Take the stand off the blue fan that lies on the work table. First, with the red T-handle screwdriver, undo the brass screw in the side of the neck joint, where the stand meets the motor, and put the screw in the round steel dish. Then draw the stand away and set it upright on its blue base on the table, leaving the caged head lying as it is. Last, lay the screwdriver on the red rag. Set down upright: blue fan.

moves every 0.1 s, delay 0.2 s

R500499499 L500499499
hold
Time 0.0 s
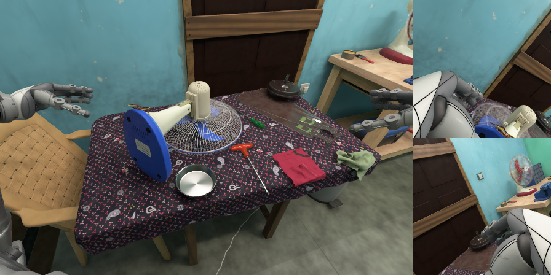C541 R589558345444545569570481569104t509490633i525612635m507613635r489613631e646590237 L418567368585540533539492408104t509510633i525388635m507387635r489387631e386622283

Lr499511501
Lr499545493
Li501500500r500563468
Lr501552444
Lr502523451
hold
Lr500500492
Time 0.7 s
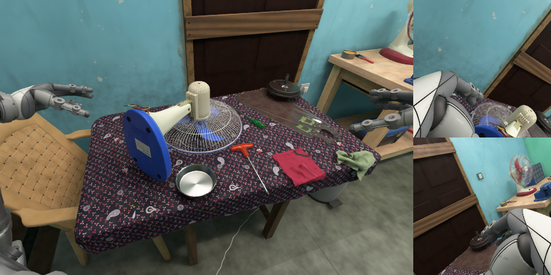C541 R589558345444545569570481569104t509490633i525612635m507613635r489613631e646590237 L418567368585540533539492408104t509510633i525388635m507387635r487445611e386622283

hold
L501499499
L502497502502500501500
L506493506504501502500
L510489511507502504500e499495511
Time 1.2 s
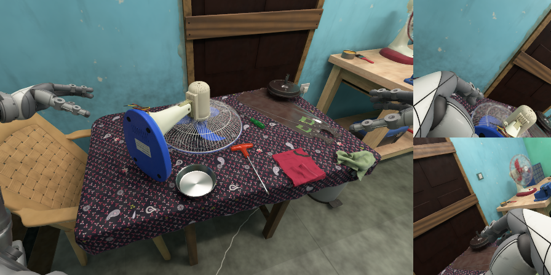C541 R589558345444545569570481569104t509490633i525612635m507613635r489613631e646590237 L418567368585540533539492408104t509510633i526388635m507387635r489457572e386622283

L514485515509502506500e498492513
L519482519512503508500e499490517
L524477521515503510500e501489521
L528474523518503512500e501487524
L533470524521504513500e501485527
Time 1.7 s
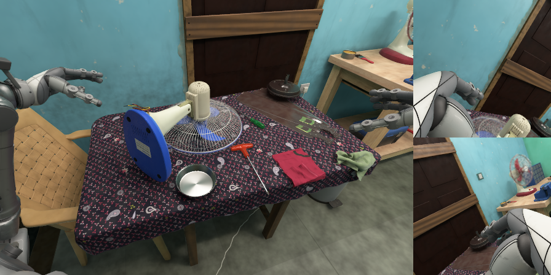C541 R589558345444545569570481569104t509490633i525612635m507613635r489613631e646590237 L426560377582544536535512407104t509510633i526388635m507387635r489457572e386619289

L539467524524505516500e502482529
L544464522527505518500e502479530
L549462519531505520500e503476530
L554462514534505523500e503474530
L559463508536505525500e503471530
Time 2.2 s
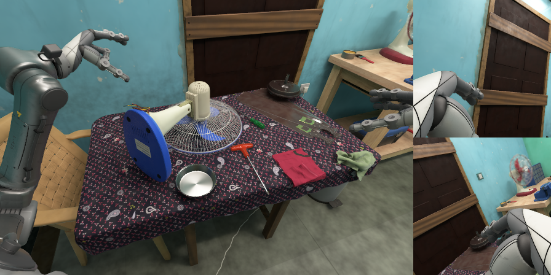C541 R589558345444545569570481569104t509490633i525612635m507613635r489613631e646590237 L446543391571549550516558420104t509510633i526388635m507387635r489457572e385609304

L563466501539506527500e503469529
L566471493542507529500e503467527
R500499498 L567478486544508532500e502464524
L568486479548510534500e502462522
L568493471554511536500e503461520
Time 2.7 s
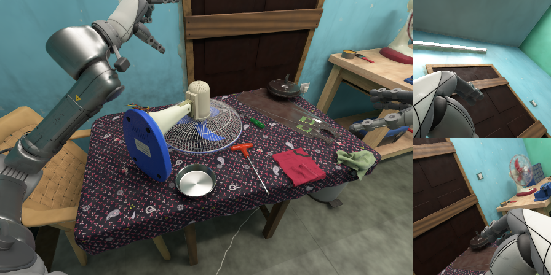C541 R589558344444545569570481569104t509490633i525612635m507613635r489613631e646590237 L474526395555540573474592470104t509510633i526387635m507387635r489457572e385591319

L567499462564512539500
L566502449574515539500
L562507435580519536500
L555514423581524532500
L545525419578528529500e522463521
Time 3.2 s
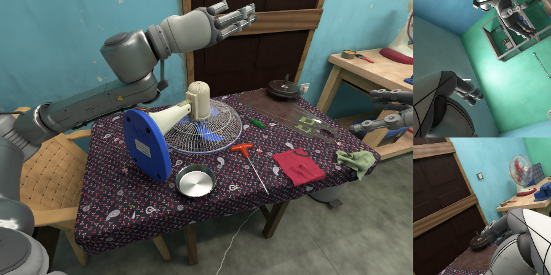C541 R589558344444545569570481569104t509490633i525612635m507613635r489613631e645590236 L515521375562480576426518565104t509510633i526387635m506387635r489457572e388571331

L533538423573530527500e525467520
L521549437567529527500e524466518
L509555454561528528500e524467516
L498557474556525529500e524465512
L491554494552521530500e523467511
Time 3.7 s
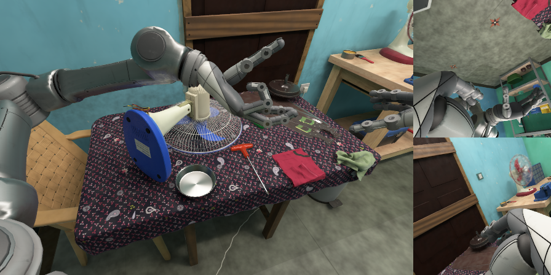C541 R589558344444545569570481569104t509490633i525612635m507613635r489613631e645590236 L534537336594467497471412538104t509510633i526387635m506387635r489457572e397552340

L485546512549517530500
L481536525545514529500
L478525534541511528500
L477514539538507526500
L478504540534504524500
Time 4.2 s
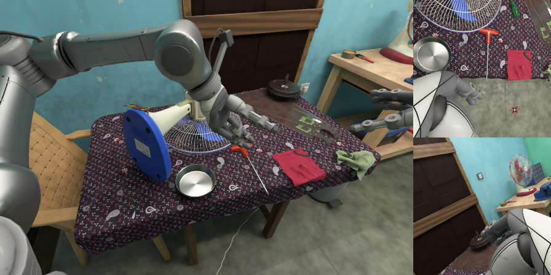C541 R589558344444545569570482569104t509490633i525612635m507613635r489613631e645590236 L527569336580549465523422442104t509510633i526387635m506387635r489457572e407535344

L479496538530502522500e515479501
L481490534526500519500e513483501
L484487528521499515500
L487486522517498512500
L490488517513498509500
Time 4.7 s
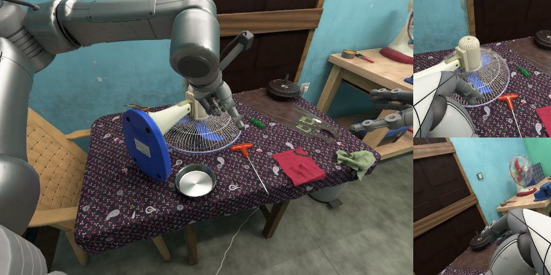C541 R589558344444545569570482569104t509490633i525612635m507613635r489613631e645590236 L514570359550586501539478411104t509510633i526387635m506387635r489457572e413522344

L493491511509499507500
L496495505505499504500
L498498501
L499499499501500500500
hold
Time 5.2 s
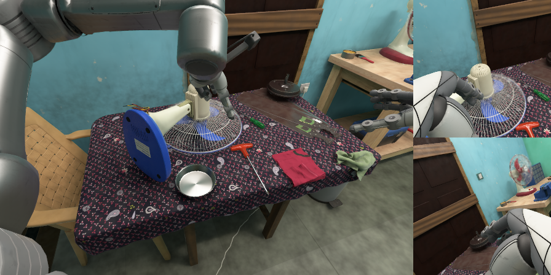C541 R589558344444545569570482569104t509490633i525612635m507613635r489613631e645590236 L510566367538591517543499410104t509510633i526387635m506387635r489457572e416516343

hold
hold
hold
L499499498
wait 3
R502502498497499505500 L503506500499496500500t501495501i500504501m500504500
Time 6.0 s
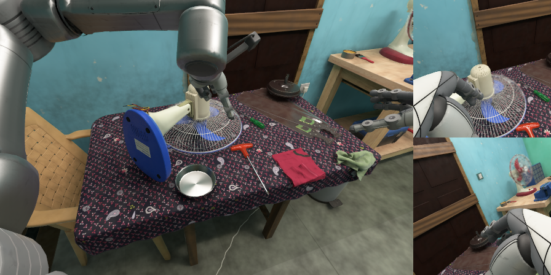C541 R589558344444545569570482569104t509490633i525612635m507613635r489613631e645590236 L510566367538591518543500410104t509510633i526387635m506387635r489457572e416516343

R504506496494498511500 L508515503498492500500t501491501i500508501m500507500
R508511494491498517500 L514524505498489501500t502489500i500510500m500510500
R510514493488497520500 L517529507497486502500t502490500i500510500m500510500
R510514492487496522500 L519531507497484502500t502491500i500510500m500510500
R509514492488496522500 L518531507497484502500t502491500i500510500m500510500e542513511
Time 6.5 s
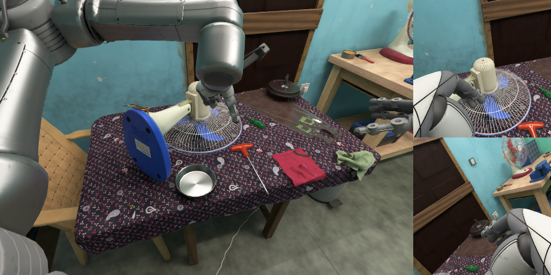C541 R591561343436542564570498571104t509490633i525612635m507613635r489613631e645591234 L513572368536591520552498414089t510501634i526396636m506394635r489457572e424519347

R508515492488496522500 L517531507497485501500t502490500i500510500m500511500e540509507
R508516492487496522500 L517531507497485501500t502489500i500510500m500511500e541505504
R508517492487496522500 L517531507497484501500t502490500i500510500m500511500e543506502
R508518492487496522500 L517530507497484502500t502491500i500511500m500511500e541513502
R508518493487497522500e489519498 L517531507497485502500t501493500i500506499m500505500e540514500
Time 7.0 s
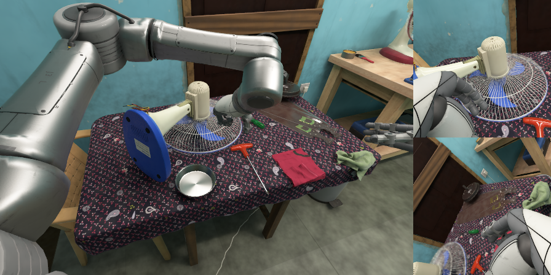C541 R595570338416523549554547570104t509490633i525612635m507613635r489613631e643597228 L524591373526594523576495436054t513484634i526414636m506413635r489457572e446524352

R507520493487497522500 L517531508497485501500t500498500i500504500m500505500e540514498
R506521492488496521500 L517530508497485501500t500498500e537523498
R506521491488496521500 L517531508497485501500t500496499i500504499m500503499r500500499e535528497
R507522492487496522500 L516531507497485501500t500501500i500501500m500501500e534529495
R507524492487496522500 L516531507498485500500t500500501e533531493
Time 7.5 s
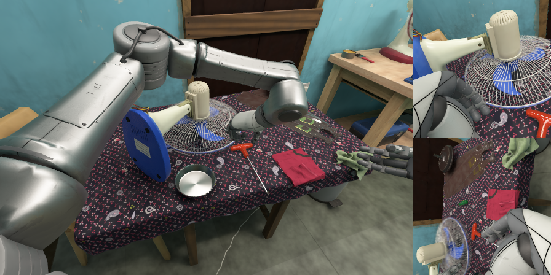C541 R600580334409497541523579557104t509490633i525612635m507613635r489613631e637607225 L533609378515596522592494461037t514476634i526423636m506423635r489457572e467532352

R506525492487496522500 L516532506498486500500t500500501
R505525491487496522500 L516532506499487500500t500499500r500500501
R505524491488496522500 L515532505500488500500
R505523491488497521500 L513532504500489500500
R504519493490497517500 L511527503501491499500
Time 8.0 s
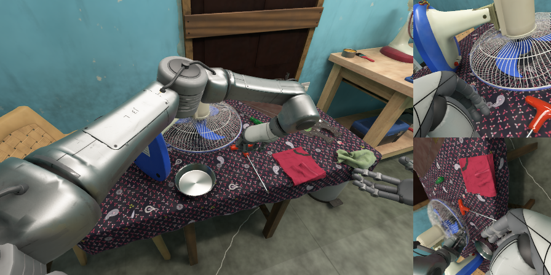C541 R604591329414468539482592536104t509490633i525612635m507613635r489613631e631615222 L542625382508597521599495488035t514475634i526424636m506424635r489457571e485547348

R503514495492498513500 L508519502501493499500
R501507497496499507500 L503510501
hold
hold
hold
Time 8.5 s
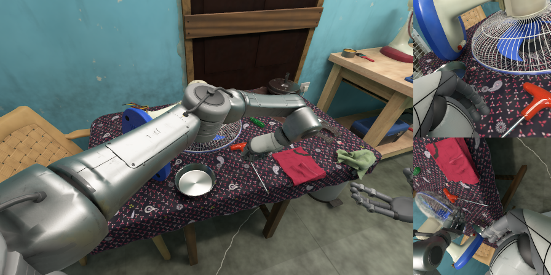C541 R607598327422453541459588522104t509490633i525612635m507613635r489613631e626621221 L547637384505597522600495500035t514475634i526424636m506424635r489457572e497558341

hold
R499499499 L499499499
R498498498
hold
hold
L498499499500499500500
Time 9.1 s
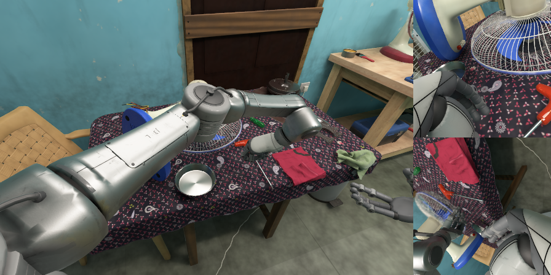C541 R607598326422454541459589522104t509490633i525612635m507613635r489613631e626621221 L547637384505597522600495500035t514475634i526424636m506424635r489457572e497558341

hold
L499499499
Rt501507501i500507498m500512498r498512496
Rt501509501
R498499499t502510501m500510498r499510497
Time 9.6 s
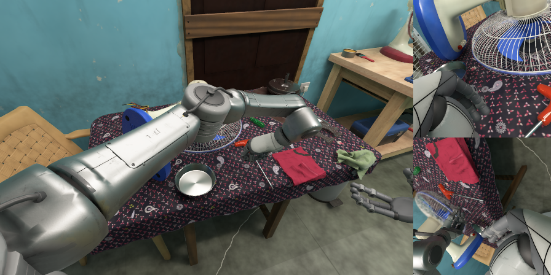C541 R607598326422454541459589522104t509490633i525612635m507613635r489613631e626621221 L547637384505597522600495501035t514475634i526424636m506424635r489457572e497559341

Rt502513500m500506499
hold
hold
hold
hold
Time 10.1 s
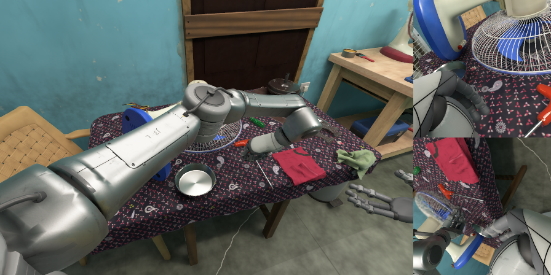C541 R606598326422454541459589522101t511505634i525617633m507627633r487626627e626621221 L547637384505597522600495501035t514475634i526424636m506424635r489457572e497559341

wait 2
L504506501502501499500t501497500i500505500m500503500
L509515502503501499500t501495500m500505500
L514523503504501499500t500497500i500502500m500501500r500500499
L516526503505502499500t501487497i499506498m500506498r500499498
L511523502504502499500t500499500i500501500m501501500r501500500
L503517500t500496499i500503499m500503499r501500500
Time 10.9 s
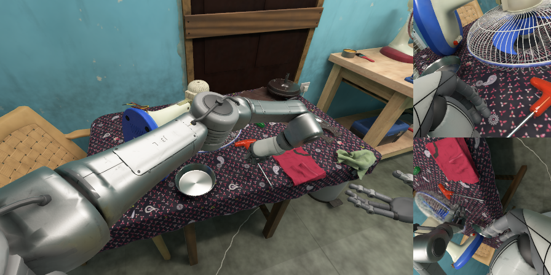C541 R606598326422454541459589522097t512509634i525618633m507628633r487626627e626621221 L551643385506596526600494500028t515471634i526428636m506427635r489457572e503563337

L499511499501500499500t499505502i500498501m500498501r500500501
L499508499t499503501
L498504499
Li500499500
hold
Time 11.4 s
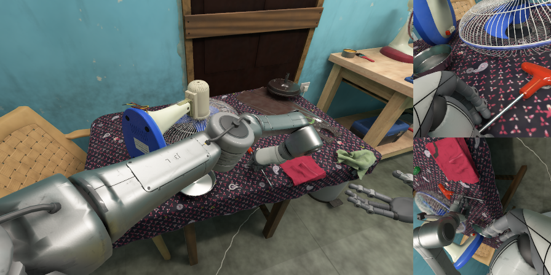C541 R606598326422454541459589522097t512509634i525618633m507628633r487626627e626621221 L555652386507595529600493498024t515469634i525429636m506430634r489456571e509570330

Lm500498502
Lt500498500i500502500m500499502
Lt501495500i500505500m500502502
Lt501495500i500505500m500503501
Lt501495500i500506500m500503501
Lt501496500i500506500m500504501
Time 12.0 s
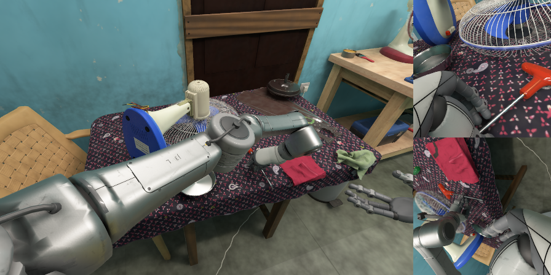C541 R606598327422454541459589522097t512509634i525618633m507628633r487626627e626621221 L554652386507595529600493498021t515468634i525431636m507431634r489456571e509570331

Lt501496500i500506500
Lt501496500i500506500m500503501
Lt501496500i500506500m500504501
R499499500 Lt500501500i500501500m500504501
Li500500499m500504501
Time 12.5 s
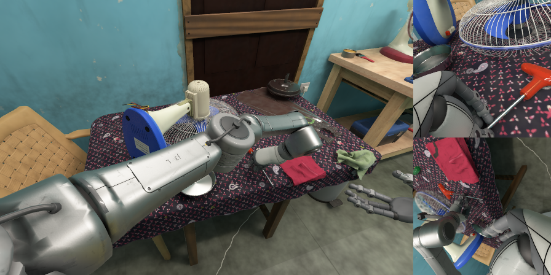C541 R606598327422454541459589522097t512509634i525618633m507628633r487626627e626621221 L554652386507595529600493498007t517461635i526439636m507436635r489456571e509570331

Lm500504501
Lm500504501
Lt500496499i499503499m500499500
Lt501490497i499506498m500500499r500500498
Lt502484495i498509497m499503498r500500497
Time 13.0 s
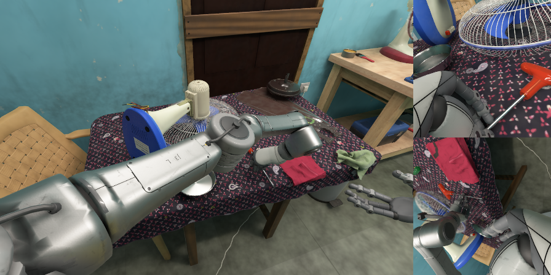C541 R606598327422454541459589522097t512509634i525618633m507628633r487626627e626621221 L555652386507595529600493498005t516463634i526439636m507444635r489456571e509570331

Lt501483494i498510497m499505498r500500497
Lt501485495r500500497
Lt500489497i498508497m500503499r500500497
Lt499495499i499505498m501500500r500500497
Lt499496498i499504498r500499497
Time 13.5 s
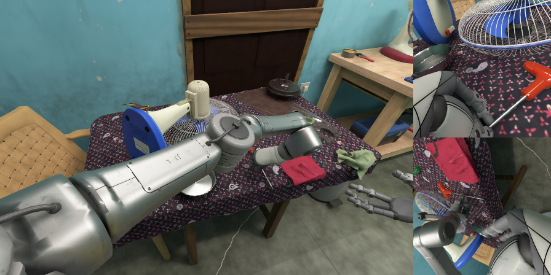C541 R606598326422454541459589522097t512509634i525618633m507628633r487626627e626621221 L555652386507595529600493498000t517459634i526441636m506444634r489456567e509571330

Lt499495498r500499499
L498500498t499494498m500499501
L494499493500502500500t499494499r500500501
L488497487500504500500t499494498
L481497481500506500500t499494498
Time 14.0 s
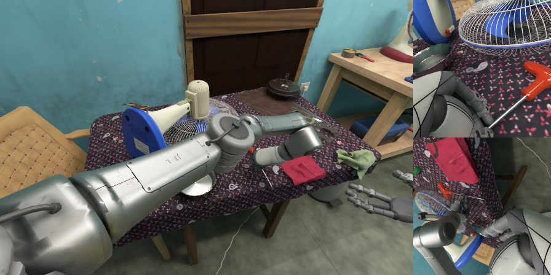C541 R606598326422454541459589522097t512509634i525618633m507628633r487626627e626621221 L554652386508595529600493498001t517460634i525441635m507444634r489455565e509571330

L478497476500508500500t499494498m500502499
L476498474500508500500t499495499m499504499
L476498474499508500500t499495499i500502500m499504498r500500501
L477499474499508500500t499495498i500501500
L477499474499508501500t499493498m500505498
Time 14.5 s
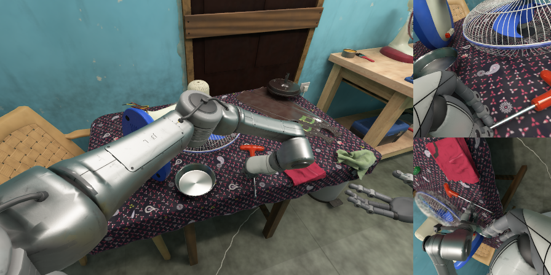C541 R606598326422454541459589522097t512509634i525618633m507628633r487626627e626621221 L545651374512595529599493485000t517459634i525444634m507442635r489455565e493564343

L476499474499508501500t499493498r500500499
L477499475499507500500t499493498
L481499479499506500500t498493498
L486499485499505501500t498494498
L492499492t498494498
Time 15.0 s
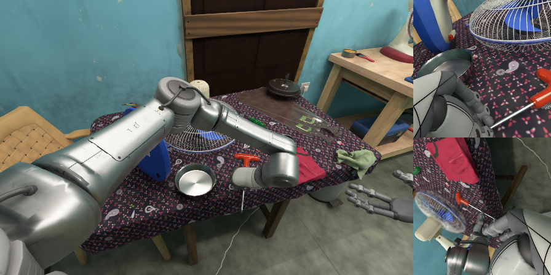C541 R606598326422454541459589522097t512509634i525618633m507628633r487626627e626621221 L534651361516595526595492470000t517459634i525444635m507443635r489455565e480559349

Lt498494498r500500501
Lt498494498
Lt498494498
Lt498494498r500500499
Lt497494498
Lt497494498
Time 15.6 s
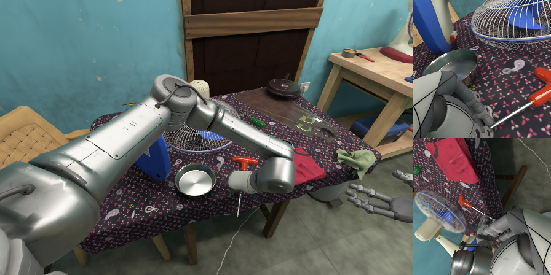C541 R607598326422454541459589522097t512509634i525618633m507628633r487626627e626621221 L531651358516595525594493467000t517459634i525444635m507443635r489455566e478558350

L498499500t497494498
Lt497494498
Lt497494498
Lt497494498
Lt497494498m499505497
Lt498497499i500500501m500502499
Lt500499500i500499500m501500500
Lt500501500m500499500
Lm500499500
Lt500501500i500499500m500499500
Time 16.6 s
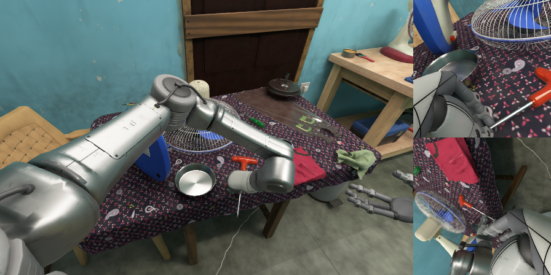C541 R607598326422454541459589522097t512509634i525618633m507628633r487626627e626621221 L531651358516595525594493467001t517460634i525444635m507442635r489455565e478558350

Lt500501500i500498500m500498500
Lt499505500i500494500m500495500
Lt499508500i500490501m500490500r500501503
Lt498510500i500487501m500488500r500501505
Lt498511500i500487501m500488500r500501505
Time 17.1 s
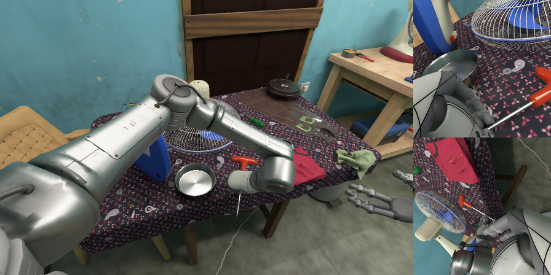C541 R607598326422454541459589522097t512509634i525618633m507628633r487626628e626621221 L531651358516595525594493467009t516464634i525439635m507438635r489456565e478558350

Lm500492500r500500503
Lt499504500
Lt500501500r500500501
hold
hold
Li500499500
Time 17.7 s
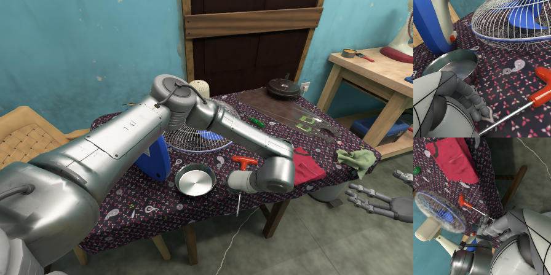C541 R607598326422454541459589522097t512509634i525618633m507628633r487626627e626621221 L531651358516595525594493467035t514476634i525424636m507424635r489457571e478558350

L500497502
L502494508
L504491515
L505489522499499502500
L507490528498498504500
L509494531497497507500
L510499533496496509500
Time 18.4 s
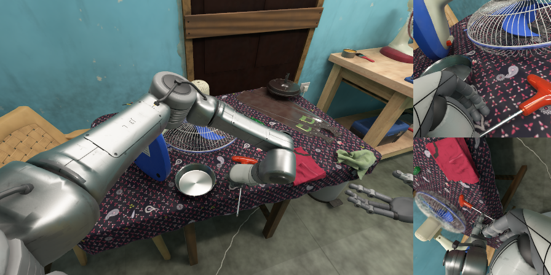C541 R607598326422454541459589522097t512509634i525618633m507628633r487626627e626621221 L533648365515596524595494468036t514476634i525423636m507424635r489457571e478556350

L510502534496495510500
L507505526497496508500
L504508514499498505500
L500510505
L499509500
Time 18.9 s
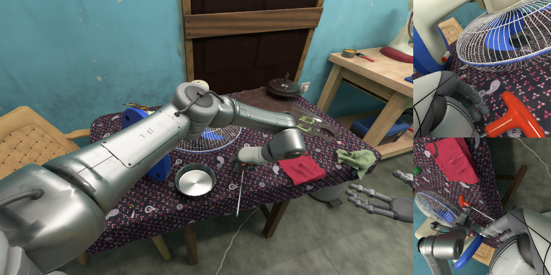C541 R606598326422454541459589522097t512509634i525618633m507628633r487626627e626621221 L537648381497599517597507475036t514476634i525423636m507424635r489457571e491561344

L499506499
hold
hold
hold
Lt500498500i500503500m500501500
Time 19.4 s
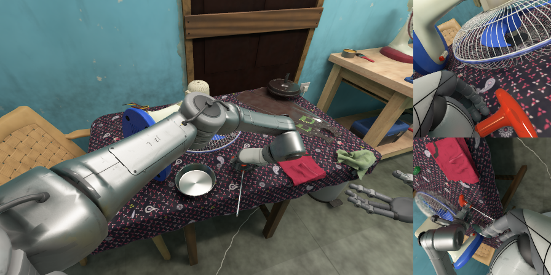C541 R606598326422454541459589522097t512509634i525618633m507628633r487626628e626621221 L538652383496598517597508476035t514475634i525423636m507424635r489457571e494564342

Lt501495500i500507499m500505500
Lt501492500i500509499m500508500
Lt502489500i500510500m500510500
Lt502490500i500504500m500505500
Lt501496500i500499500m500505500
Lt500494498i500504499m499503499
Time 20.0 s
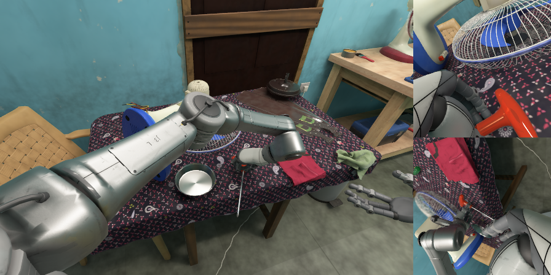C541 R606598326422454541459589522097t512509634i525618633m507628633r487626627e626621221 L538652383496598517597508476020t515468634i525432635m507432635r489457571e494564342

Lt502481493i499511497m499509496r500500497
Lt503469486i498516494m499515492
Lt504467486i497516494m499516492r500500497
Lt504467485i497518493m499517492r500500497
Lt503467486r500500497
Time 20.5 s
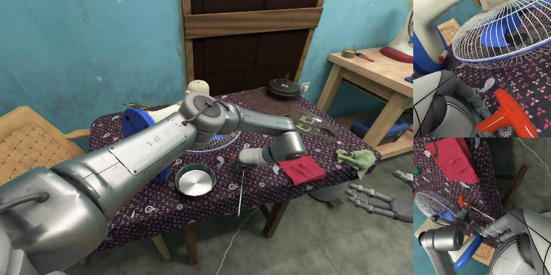C541 R606598326422454541459589522097t512509634i525618633m507628633r487626627e626621221 L538652383496598517597508476015t516465634i526434635m507434635r489457568e494564342

Lt503467486r500500497
Lt503468486i497517494r500499497
Lt503468486m498516492r500499497
L499499499t503470487i497516494m498515493r500499497
L499493499t503471488m499515493r500499498
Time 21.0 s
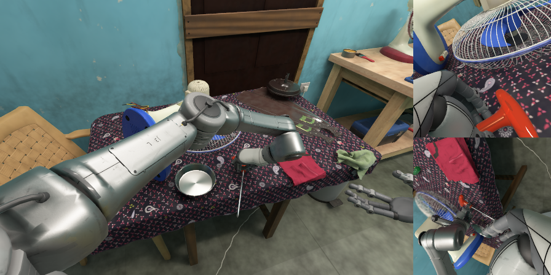C541 R606598326422454541459589522097t512509634i525618633m507628633r487626627e626621221 L538652383496598517597508476014t516465634i526434635m507434635r489456564e494564342

L498484499500501500500t503471488r500499498
L497472498500507500500t503471488r500499499
L496464495500514500500t503471488r500499499
L496460493500520500500t502472488
L495461492500523500500t502472488
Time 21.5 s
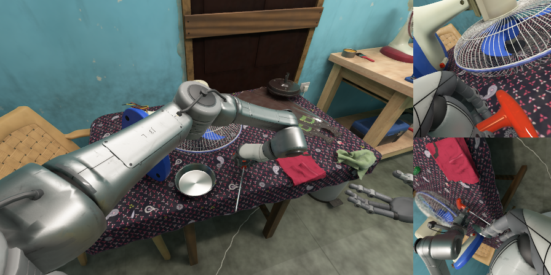C541 R606598326422454541459589522097t512509634i525618633m507628633r487626627e626621221 L537644382497598518595509469015t516465634i526434635m507434635r489454561e491559344

L495463492499525500500t502472489
L495467493499525500500t502471488
L495471493500525500500t503471488
R497499501 L495476494500525500500t502471488
R489500506500499500500 L495480495500524500500t502471488
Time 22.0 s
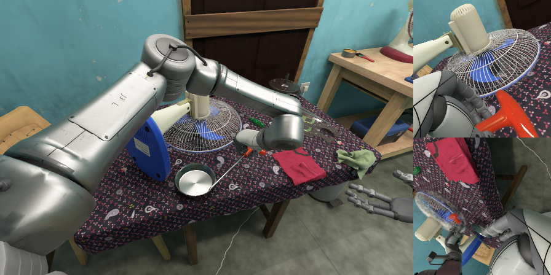C541 R606598326422454541459589522097t512509634i525618633m507628633r487626628e626621221 L536625378505598517572508431015t516465634i526434635m507434635r489454560e478537350

R479501514 L495484495500524499500t502471488
R468502522500499500500 L495487496499525499500t502471488
R460504527500498500500 L495489496499525499500t502471488
R457504530 L495490496500524499500t502471488
R457504530499499499500 L495492496500525499500t502471488
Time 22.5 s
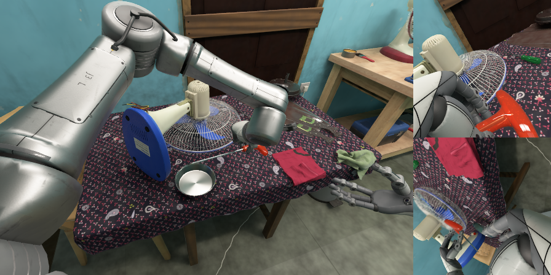C541 R596599334421453540458588521097t512509634i525618633m507628633r487626628e624623226 L534616376513598513532508406015t516465634i526434635m507434635r489454560e464525351

R458504530499498499500 L495492497500525499500t502471488
R458505530 L495492497500525499500t502471488
R457505530500499500500 L496492497500525499500t502471488
R458504529500499500500e479504532 L496492497500524499500t502471488
R465503524499499499500e482502527 L496493497500520499500t502471488
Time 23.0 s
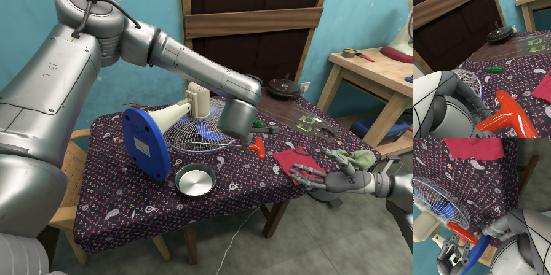C541 R574602350420454537458589520097t512509634i525618633m507628633r487626628e616625241 L533612374518598506486508401015t516465634i526434635m507434635r489454560e447519351

R474502517499499499500 L497494498500515499500t502471488
R487501508 L499496498499508499500t502471489
R496501502 Lt502471489
Lt502471489
Lt502471488
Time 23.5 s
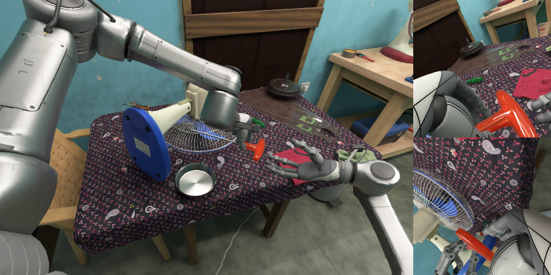C541 R560604360419454535458589518097t512509634i525618633m507628633r487626628e608626252 L532610372520598500459508409015t516465634i526434635m507434635r489454560e437517349

Lt502472488
Lt502472489
L499499499t502472489
R501498499 Lt502471488
Lt502471488
R500499499 Lt502472489
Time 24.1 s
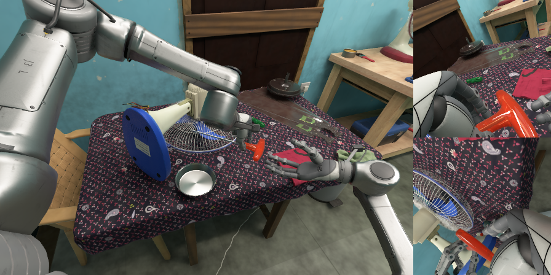C541 R560604360419454536458589518097t512509634i525618633m507628633r487626628e608626252 L532610372520598500459508409015t516465634i526434635m507434635r489454560e437517349

Lt502472489
Lt502472489
R495499501 L499499499502500499500t502472489
R488498504 L499500499503500496500t502472489
R479497508 L498500498503500496500t502472489
R472497511500499500500 Lt502472489
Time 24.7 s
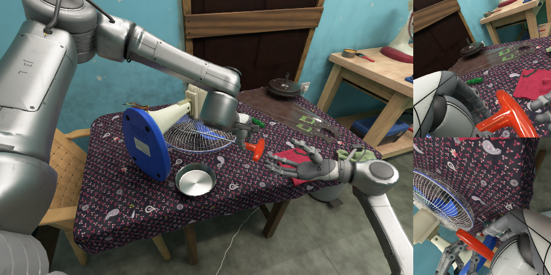C541 R559604360419454536458589518097t512509634i525618633m507628633r487626628e608626253 L532610372521598502460510409015t516465634i526434635m507434635r489454560e436517349

R468497513 Lt502472489
R468497514500499500500 Lt502472489
R473494511 L500499499t502472489
R483492506 L500499499t502472489
R491490502 Lt502472489
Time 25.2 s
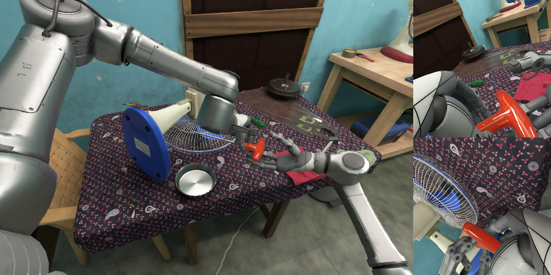C541 R544602367418454534457589518097t512509634i525618633m507628633r487626628e602626260 L532610372524597503460513409015t516465634i526434635m507434635r489454560e435519349

R496491500i501502499 Lt502472489
R498493499 Lt502472489
Ri501501499 Lt502471489
Ri501502499 Lt502471489
Ri500503499 Lt502471488
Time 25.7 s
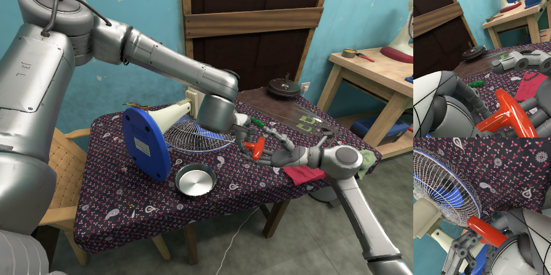C541 R541599369418455535458589517099t512509634i526621632m507628633r487626628e601625263 L532609373524597504460513409015t516465634i526434635m507434635r489454560e435519349

Ri499504498 Lt502471488
Rt502509500 Lt502471488
R499498499t504526500 Lt502471488
Rt505528499 Lt502471488i497516494
Rt505530495 Lt502471488
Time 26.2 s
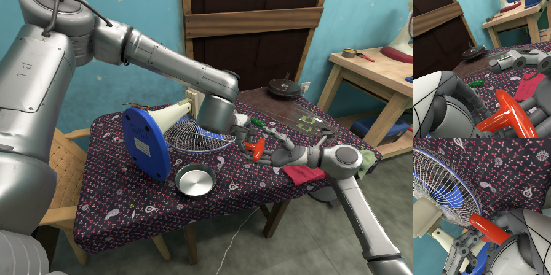C541 R540599369418454535458589518097t513514634i526625629m507628633r487626628e601625264 L532610372524597503460513409015t516465634i526434635m507434635r489454560e435519349

Rt506532487 Lt502471488
Rt506531485i500494503 Lt502471488
Rt506528482 Lt502471488
Rt506524479i501494503 Lt502471488
Rt506521477i500493503 Lt502471488
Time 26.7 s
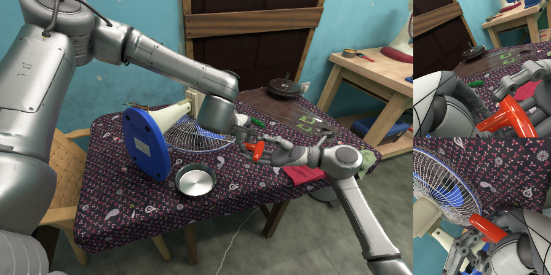C541 R540599369418454534458589518046t522564621i526624630m507628633r487626628e601625263 L532610372524597503460513409015t516465634i526434635m507434635r489454560e435519349

Rt505517477i500492504 Lt502471488
Rt505517474i499491504 Lt502471488
Rt505516472i498492504 Lt501471488
Rt505516472i497489505 Lt501471488
Ri498489505 Lt500485495i498509497m499508497
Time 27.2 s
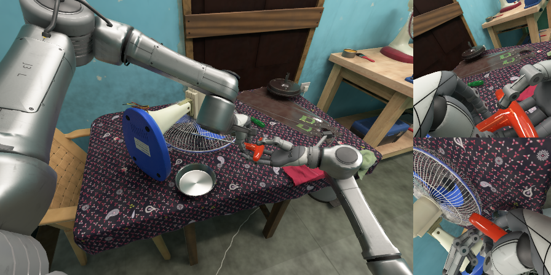C541 R540599369418454534458589518032t526579609i527626629m507629633r487626628e601625264 L532610372524597503460513409015t516465634i526434635m507434635r489454560e435519349

Lt500501500i500501500m500501500
Li500499500m500499500
hold
Lt500499500i500499500m500499500
Lt500501500i500499500m500499500
Lt499504500i500495500m500495500r500500501
Lt499508500i500492500m500492500r500502505
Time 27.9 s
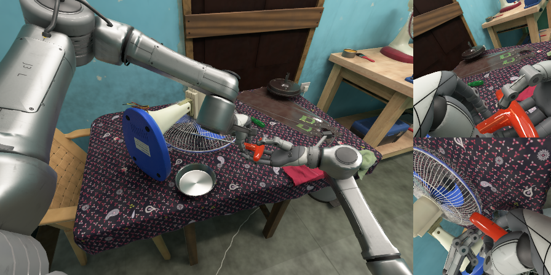C541 R540599369418454534457589518032t526579608i525626629m507629633r487626628e601625264 L532610372524597503460513409019t516468634i526432636m507432636r489454560e435519349

Lr500501506
Lt499503500i500497500r500501506
Lt500502500r500501506
hold
Lr500501503
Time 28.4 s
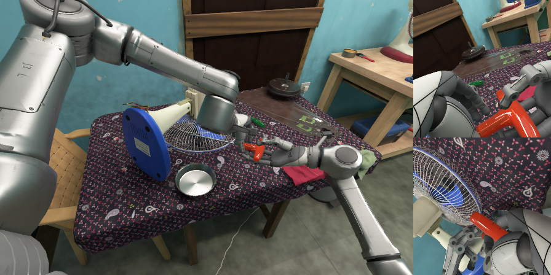C541 R540599368418454534458589518032t526579607i525627629m507629633r487626627e601625264 L532610372524597503460513409033t515473634i526424636m507424636r489455567e435519349

Lt500503501
L499495499
L498488499
L496477501500500501500
L492465503500500503500t500499500
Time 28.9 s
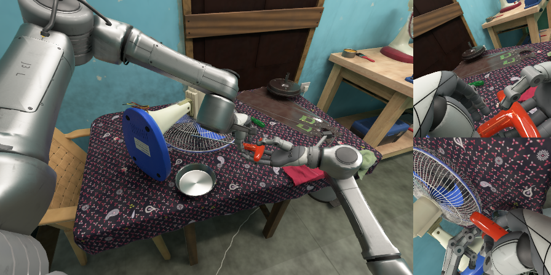C541 R540599368418454534458589518032t526580607i525627628m506629633r487626627e601625263 L531609372524597503460513409035t514475635i526424636m507424636r489457571e435518349

L487456505499500506500
L484451507498500509500
R500499501495500502500 L482450509498499510500
R501498506486501506500 L481449510498499510500
R502499510476502511500 L483454509499500509500e493480487
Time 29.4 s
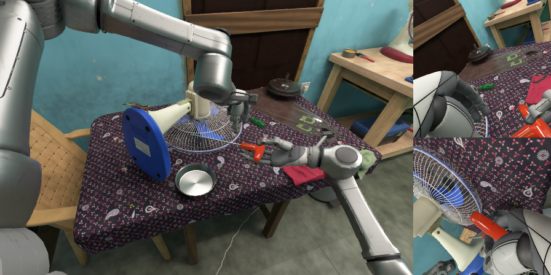C541 R540599369418454535457589517033t526579607i525627628m506629633r487626627e601625264 L525588376514599502459508409034t514475635i526425636m507424636r489457571e429505343

R504500514468503515500 L487463506499500508500
R504502515463503517500e496492514 L492476503499500506500
R504505515461503518500 L496489501
R503507513460503519500
R503508511461504519500
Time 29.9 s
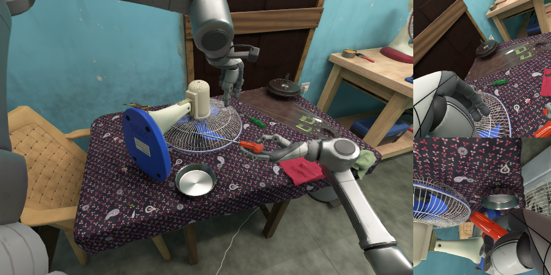C541 R542600377431462561437573474033t526579607i525627628m506629633r487626627e601621269 L517569379500600500459500409034t514475635i526425636m507424636r489457571e425496336

R502510509461504520500
R502511507461503521500
R500512505462503521500
R499513502462503521500
R498513500462503521500e490505500
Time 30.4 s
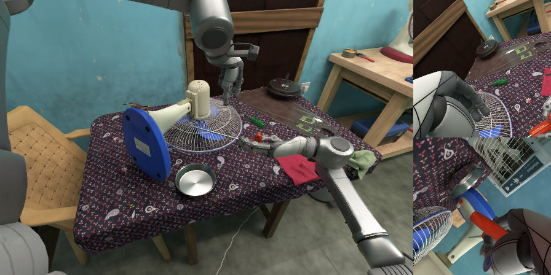C541 R544607383444494583417512445033t526580607i525627628m506629633r487626627e599619273 L517569379500600500459500409034t514475635i526425636m507424636r489457571e424495336

R497512498463503522500
R494510495463503522500
R494510494463503522500 L500499499
R493508492463504523500
R491506491464504524500
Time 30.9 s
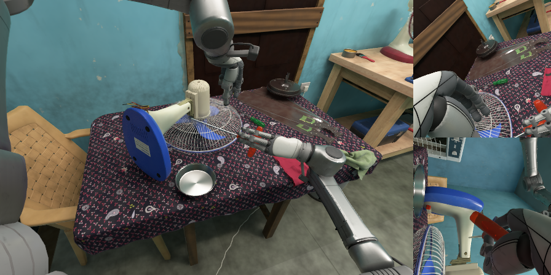C541 R542616383443530577424444466033t526580607i525627628m506629633r487626627e595622272 L517569379500600500459500409034t514475635i526425636m507424636r489457571e425495336

R490504490464503525500
R490501489465503525500
R489499489465503525500
R489496489465503525500e499508487
R489493489465503526500
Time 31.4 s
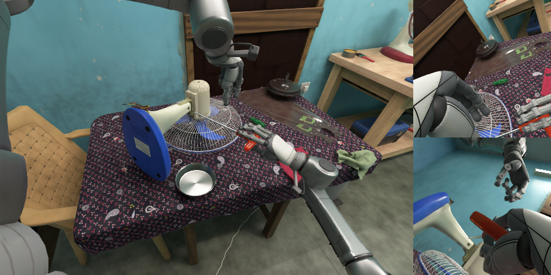C541 R538619378431547555454413516033t526579607i525627628m506629633r487626627e594627265 L517569379500600500459500409034t514475635i526425636m507424636r489457571e425495336

R488490490466503527500
R490490492470502524500
R492491494476502519500
R495493496484502513500
R498496497493501506500
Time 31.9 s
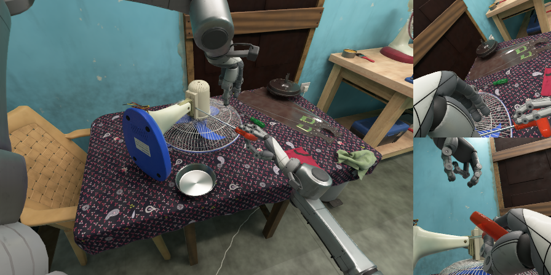C541 R530616372412536530498433574033t526579607i525627628m506629633r487626627e597630259 L517569379500600500459500409034t514475635i526425636m507424636r489457571e425496336

hold
hold
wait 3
Rm500498501 L501499498
Rm500497501
Rm500496502
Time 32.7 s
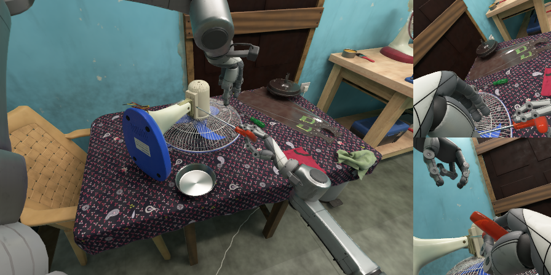C541 R529614372409531527504441581033t526580607i525627628m506629633r487626627e600629258 L517569379500600500459500409034t514475635i526425636m507424636r489457571e425496336

Rm500495502
R500498499m501495502
R500498499500499501500m501496501
R498497500495498504500
R497495500490498507500
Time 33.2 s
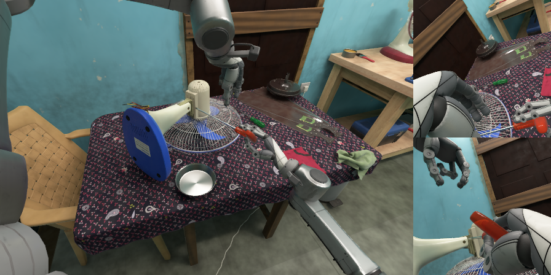C541 R529614372409531527504441581032t526579606i525627629m506627634r487626627e600629258 L518569379500600500459500409034t514475635i526425636m507424636r489457571e425495336

R495492500485497510500
R494491501481496513500
R495492501483496512500
R496494500487497509500
R498496499493498505500
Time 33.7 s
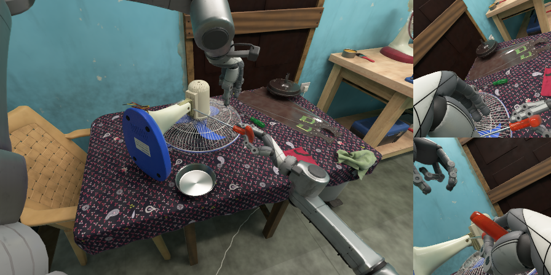C541 R527611372404522516507461592032t526579606i525627629m506627633r487626627e604624262 L518569379500600500459500409034t514475635i526425636m507424636r489457571e425495336

R499497499498499501500
hold
hold
R495499501500502500500
R491499502500503500500
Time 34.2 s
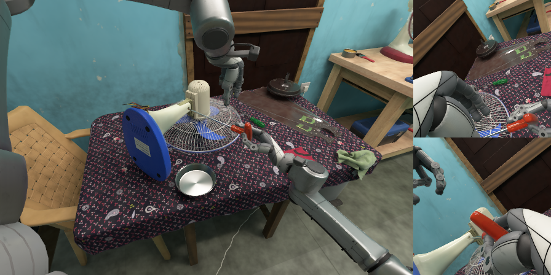C541 R526610372402515511506474596032t526579607i525627628m506627633r487626627e607621264 L518569379500600500459500409034t514475635i526425636m507424636r489457571e425495336

R493499501
hold
hold
hold
R500499500
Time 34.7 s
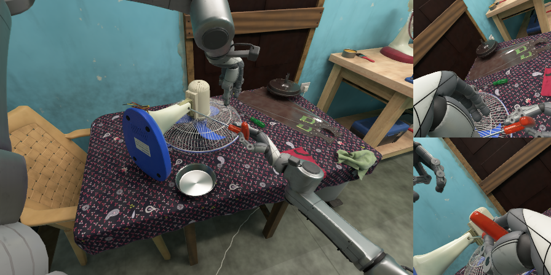C541 R523610373402515513509474596032t526579607i525627628m506628633r487626627e606621265 L518569379500600500459500409034t514475635i526425636m507424636r489457571e425495336

R498499501
R496499502
R495500503501501499500
R497502503506500495500
R498504503512500490500e486507503
R499506503518500486500
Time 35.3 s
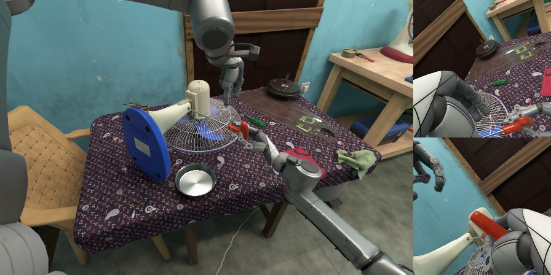C541 R523610374402515514509474596032t526579606i525627628m506627633r487626627e604621265 L518569379500600500459500409034t514475635i526425636m507424636r489457571e425495336

R500507504521499483500 L499499499
R501508506525499479500
R502508508528499477500m501504499 L500499499
R503507508528499477500m502507498
R503506509528500477500m503508497
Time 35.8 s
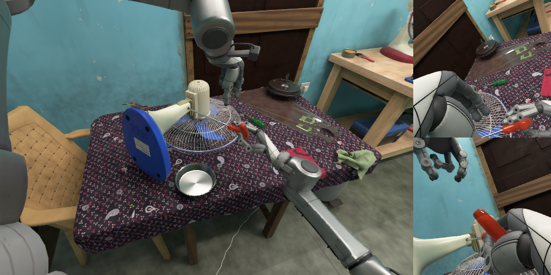C541 R524614377409534523499442581031t526579606i520627628m505625634r487626627e597626266 L518569379500600500459500409034t514475635i526425636m507424636r489457571e425495336

R505504512534500472500m501502499
R508502515540500466500m500498500
R509498517544500463500m499496501
R509495516545501463500e492492516
R508490515545501463500
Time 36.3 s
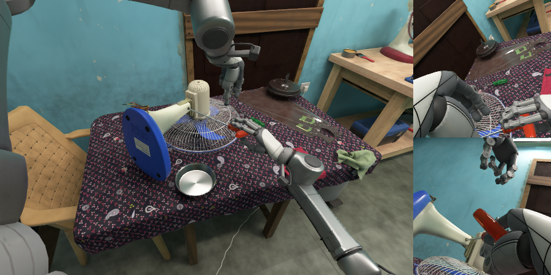C541 R529618384430550550464414536034t526579606i521628628m507631632r487626627e591626269 L518569379500600500459500409034t514475635i526425636m507424636r489457571e425495336

R506486514545501463500
R505482512545501463500
R503481509545501464500
R500479505545501464500
R498478502545501464500
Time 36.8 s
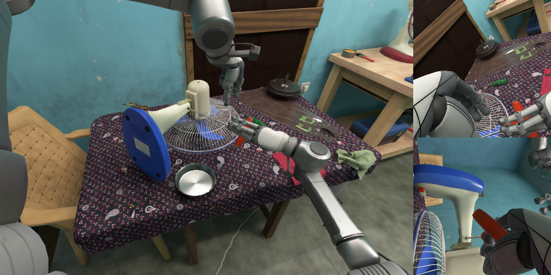C541 R536612392458528587416453474033t526579606i522628628m506629633r487626627e590622275 L518569379500600500459500409034t514475635i526425636m507424636r489457571e425495336

R495477499546501464500e501499501
R493479496546501464500e499501499
R490481492545501465500
R488483489545501465500
R486487487546501465500
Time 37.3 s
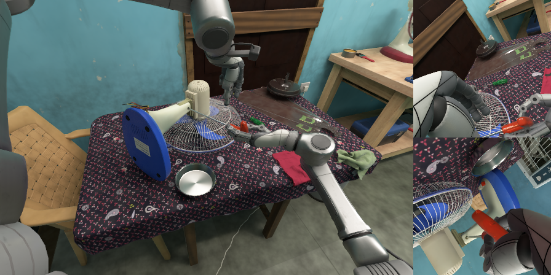C541 R536599392459476588413540471033t526579606i523628628m506629633r487626627e593621274 L518569379500600500459500409034t514475635i526425636m507424636r489457571e425495336

R485491486546501466500
R485495484546500465500
R484499484546500465500
R485504485546500466500
R486507485546500466500e483515489
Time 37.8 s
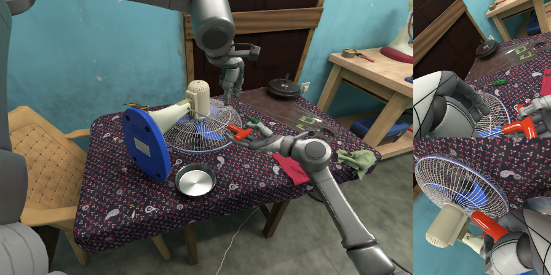C541 R530593385436449558453585523033t526579606i524628628m506629632r487626627e594624270 L518569379500600500459500409034t514475635i526425636m507424636r489457571e425496336

R487511487545500465500
R488514489544500466500e490509493
R492514493537499472500e493506496 L499499499
R495512496528499479500e497502498
R500506495516499488500e502500497
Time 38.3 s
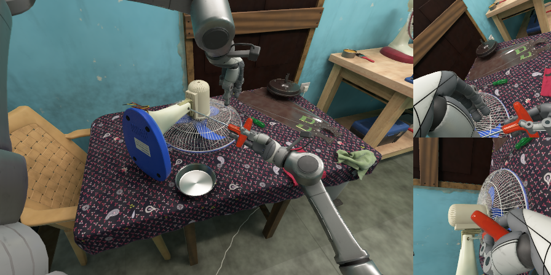C541 R523599375405474518505544589033t526580606i524628628m506629632r487626627e590630264 L518569379500600500459500409034t514475635i526425636m507424636r489457571e425496336

R504501493504500497500
R506494495491500508500
R506489498479500517500m500498501
R506485503467500526500m500497502
R508483507459500533500m501496502 L500499499
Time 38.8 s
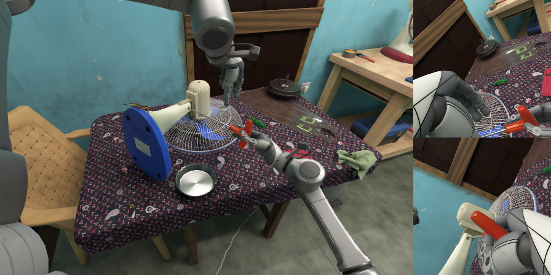C541 R524602372402485514510525596033t526579606i524628628m506629632r487626627e593630261 L518570379500600500459500409034t514475635i526425636m507424636r489457571e425496336

R509484510455499536500m501495502
R511487512454499536500m501495502
R512492515454500536500m501494502
R513496515454500536500
R513501515454500536500
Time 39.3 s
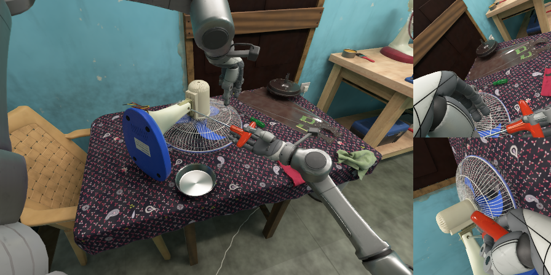C541 R529594378422451539476581553033t526579606i525628628m506628633r487626627e604621266 L518569379500600500459500409034t514475635i526425636m507424636r489457571e425496336

R512505514454500536500
R511509513454500536500
R510513511454500536500
R507516508454500536500
R504518505454500536500
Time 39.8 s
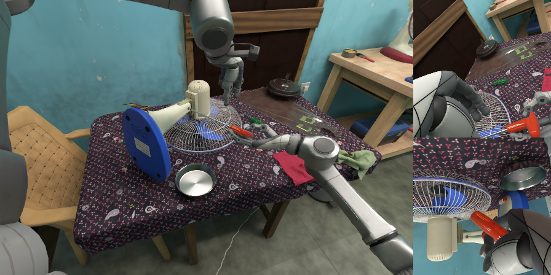C541 R537596388455463581422561484032t526580606i525628628m507628633r487626627e607615272 L517569379500600500459500409034t514475635i526425636m507424636r489457571e425496336

R501519501455500536500
R499519498455500536500
R497519494454500536500
R494517491454500536500
R491514487455500535500 L501499498
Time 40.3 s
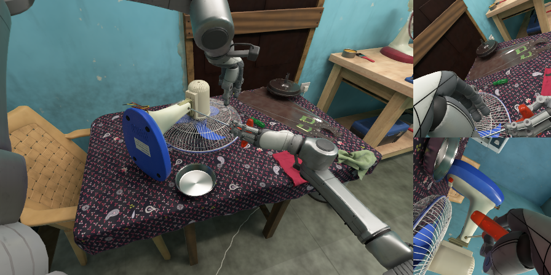C541 R539609391462515591409474467032t526580606i525628628m507628633r487626627e605614274 L517569379500600500459500409034t514475635i526425636m507424636r489457571e425495336

R490511485455500535500e498508493
R489507484454500536500
R487503483454500536500
R487498482455500536500
R488494482455500536500
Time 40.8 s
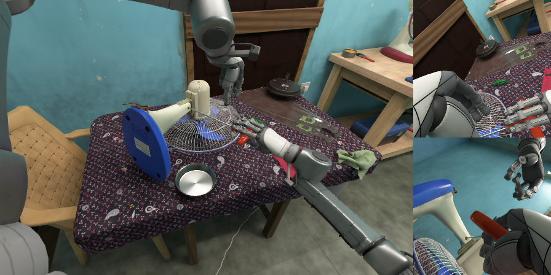C541 R534617384437551559451416520032t526579606i525627628m507627634r487626627e605617270 L518569379500600500459500409034t514475635i526425636m507424636r489457571e425495336

R489489484455500536500
R490486487456500535500
R492486490463500529500
R495488493473500521500
R498492496485500512500
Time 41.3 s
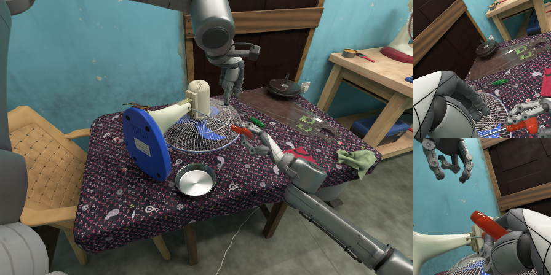C541 R526613374407531520501448586032t526579606i525627628m507627634r487626627e611616266 L518569379500600500459500409034t514475635i526425636m507424636r489457571e425495336

hold
hold
hold
R497500500
R495501501
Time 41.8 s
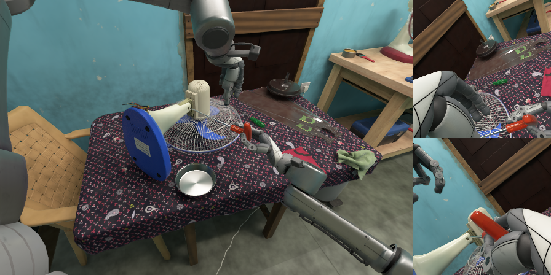C541 R525610372402515514509474596032t526579606i525628628m506627634r487626627e614614266 L518569379500600500459500409034t514475635i526425636m507424636r489457571e425495336

R496501501
hold
hold
hold
hold
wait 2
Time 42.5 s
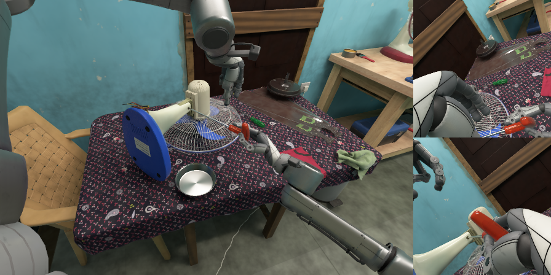C541 R523610373402516514509474596032t526580606i525628628m506628634r487626627e613615266 L518569379500600500459500409034t514475635i526425636m507424636r489457571e425495336

R499499499
R498499500
R497499501
R496499502502500499500
R499503503511500492500
R501507505522500483500
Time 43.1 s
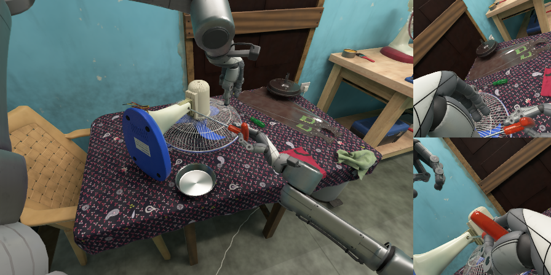C541 R523611374402516514509474596032t526579606i525627628m506627634r487626627e612615267 L518569379500600500459500409034t514475635i526425636m507424636r489457571e425495336

R504510509533500473500
R507512512542500466500
R509510514546499463500
R510507516546499463500
R511501517546500463500
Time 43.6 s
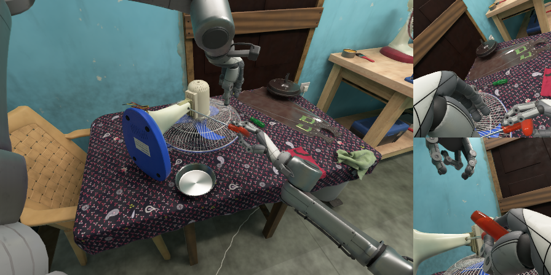C541 R525615377410536525497439579032t526579606i525627628m506626634r487626627e607617269 L518569379500600500459500409034t514475635i526425636m507424636r489457571e425495336

R511497517546500463500
R510491516546500462500e490495513
R509487515546500462500e493494512
R507483513546500463500e497492511
R505480510547501463500e500492509
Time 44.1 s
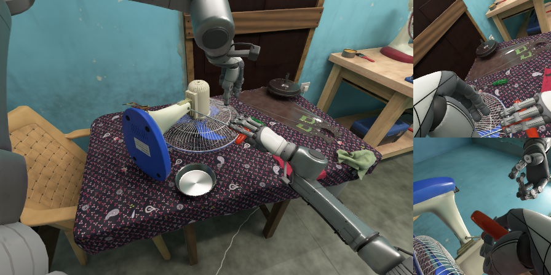C541 R534617388445546570438422503032t526579606i525628628m507626634r487626627e602617273 L518569379500600500459500409034t514475635i526425636m507424636r489457571e425495336

R502478506547501463500e502493506
R500476503546501463500e502495504
R497476499546501463500e502497502
R494477496547501463500
R491479492547501464500
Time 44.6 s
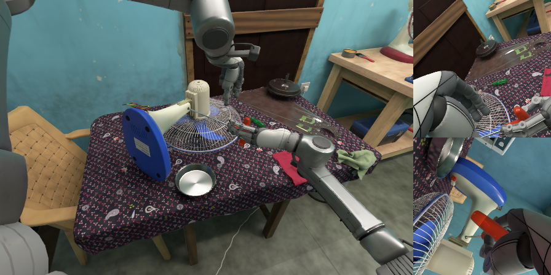C541 R538605394463502593407497463032t526579606i525627628m507627634r487626627e603614276 L518569379500600500459500409034t514475635i526425636m507424636r489457571e425495336

R489482489547501464500
R487486486547501464500
R485489484547501464500
R484494483547501464500
R484499483547500464500
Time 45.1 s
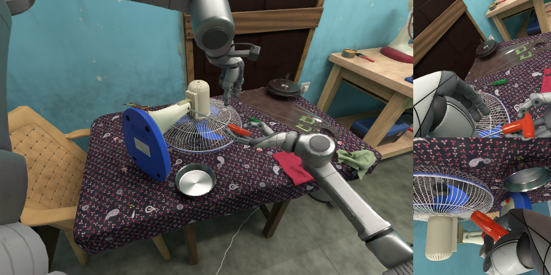C541 R534595389450459576429570492032t526579606i525628628m507627634r487626627e605615273 L518569379500600500459500409034t514475635i526425636m507424636r489457571e425496336

R485504483548500465500
R485508484548500465500
R487513487547500464500
R489515490546500465500
R492515493539499471500
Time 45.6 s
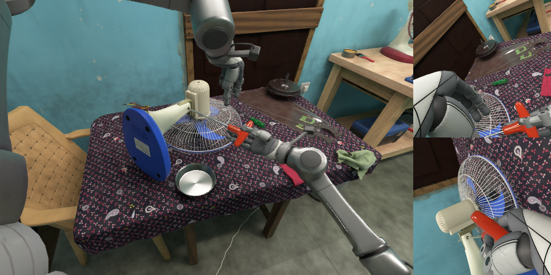C541 R525595377415458531489572569032t526579606i524628628m506627634r487626627e601623267 L518569379500600500459500409034t514475635i526425636m507424636r489457571e425496336

R495512495529499478500
R499506494517499488500
R504501493505499498500
R506494495491500508500
R506488498479500517500 L500499498
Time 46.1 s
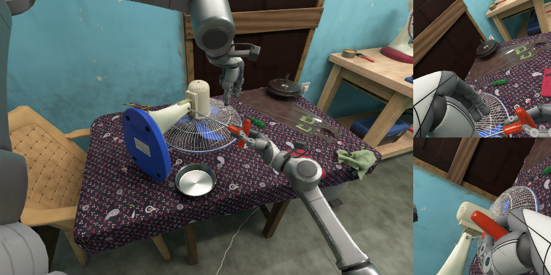C541 R522604373401489513511519598032t526579606i524628628m506627634r487626627e592630262 L518569379500600500459500409034t514475635i526425636m507424636r489457571e425496336

R506483502467500526500
R507482507459499533500 L500499499
R510483511455500536500e517481514
R511486513454500536500
R512490514454500536500
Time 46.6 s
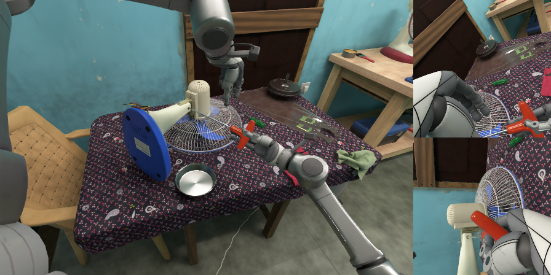C541 R526597374411462524495561579032t526579606i525628628m506627634r487626627e601625263 L518569379500600500459500409034t514475635i526425636m507424636r489457571e425496336

R513494516454500536500
R514500516454500536500
R513505515454499536500
R512509514454500536500
R510512512454500536500
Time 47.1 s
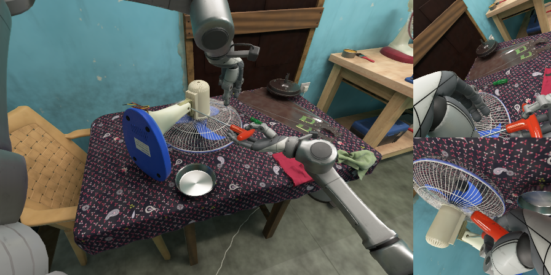C541 R534593384443451566442581510032t526579606i525628628m507627634r487626627e607616270 L517570379500600500459500409034t514475635i526425636m507424636r489457571e425496336

R508516509455500536500
R506518506455500536500
R502520502454500535500
R499521498454500535500
R496519495455500536500
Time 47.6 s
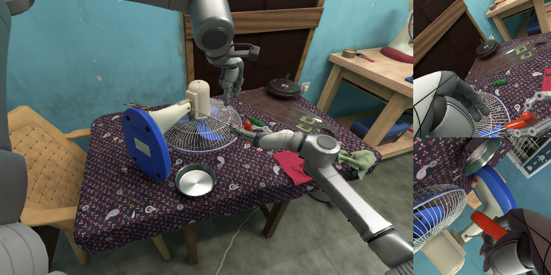C541 R540603392464493593407511464032t526580606i525628628m507627634r487626627e606614274 L517570379500600500459500409034t514475635i526425636m507424636r489457571e425496336

R494518491454500536500
R492516488454500536500
R490513485454500536500
R487508483455500536500
R487504482455500536500
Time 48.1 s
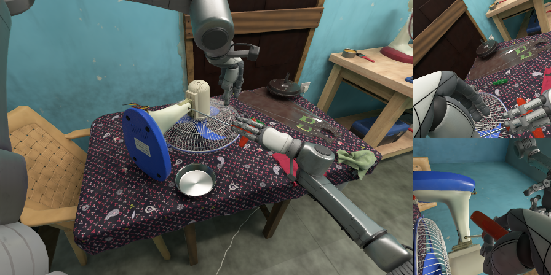C541 R537615388450542576429430493032t526580606i525628628m507627634r487626627e605615273 L517570379500600500459500409034t514475635i526425636m507424636r489457571e425496336

R487499482454500536500
R487495482454500535500
R488490483455500536500
R489487485456500535500
R491486488463500529500
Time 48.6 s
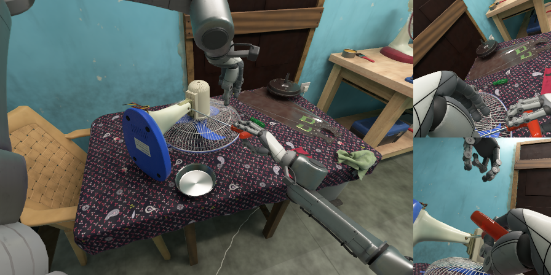C541 R530618379420548537479421557032t526579606i525628628m507627634r487626627e609617267 L517570379500600500459500409034t514475635i526425636m507424636r489457571e425496336

R495488492473500521500
R498492496486500512500
R499497498496500504500
hold
R500499499
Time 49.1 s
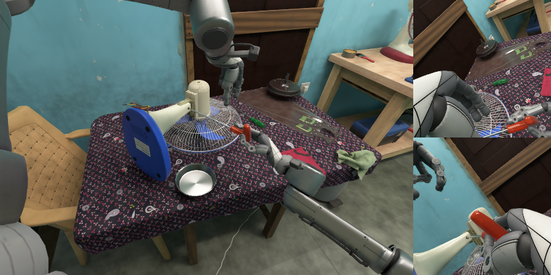C541 R525611372402517514509472596032t526579606i525628628m507627634r487626627e614615265 L517570379500600500459500409034t514475635i526425636m507424636r489457571e425496336

R500498499
R499496501500500498500
R497495502499500497500
hold
hold
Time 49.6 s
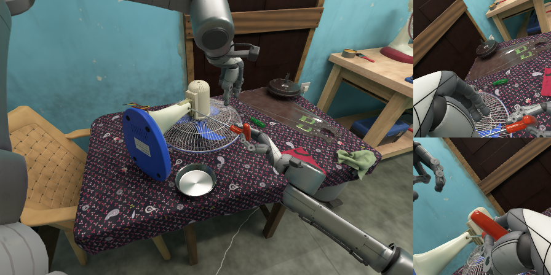C541 R524610373402516514509474596032t526580606i525628628m506627634r487626627e614614266 L517570379500600500459500409034t514475635i526425636m507424636r489457571e425496336

R500499499500500500500
hold
hold
R499499500
R498499500
R496499501
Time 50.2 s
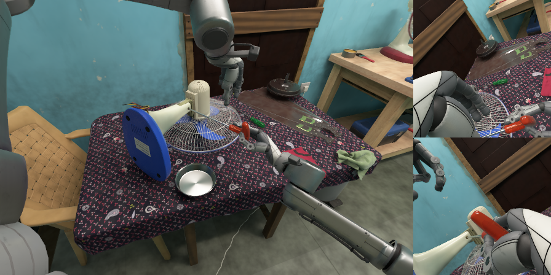C541 R524610373403518514509475596032t526579606i525628628m506627634r487626627e614612267 L517570379500600500459500409034t514475635i526425636m507424636r489457571e425496336

R496500502502500499500
R498503503511500492500
R500507504521500483500
R503511507533500473500
R506513511542499466500e483510505 L500499499
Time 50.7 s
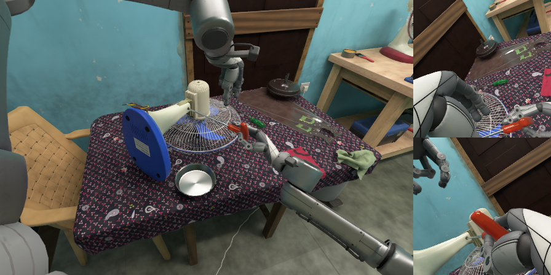C541 R523611375404524517507464593032t526579606i525628628m506626634r487626627e612614268 L517569379500600500459500409034t514475635i526425636m507424636r489457571e424496336

R508511514546499463500e481509508 L500499499
R509508515546500463500
R510502516546500463500
R510498517546500462500
R510493517546500462500
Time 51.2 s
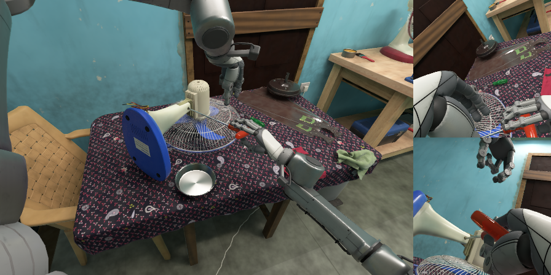C541 R529618383430551550467415541032t526579606i525628628m507626634r487626627e605618269 L518569379500600500459500409034t514475635i526425636m507424636r489457571e425496336

R509490516546500463500
R507485513546500463500
R505481511546501463500
R503479508546501463500
R500478504547501463500
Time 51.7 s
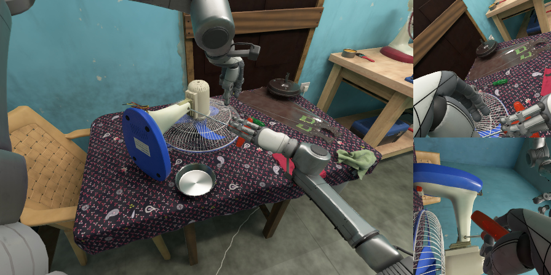C541 R536613391457531585420444480032t526579606i525628628m507626634r487626627e601617274 L518569379500600500459500409034t514475635i526425636m507424636r489457571e425495336

R497477501547502463500
R494477497547502463500
R492479493547501463500
R489481491546501464500
R487485488547501464500
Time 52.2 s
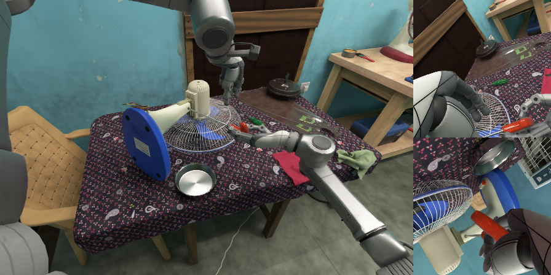C541 R536599392459473587413541472032t526579605i525628628m507626634r487626627e602615275 L518569379500600500459500409034t514475635i526425636m507424636r489457571e424496336

R486488485548501464500
R484493484548501465500
R484497483547500465500
R484502484547500464500
R485506485548500464500
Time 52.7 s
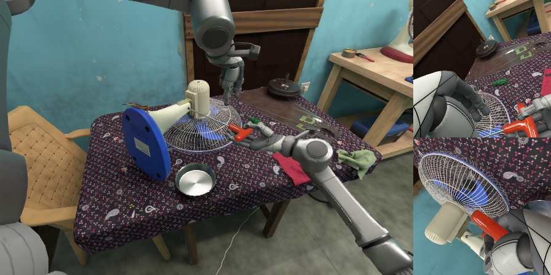C541 R529593383430449549460586533032t526579605i525628628m506626634r487626627e603618271 L518569379500600500459500409034t514475635i526425636m507424636r489457571e425495336

R486512487548500464500
R488514489546499465500
R491513492539499471500
R494511494530499479500
R499506494517499488500
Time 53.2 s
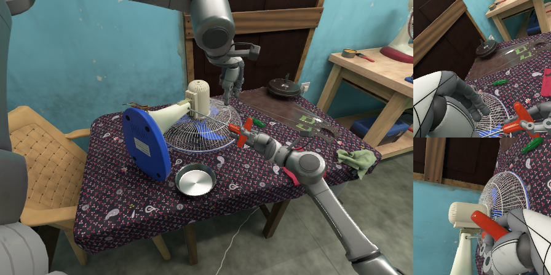C541 R523600375403480515506540592032t526579606i525628628m506626634r487626627e598625265 L518569379500600500459500409034t514475635i526425636m507424636r489457571e425496336

R504500494504499497500
R506494495491500508500
R506489498479500517500 L500499498
R506485503468499526500e511489507
R508483508459499533500e512486510
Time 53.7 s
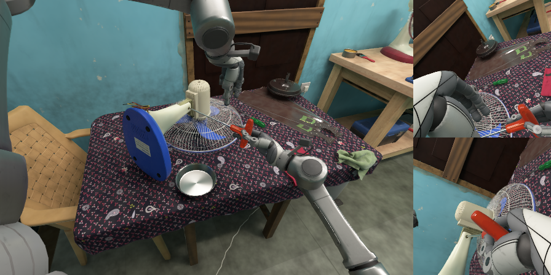C541 R524601372402484513508530595032t526580606i525628628m506627634r487626627e596629262 L518569379500600500459500409034t514475635i526425636m507424636r489457571e425495336

R509485511455500536500e513485512
R511488513454500536500e512485513
R512493514454500536500e508486513
R513496515454500536500e505487512
R513500515454500536500e502489512
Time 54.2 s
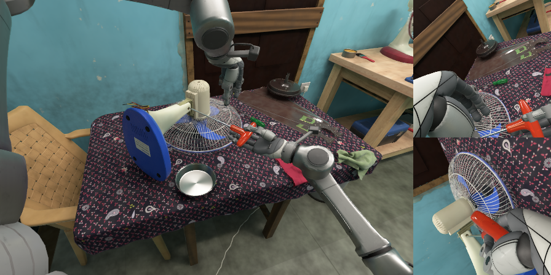C541 R530593379425449541469583546032t526579605i525628628m506627634r487626627e603622267 L517569379500600500459500409034t514475635i526425636m507424636r489457571e425496336

R513505515454500536500
R511510513454500536500
R509514511454500536500
R507517507455500535500
R504518504455500536500
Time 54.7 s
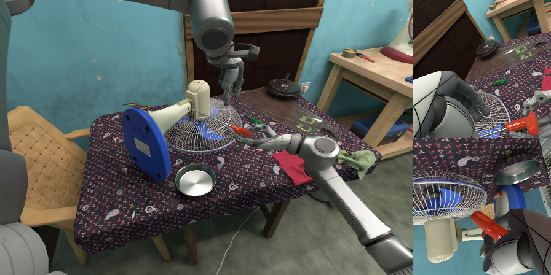C541 R538597389457465583418553479032t526579606i525628628m507627634r487626627e605616272 L517570379500600500459500409034t514475635i526425636m507424636r489457571e425496336

R501519501454500536500
R499520498454500536500
R496518493454500536500
R494517490454500536500
R491514487455500536500
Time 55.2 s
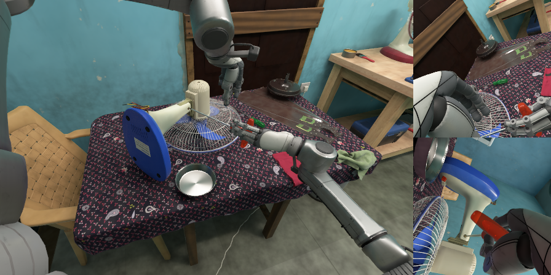C541 R539610391463519591411465471032t526580606i525628628m507627634r487626627e604616273 L517570379500600500459500409034t514475635i526425636m507424636r489457571e425496336

R489511485455500536500
R488507483455500536500
R488503483455500536500
R487497482454500536500
R487492483454499536500
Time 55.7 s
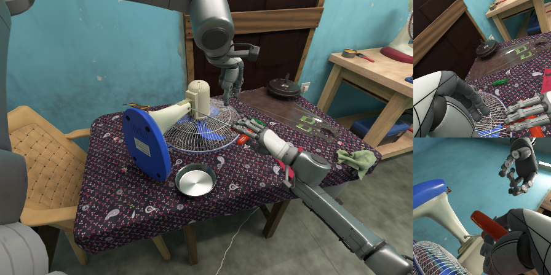C541 R533618383436552557457415529032t526580606i525628628m506627634r487626627e606618269 L517570379500600500459500409034t514475635i526425636m507424636r489457571e425496336

R488488484455499536500
R490486486456500535500
R493486490463500529500
R496488493473500521500
R498493496486500511500
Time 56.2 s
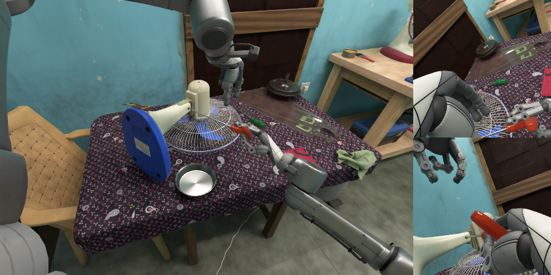C541 R526613374408533520501450586032t526579606i525628628m506626634r487626627e613614266 L517570379500600500459500409034t514475635i526425636m507424636r489457571e425496336

hold
R500498499500500500500
hold
R500499499
R499501501
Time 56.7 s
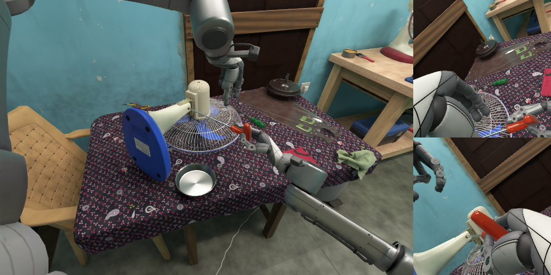C541 R525610372403518513509475596032t526579606i525628628m506626634r487626627e615612266 L517570379500600500459500409034t514475635i526425636m507424636r489457571e425496336

R497502503
hold
hold
hold
R499498499
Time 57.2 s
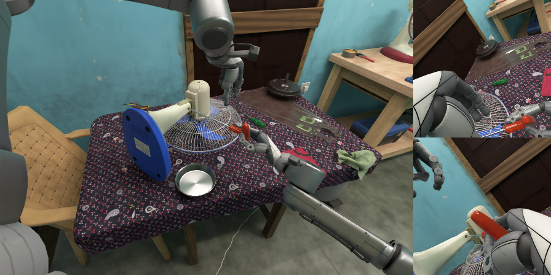C541 R524611373403518513508475596032t526580606i525628628m506627634r487626627e614612267 L517570379500600500459500409034t514475635i526425636m507424636r489457571e425496336

R497499500
R496499502
R495500503502500499500 L500499499
R496503504510500492500
R499507505521499483500
R502510509533499473500 L499500500
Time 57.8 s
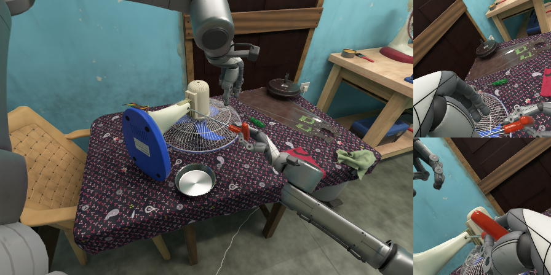C541 R523611374403519515509471595032t526579605i525628628m506626634r487626627e613613268 L517569379500600500459500409034t514475635i526425636m507424636r489457571e424496336

R505512512542499466500e483508507
R507510515545499463500 L499499499
R508507516546499462500
R508501517546499462500
R509497518546500462500
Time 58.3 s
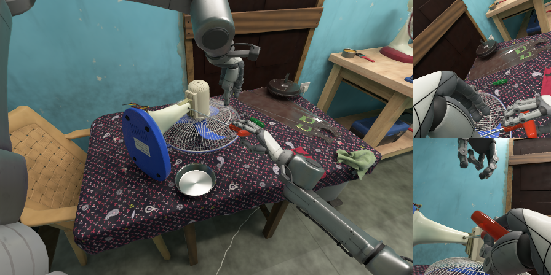C541 R528617380420547537484423562031t526579605i525628628m507625634r487626627e606618269 L518569379500600500459500409034t514475635i526425636m507424636r489457571e424496336

R508492517546500462500
R507488515546501462500m499504498
R505484513546501462500m498507497
R503481511546501462500m498507497
R501478508546501462500m500501500
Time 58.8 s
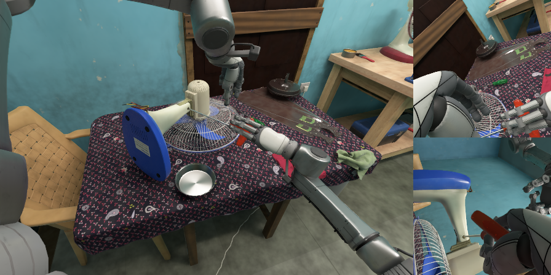C541 R536614391455535582424437485032t526579605i525628628m506627633r487626627e601618273 L518569379500600500459500409034t514475635i526425636m507424636r489457571e424496336

R498477504546502463500m501497501
R495477500546502463500
R492478497546501463500
R490479493547501464500
R487482490547501464500
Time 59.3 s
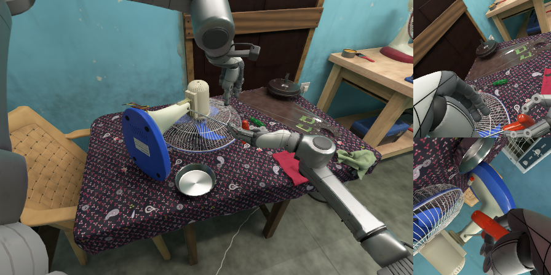C541 R537602393463488592407514465033t526580605i525629628m506629633r487626627e603615275 L518569379500600500459500409034t514475635i526425636m507424636r489457571e424496336

R484486487547501464500
R483490486548501464500
R483494485548501465500
R483498484548500465500
R483504485548500464500
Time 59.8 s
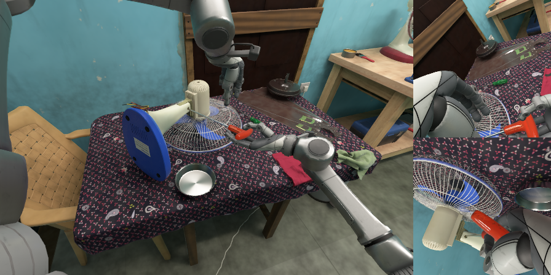C541 R531593384437449558449584518033t526579605i525629627m506629633r487626627e604616272 L518569379500600500459500409034t514475635i526425636m507424636r489457571e424496336

R484508486548500464500
R485512487547499465500
R487515490546499466500
R490514494539499471500
R493511496529499478500
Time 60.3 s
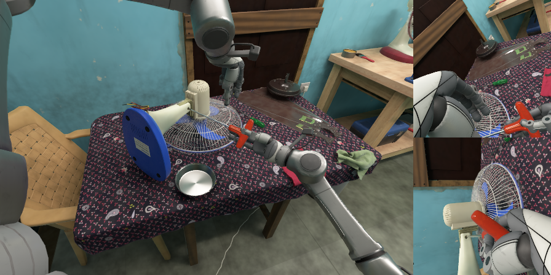C541 R524598376409466522497560580033t526579605i525629628m506629633r487626627e599624266 L518569379500600500459500409034t514475635i526425636m507424636r489457571e424496336

R498507495516499488500
R503501494504499497500
R505494496491499507500
R505489498479499517500 L500499498
R506484502468499527500
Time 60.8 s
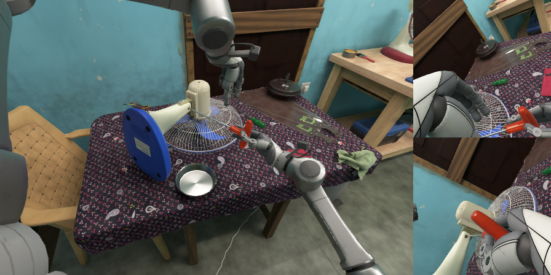C541 R524604372401489513510522597033t526580605i525629627m506629632r487626627e594629261 L518569379500600500459500409034t514475635i526425636m507424636r489457571e425496336

R507482506459500533500e514486510
R509483510455500535500 L500499499
R510487512454500536500
R512491514454500536500
R513495516454500536500
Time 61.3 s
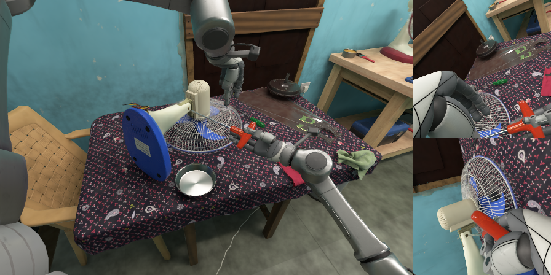C541 R528595376418453533480578560033t526580605i525629627m506629632r487626627e602623265 L518570379500600500459500409034t514475635i526425636m507424636r489457571e425496336

R513500516454500536500
R513504515454500536500
R511508513455500536500
R510512511455500536500
R508516509454500536500
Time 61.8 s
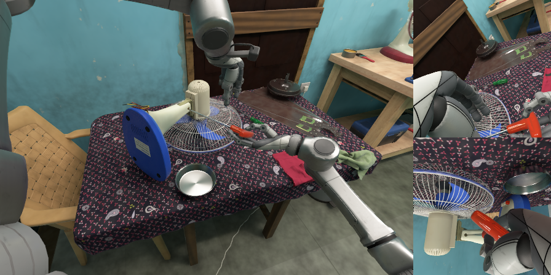C541 R536594386449454573431572496033t526580605i525629627m506629632r487626627e606617271 L518570379500600500459500409034t514475635i526425636m507424636r489457571e425496336

R505518506454500536500
R502520502454500536500
R500520498454500536500
R497519494455500536500
R494518492455500536500
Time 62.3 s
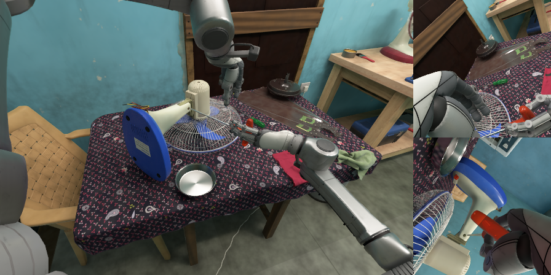C541 R540607392464508593408482466033t526580605i525629627m506629632r487626627e605615273 L517570379500600500459500409034t514475635i526425636m507424636r489457571e425496336

R492515489454500536500
R490512486454500535500
R488508483455500535500
R487504482455500536500
R487499482454500536500
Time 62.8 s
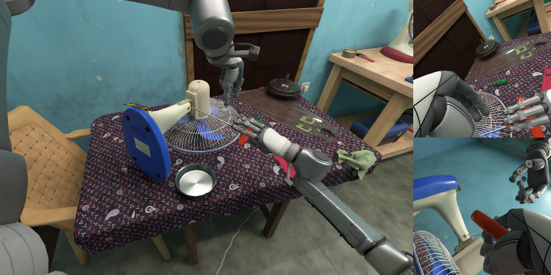C541 R536617386446548569440421508033t526580605i525629627m506629632r487626627e605617271 L517570379500600500459500409034t514475635i526425636m507424636r489457571e425496336

R487494482454500536500
R488489484455500536500
R490487486457500535500
R493487489463500529500
R495489492473500522500
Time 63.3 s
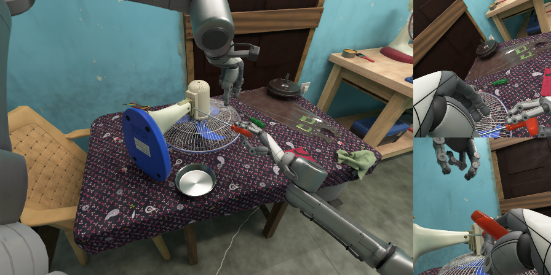C541 R527615375410537523497443582033t526580605i525629627m506629632r487626627e612615267 L517570379500600500459500409034t514475635i526425636m507424636r489457571e425496336

R497492496485500512500
hold
hold
hold
R497499498
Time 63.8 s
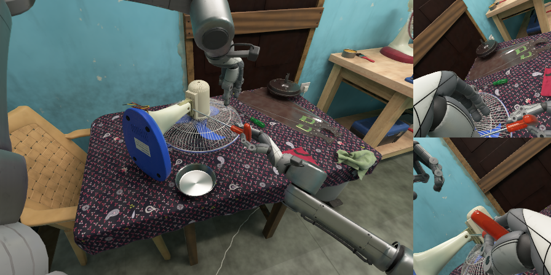C541 R525610372403518513509475597033t526580605i525629627m506629632r487626627e615612266 L518570379500600500459500409034t514475635i526425636m507424636r489457571e425496336

R493499497
hold
hold
R499498499
hold
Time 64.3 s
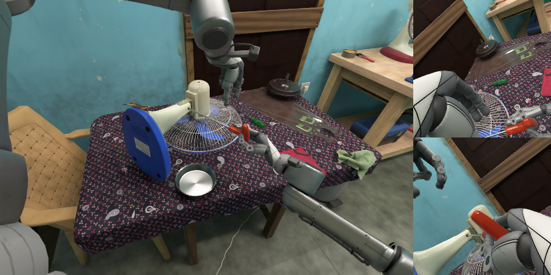C541 R523611372403518514509475596033t526580605i525629627m506629632r487626627e614613266 L518570379500600500459500409034t514475635i526425636m507424636r489457571e425496336

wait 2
R499499499
R498499500
R497499501
R495500503502500499500
R497504504511500492500
R499509506521499483500
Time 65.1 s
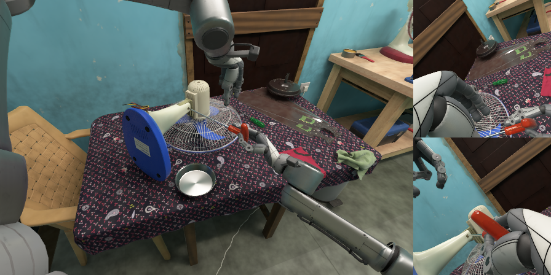C541 R522611372403518514509475596033t526580605i525629627m506629632r487626627e614614267 L517569379500600500459500409034t514475635i526425636m507424636r489457571e424496336

R502513510533499473500 L499500500
R506515513541499466500e482509507
R508513516545499463500e481507509 L499499499
R512509517546500463500
R513503518546500463500
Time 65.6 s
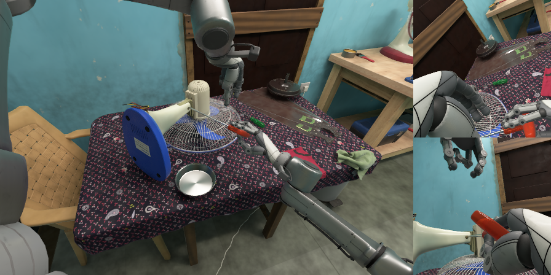C541 R526617378417545533488428568033t526579605i525628628m506629632r487626627e608618267 L518570379500600500459500409034t514475635i526425636m507424636r489457571e425496336

R513498519545500462500 L499499499
R513492519545500462500
R511487517546500463500
R509482514546501463500
R508478512546501463500
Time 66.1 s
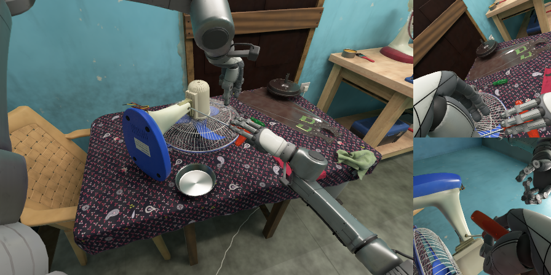C541 R534618388447546571438422504033t526579605i525628628m506629632r487626627e601618272 L518569379500600500459500409034t514475635i526425636m507424636r489457571e424496336

R504475508546501463500
R501475504546501463500
R497474499546501464500
R495474496546501464500
R491475492546501464500
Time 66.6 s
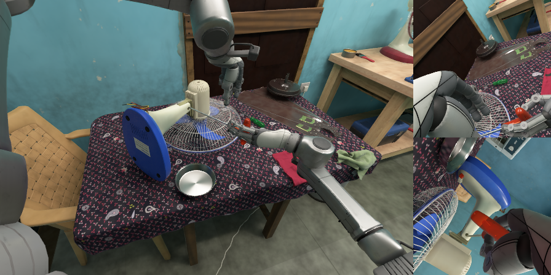C541 R538604394464494593407506465033t526580605i525628628m506629633r487626627e601615275 L517569379500600500459500409034t514475635i526425636m507424636r489457571e424496336

R488478488546500464500
R486483484547500464500
R484487482547500464500
R483493481547500464500
R483498481547500464500
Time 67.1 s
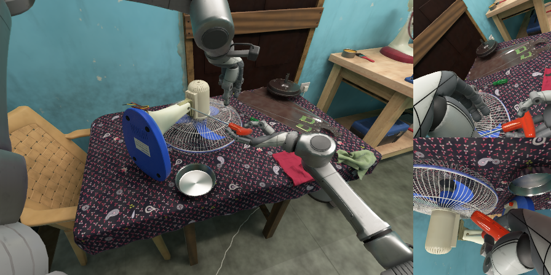C541 R534593388447454571433574498033t526580605i526629627m506629633r487626627e604615273 L517569379500600500459500409034t514475635i526425636m507424636r489457571e424496336

R483504481547500465500
R484508482547499465500
R486513484547499464500
R488516487545499465500
R491515491538499471500
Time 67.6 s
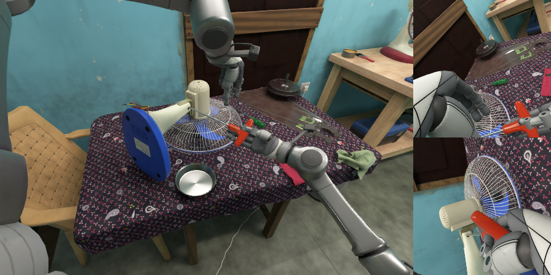C541 R525594377414458528488572569033t526580605i526629627m506629633r487626627e601622267 L517569379500600500459500409034t514475635i526425636m507424636r489457571e424496336

R494513494529499478500
R500507493516499488500
R505500492504499498500
R507493495491499508500
R506488499479499517500
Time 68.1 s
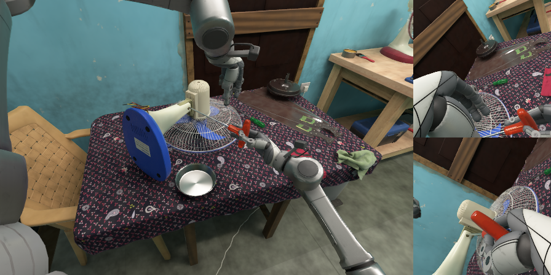C541 R522603371401491512510519598033t526580605i525629627m506629632r487626627e594629262 L518569379500600500459500409034t514475635i526425636m507424636r489457571e425496336

R507483504467500527500
R508480508458500533500e515484512
R511482512455499535500e513483514
R512486515454500536500
R514491517454500536500
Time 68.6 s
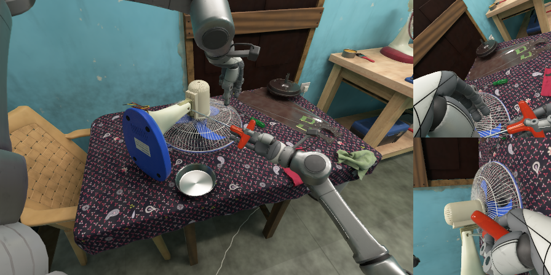C541 R526595374412460526490568572033t526580605i525629627m506629632r487626627e601624264 L518569379500600500459500409034t514475635i526425636m507424636r489457571e425496336

R515495518454500536500
R515501518454500536500
R514506517454500536500
R512511514454500536500
R511515512455501536500
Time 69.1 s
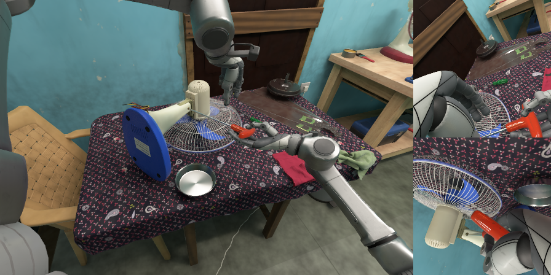C541 R535592385442450564441580509033t526580605i525630627m506629632r487626627e606616271 L518569379500600500459500409034t514475635i526425636m507424636r489457571e425496336

R508519509455501536500
R505521506454500536500
R502522501454500536500
R499523497455500535500
R496522493454500536500
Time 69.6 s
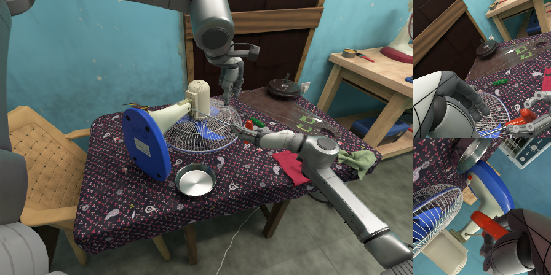C541 R541604393465496593406501465033t526580605i525629627m506629632r487626627e604615274 L517569379500600500459500409034t514475635i526425636m507424636r489457571e425496336

R493520490454500536500
R490517486455500536500
R488513483455500536500
R486507481454500536500
R485503480454500536500
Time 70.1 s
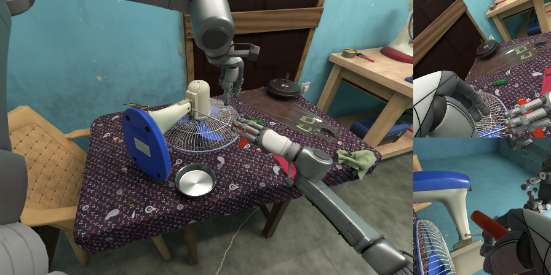C541 R537617388452541577430429494033t526580605i525629627m506629632r487626627e604617271 L517569379500600500459500409034t514475635i526425636m507424636r489457571e425496336

R485498480455500536500
R486493481455500536500
R487487482455500536500
R489484484456500535500
R492484488463500529500
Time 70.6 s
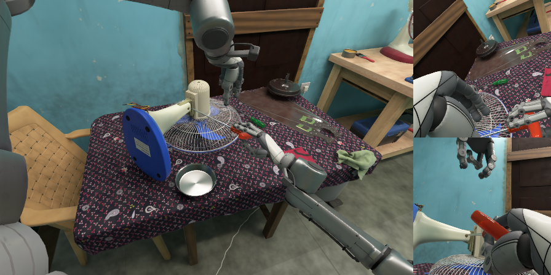C541 R528618377419547534484425565033t526580605i525629627m506629632r487626627e609617266 L517569379500600500459500409034t514475635i526425636m507424636r489457571e425496336

R494487492473500522500
R497492496486500512500m501498501
Rm501497502
Rm502496502
hold
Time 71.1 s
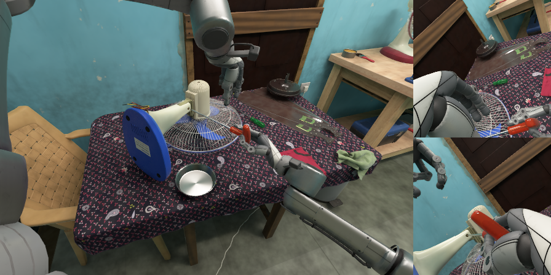C541 R524611371403518514509475596033t526580605i525629627m506629633r487626627e615614265 L518569379500600500459500409034t514475635i526425636m507424636r489457571e425496336

R500498499
R500496503499498499500
R501495506499497498500
hold
R501498501
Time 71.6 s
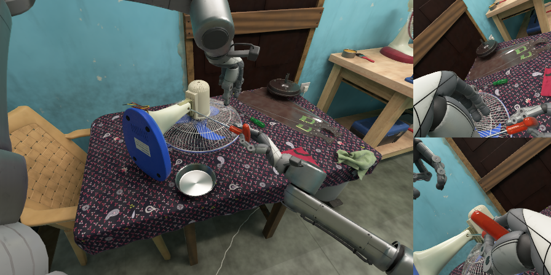C541 R524610372403519512507475597033t526580605i525629627m506628633r487626627e616612266 L518569379500600500459500409034t514475635i526425636m507424636r489457571e425496336

hold
L500499498
R500499499500500500500
R500500499
R501501499
hold
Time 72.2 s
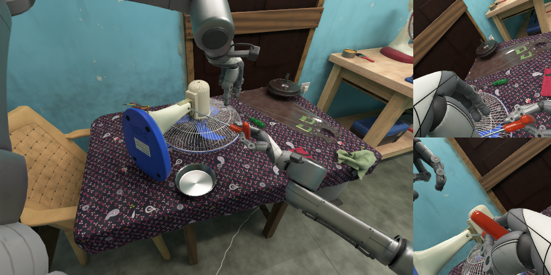C541 R524610373403520511506475597033t526580605i525629627m506628633r487626627e617609269 L518569379500600500459500409034t514475635i526425636m507424636r489457571e425496336

hold
hold
R499499500
R498500501
R496499502
R495499502502500499500
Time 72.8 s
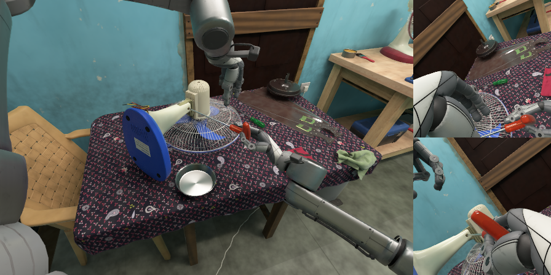C541 R524610373403520511506476597033t526580605i525629627m506628633r487626627e616609269 L518570379500600500459500409034t514475635i526425636m507424636r489457571e425496336

R498503503511500492500
R500507504521500483500
R503510508533500473500
R505511511542499466500e484510505 L499499499
R508509514546499463500
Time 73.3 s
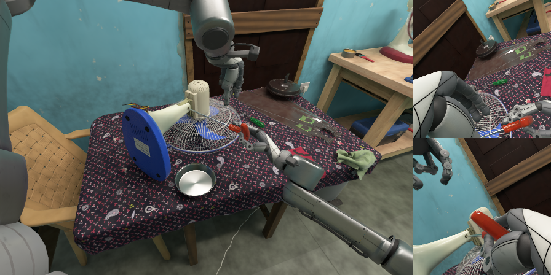C541 R524612375406529516503460592032t526579605i525628628m507627634r487626627e613611269 L517569379500600500459500409034t514475635i526425636m507424636r489457571e424496336

R509507515546500463500m499503498
R509502516546500463500m498504498
R509498516546500462500m498504497
R509493516546500462500m500501500
R508488515546500462500m501498501
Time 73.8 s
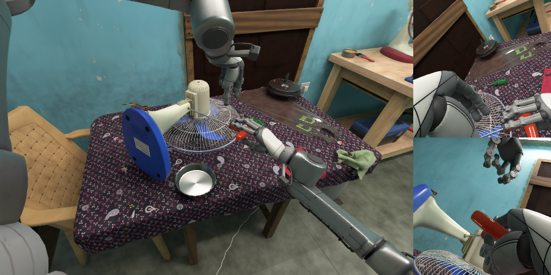C541 R531617384435553554459415535033t526579605i525628628m506629633r487626627e606617270 L518569379500600500459500409034t514475635i526425636m507424636r489457571e424496336

R506484513546501463500
R504482511546501463500
R501479507546501463500
R499477504546502463500
R496478500547502463500
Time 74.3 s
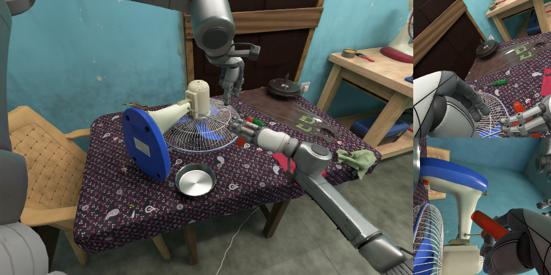C541 R537611392463522590412460474033t526580605i526629628m506628633r487626627e602617273 L518569379500600500459500409034t514475635i526425636m507424636r489457571e424496336

R494479497547501464500
R491480494547501464500
R488482491547501464500
R487485488547501464500
R485489486547501465500
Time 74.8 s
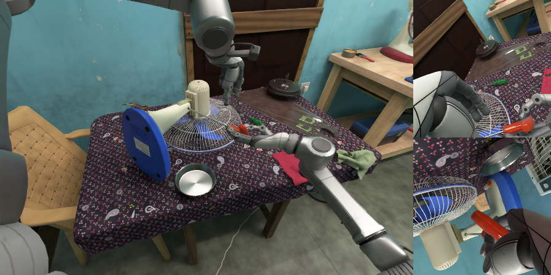C541 R536598390459466585415548478033t526580605i525629627m506628633r487626627e602617273 L518569379500600500459500409034t514475635i526425636m507424636r489457571e424496336

R484494485548501465500
R484498484548500465500
R484503485548500464500
R485507486548500464500
R487511488548499465500
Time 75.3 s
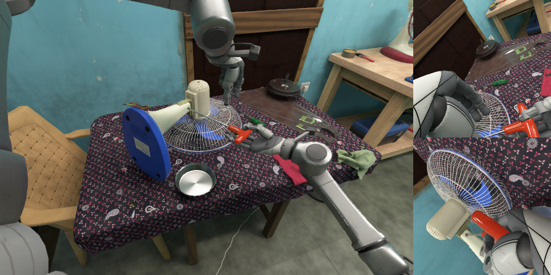C541 R529594381427447543464584541033t526580605i525629627m506628633r487626627e601621269 L518569379500600500459500409034t514475635i526425636m507424636r489457571e424496336

R488514490546499466500
R491513493538499471500
R494510496529499478500
R499506495517499488500
R503501493505499497500
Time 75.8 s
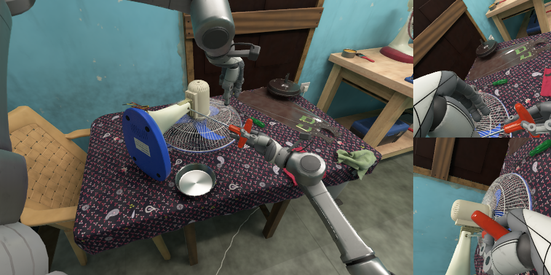C541 R523602374402482512505534594033t526580605i525629627m506628633r487626627e594628265 L518569379500600500459500409034t514475635i526425636m507424636r489457571e424496336

R506494495491500508500
R506489498479500517500
R506485502467499526500 L500499498
R507483506459499533500e512488509 L500499499
R509484510455500535500e510488510
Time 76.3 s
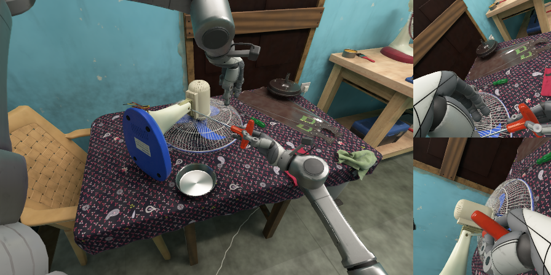C541 R525601372403480512504535594033t526580605i525629627m506629633r487626627e595628262 L518569379500600500459500409034t514475635i526425636m507424636r489457571e425496336

R510487512454500536500e510487511
R511491514454500536500e509487511
R512495515454500536500
R513500515454500536500
R513504514454500536500
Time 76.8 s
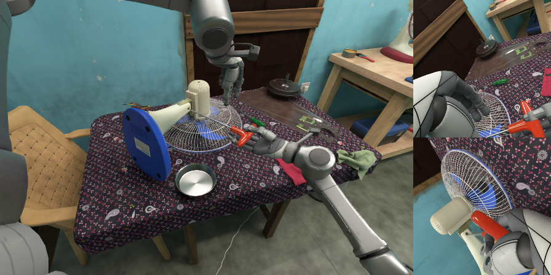C541 R530594378425447540467582547033t526580605i525630627m506629632r487626627e602622267 L518569379500600500459500409034t514475635i526425636m507424636r489457571e425496336

R511509512454500536500
R509512511455500536500
R507515508455500536500
R504518505454500536500
R502519501454500536500
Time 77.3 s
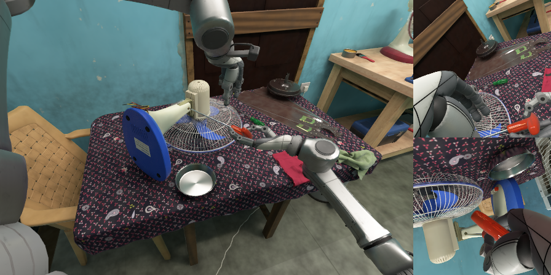C541 R538597388458463583417552481033t526580605i525629627m506629633r487626627e604617271 L517569379500600500459500409034t514475635i526425636m507424636r489457571e425496336

R500519498454500536500
R497518495454500536500
R495517492454500536500
R492514488454500536500
R490511486455500536500
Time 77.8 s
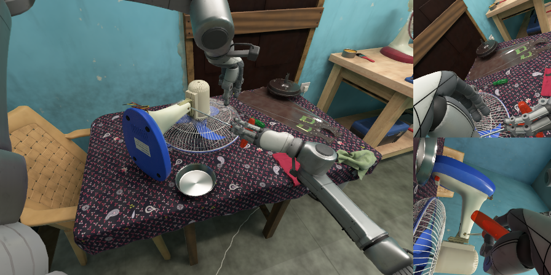C541 R539611390464524590413456477033t526580605i525630627m506629632r487626627e605617271 L517569379500600500459500409034t514475635i526425636m507424636r489457571e425496336

R488507484455500536500
R488503483454500536500
R488498483455500536500
R488494483455500536500
R488490484455499536500
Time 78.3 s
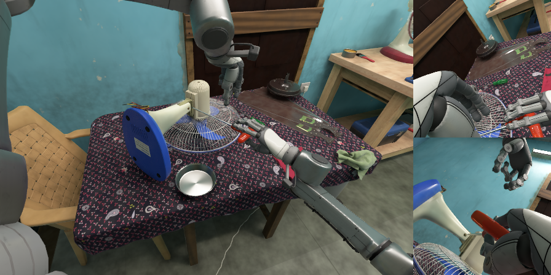C541 R533618382434555552461416538033t526580605i525630627m506629632r487626627e609616269 L517569379500600500459500409034t514475635i526425636m507424636r489457571e425496336

R490487486456499535500
R493487490463500529500
R495489493473500521500
R498493496485500511500
R499497498495500504500
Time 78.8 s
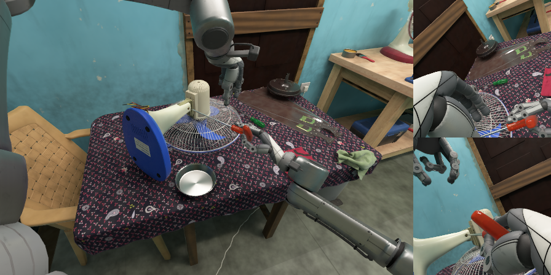C541 R526612373405528514503462593033t526580605i525629627m506629633r487626627e616610267 L517569379500600500459500409034t514475635i526425636m507424636r489457571e425496336

hold
R500499499
hold
R498498499
R496497500
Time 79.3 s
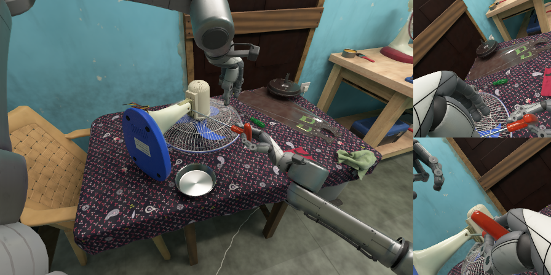C541 R525610372403519511506476597033t526580605i525629627m506629633r487626627e617609268 L517569379500600500459500409034t514475635i526425636m507424636r489457571e425496336

R496497500
hold
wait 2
R499500499
R498500500
R496499502
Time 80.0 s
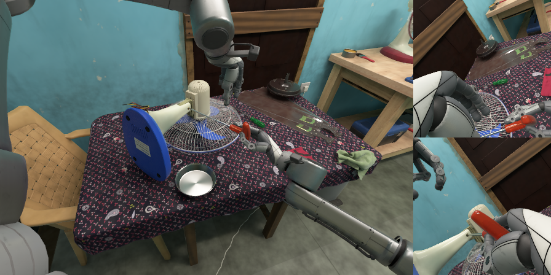C541 R524610373403520511506476597033t526580605i525630627m506629632r487626627e617609268 L517569379500600500459500409034t514475635i526425636m507424636r489457571e425496336

R496499503502500498500
R498503503511500492500
R499508504521500483500
R503511508533500473500 L499500499
R506512511542499466500e483511504
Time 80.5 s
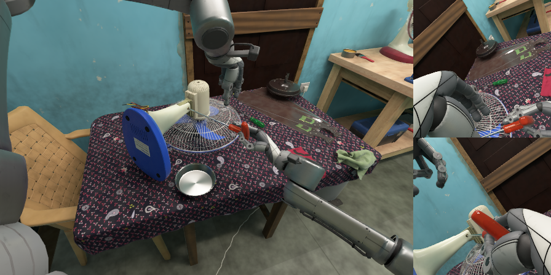C541 R523611374404523513505469595033t526580605i525629627m506628633r487626627e614611269 L517569379500600500459500409034t514475635i526425636m507424636r489457571e424496336

R508510514546499463500e481511506
R509508515546500463500e483508507
R510502517546500463500e485504509
R510498517546500462500
R510493516546500462500
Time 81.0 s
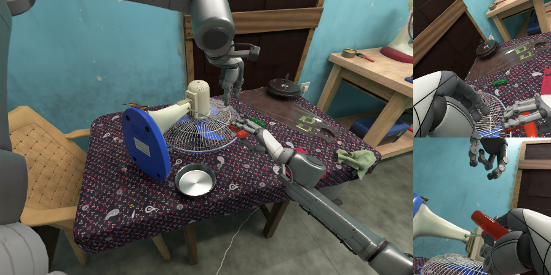C541 R528617380424552540476421556033t526579605i525628628m506628633r487626627e607616269 L518569379500600500459500409034t514475635i526425636m507424636r489457571e424496336

R509489516546500463500
R507485513546501463500
R505481511546501463500
R502478507546501462500 L499499499
R500477504546501463500
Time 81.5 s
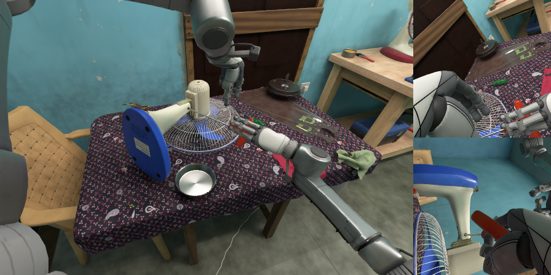C541 R537613391460532586419444483033t526580605i525629628m506628633r487626627e602617272 L518569379500600500459500409034t514475635i526425636m507424636r489457571e425496336

R497477501547502463500
R494478497547501463500
R491479493547501464500
R489481490547501464500
R487485488547501464500
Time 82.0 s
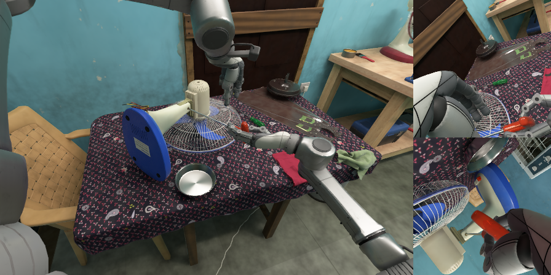C541 R538602392465481592408523469033t526580605i525629627m506628633r487626627e602616273 L518569379500600500459500409034t514475635i526425636m507424636r489457571e424496336

R485488486547501465500
R484493484547501465500
R483497484548500464500
R484503484548500464500
R485507484548500465500
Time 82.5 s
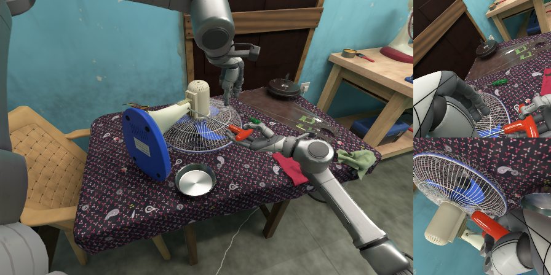C541 R531593383434446553453584527033t526580605i525629627m506629633r487626627e602620270 L518569379500600500459500409034t514475635i526425636m507424636r489457571e424496336

R486511486548499464500
R488514489546499465500
R491513493539499471500
R494511495529499478500
R499506494516499488500
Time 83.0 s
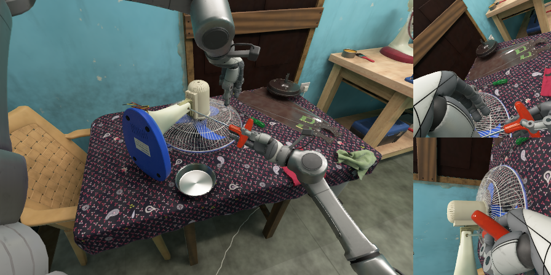C541 R524599374404475514501546589033t526580605i525629627m506628633r487626627e596627265 L518569379500600500459500409034t514475635i526425636m507424636r489457571e425496336

R504500493504499498500
R506494495491499508500
R506489498480500517500
R507485503468500526500
R508483507459499533500e512488509 L500499499
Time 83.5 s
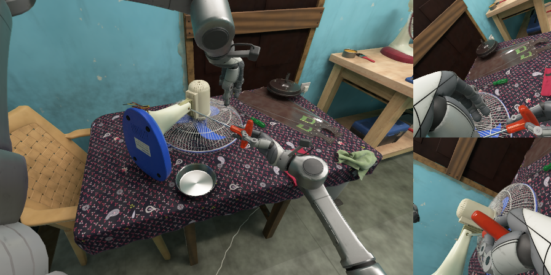C541 R524603372401489509507523597033t526580605i525629627m506629633r487626627e595629262 L518570379500600500459500409034t514475635i526425636m507424636r489457571e425496336

R509484511455499536500e511487511
R510487513454500536500e510487511 L499499499
R512491515454500536500e508487511
R513496515454500536500e506488511
R513501515454500536500e504490510
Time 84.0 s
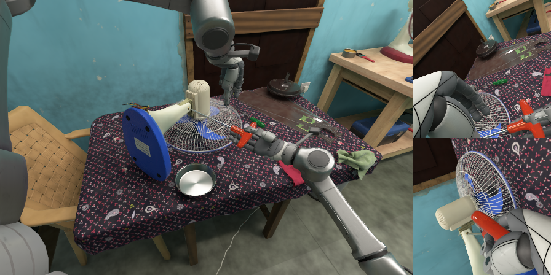C541 R530594377422449535472580554033t526580605i525630627m506629632r487626627e601623266 L518569379500600500459500409034t514475635i526425636m507424636r489457571e425496336

R513505515454500536500e502492510
R511510513454500535500
R509513511454500535500
R507516508455500536500
R505519505455500536500
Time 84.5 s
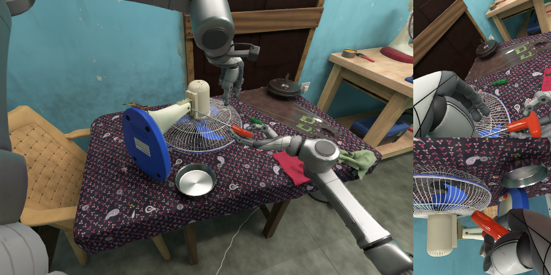C541 R538596388456459580420559486033t526580605i525630627m506629632r487626627e604618270 L517569379500600500459500409034t514475635i526425636m507424636r489457571e425496336

R502520501454500536500
R499520497454500536500
R496518494454500536500
R494517491454500536500
R492514487454500536500
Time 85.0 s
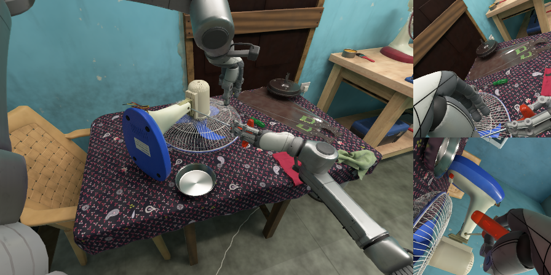C541 R540609391466513593408473470033t526580605i525630627m506629633r487626627e604617271 L517569379500600500459500409034t514475635i526425636m507424636r489457571e425496336

R490511485455500536500
R488507483455500536500
R487504482454500536500
R486498482454500536500
R487493483455500536500
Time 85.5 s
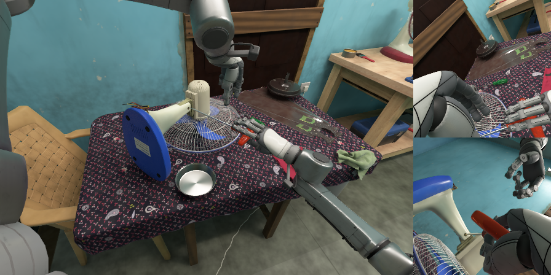C541 R535617385445551566444419516033t526580605i525630627m506629633r487626627e608617269 L517569379500600500459500409034t514475635i526425636m507424636r489457571e425496336

R488489484455500536500
R490486486456500535500
R493486490463500529500
R495488493473500521500
R498492496486500511500
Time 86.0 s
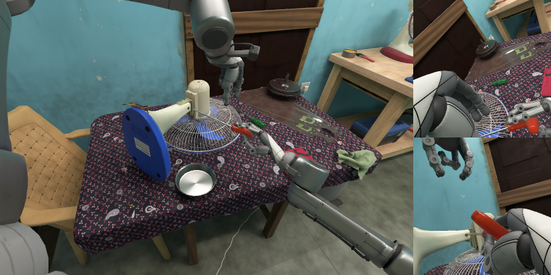C541 R527614374408535519499451587033t526580605i525630627m506629632r487626627e615612267 L517569379500600500459500409034t514475635i526425636m507424636r489457571e425496336

R499496498496500504500
hold
hold
R498499500
R496500502
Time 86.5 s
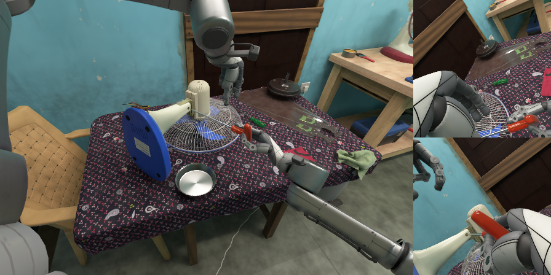C541 R525610372403519512507476597033t526580605i525630627m506629633r487626627e617610267 L517569379500600500459500409034t514475635i526425636m507424636r489457571e425496336

hold
hold
R500499499500500500500
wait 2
R499499499
R498498500
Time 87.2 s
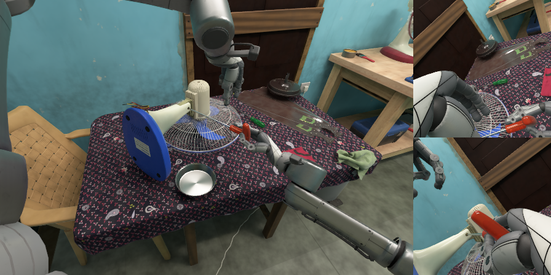C541 R524611372403519511507476597033t526580605i525630627m506629633r487626627e616610268 L517569379500600500459500409034t514475635i526425636m507424636r489457571e425496336

R497498501
R496500502502500498500
R498504503511500492500
R500508505521499483500
R503511509533499473500
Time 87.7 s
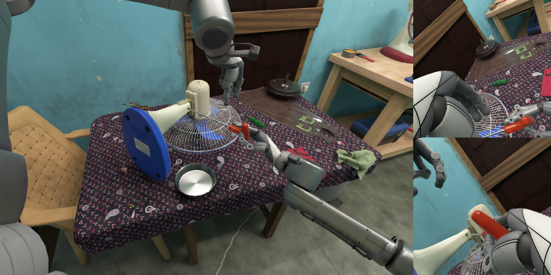C541 R523611373403520512507475596033t526580605i525630627m506629633r487626627e615610269 L517569379500600500459500409034t514475635i526425636m507424636r489457571e424496336

R506512512542500466500
R508510514546500464500e480512505 L500499499
R509507516546499463500e480509507 L500499499
R510503517546500462500e484505509
R510498517546500462500e486502510
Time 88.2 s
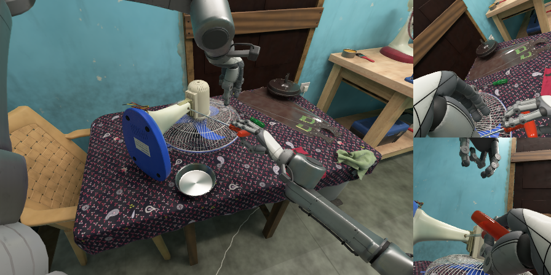C541 R528618380424551540476421556033t526579605i525629628m506628633r487626627e609615269 L518569379500600500459500409034t514475635i526425636m507424636r489457571e424496336

R510493517546500462500e489499511
R509488516546500463500 L498499499
R507484513546501463500
R504481510546501463500
R502478507546501462500
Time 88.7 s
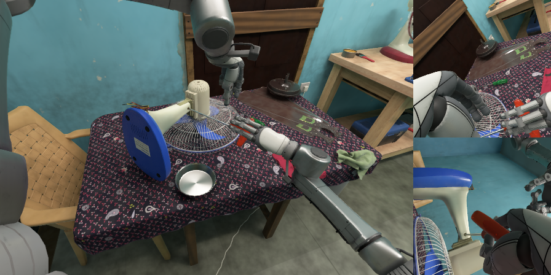C541 R536614390457536583423437488033t526579605i525629627m506628633r487626627e603617272 L517569379500600500459500409034t514475635i526425636m507424636r489457571e424496336

R500477504546502463500
R497477500546502463500
R493477496547501463500
R491478493547501464500
R488481490547501464500
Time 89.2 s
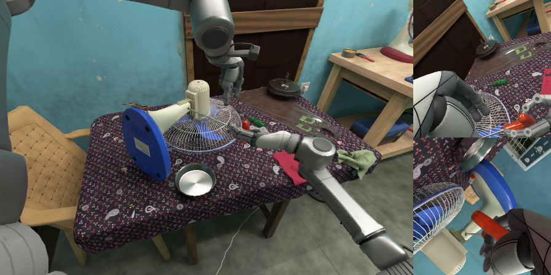C541 R538601392464482592408523469033t526580605i525629627m506628633r487626627e602616274 L517569379500600500459500409034t514475635i526425636m507424636r489457571e424496336

R486485487547501464500
R484489485548501465500
R483494484548501465500
R483498483548500464500
R483503483548500464500
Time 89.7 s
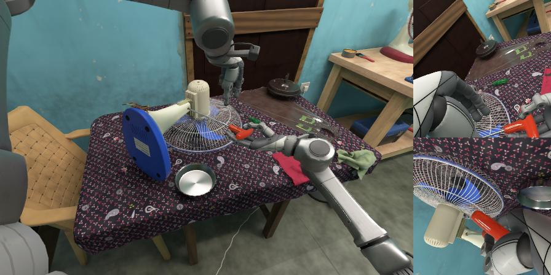C541 R532593384438447557447583520033t526580605i525630627m506629633r487626627e602618271 L517569379500600500459500409034t514475635i526425636m507424636r489457571e424496336

R484508484547500465500
R486512487547499465500
R488515489546499465500
R490515492539499471500
R494512495530499478500
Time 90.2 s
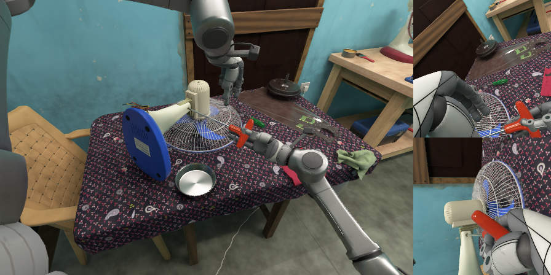C541 R525597375408465520494560580033t526580605i525629627m506628633r487626627e598625266 L517569379500600500459500409034t514475635i526425636m507424636r489457571e424496336

R499506494517499488500
R504501493504499497500
R506494495491499508500
R506489498479499517500
R506484503468499526500
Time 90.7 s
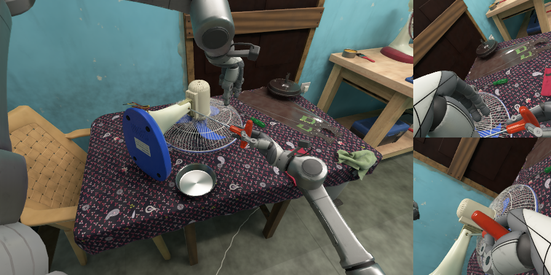C541 R524603371401490510507523597033t526580605i525629627m506628633r487626627e594629262 L518569379500600500459500409034t514475635i526425636m507424636r489457571e425496336

R507482507459500533500e512488508 L500499499
R509483510455500536500e511487510
R511487512454500536500e510487511
R513491515454500536500
R513495516454500536500
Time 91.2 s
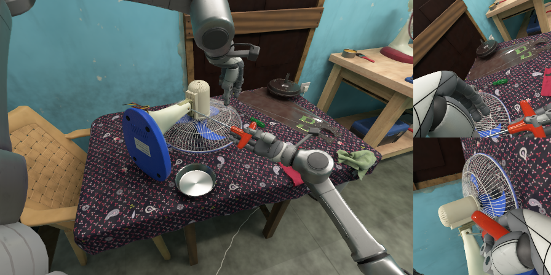C541 R529594376418451531477576560033t526580605i525630627m506629633r487626627e600625265 L518569379500600500459500409034t514475635i526425636m507424636r489457571e425496336

R513500516454500536500 L501499498
R513505515454500536500
R511510513454500536500
R510513511454500536500
R508516509455500536500
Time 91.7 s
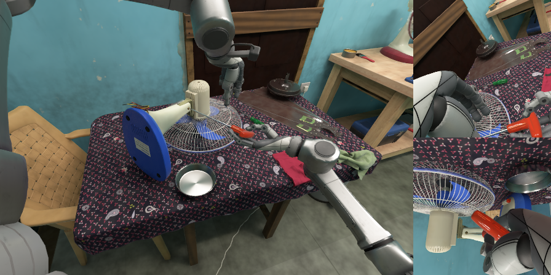C541 R537595387453455576424565492033t526580605i525630627m506629632r487626627e604618270 L518569379500600500459500409034t514475635i526425636m507424636r489457571e425496336

R506519506455500536500
R502520502454500536500
R499520498454500536500
R497519494454500536500
R495518491454500536500
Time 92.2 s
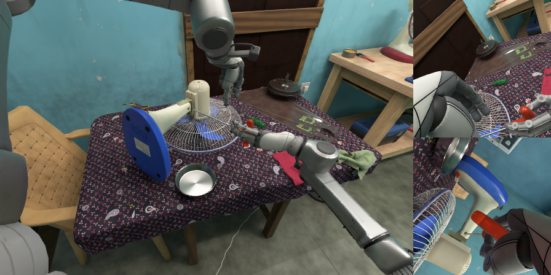C541 R541607391467507594407482469033t526580605i525630627m506629633r487626627e604616272 L518569379500600500459500409034t514475635i526425636m507424636r489457571e425496336

R491515487454500536500
R489512485455500536500
R488508483455500536500
R487504482455500536500
R486498482454500536500
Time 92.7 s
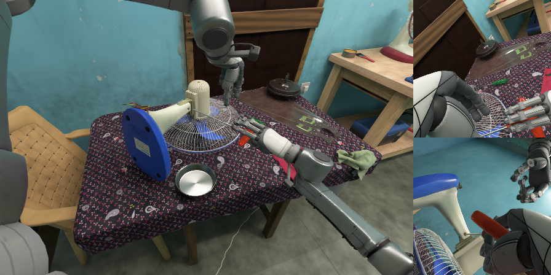C541 R536617386448549570439422510033t526580605i525630627m506629633r487626627e607617270 L518569379500600500459500409034t514475635i526425636m507424636r489457571e425496336

R487494482454500536500
R488489483455500536500
R490486485457500535500
R492486489463500529500
R495488493472500522500
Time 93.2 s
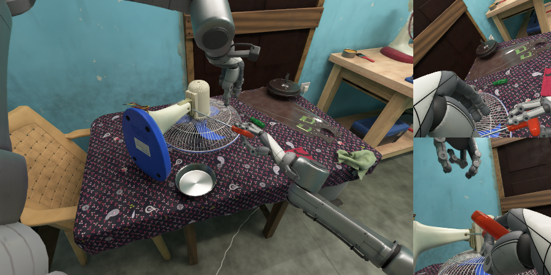C541 R527615374411539522496444583033t526580605i525630627m506629633r487626627e614613267 L518569379500600500459500409034t514475635i526425636m507424636r489457571e425496336

R498492496486500512500
R499496498496500504500
hold
hold
R499497501500499499500
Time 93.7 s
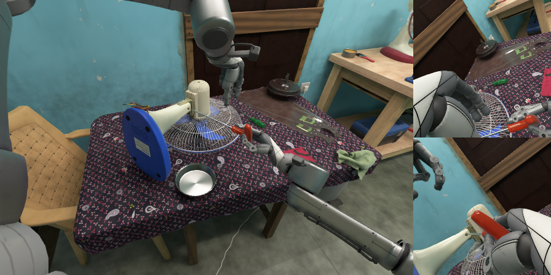C541 R525611371403519512507476597033t526580605i525630627m506629633r487626627e617610267 L518569379500600500459500409034t514475635i526425636m507424636r489457571e425496336

R498496503500498498500
R498497502
hold
hold
hold
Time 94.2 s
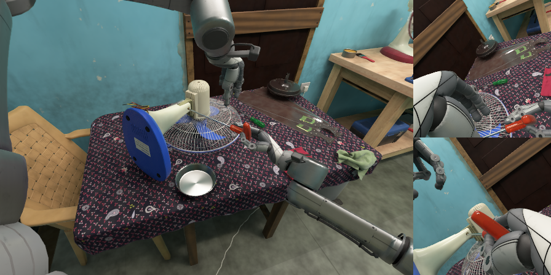C541 R525610372403521510505476597033t526580605i525630627m506629633r487626627e618607269 L518570379500600500459500409034t514475635i526425636m507424636r489457571e425496336

hold
R501499500
hold
R500498499500500500500
hold
R500499499
hold
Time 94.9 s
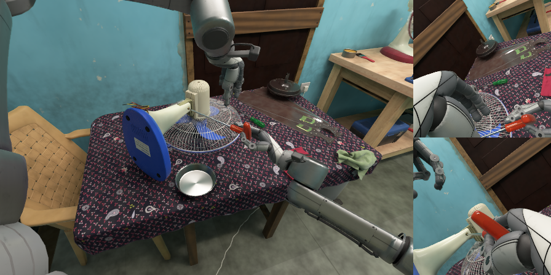C541 R525610373403521510505476597033t526580605i525630627m506629633r487626627e618607269 L518569379500600500459500409034t514475635i526425636m507424636r489457571e425496336

R499499500
R498499500
R497499501
R496499502502500499500
R498502503511500492500
R499507504521500483500
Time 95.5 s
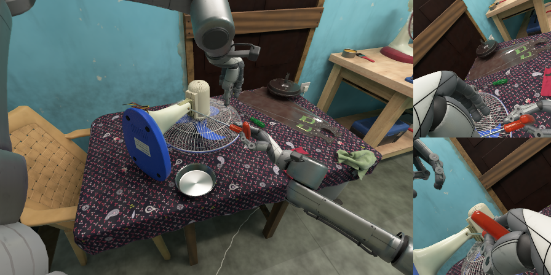C541 R524610373403521510505476597033t526580605i525630627m506629633r487626627e617607270 L518569379500600500459500409034t514475635i526425636m507424636r489457571e425496336

R502510508533500474500
R505511510542500467500e483514502
R507510512545500463500e482513503
R508508514546500462500
R509503515546500463500
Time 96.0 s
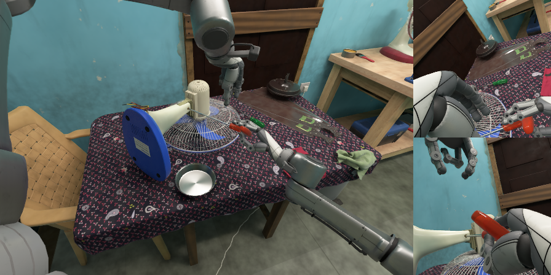C541 R526615377415545527490436576033t526579605i525629628m506628633r487626627e612612270 L518569379500600500459500409034t514475635i526425636m507424636r489457571e424496336

R509498516546500463500
R509494516546500462500
R508490514546500462500
R506486512546501463500
R505483510546501463500
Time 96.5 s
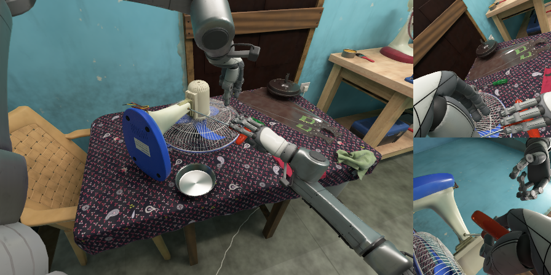C541 R533617386447551568442420515033t526579605i525629628m506628633r487626627e605617271 L518570379500600500459500409034t514475635i526425636m507424636r489457571e424496336

R502481507546501463500
R500479504546501463500
R497479501547502463500
R495479498547502464500
R492481494547501464500
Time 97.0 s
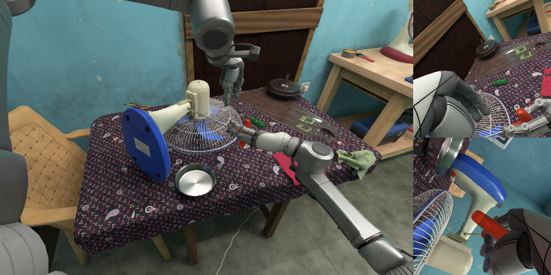C541 R538606392468498595406495468033t526580605i526629627m506628633r487626627e602618272 L518570379500600500459500409034t514475635i526425636m507424636r489457571e424496336

R489482491547501464500
R487486488547501464500
R486488486547501464500
R485493485547501465500
R484498484548500465500
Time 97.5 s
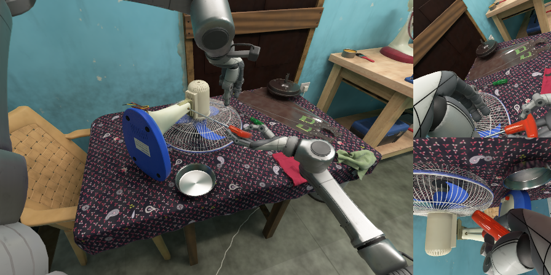C541 R534595387448450570430572500033t526580605i525630627m506629633r487626627e601620271 L518569379500600500459500409034t514475635i526425636m507424636r489457571e424496336

R485502485548500464500
R486506486547500464500
R487510488548500464500
R489512489546499465500
R491512492539499471500
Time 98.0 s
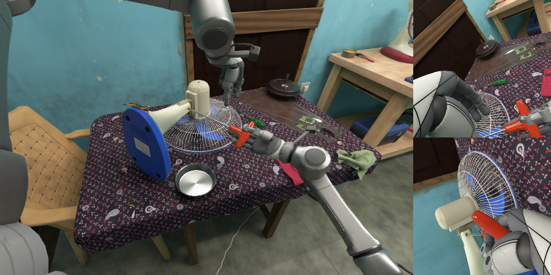C541 R527596377413457525484571569033t526580604i525630627m506628633r487626627e598624267 L518569379500600500459500409034t514475635i526425636m507424636r489457571e425496336

R494510495529499478500
R500506495516499488500
R505500494505499498500
R506495495491499508500
R506490498479500517500
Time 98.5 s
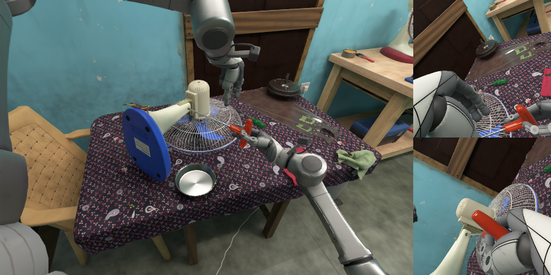C541 R524604373401492508506521598033t526580605i525630627m506628633r487626627e593629264 L518570379500600500459500409034t514475635i526425636m507424636r489457571e425496336

R506486502467500526500
R507483506459500533500e508492507 L500499499
R509485510455500536500
R510489512454499536500
R511492513454499536500
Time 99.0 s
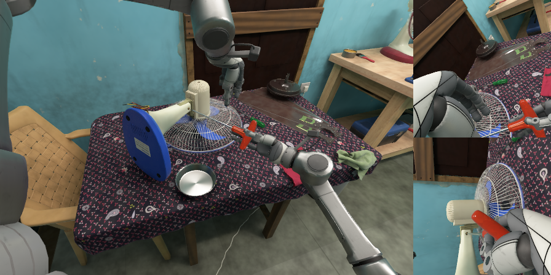C541 R527598373407467515494555583033t526580605i525630627m506629633r487626627e598626264 L518570379500600500459500409034t514475635i526425636m507424636r489457571e425496336

R512496514454500536500
R512501514454500536500
R511505513454500536500
R510509512455500535500
R509512510455501535500
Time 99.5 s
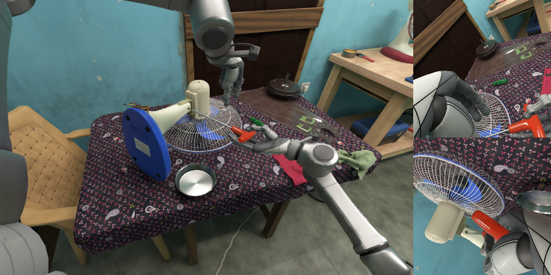C541 R535594383444446562437577511033t526580605i525630627m506629632r487626627e602621268 L518569379500600500459500409034t514475635i526425636m507424636r489457571e425496336

R506515507454500536500
R504516504454500536500
R502518501454500536500
R499518498454500536500
R496517494454500536500
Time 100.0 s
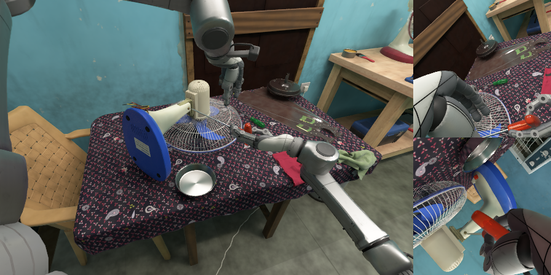C541 R540602390467482593406518470033t526580605i525630627m506629633r487626627e604618270 L518569379500600500459500409034t514475635i526425636m507424636r489457571e425496336

R495516491454500536500
R492514488454500536500
R490510486455500536500
R489506484455500536500
R488502484454500536500
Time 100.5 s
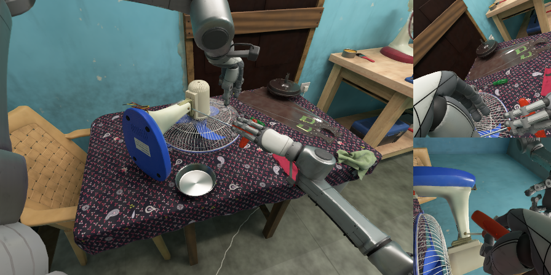C541 R538614387459540582423436493033t526580605i525630627m506629633r487626627e607617269 L518569379500600500459500409034t514475635i526425636m507424636r489457571e425496336

R488497484454500536500
R488493484455500536500
R490490485455500536500
R491487487456500535500
R493487490463500529500
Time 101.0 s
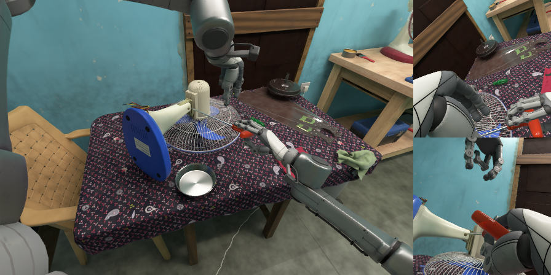C541 R530616377421551533481428567033t526580605i525630627m506629633r487626627e614612268 L518569379500600500459500409034t514475635i526425636m507424636r489457571e425496336

R496489493473500522500
R498493496485500512500
hold
hold
hold
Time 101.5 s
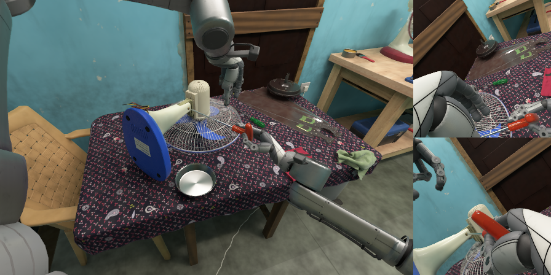C541 R526610372403521510505477597033t526580605i525630627m506629633r487626627e619607268 L518569379500600500459500409034t514475635i526425636m507424636r489457571e425496336

R497498500501501500500
R494498500
R495499500500501499500
hold
hold
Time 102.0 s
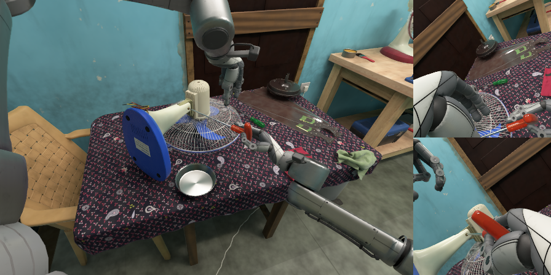C541 R525610372403520511506476597033t526580605i525630627m506629633r487626627e618608268 L518569379500600500459500409034t514475635i526425636m507424636r489457571e425496336

hold
R499498499
R497498500
R496498501
R496500502502500499500
R498503503511500492500
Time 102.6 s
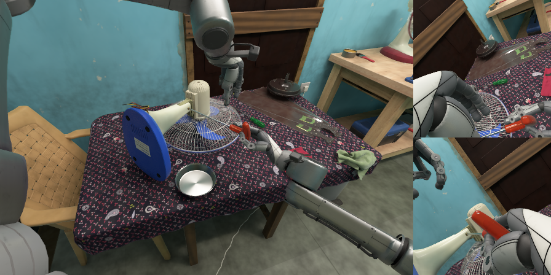C541 R524610373403521511506477597033t526580605i525630627m506629633r487626627e618608269 L518569379500600500459500409034t514475635i526425636m507424636r489457571e425496336

R499508504522500483500
R502512507533500474500
R505514511542500467500e482515502 L499499499
R508512514546500463500e480514504
R509509516546500462500e480512505
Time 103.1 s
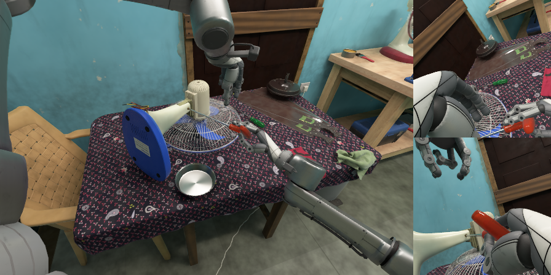C541 R525614376412541524495442581033t526580605i525629627m506628633r487626627e614612269 L517569379500600500459500409034t514475635i526425636m507424636r489457571e424496336

R510504517546500463500
R510500517546500463500
R510495516546500463500
R509490516546500462500
R508486514546501462500
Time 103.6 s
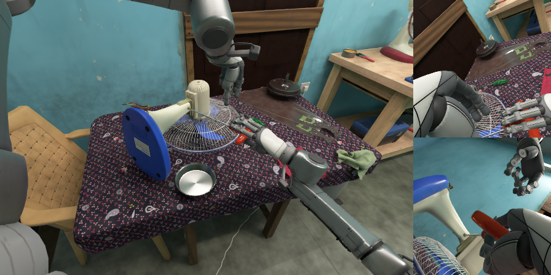C541 R533617386447549569443419514033t526579605i525629628m506628633r487626627e604618269 L518569379500600500459500409034t514475635i526425636m507424636r489457571e424496336

R506482511546501463500
R503480508546501463500
R501478505546502463500
R498478501546502464500
R495478498546501464500
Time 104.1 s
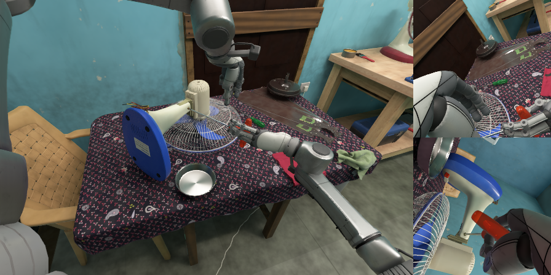C541 R538608392466509594408476469033t526579605i525629627m506628633r487626627e601618273 L518569379500600500459500409034t514475635i526425636m507424636r489457571e424496336

R492479494547501464500
R490481491547501464500
R487484488547501464500
R485488486547501464500
R484493484548501465500
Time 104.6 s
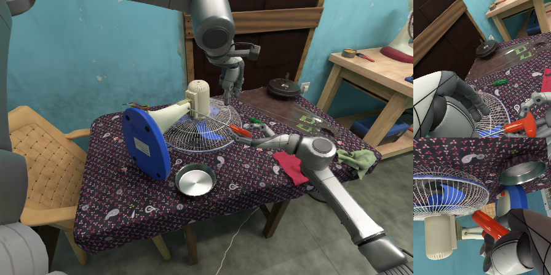C541 R535595389450454573426567492033t526580605i525630627m506629633r487626627e601618272 L518569379500600500459500409034t514475635i526425636m507424636r489457571e424496336

R484496483548500465500
R484502483547500464500
R484507484547500464500
R486511486548500464500
R488514489546499465500
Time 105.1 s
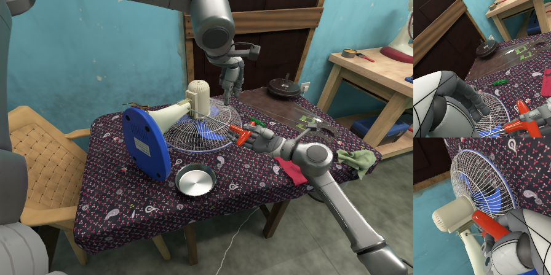C541 R527594378416455529480576562033t526580605i525630627m506629633r487626627e600622269 L518569379500600500459500409034t514475635i526425636m507424636r489457571e425496336

R491513492538499471500
R494511494529499478500
R499506494517499488500
R504501493504499498500
R507495495491500508500 L499499499
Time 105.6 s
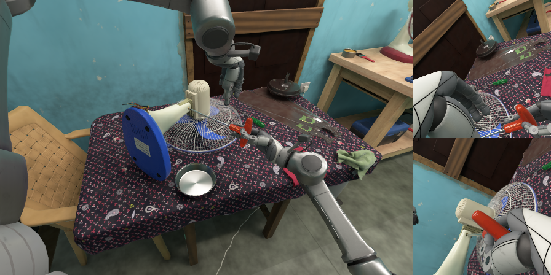C541 R523602373401490509507525597033t526580604i525629627m505628633r487626627e595627264 L518569379500600500459500409034t514475635i526425636m507424636r489457571e425496336

R507490499479500517500e505496502
R507485504467499526500
R508483508459499533500
R509485511455500536500
R511488513454500536500
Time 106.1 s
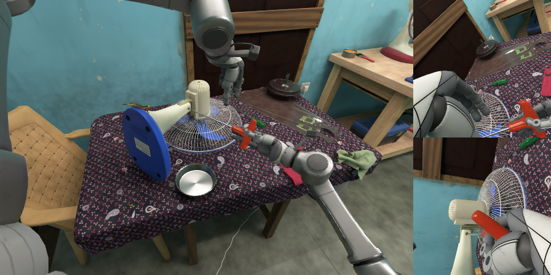C541 R527597373407468516495556583033t526580605i525630627m505629633r487626627e598627264 L518569379500600500459500409034t514475635i526425636m507424636r489457571e425496336

R513493514454500536500
R513498515454500536500
R513502515454500536500
R512506515455500535500
R511511513455500535500
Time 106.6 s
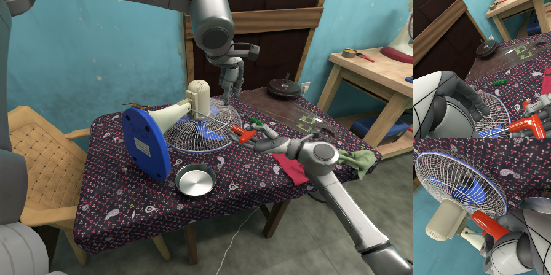C541 R534593382435445553449583524033t526580605i525630627m506629633r487626627e602621268 L517569379500600500459500409034t514475635i526425636m507424636r489457571e425496336

R509514510454500536500
R506517507454500536500
R504518504454500536500
R501520500454500536500
R499520496454500536500
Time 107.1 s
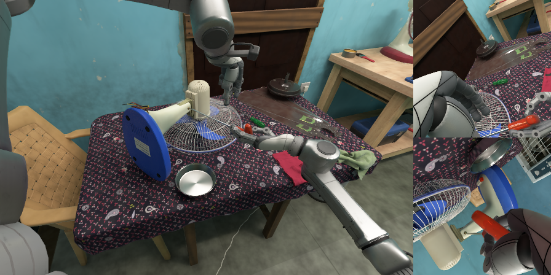C541 R541602391466482592407518469033t526580605i525630627m506629632r487626627e603618271 L517569379500600500459500409034t514475635i526425636m507424636r489457571e424496336

R496519492454500536500
R493517490454500536500
R491513487454500536500
R489510485455500536500
R488506483455500536500
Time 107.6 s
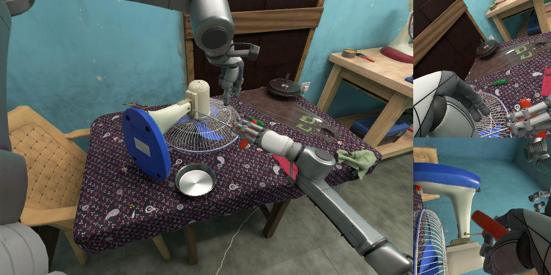C541 R538615388458538582424435492033t526580605i525630627m506629633r487626627e605618270 L517569379500600500459500409034t514475635i526425636m507424636r489457571e424496336

R487502482454500536500
R486496482454500536500
R488492483455500536500
R489488484455500536500
R490485486456500535500
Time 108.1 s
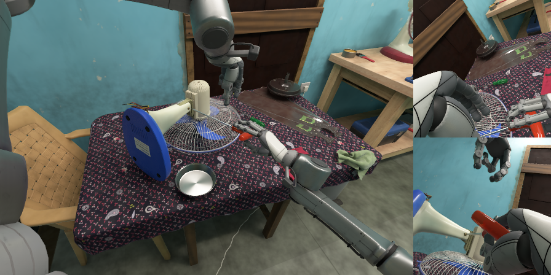C541 R530617377424553539478423560033t526580605i525630627m506629633r487626627e611615267 L517569379500600500459500409034t514475635i526425636m507424636r489457571e424496336

R493485490463500529500
R496488494473500522500
R498492497486500512500
hold
R500498498500500500500
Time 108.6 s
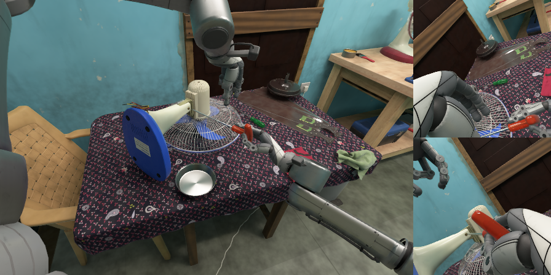C541 R526610371404524513506472596033t526580605i525630627m506629633r487626627e618609267 L517569379500600500459500409034t514475635i526425636m507424636r489457571e424496336

hold
R499499499
R497499500
R495499501
hold
hold
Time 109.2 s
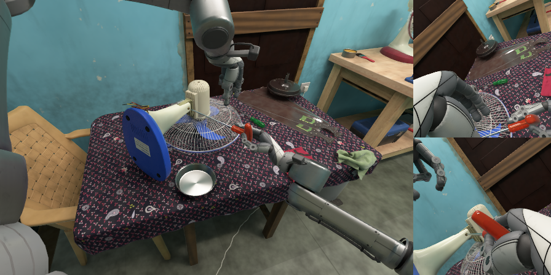C541 R525610371403521512507477597033t526580605i525630627m506629633r487626627e618609267 L517569379500600500459500409034t514475635i526425636m507424636r489457571e424496336

R500499498500500500500
hold
R500499499
hold
hold
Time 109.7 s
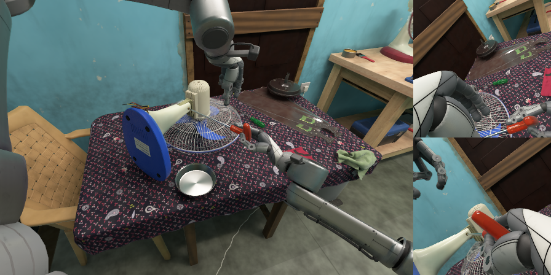C541 R524610371403521512507477597033t526580605i525630627m506629633r487626627e618609267 L517569379500600500459500409034t514475635i526425636m507424636r489457571e424496336

R500500500
R501500500
hold
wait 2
R498499499
R497498500
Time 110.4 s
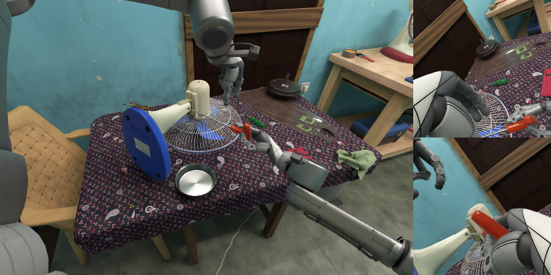C541 R524610372403521512507477597033t526580605i525630627m506629633r487626627e618609268 L517569379500600500459500409034t514475635i526425636m507424636r489457571e424496336

R496498501
R496499502502500498500
R498504503511500492500
R500508504521500483500
R503512507533500473500e486511502 L500500499
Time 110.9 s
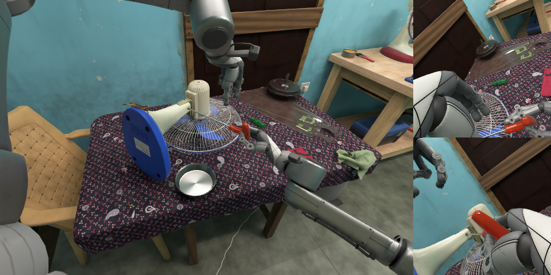C541 R523610373403522512507476597033t526580605i525630627m506629633r487626627e617609269 L517569379500600500459500409034t514475635i526425636m507424636r489457571e424496336

R506513511542499466500e482514502
R509513514546499464500e480514504
R510509516546499463500e481511506
R511503517546500463500e482507507
R512499518546500463500
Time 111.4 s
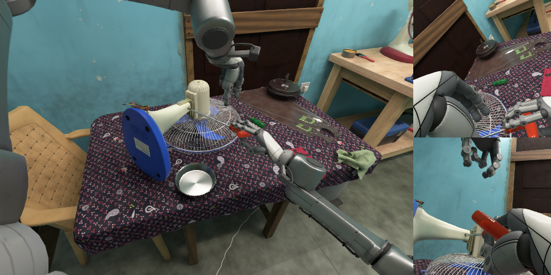C541 R528618380425552541476421557033t526580605i525629627m506628633r487626627e609616268 L518569379500600500459500409034t514475635i526425636m507424636r489457571e425496336

R511494517546500463500 L499499499
R510489516546501463500
R509485514546501463500
R507481512546501462500 L499499499
R504478508547501462500
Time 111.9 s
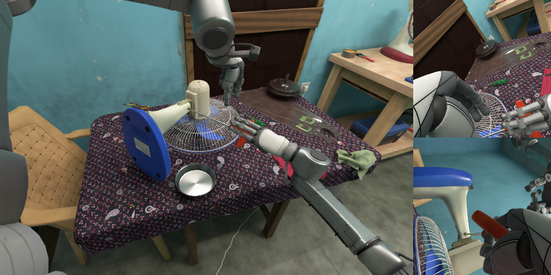C541 R536616389456540580428431495033t526580605i525629627m506628633r487626627e602619271 L518569379500600500459500409034t514475635i526425636m507424636r489457571e425496336

R501477505547501463500
R498476501547501464500
R495476497546501464500
R492477493546501464500
R489479490547501464500
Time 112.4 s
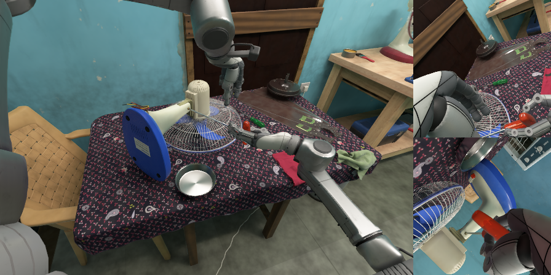C541 R539603393466485593406513467033t526580605i525630627m506629633r487626627e601618273 L518569379500600500459500409034t514475635i526425636m507424636r489457571e424496336

R487483487548501464500
R485488485548501464500
R484493483547501464500
R484496482547500464500
R484501482548500464500
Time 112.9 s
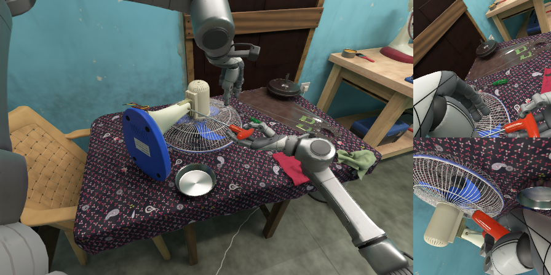C541 R532593385437446556447582519033t526580604i525630627m506629633r487626627e601619271 L518569379500600500459500409034t514475635i526425636m507424636r489457571e424496336

R485506483548500465500
R486511485547499464500
R488514488546499465500
R491514491539499471500m502499501
R494512494529499478500m503498501
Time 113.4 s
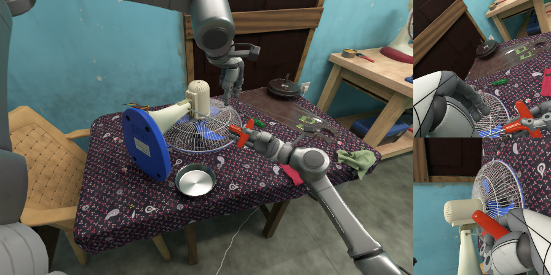C541 R525598375406471516497554584033t526580605i525630627m505629633r487626627e598624266 L518569379500600500459500409034t514475635i526425636m507424636r489457571e425496336

R500506494517499488500
R505500493505499497500m503497501
R506493495491500508500
R506489499479500517500
R507485504467499527500e507493507 L500499498
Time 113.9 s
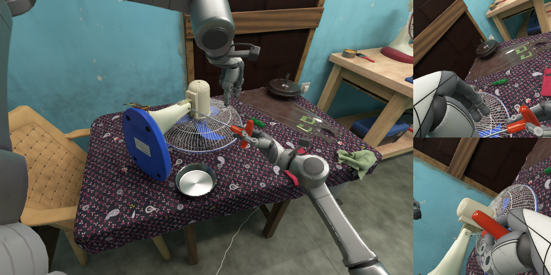C541 R525603371401491509507523597033t526580605i525630627m507629633r487626627e595628262 L518570379500600500459500409034t514475635i526425636m507424636r489457571e425496336

R508483508459499533500e507490510
R510484512455500535500e508488511
R512487514456500534500e508488511
R510492512463500529500
R508495509472500522500
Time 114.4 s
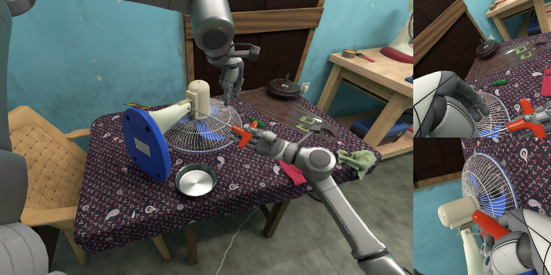C541 R530594376417452530477577560033t526580605i526630627m507629633r487626627e600624265 L518570379500600500459500409034t514475635i526425636m507424636r489457571e425496336

R505498504485500512500
hold
hold
R500498499500501500500
hold
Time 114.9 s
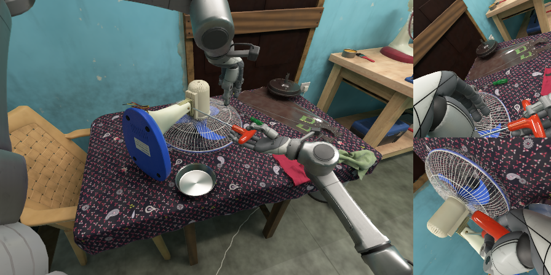C541 R533592381431445547455584532033t526580605i526630627m508628633r487626627e602621268 L517569379500600500459500409034t514475635i526425636m507424636r489457571e425496336

R500499499500500500500
R501499498 L501500499
R507498493 L504508497
R515499487500499500500 L508518495501500499500
R519503481500495500500 L513528492502500499500
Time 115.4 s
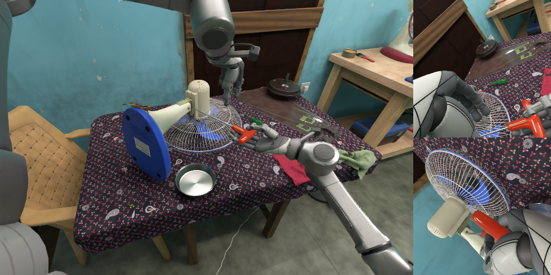C541 R533592380431445548455584532033t526580605i526630627m508628633r487626627e602621268 L518570379500600500459500409034t514475635i526425636m507424636r489457571e425496336

R517507479500490499500 L517535491502500499500e525507511
R511509482500487499500 L517538491502500499500
R504510487500486499500 L516537491502500499500
R500509491500488499500 L512531492502500499500
R499506493500491499500 L509522494502500499500
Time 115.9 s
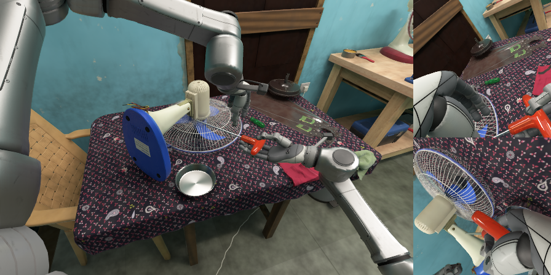C541 R540595372425446540453584525033t526580605i526630627m508628633r487626627e607622263 L525585376502600502459503409034t514475635i526425636m507424636r489457571e434499341

R499502495500495500500 L505511496
hold
R500499499
hold
hold
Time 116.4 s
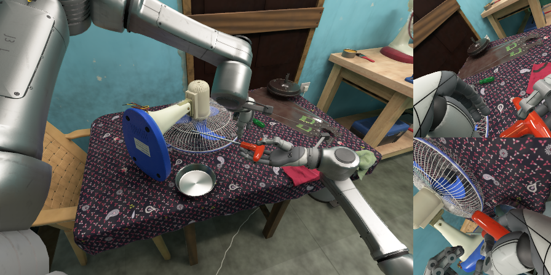C541 R541598368420447529450585518033t526580605i526630627m508629633r487626627e607620264 L529596374503600505459505409034t514475635i526425636m507424636r489457571e441504344

hold
hold
L499499499
hold
L499500499
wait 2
L502505498
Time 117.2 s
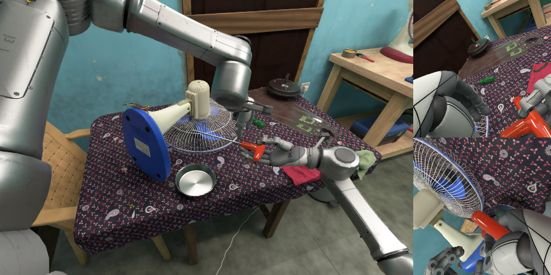C541 R541598369420447529450585518033t526580605i526630627m508628633r487626627e607620264 L529596374503600505459505409034t514475635i526425636m507424636r489457571e441504344

L505512496
L508519496
L508521496500501500500
L505519496
L502514497
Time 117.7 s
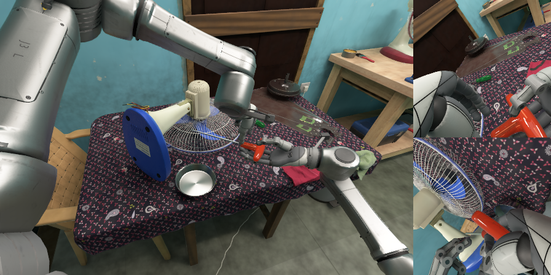C541 R541598369420447529450585518033t526580605i526630627m508628633r487626627e607620264 L531602373503600504459505409034t514475635i526425636m507424636r489457571e444507346

L500510499
L499507499
L500503499
L500501499
hold
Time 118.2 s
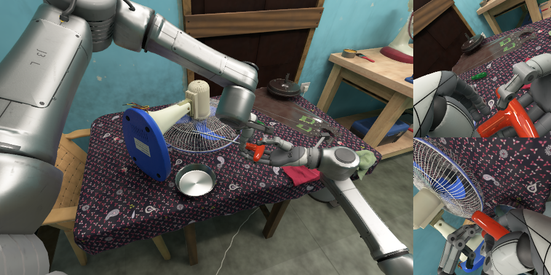C541 R541598369420447529450585518033t526580605i526630627m508628633r487627627e607620264 L532609373503600504459505409034t514474635i526425636m507424636r489457571e447511348

hold
Lt501497500i500502500m500502500
Lt501494500i500506500m500506500
Lt502491500i500509500m500509500
Lt501494500i500506500m500506500
Lt500501500i500506500m500506500
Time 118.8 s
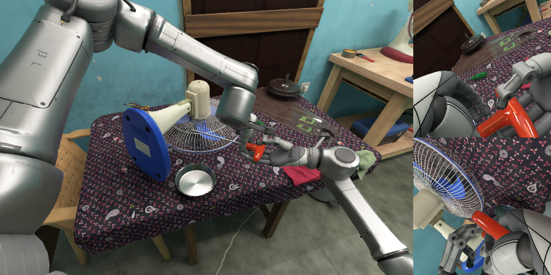C541 R541598369420447529450585518033t526580605i526629627m508628633r487627627e607620264 L532609373503600504459505409029t515472635i526427636m507426636r489457571e447512348

Lt501493498i499503499m500503499
Lt502483495i499507498m499507497r500499498
Lt503474492i498511496m499510495r500500497
Rm497500500 Lt502475491i498512496m499511495r500500497
Rm495499500 Lt502476492r500500497
Rm494498500 Lt502477492r500500497
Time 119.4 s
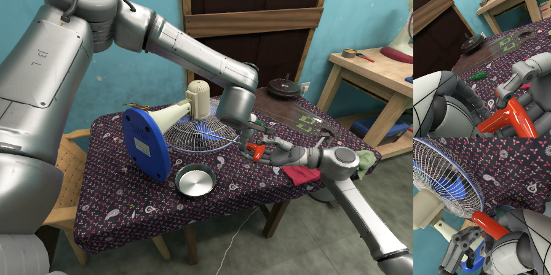C541 R541598369420447529450585518033t526580605i526629627m508628633r487626627e607620264 L532609373503600504459505409016t516466634i526434635m507434635r489456569e447512348

Rm497498500 Lt502476492i498512496r500500497
Rm500499501 Lt502474491i498513496m500511495r500499497
Rt500501500i500493504 Lt502472489i498514495m499513494r500499497
Rt494474521i500488506 Lt502473490m499512495r500499497
Rt494473521 Lt501477492i499511496m499510496r500499497
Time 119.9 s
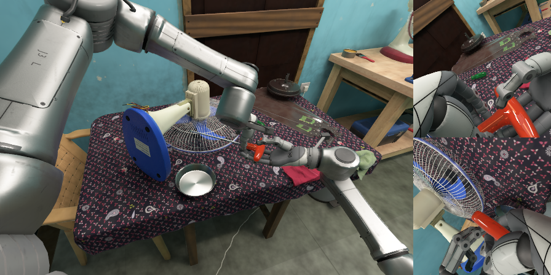C541 R541598369420447529450585519033t526580605i525630627m506629632r487626627e607620264 L532609373503600504459505409015t516466634i525435635m507435635r489456564e447512348

Rt494472518i500490505 Lt501476492
Rt495473510i499491504 Lt501475491i498511496r500499499
Rt495475506i499490504 L499501499t501476491r500499499
Rt496477504i499490505 Lt501476492
Rt497482501i500489505 Lt501477492m500509496
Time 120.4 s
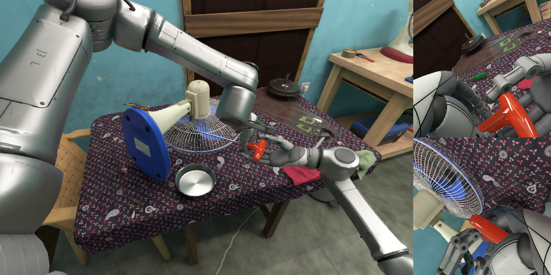C541 R541599369420447529451585518064t518547629i527625630m506629633r487626627e607620264 L533609373503600504459505409015t516466634i526435635m506435635r489454561e447511348

Lt501477492
Ri499489505 Lt501477492i499510496
Lt501476491
Ri499489505 Lt501476491
Lt501474491i498511497m499510496
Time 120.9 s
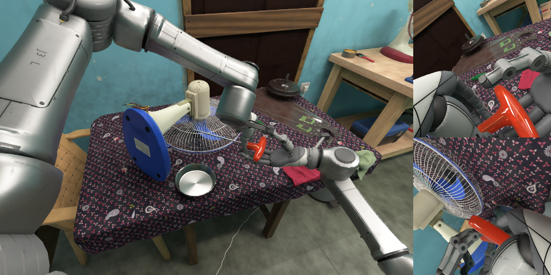C541 R541599369420447529451585518089t514521632i528623630m506629633r487626627e607620264 L533608373503600504459505409015t516467634i525435635m507435635r489454560e447511348

R499498499i500489504 Lt501471489i498512496m499511495
R501503498 Lt501471489
R505508496i499488505 Lt501471489
R520508489i499489504 Lt501472490
R535507482i499492503 Lt501472490m500510496
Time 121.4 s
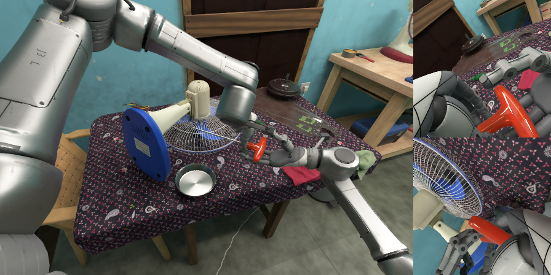C541 R541600368420447529450585518089t514520632i529621632m506628633r487626627e607621264 L533609373503600504459505409015t516467634i526436635m506435634r489454560e447511348

R544504478 Lt501473490i497511496
R545501477 Lt500474490
R544498477500502500500t500499501 Lt499481494i498507498m499507497
R543496476501503500500t500501501 L500500500t499483495m499506498
R543494475501503500500t500502501 L503507503499496500500t499483495e511506502
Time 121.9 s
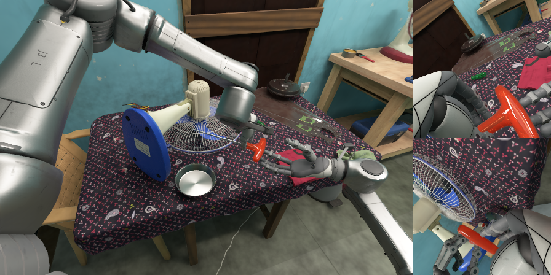C541 R559603360420447530450585518084t514520632i528611635m506628633r487626627e615621254 L532609373503600504459505409015t516466634i525435635m507435635r489454560e447512348

R543492475500503500500 L508515508498492501500t499483495e521512504
R543493475500503500500t500502501 L513525513497488502500t499484495e529521506
R541493476501503500500 L516532516495485501500t499483494m500507497e533530507
R533494480501503500500 L516536517495485501500t499481494i499509497m500508497
R524494485500502501500 L514538516496487501500t499478492i499511496m500509496
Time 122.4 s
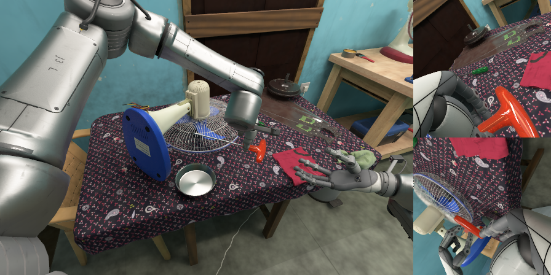C541 R583599348422448535452585521082t514521634i528610636m506628633r487626627e625618238 L536616377501600501469502405016t516466634i525434636m507434635r489454560e455516350

R512496492500501501500 L509537511498490500500t499476491i498512495m499510495
R503498497 L504535506499494500500t499476492i498512496
L501534503t499476491
L500533500t499474490i498513495m499511495
L499529499t499474490i498513495
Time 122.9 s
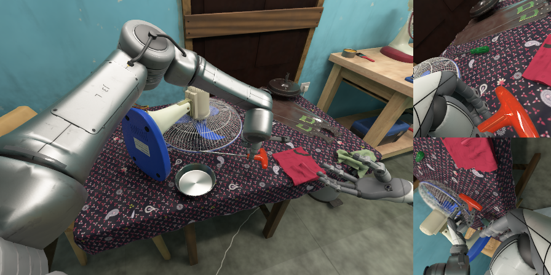C541 R594598341424447537452585523081t514522634i528610636m506628633r487626627e629616231 L542636383499600494489494401015t516466634i526435635m507435635r489454560e468534352

L499523499t499475490
L499516499t499475491
L499508499t499475491
L498503499t499474490
Lt499474491i498512496
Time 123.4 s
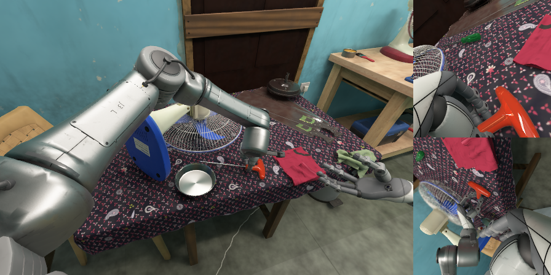C541 R594597341424447537452585523081t514523634i528610636m506628633r487626627e629616231 L543651384499600494490494401015t516466634i526435635m506435635r489454560e472544352

Lt499474491m500510496
Lt499474491
Lt498475491
Lt498476491i498511496
Lt498476491m499509496
R498499500 Lt498477492
Lt498477492
Lt498477492
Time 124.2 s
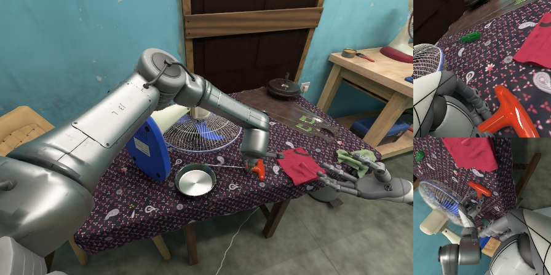C541 R594597341424447537452585523081t514523634i528610636m506628633r487626627e629616231 L542652384499600494490494401015t516466634i526435635m507435635r489454560e472545352

Lt498477492
Lt498477491
L499500500t499488496i499505498m500505498
Lt500500501i500501500m500501500
Lt500501500i500499500m500499500
Li500499500
Li500498500m500498500
Lt500500499m500498500
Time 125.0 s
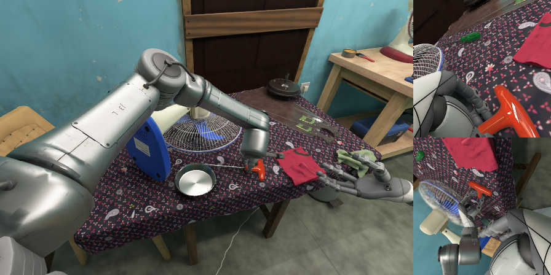C541 R594597342424447537452585523081t514523634i528610636m506628633r487626627e629616231 L542652384499600494490494401018t515469635i526435635m507434635r489454560e472545352

Lt499504499i500495500m500495500r500500501
Lt499507500i500492500m500492500r500502505
Lr500503507
Lt500502500i499496500r500503507
Lr500501506
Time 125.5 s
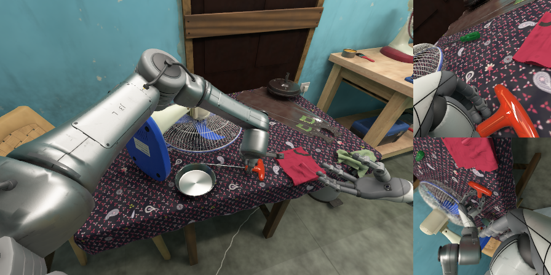C541 R594597342424447537452585523081t514523634i528610636m506628633r487626627e629616231 L542652384499600494490494401030t515474634i526427635m507427635r489455563e472545352

Lr500500504
hold
Lr500500501
L499491499
L499477499
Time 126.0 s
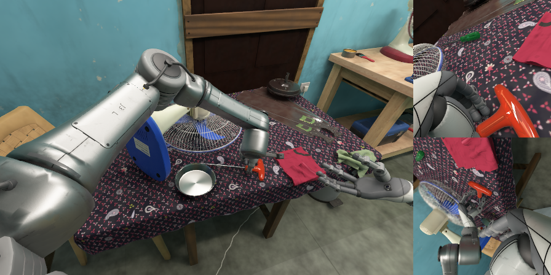C541 R594597342424447537452585523081t514523634i528610636m506628633r487626627e629616231 L542652384499600494490494401033t514474634i525425635m507425635r489457571e472545352

L499467499
L498464499
L498472499
L499486499
hold
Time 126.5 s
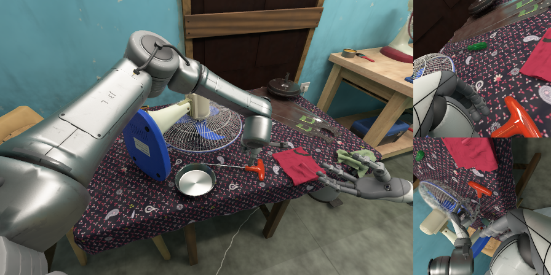C541 R594597341424447537452585523081t514523634i528610636m506628633r487626627e629616231 L542638384500600495490495401033t514474634i525425635m507425635r489457571e469537352

hold
hold
Lt500501501i500498501
Lt499508502i499489503m499508496
Lt496521502i496478502m498523476
Lt495529499i495470499m499525460
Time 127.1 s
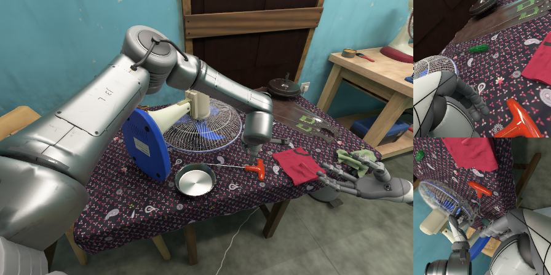C541 R594597342424447537452585523081t514523634i528610636m506628633r487626627e629616231 L542637384499600494489494401034t514475634i525424635m507425635r489457571e469534352

Lt496526497i494476497m503516456
Lt498516497i495486497m502506475
Li496495498m500503490
Lm500500494
hold
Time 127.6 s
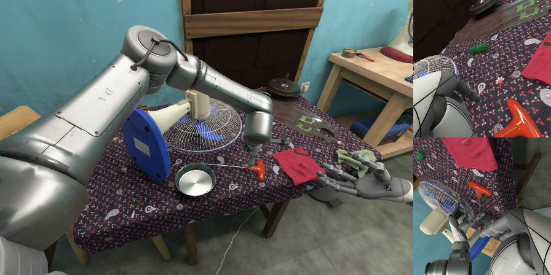C541 R594598342424447537452585523081t514523634i528610636m506628633r487626627e629616231 L542637384499600494490494401072t509509633i518389635m507453585r489457571e469534352

Lm500499497
L497497501501500501500t501495501i500506502
L494493503501502504500t501492501i500510502
L490487506502505508500t502490501i500511501
L485482508503508511500t502490500i500510500
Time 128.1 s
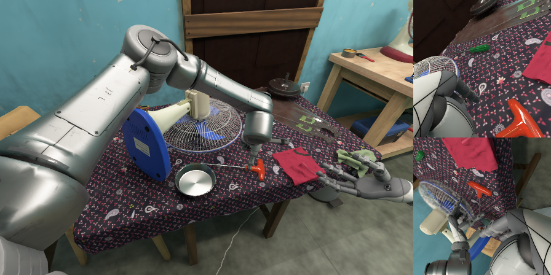C541 R594598341424447537452585523081t514523634i528610636m506628633r487626627e629616231 L542636384498600495489495401069t509507634i516391635m507453580r489457571e469534352

L482479510503510513500t502491499i500508498
L481478510503510514500t502491496i500509495
L481479510504510515500t502491493i500510492
L481479511504510515500t502491491i500510490
L482479511503509514500t502491492i500509493
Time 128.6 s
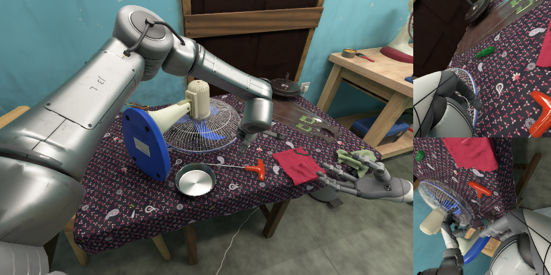C541 R594597341424447537452585523081t514523634i528610636m506628633r487626627e629616231 L533626389475597502474496403044t512491632i516409632m507453580r489457571e468526351

L481479510503509514500t502490495i501509496
L481479510504510514500t502491498i501510499
L481479510504510514500i501510500
L481480510504510515500t501496500i501510500e503486495
L480481511503509515500t501497500i501505500e502487495
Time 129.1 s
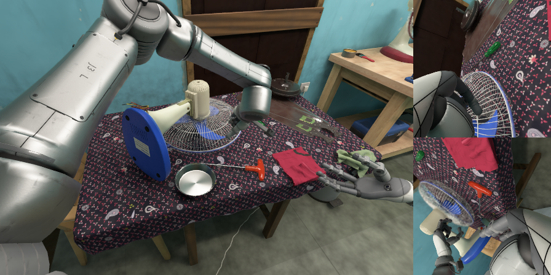C541 R594597341424447537452585523081t514523634i528610636m506628633r487626627e629616231 L522615396452587516458493409021t515476622i517425624m507453580r489457571e467518348

L480481511503509515500t501496500i501505500
L479482512503509514500t501495500
L478484512503509515500t501495500i500502500
L477485513503508515500t501495500
L477487514503508515500t500499499i500501499
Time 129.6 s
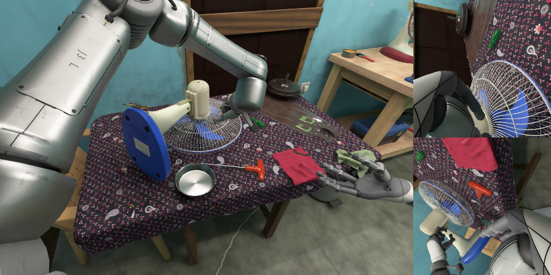C541 R594598342424447537452585523081t514523634i528610636m506628633r487626627e629616231 L511605403435570530446485417010t516470622i519434624m507453580r489457571e466510346

L476490515503508516500t500496499i500505498m500500499r500500499
L474493517502507516500t501497500i499500500m500500501r500500501
L472498519502505517500t500497499i500502499m500500499r500499500
L472501520502504516500t500499501i500498501m500500501r500500501
L477502516502503513500
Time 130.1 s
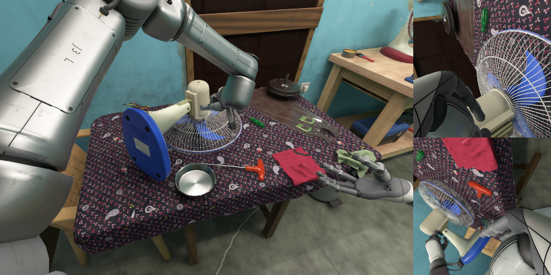C541 R594598342424447537452585523081t514523634i528610636m506628633r487626627e629616231 L498598413423547543441471425004t517464622i519436623m507453580r489457571e464506345

L484500510501502509500t500500501
L492499504
hold
hold
hold
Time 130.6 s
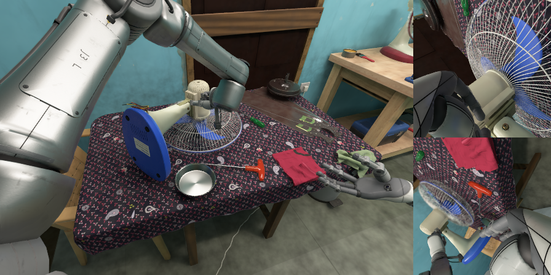C541 R594598341424447537452585523081t514523634i528610636m506628633r487626627e629616231 L489598419418532547444462426004t517464623i519434624m507453580r489457572e465509345

L495506499
L491513498
L487517499
L485518500e493515507
L487511502e489514507
L490504504e488510505
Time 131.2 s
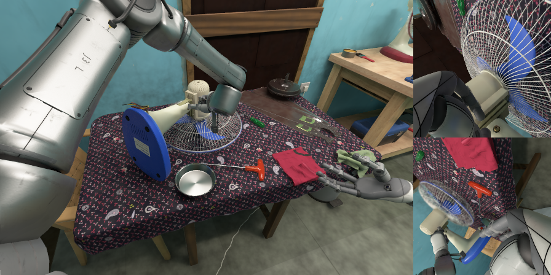C541 R594598342424447537452585523081t514523634i528610636m506628633r487626627e629616231 L486603419418532547444462426004t517464623i519434624m507453580r489457572e464511347

L492500504e492506503
L494499502
L496499501
hold
Lt500501500i499500500
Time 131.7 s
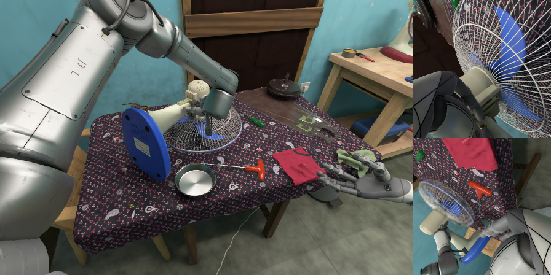C541 R594597341424447537452585523081t514523634i528610636m506628633r487626627e629616231 L482606421418532547444462426004t517464622i519434624m507453580r489457572e460514348

L497499501
hold
L498499500
L498499499
hold
Li500499501
hold
Lt500501501
Lt500499500i500501500
Lt501495500i500505500
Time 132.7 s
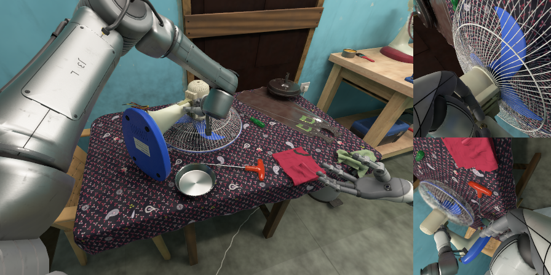C541 R594598342424447537452585523081t514523634i528610636m506628633r487626627e629616231 L482606421418532547444462426004t517464622i519434624m507453580r489457572e459514348

hold
Lt501495500i501505500
Lt501495500i501505500
Lt501495500
Lt500498499i500501499
L498500500t500495498i500504497m500500498r500499498
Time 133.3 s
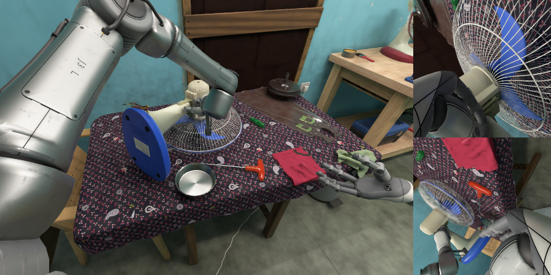C541 R594598342424447537452585523081t514523634i528610636m506628633r487626627e629616231 L482606421418532547444462426000t518459623i520440624m507453580r489457572e459514348

Lm500500496r500500497
Li501505498r500500497
Lm500500497r500500497
Lm500500497r500499497
hold
hold
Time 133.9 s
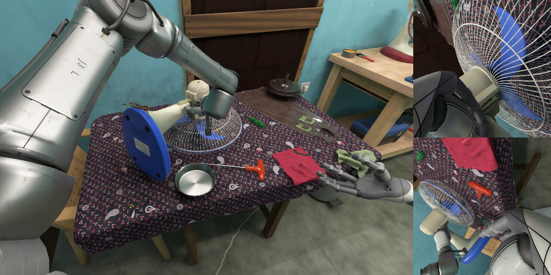C541 R594598342424447537452585523081t514523634i528610636m506628633r487626627e629616231 L482606421418532547444462426000t518459622i520440624m507453576r489457568e460514349

L500500499
L502500497
L504500495m500500499r500500499
L506500494
L505499494
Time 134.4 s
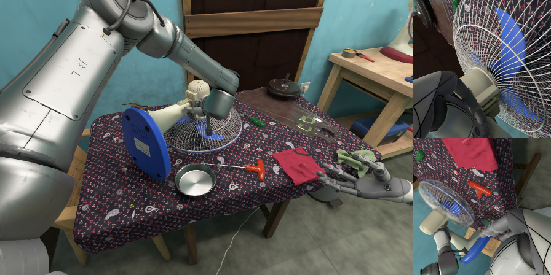C541 R594597342424447537452585523081t514523634i528610636m506628633r487626627e629616231 L483606420418532547444463426000t518459623i520441624m507453574r489456566e460514348

L504499496t501494498
L501499498
Lm500499498r500499498
L499499499t500496498i500504498
hold
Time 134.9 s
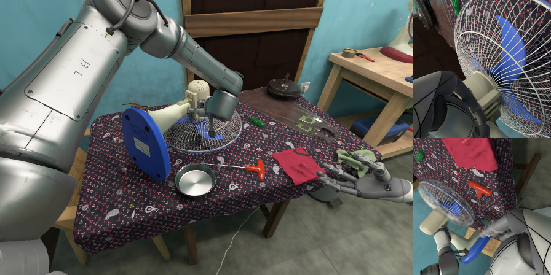C541 R594598341424447537452585523081t514523634i528610636m506628633r487626627e629616231 L485606418418532547444462426000t518458623i520440624m507453573r489456565e462514348

hold
L501500497
L504500495
L506499493
L508499492
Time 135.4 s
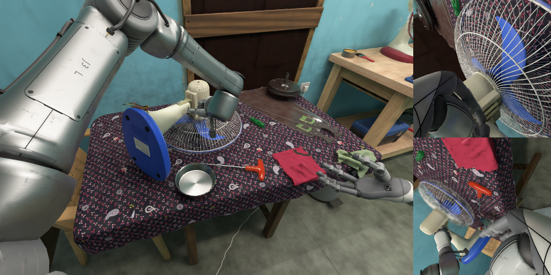C541 R594598341424447537452585523081t514523634i528610636m506628633r487626627e629616231 L486606418418532547444462426000t518458622i519441624m507452571r489455563e462514348

L509499491
L509499492
L507499493
L505499495
hold
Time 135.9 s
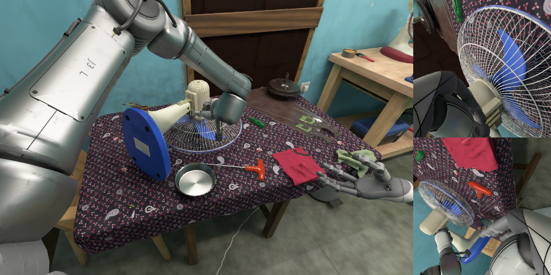C541 R594598341424447537452585523081t514523634i528610636m506628633r487626627e629616231 L490606414418532547444462426000t518458622i519441624m507452571r489455563e465514347

hold
hold
hold
L499501490499498497500
L499502480496496493500
L498503471494493489500
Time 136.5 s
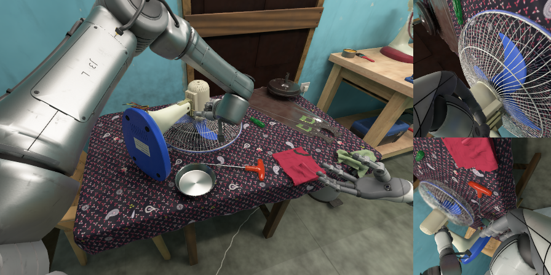C541 R594598341424447537452585523081t514523634i528610636m506628633r487626627e629616231 L492606413418532547444463426000t518458622i519441624m507452571r489455563e467514347

L498505466492491487500t500495498i501505498
R498499499 L498507463491491486500t500494498m500500499
L498509461491491485500t500493498i501506497m500500498r500499499
L497514459492490486500t500492497i501507496m500500498r500499498
L497520458492490486500t501491497i502508496m500500498
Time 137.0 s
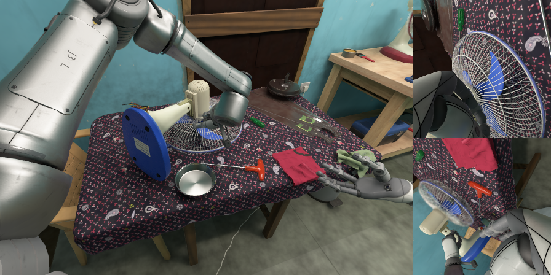C541 R594598341424447537452585523081t514523634i528610636m506628633r487626627e629616231 L492610395422555530446465424000t518458623i519441624m507452571r489455563e459511347

L498528459493491487500t501490496i502509496
L497533462494493488500t501490496r500500499
L497538464495494490500t501492496i501507496
L498539468496494492500t501491496i501508496m500499499
L499535477498496494500t501492496i501507496
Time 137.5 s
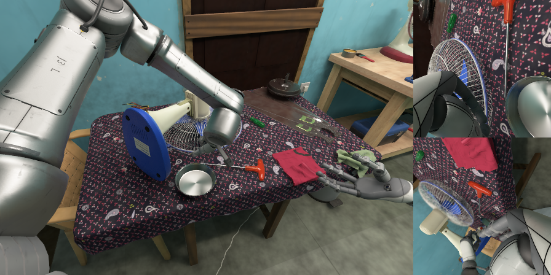C541 R594598342424447537452585523081t514523634i528610636m506628633r487626627e629616231 L492625373435575512450468420000t518458623i520441624m507452568r489454561e451515349

L499530487499498496500t501491496i501508496
L499526493t501492496i501507496
L498523497t501494498i500504498
L499519499t501495498m500501502r500500501
L499514500r500500502
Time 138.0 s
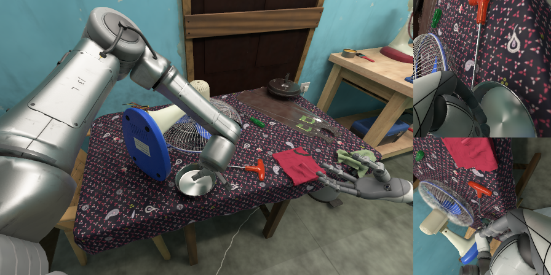C541 R594598342424447537452585523081t514523634i528610636m506628633r487626627e629616231 L492642364440580506452470418000t518458623i520441624m507451568r489454560e453527353

L499507499m500501503r500501502
hold
hold
Lt500496498i500503499
Lt500499500i500501500
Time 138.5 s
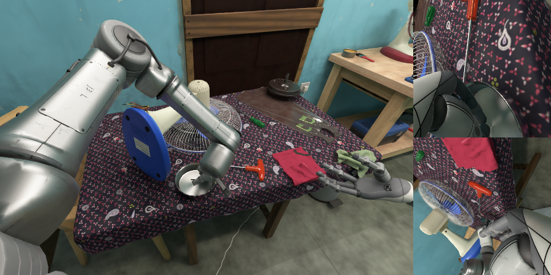C541 R594598341424447537452585523081t514523634i528610636m506628633r487626627e629616231 L492648364440580506452470418000t518458623i519441624m507452571r489455563e455532354

Lt500501500i500499500
hold
Lt500502500i500499500m500500499
Lt499504500i499496500m500500502r500501503
Lt499506500i499493500m500501506r500501506
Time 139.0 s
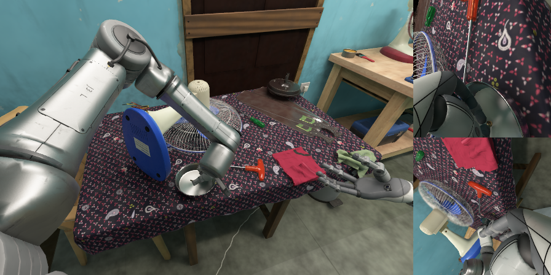C541 R594598341424447537452585523081t514523634i528610636m506628633r487626627e629616231 L492648364440580506451470418000t518459623i519440624m507452571r489455563e455532354

Lt499508499i499491499m500500505r500501506
Lt499507499m499499504r500501505
Li499496500m500500502
Li500497501m500500502r500500502
Lm500500502
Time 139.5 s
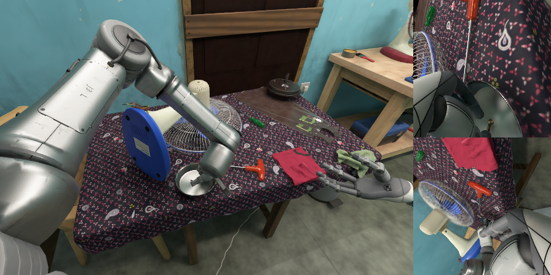C541 R594598341424447537452585523081t514523634i528610636m506628633r487626627e629616231 L492648364440580506451470418011t517468622i518431623m507452576r489457570e455532354

Li500499500m500500502
Lm500500502
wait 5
L499494500
L499487500
L499480499i500501500
L499475499
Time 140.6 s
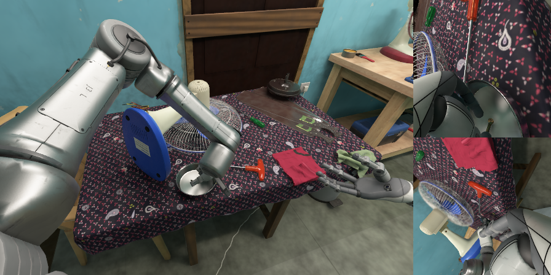C541 R594598341424447537452585523081t514523634i528610636m506628633r487626627e629616231 L492647364440580506451470418013t516470622i518429624m507453580r489456571e454532353

L499473499
L499474499
L499479500
L499484499
L499491499
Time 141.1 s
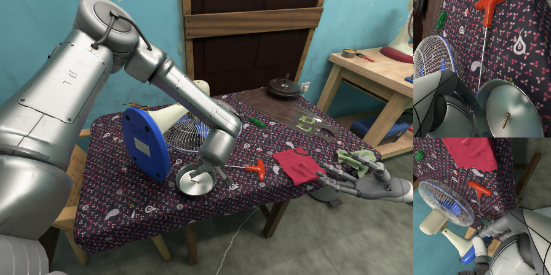C541 R594598341424447537452585523081t514523634i528610636m506628633r487626627e629616231 L492635364440580506451470418012t516470622i518429624m507453580r489456571e451522352

hold
hold
L499499500
Lt499503503i500495504m499500504r500501501
Lt497513510i500483511m499499521r500502514
Lt494528513i502469512m498477545r499492540
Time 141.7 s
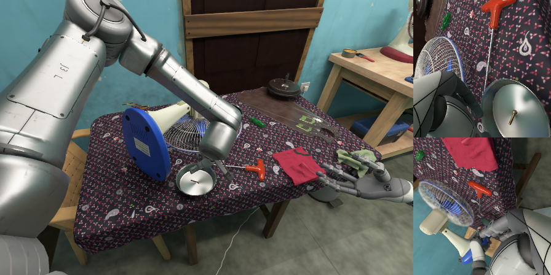C541 R594598342424447537452585523081t514523634i528610636m506628633r487626627e629616231 L492631364440580506451470418013t516470622i518429624m507453580r489456571e449519351

Lt494533508i504468506m500443548r497452556
Lt496526500i506482500m501445530r499433542
Li505490498m502464508r501444517
Lt499506498m501482500r501477501
Lm500491500r501490499
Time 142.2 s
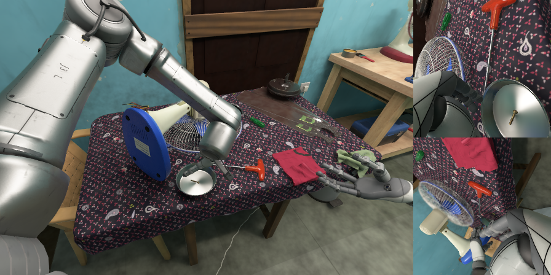C541 R594598342424447537452585523081t514523634i528610636m506628633r487626627e629616231 L492631364440580506451470418090t509505635i522392636m506405635r487416631e449519351

L499499500500499500500t500499500i501503501m500504500r500499499
L498493505501496499500t501496501i500505501m500505500r500502499
L496485510502492499500t501493501m500505500
L495476516503487499500i500504500m500503500r500504500
L494471521504484498500t501496500i500504500r500504500
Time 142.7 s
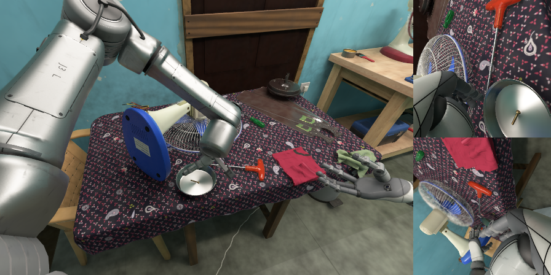C541 R594598341424447537452585523081t514523634i528610636m506628633r487626627e629616231 L491629366440580504455471416098t509507634i525392636m507394635r489392631e449519350

L494469523504483498500t500497500m500502500
L494468523504483498500t500498500i500499500m500501500
L494468522505483499500t500490501i500504501m500504500e499487495
R497499500 L494469522505483499500t500500499i500502500m500501500
R488499503500500499500 L494469522505483499500t500496500m500501500
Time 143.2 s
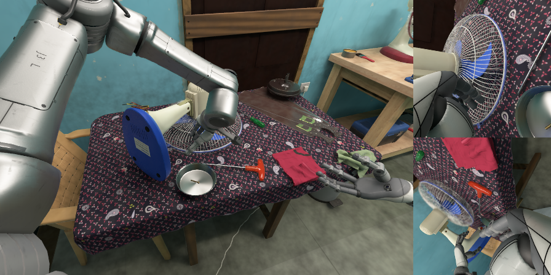C541 R594598341424447537452585523081t514523634i528610636m506628633r487626627e629616231 L489615376443582493478477405088t510501634i525395636m507397635r489396631e444512348

R477500507500500498500 L493469522505482498500t499505499i500499499m500498500
R464500512499500497500 L492470522505482498500
R455501514499500496500 L491472522504483499500
R452501515499500496500 L490476520504483499500t500501500
R452501516499501496500 L489479519505483499500
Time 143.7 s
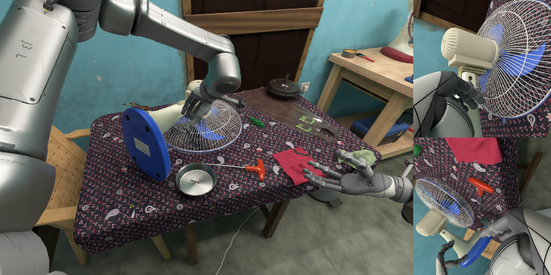C541 R582598346422449537455586522081t514522634i528610636m506628633r487626627e627617234 L486597389451585481514487402086t510500634i525397636m506397635r489396631e443507346

R451501516499501496500 L487483518505483499500
R451501516499500496500 L486487517505483498500
R452502516499500496500 L484491516505483498500
R452501516499500496500 L482494516505483499500
R452501515499500495500 L481497515504483499500
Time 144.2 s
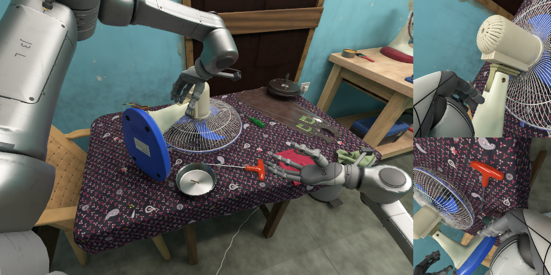C541 R557599355419455538461589522081t514522634i528610636m506628633r487626627e622619244 L480588399461588474545493411087t510501634i525397635m507397635r489396631e443506345

R452501515499500495500 L481499514504483499500
R452501516499500496500 L480500513505483499500
R453501515498501496500e480496531 L481500512505484499500
R461501512e482496526 L484500510504487499500
R471500509499500497500e487495520 L488500507503490499500
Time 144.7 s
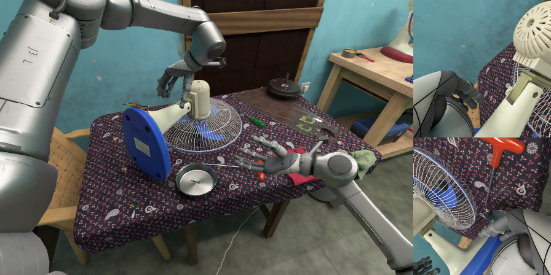C541 R533601362416461538466592521081t514522634i528610636m506628633r487626627e614618259 L471587406471591470569498427087t510500634i525397635m507397635r489396631e442510347

R485500504e493496513 L494499503502494499500
L499499500501498500500
hold
hold
R500499499
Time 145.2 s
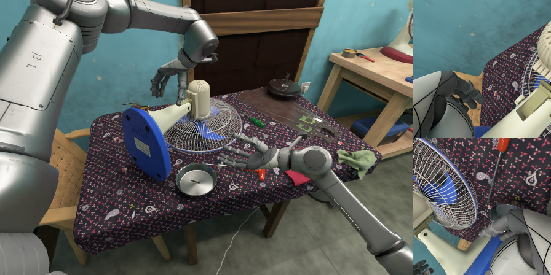C541 R520602367415465539470593519081t514522634i528610636m506628633r487626627e609617267 L467588410478593470579499439087t510500634i525397635m507397635r489396631e442512348

hold
hold
R501499499 L501498498
hold
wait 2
R490501502 L499507497
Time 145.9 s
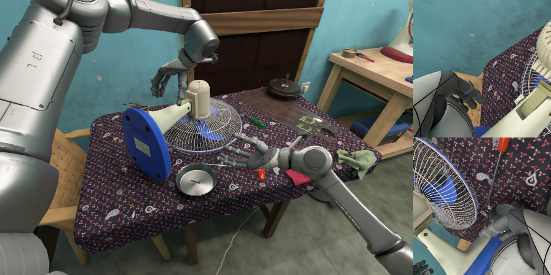C541 R521602367415465539470594519081t514522634i528610636m506628633r487626627e609616267 L467588410477593470579500439087t510500634i525397635m507397635r489396631e442512348

R478504505 L498516496
R466507510 L496523495
R459509513 L496526494
R456511514 L496527494
R457511514 L496528494e503513504
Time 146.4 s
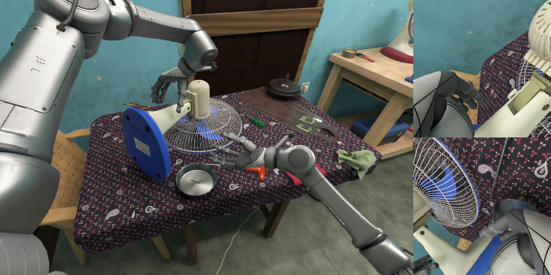C541 R512603370415465539470593519081t514522634i528610636m506628633r487626627e604617272 L466594409477593470579500439087t510500634i525397635m507397635r489396631e441515349

R463513513 L497528493
R470513512500501500500 L497526493
R475514511 L498521494
R479514510 L498515496
R488509506 L499508497
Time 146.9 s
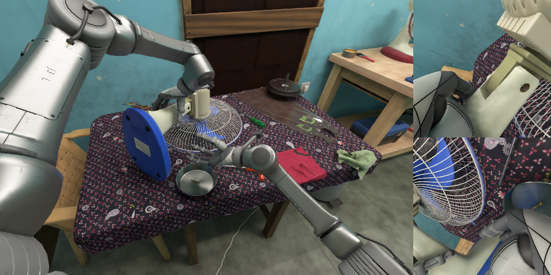C541 R490611378415464539470593520081t514522634i528610636m506628633r487626627e587618280 L464611406477593470579500439087t510500634i525397635m507397635r489396631e441521350

hold
hold
R501498498
hold
L500499499
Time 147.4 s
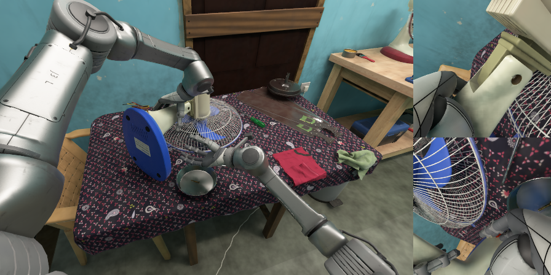C541 R485614381415465540470593520081t514522634i528610636m506628633r487626627e581619282 L464614405477593470579500439087t510500634i525397635m507397635r489396631e441523351

hold
hold
R501498498
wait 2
R501499499
R496503502 Lt501496500i500503500m500504500r500504500
R488510507 Lt501495500i500505500m500505500r500505500
R483513509 Lt501495500m500505500r500505500
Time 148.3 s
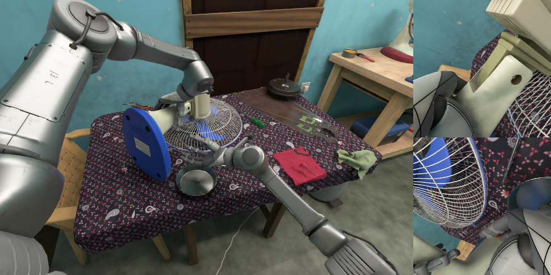C541 R485615381415465540470593519081t514522634i528610636m506628633r487626627e581619282 L464614405477593470579500439087t510500634i525397635m507397635r489396631e441523351

R485511508 Lt501495500i500505500m500505500r500505500
R493507507 Lt501495500i500505500m500505500r500505500
R501502506 Lt501495500i500505500m500505500r500505500
R506499506 Lt501495500i500505500m500505500r500505500
R507498507 Lt501495500i500505500m500505500r500505500
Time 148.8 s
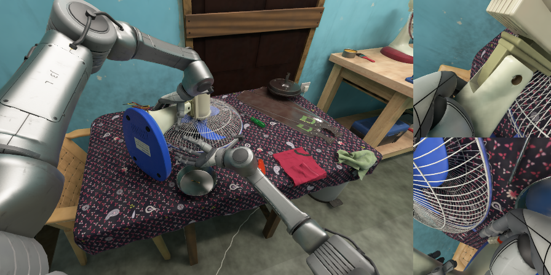C541 R479620385415465539470593520081t514522634i528610636m506628633r487626627e572619284 L464614405477593470579500439070t512492634i525406635m506406635r489405631e441523351

R506499505 Lt501495500i500505500m500505500r500505500
Lt501496500i500505500m500505500r500505500
Lt501496500i500505500m500505500r500505500
Lt501496500i500505500m500505500r500505500
Lt501496500i500505500m500505500r500505500
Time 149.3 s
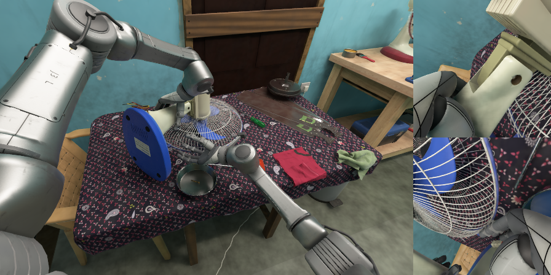C541 R481620388415465540470593519081t514522634i528610636m506628633r487626627e571618286 L464614405477593470579500439055t513485634i524413635m506414635r489413631e441523351

Li500505500m500505500r500499500
Lt501497501i500505500m500505500r500499500
Lt500497501i500505500m500505500
Lt501496500i500505500m500505500
Lt501495500i500505500m500505500
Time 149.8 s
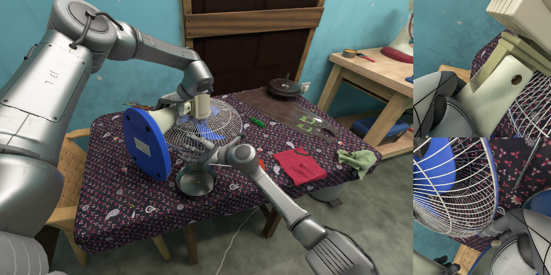C541 R481620388415465540470593519081t514522634i528610636m506628633r487626627e571618286 L464614405477593470579499439042t514480634i524421635m506422635r489414631e441523351

Lt500499500i500505500m500505500
L500498498i500505500m500500499
L499498497t500499500i500501500m500501500
R501498499 L498498495t501485497i500506498m500505498r500502500
R501498500 L497498493t503472492i499513495m500509497r500504499
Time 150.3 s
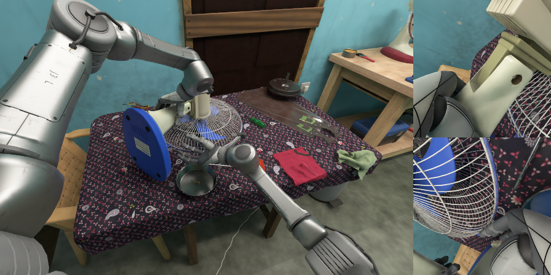C541 R481620388415465540470593519081t514522634i528610636m506628633r487626627e571618285 L463614405477593470579500439036t514479634i525428636m506425635r489414631e441523351

R501498500 L495498492t504464488i498519494m500512496r500506499
R501498499 L494497491t503468489i498517495
R502497499 L493496490t503469490r500507499
L495497492t502470490
R502499501 L496499494t502470490m499510496
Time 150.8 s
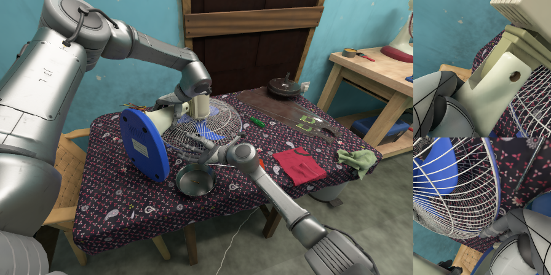C541 R481620389415465540470593519081t514522634i527610636m506628633r487626627e570617285 L462614403477593470579500439027t515472633i525431634m507428635r489414631e438522350

R503500501 L496499494t502470490i498515496
R502499500 L496499493t502470490
L495498493t502470490
L496498494t502470490
L497498495t502470490
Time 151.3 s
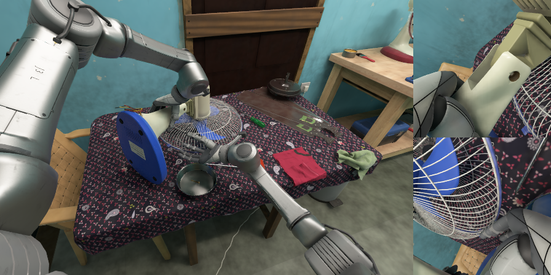C541 R482620390415465540470593519080t514522634i526609636m506628633r487626627e571617286 L460613400478593471579500439027t515473633i525431634m507428635r489414631e435520349

L498499496t502470490
L499499497t502470490
Lt502470490
Lt502470490
Lt502470490
Lt502470490
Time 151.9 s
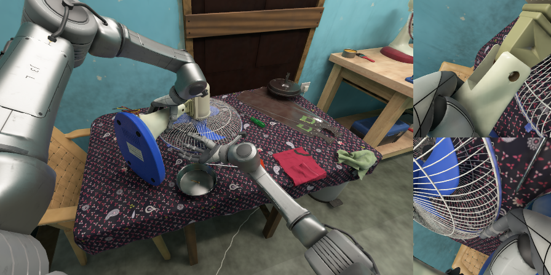C541 R482620390415465540470593519080t514523634i526609636m506628633r487626627e571617286 L459613398478593471579500439027t515473633i525431634m507428635r489414631e434519349

Re501496503 Lt502470490
Re508491507 Lt502470490
Re513487509 Lt502470490
Re513486510 Lt502470490
Re511487509 Lt502470490
R501498496 L498498496t502470490
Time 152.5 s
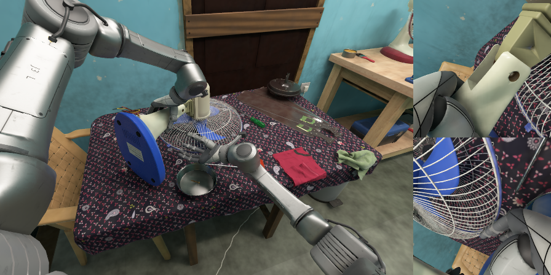C541 R482620390415465540470593519080t514523634i526609636m506628633r487626627e575614288 L459614398478593470579500439027t515473633i525431634m507428635r489414631e434520349

R501497492e508497501 L495497492t502470491i498514496
R503493487500500500500 L491497487t502470491
R507488482498501501500 L488497483t502470490
R518480479496502503500 L487492482500499500500t502470490
R529472478493503505500 L488486483501498499500t502470491
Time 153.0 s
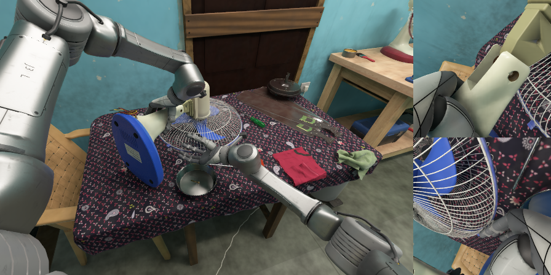C541 R483620388415465540470593519081t514523634i528610636m506628633r487626627e582610290 L457613397477593471579500439027t515473633i525431634m507428635r489414631e431518348

R534471480489504508500 L492476486503497498500t502470491r500507499
R533474482486506510500 L495467490505495497500t502470491m499511496
R527483487484507511500 L496462493507493496500t501471491
R520491493483507512500 L494463493508492496500t501471491i499512497
R514497497483507512500 L493469493510491496500t501471491e487486488
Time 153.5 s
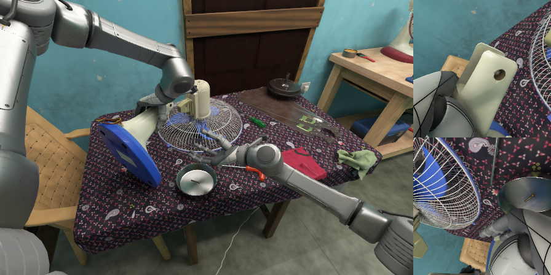C541 R497607378423464553461592506081t514523634i528610636m506628633r487626627e604601286 L451605389483595476582500442026t515472633i524432633m507427635r490414632e420511342

R512499498483508512500 L493478493511490497500t501471491e490489490
R511500498483508512500 L494484493512490497500t501471491e491493492
R512501499483508511500 L494487494512491497500t501471491e491495493
R512500499483508511500 L494488494512491497500t501471491r500508498e493496494
R512499499483508512500 L493488493512490498500t501471491
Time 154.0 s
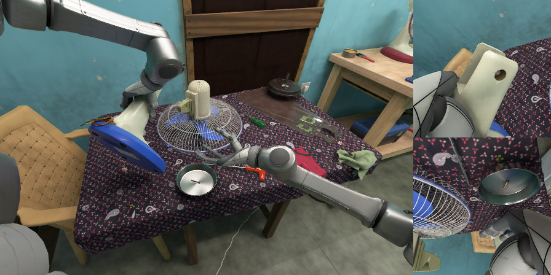C541 R506606377440470574441579485081t514523634i528610636m506628633r487626627e612597284 L448592387494600496590503458026t515472633i525432634m507427635r489414632e410504334

R512499498483508512500 L494489492512490498500t501471491i498511497
R512499499483508511500 L494489493512491497500t501471491
R512499499483508511500 L494489493512491497500t501471491
R512499500483508512500 L494489493512490497500t501471491
R511500500483508512500 L494491493512490498500t501471491
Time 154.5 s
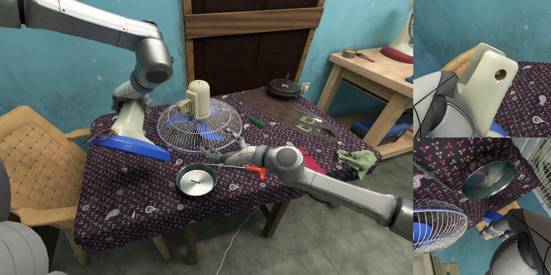C541 R513607378457486589423557472081t514523634i528610636m506628633r487626627e617590284 L445588385500598521597505475026t515472633i524432634m507428635r489415631e404502329

R511500499484509512500 L494492493513491498500t501471491
R511501500485510512500 L494494493513491498500t501471491
R510501500485510512500 L494495493513491499500t501471491
R509503499486511513500 L493498493513490500500t501471491i500511497
R509503499487513513500 L493500493513490500500t500471491e509501506
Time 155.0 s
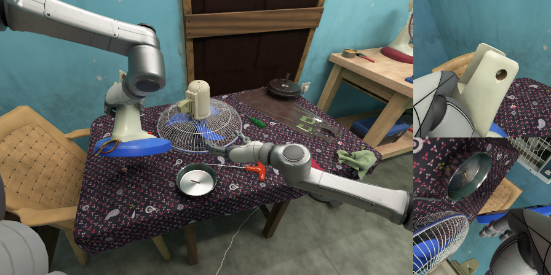C541 R520609379474508596408529473081t514523634i528610636m506628633r487626627e621585283 L441584384499589546600504494026t515472633i524432634m507428635r489415631e400501327

R509504500487513513500 L493502492514491501500t500471491e511502508
R508504500488514512500 L493504493514491502500t500471491e513504511
R507506499489515512500 L492506493513491503500t500471491e515508514
R506506500490515512500 L492508493513491503500t500471491e516510515
R506506500490515513500 L492510493514490503500t500471491m499510496e519512517
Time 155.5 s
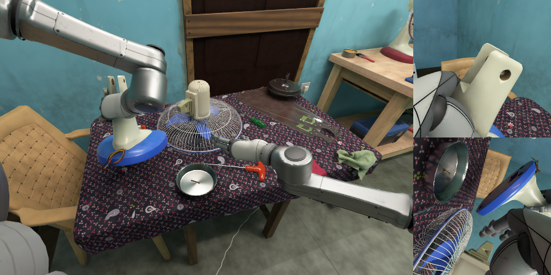C541 R525612380492529595400501491081t514523634i528610636m506628633r487626627e622584283 L436585382489574567599503512026t515472633i525432634m507428635r489415631e403503330

R506506500490516513500 L492510494514490504500t500471491
R506506500491516512500 L492510494514491504500t500471491
R506506500491516511500 L492511494514491504500t500471491
R506506500491516512500 L492514494514490504500t500471491
R506507500490516512500 L492518494514491503500t499471491r500507499
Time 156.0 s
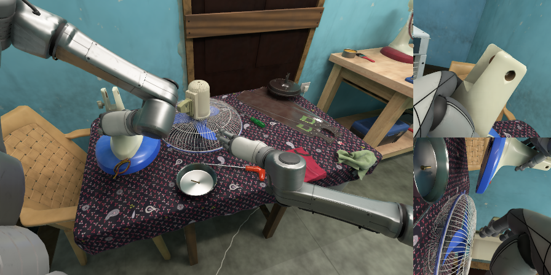C541 R529617381510548587405479522081t514522634i528610636m506628633r487626627e619591282 L431591380472553580595504530025t515472633i525432634m506429634r489415631e412509338

R507506501490516512500 L494523495512492503500t499472491
R507506501491516512500 L496529495508494502500t499472491m500507497
R507506501491516512500 L499531495504497501500t499473492i498513497m500505498r500507499
R507506501490516512500 L501531495t498475493i498515496r500506499
R508506501490516512500 L503526494t498476493i498517495
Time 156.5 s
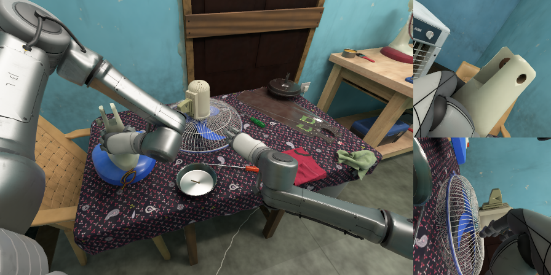C541 R532622381520565573420467551081t514523634i528610636m506628633r487626627e614598282 L426601379458533584590501544022t515470632i525431634m506433633r489418630e421525347

R507506501491516512500 L504519493500500500500t498476492r500504500
R508507501491516512500 L505514491t498476492
R508507501491516512500 L504514491t497476492e515510505
R508506502490516511500 L503513492t497476493i499515496r500506499e516507504
R508507502490516511500 L503510494t497476493e514505503
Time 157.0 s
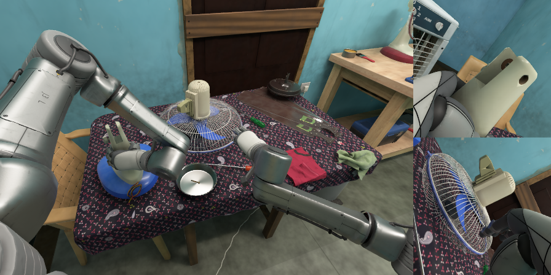C541 R536627382522582553448464578081t514523634i528610636m506628633r487626627e607604282 L427616376456530584589500546020t516469632i524431634m506434632r489422630e426537351

R507508502490516512500 L501506496t497476492r499507498e509501502
R508506502491516512500 Lt497476492i498513496m500502499e504498501
R508507502491516512500 Lt497476493m500502500
R508508502490516511500e491502507 Lt496476493i499512497
R506507502491514510500e495498508 Lt496476492i499511497
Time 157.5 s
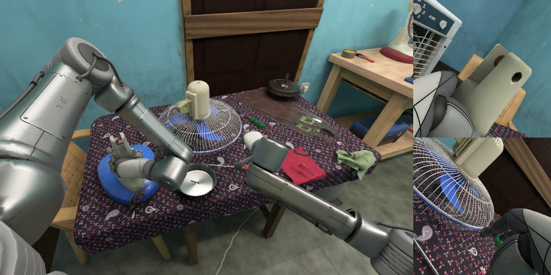C541 R540633383513595528485474595081t514523634i528610636m506628633r487626627e600608283 L428622373456530585589501546019t516468632i525433633m506434632r490422631e432540353

R506504502494511508500 Lt496476492
R503501500497506505500 Lt496476492
Lt496477493
R500499499 Lt496477493
R500499499500500499500 Lt495477493
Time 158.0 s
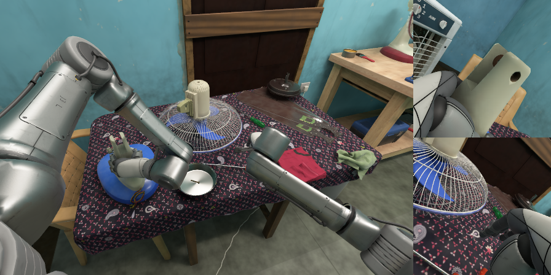C541 R543636383501599513511487599081t514523634i528610636m506628633r487626627e597608285 L428621373456530585589501546018t516468631i524434633m506434633r490422631e432539353

Lt495477493m500501500
Lt495477493
Lt495477493r499508497
Rt500498500m500499500r500499500 Lt495477493i499510498
Rt498489502i499501500m500496501r499483504 Lt495477493
Rt497480501i498502499m501491501r500442495 Lt495477493r499507498
Rt496473499m501487502r502423464 Lt494477493i499512497
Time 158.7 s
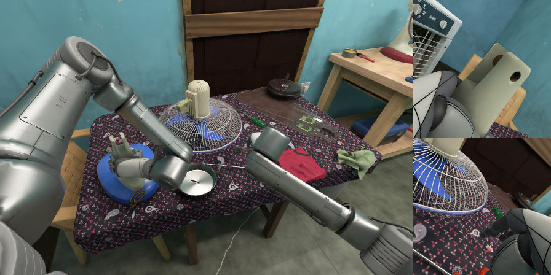C541 R543636383501599512511488599082t514521634i528610636m506628633r487625628e596608286 L428621373456530585589501546018t516468632i525433633m507434633r490422630e432539353

Rt497479497m501489501r502443443 Lt494477493
Ri500504499r502477456 Lt494477493
Rt499496499 Lt494477493i498511497
Rr501500493 Lt494477493
Lt494477493
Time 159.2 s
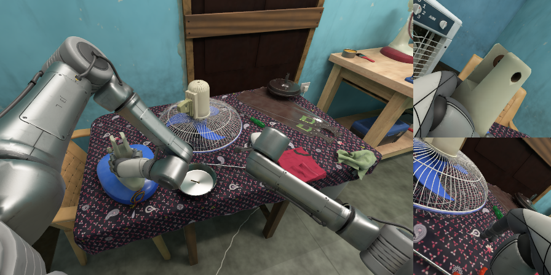C541 R543636383501599512511488599104t509491633i526609636m507613635r489543577e596608286 L428621373456530585589501546018t516468632i525433634m507434633r490422630e432539353

Lt494477493
Rt501503500i500499500m500498500r500500499 Lt495483496i499508498r499505498
Rt501507500i500495500m500494500 Lt498494499i500503499m500501500r500502499
Rt501509500i500492500m500491500 Lt500500499i500499500m500499500r500499500
Rt502510500i500491500m500490500 Lt500500499
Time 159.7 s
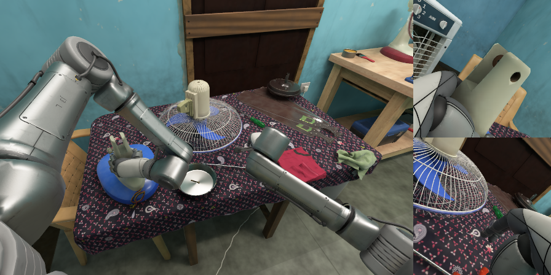C541 R543636383501599512511488599104t509491633i526611635m507612635r490543572e596608286 L428621373456530585589501546019t516469632i524433634m507434633r490422630e432539353

Rt502510500i500491500m500490500 L499499500500500499500m500498500r500499500
Rt502510500i500490500m500490500 Lt500501500i500498500m500498500r500498500
Rt502511500i500490500m500489500 Lt500502500i500496500m500497500r500497500
Rt502511501i500489500m500489500 Lt498508502i500490501m500490501r500493500
Rt502511501i500489500m500489500 Lt498513502i500486501m500485501r499490501
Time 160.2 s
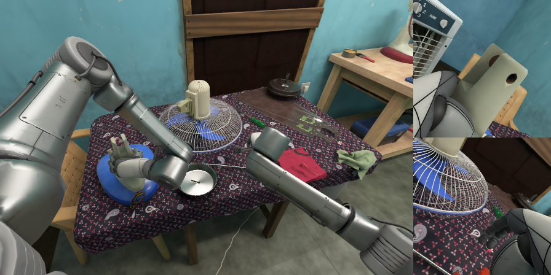C541 R543636383501599512511488599071t512508633i526595635m507596635r490543572e597608285 L428622374456530585589500546023t515471631i524431634m507432633r490419630e432540353

Rt502510500i500489500m500489500 L500498499t497515502i500485502m500483502r499488501
Rt501504500i500497500m500494500 Lt498514501i500486501m500485501r499489501
Rt500507499i499496499m500496499r500500498 Lt498513500i500488500m500487500r500489500
Rt500498500i500498500m500499500r500500499 Lt498512500i500488500m500488500r500489500
Rt500501500i500496500m500497500 Lt498512500i500489500m500489500r500489500
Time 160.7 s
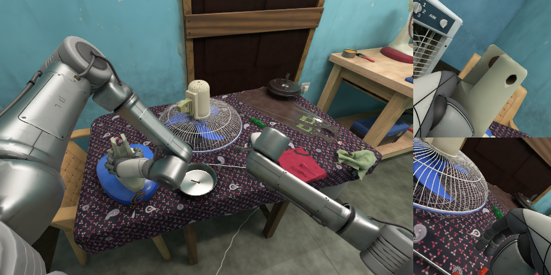C541 R544636383501599512511488599043t514522634i526582635m507580635r490543572e597608285 L428622373456530585589500546063t512490634i524411636m507410635r489404632e432539353

Rt500501500i500500501m500499500 Lt498511500i500489500m500489500r500490500
Rt501516497i499494499m500493498r500501498 Lt498510499i500490500m500489500r500492500
Rt500500501i500499500m500499500r500500501 Lt499507499i500492500m500491500
Rt500502500i500497499m500499500r500500501 Lm500495500
Rt499493501i501501500m500502501 Lt500500501
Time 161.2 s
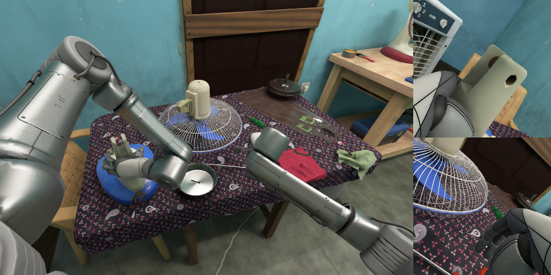C541 R544636383501599512511488599029t515531633i525576635m507575634r490544570e597608285 L428622374456531585589500546100t509508633i525392636m507392635r489387632e432539353

Rm500501501
Ri500501501
Lt500498501r500501500
Lr500502500
R500499499
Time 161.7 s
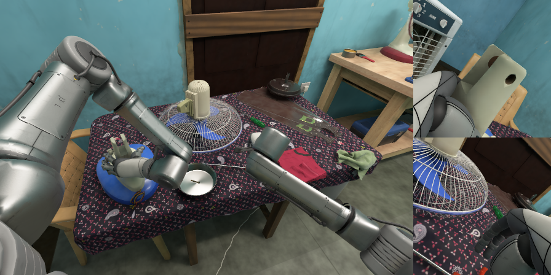C541 R544636383501599512511488599036t514525634i526577635m507577635r490543571e597608285 L428622374456531585589500546104t509510633i525389635m507389635r489386632e432539353

hold
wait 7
L501498498
L504494494
L506488488
L509482482e512485501
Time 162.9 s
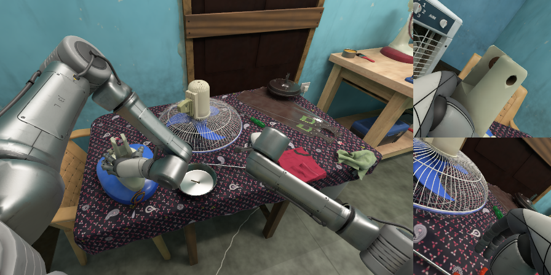C541 R543636383501599512511488599036t514525634i525577636m507577635r490543571e597608285 L428622373456531585589500546103t509508634i525389635m507389635r489389632e432539353

L511478478e518480501
L513476476e522478500
L512476476e523480498
L511475478500500500500e522475497
L510471480499500499500e518472494
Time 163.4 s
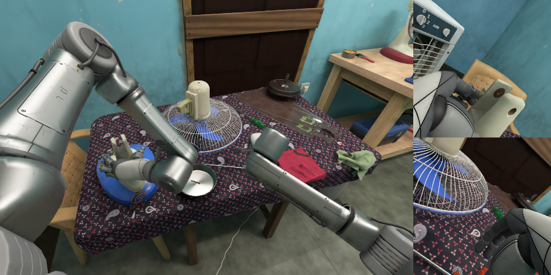C541 R543636383502599512511488599036t514525634i525577636m507577635r490543571e597608285 L433613364457531585589500545103t509508634i524389635m507389635r489389632e438532353

L510462480497499499500
L510453481494499498500e498452484
L508447483493499497500e494440476
L507447485493499496500e484443471
L506455488494500497500e479457474
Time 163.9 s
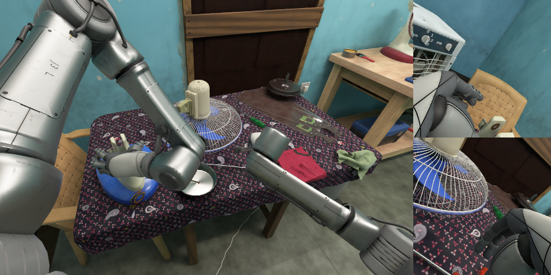C541 R543636383501599512511488599036t514525634i525577636m507577635r490543571e597608285 L438595354458536583589500545103t509508634i524389635m507389635r489389632e443513348

L504466492495500498500e481471480
L502482496
L501494498
hold
hold
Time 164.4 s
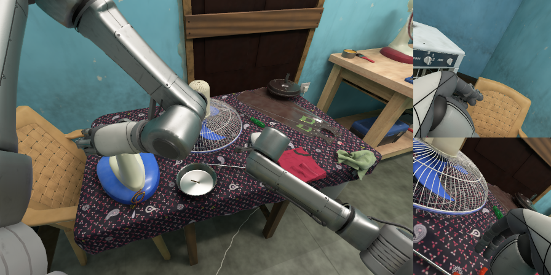C541 R544636383501599512511487599036t514525634i525577636m507577635r490543571e597608286 L441575349460547579589500545103t509508634i524389635m507389635r489388632e435492336

R500507499
R500517499500501500500
R500525499
R500527499500501500500
R501524499
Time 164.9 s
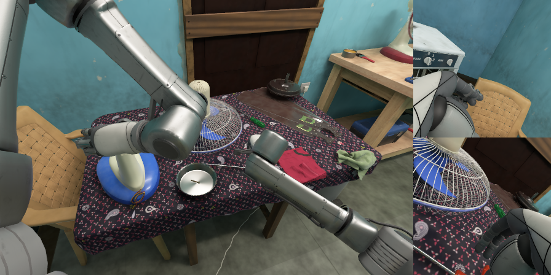C541 R543640383502599512511488599036t514525634i525577636m507577635r490543571e596610285 L441575348460547579589500546103t509508634i524389635m507389635r489389632e435492336

R501517499
R500512498
R500508498e500501500
R500503499
hold
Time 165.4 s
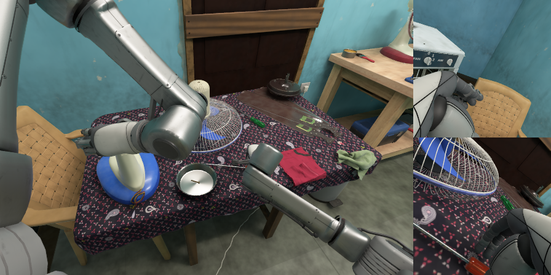C541 R543651383502599512512488599036t514525634i525577636m507577635r490543571e593614282 L441575348460547579589500546103t509508634i524389635m507389635r489389632e435492336

hold
Rt500502501i500496500m500496500
Rt501506501i500492500m500493500
Rt501509501i500490500m500490500
Rt502512500i500494500
R501503500t501507500i500494500m500495500
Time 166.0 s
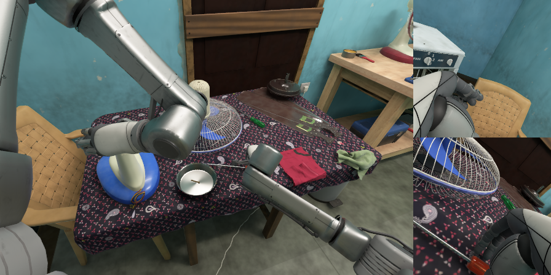C541 R543651384502599512512488599032t514525635i525573636m507573635r490543571e594614283 L441575349460546579589500546103t509508634i524389635m507389635r489389632e435492336

Rt501507500m500496500
Rt501509497i500496498m500496498
Rt502522492i498491496m499492495r500500497
Rt503528489i498488495m499489494
Rt503527490r500500497
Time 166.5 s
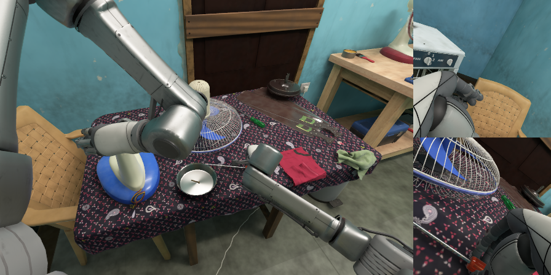C541 R543651384502599512512488599017t515532636i526565636m507565636r490543571e594614283 L441575349460546579589500546103t509508634i524389635m507389635r489389632e435492337

Rt503532487i498485494m499486494r500500497
Rt504533486i497484494m499485493r500500497
Rt503533486r500500497
R500499497t503532487m499486494r500501497
R500494494t503531487r500501497
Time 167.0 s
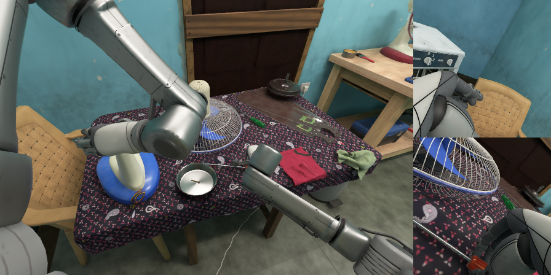C541 R543652384502599512512488599015t516534634i526565635m506565635r490543566e594614282 L441575349460547579589500546103t509508634i524389635m507389635r489389632e435492336

R507488491t503530488i498485494r500501497
R520481489500501500500t502529489m500487494
R534479491500502500500t502528489i498486495m500488494r499501498
R544483496500503500500t502527489
R550487501500503500500t502526490i497487495r500502499e527488491 L501499499
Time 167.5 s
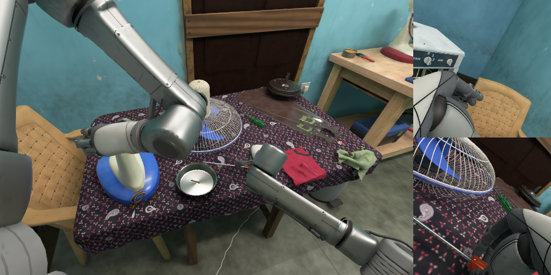C541 R547648380502599512513488598015t516534634i526565635m506565635r490545562e598613280 L441575348460547579589500546103t509508634i524389635m507389635r489389632e435492336

R551490504500504500500t502526490e526486492
R551492507500505500500t502526491m500489495r500501500e521487495
R550494510500506500500t502526490e516488497
R549496513500507500500t502526490
R548498516500508500500t501526490
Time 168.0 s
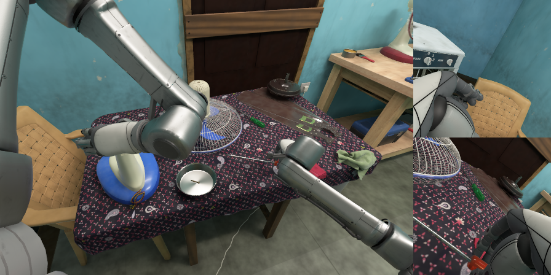C541 R573642382502599512520488597015t516534634i525565635m507565635r489547560e611608275 L441575349460547579589500546103t509508634i524389635m507389635r489389632e435492336

R545503516500508499500t501526490m499488494
R539509515500507499500t501527490
R527515510501505499500t501527490i498486495
R511520504t501527490
R501519499t501527490
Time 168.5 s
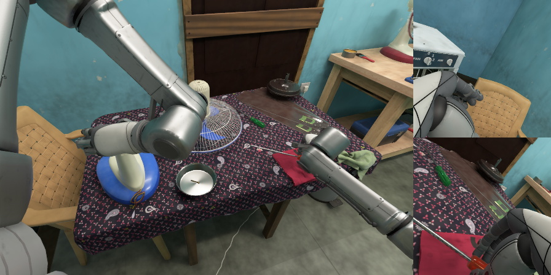C541 R597643390503599510532489594015t516534634i525565635m507565635r489547560e615603276 L441575348460547579589500545103t509508634i524389635m507389635r489389632e435492336

R499512498t501527490
R499506499500500500500t503528489m499487494
R499502499t503528489
Rt503528489
Rt503528489
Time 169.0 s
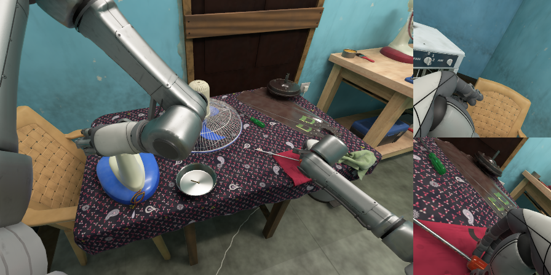C541 R601651391504599511534488593015t516534634i525565635m507565635r489547560e613606276 L441575348460547579589500546103t509508634i524389635m507389635r489389632e435492336

Rt503528489
Rt503528489
Rt503528489
R499500499t503528489
Rt503528489
Rt503528489
Rt503528489
Rt503528489
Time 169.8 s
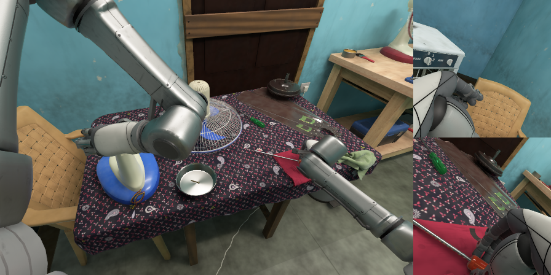C541 R600652391504599511534488593015t516534634i525565635m507565635r489547560e612606276 L441575348460547579589500546103t509508634i524389635m507389635r489389632e435492336

R500500499t503527490m499488495
Rt502519494i499493498m499494497r500499502
R500501499t499502498i500504499m499505499r500497507
Rt498490500i500512500m500512500r500499508
R500498499t498487500i500512500m500513501r500499506
R500487499t498486501i500510501r500499505e505493503
R500474498501500500500t498489500i500503500m500503500
R503459493504500499500t499497500
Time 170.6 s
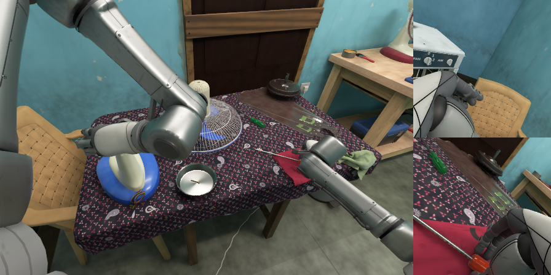C541 R600652391504599511534489593031t515529634i525576635m507576635r489545568e612606276 L441575349460547579589500546103t509508634i524389635m507389635r489389632e435492336

R507451487507500497500t500502500m500499500
R512454479512500495500
R516460472516500494500
R518464469518499494500e524506459
R517467470517499494500e520505460
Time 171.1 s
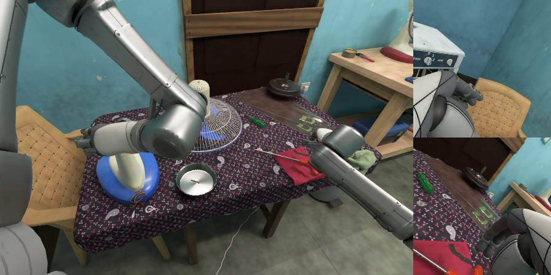C541 R604631387508597522534477591041t514522634i525579635m507579635r489543571e621603270 L441575348460547579589500546103t509508634i524389635m507389635r489389632e435492336

R514473475515500495500e514506467
R510480481511500496500
R505489489506500497500
R501496496
hold
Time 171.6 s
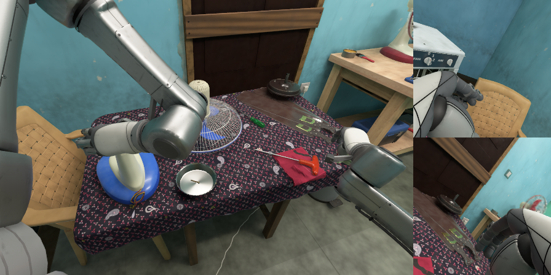C541 R612615374517586548530449581040t514522634i525579635m507579635r489543571e631606251 L441575349460546579589500546103t509508634i524389635m507389635r489389632e435492336

hold
hold
hold
hold
hold
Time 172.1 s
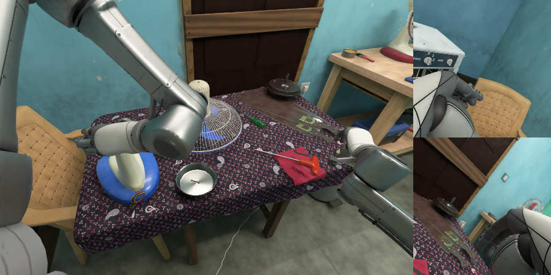C541 R612614373518585549529448580040t514522634i525579635m507579635r489543571e631606250 L441575349460546579589500546103t509508634i524389635m507389635r489389632e435492336

hold
hold
hold
hold
hold
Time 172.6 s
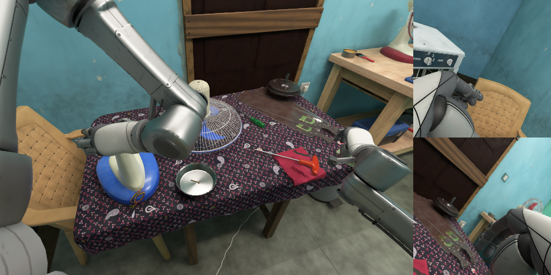C541 R612614373518585549529448580040t514522634i525579635m507579635r489543571e631606250 L441575349460546579589500546103t509508634i524389635m507389635r489389632e435492336

done
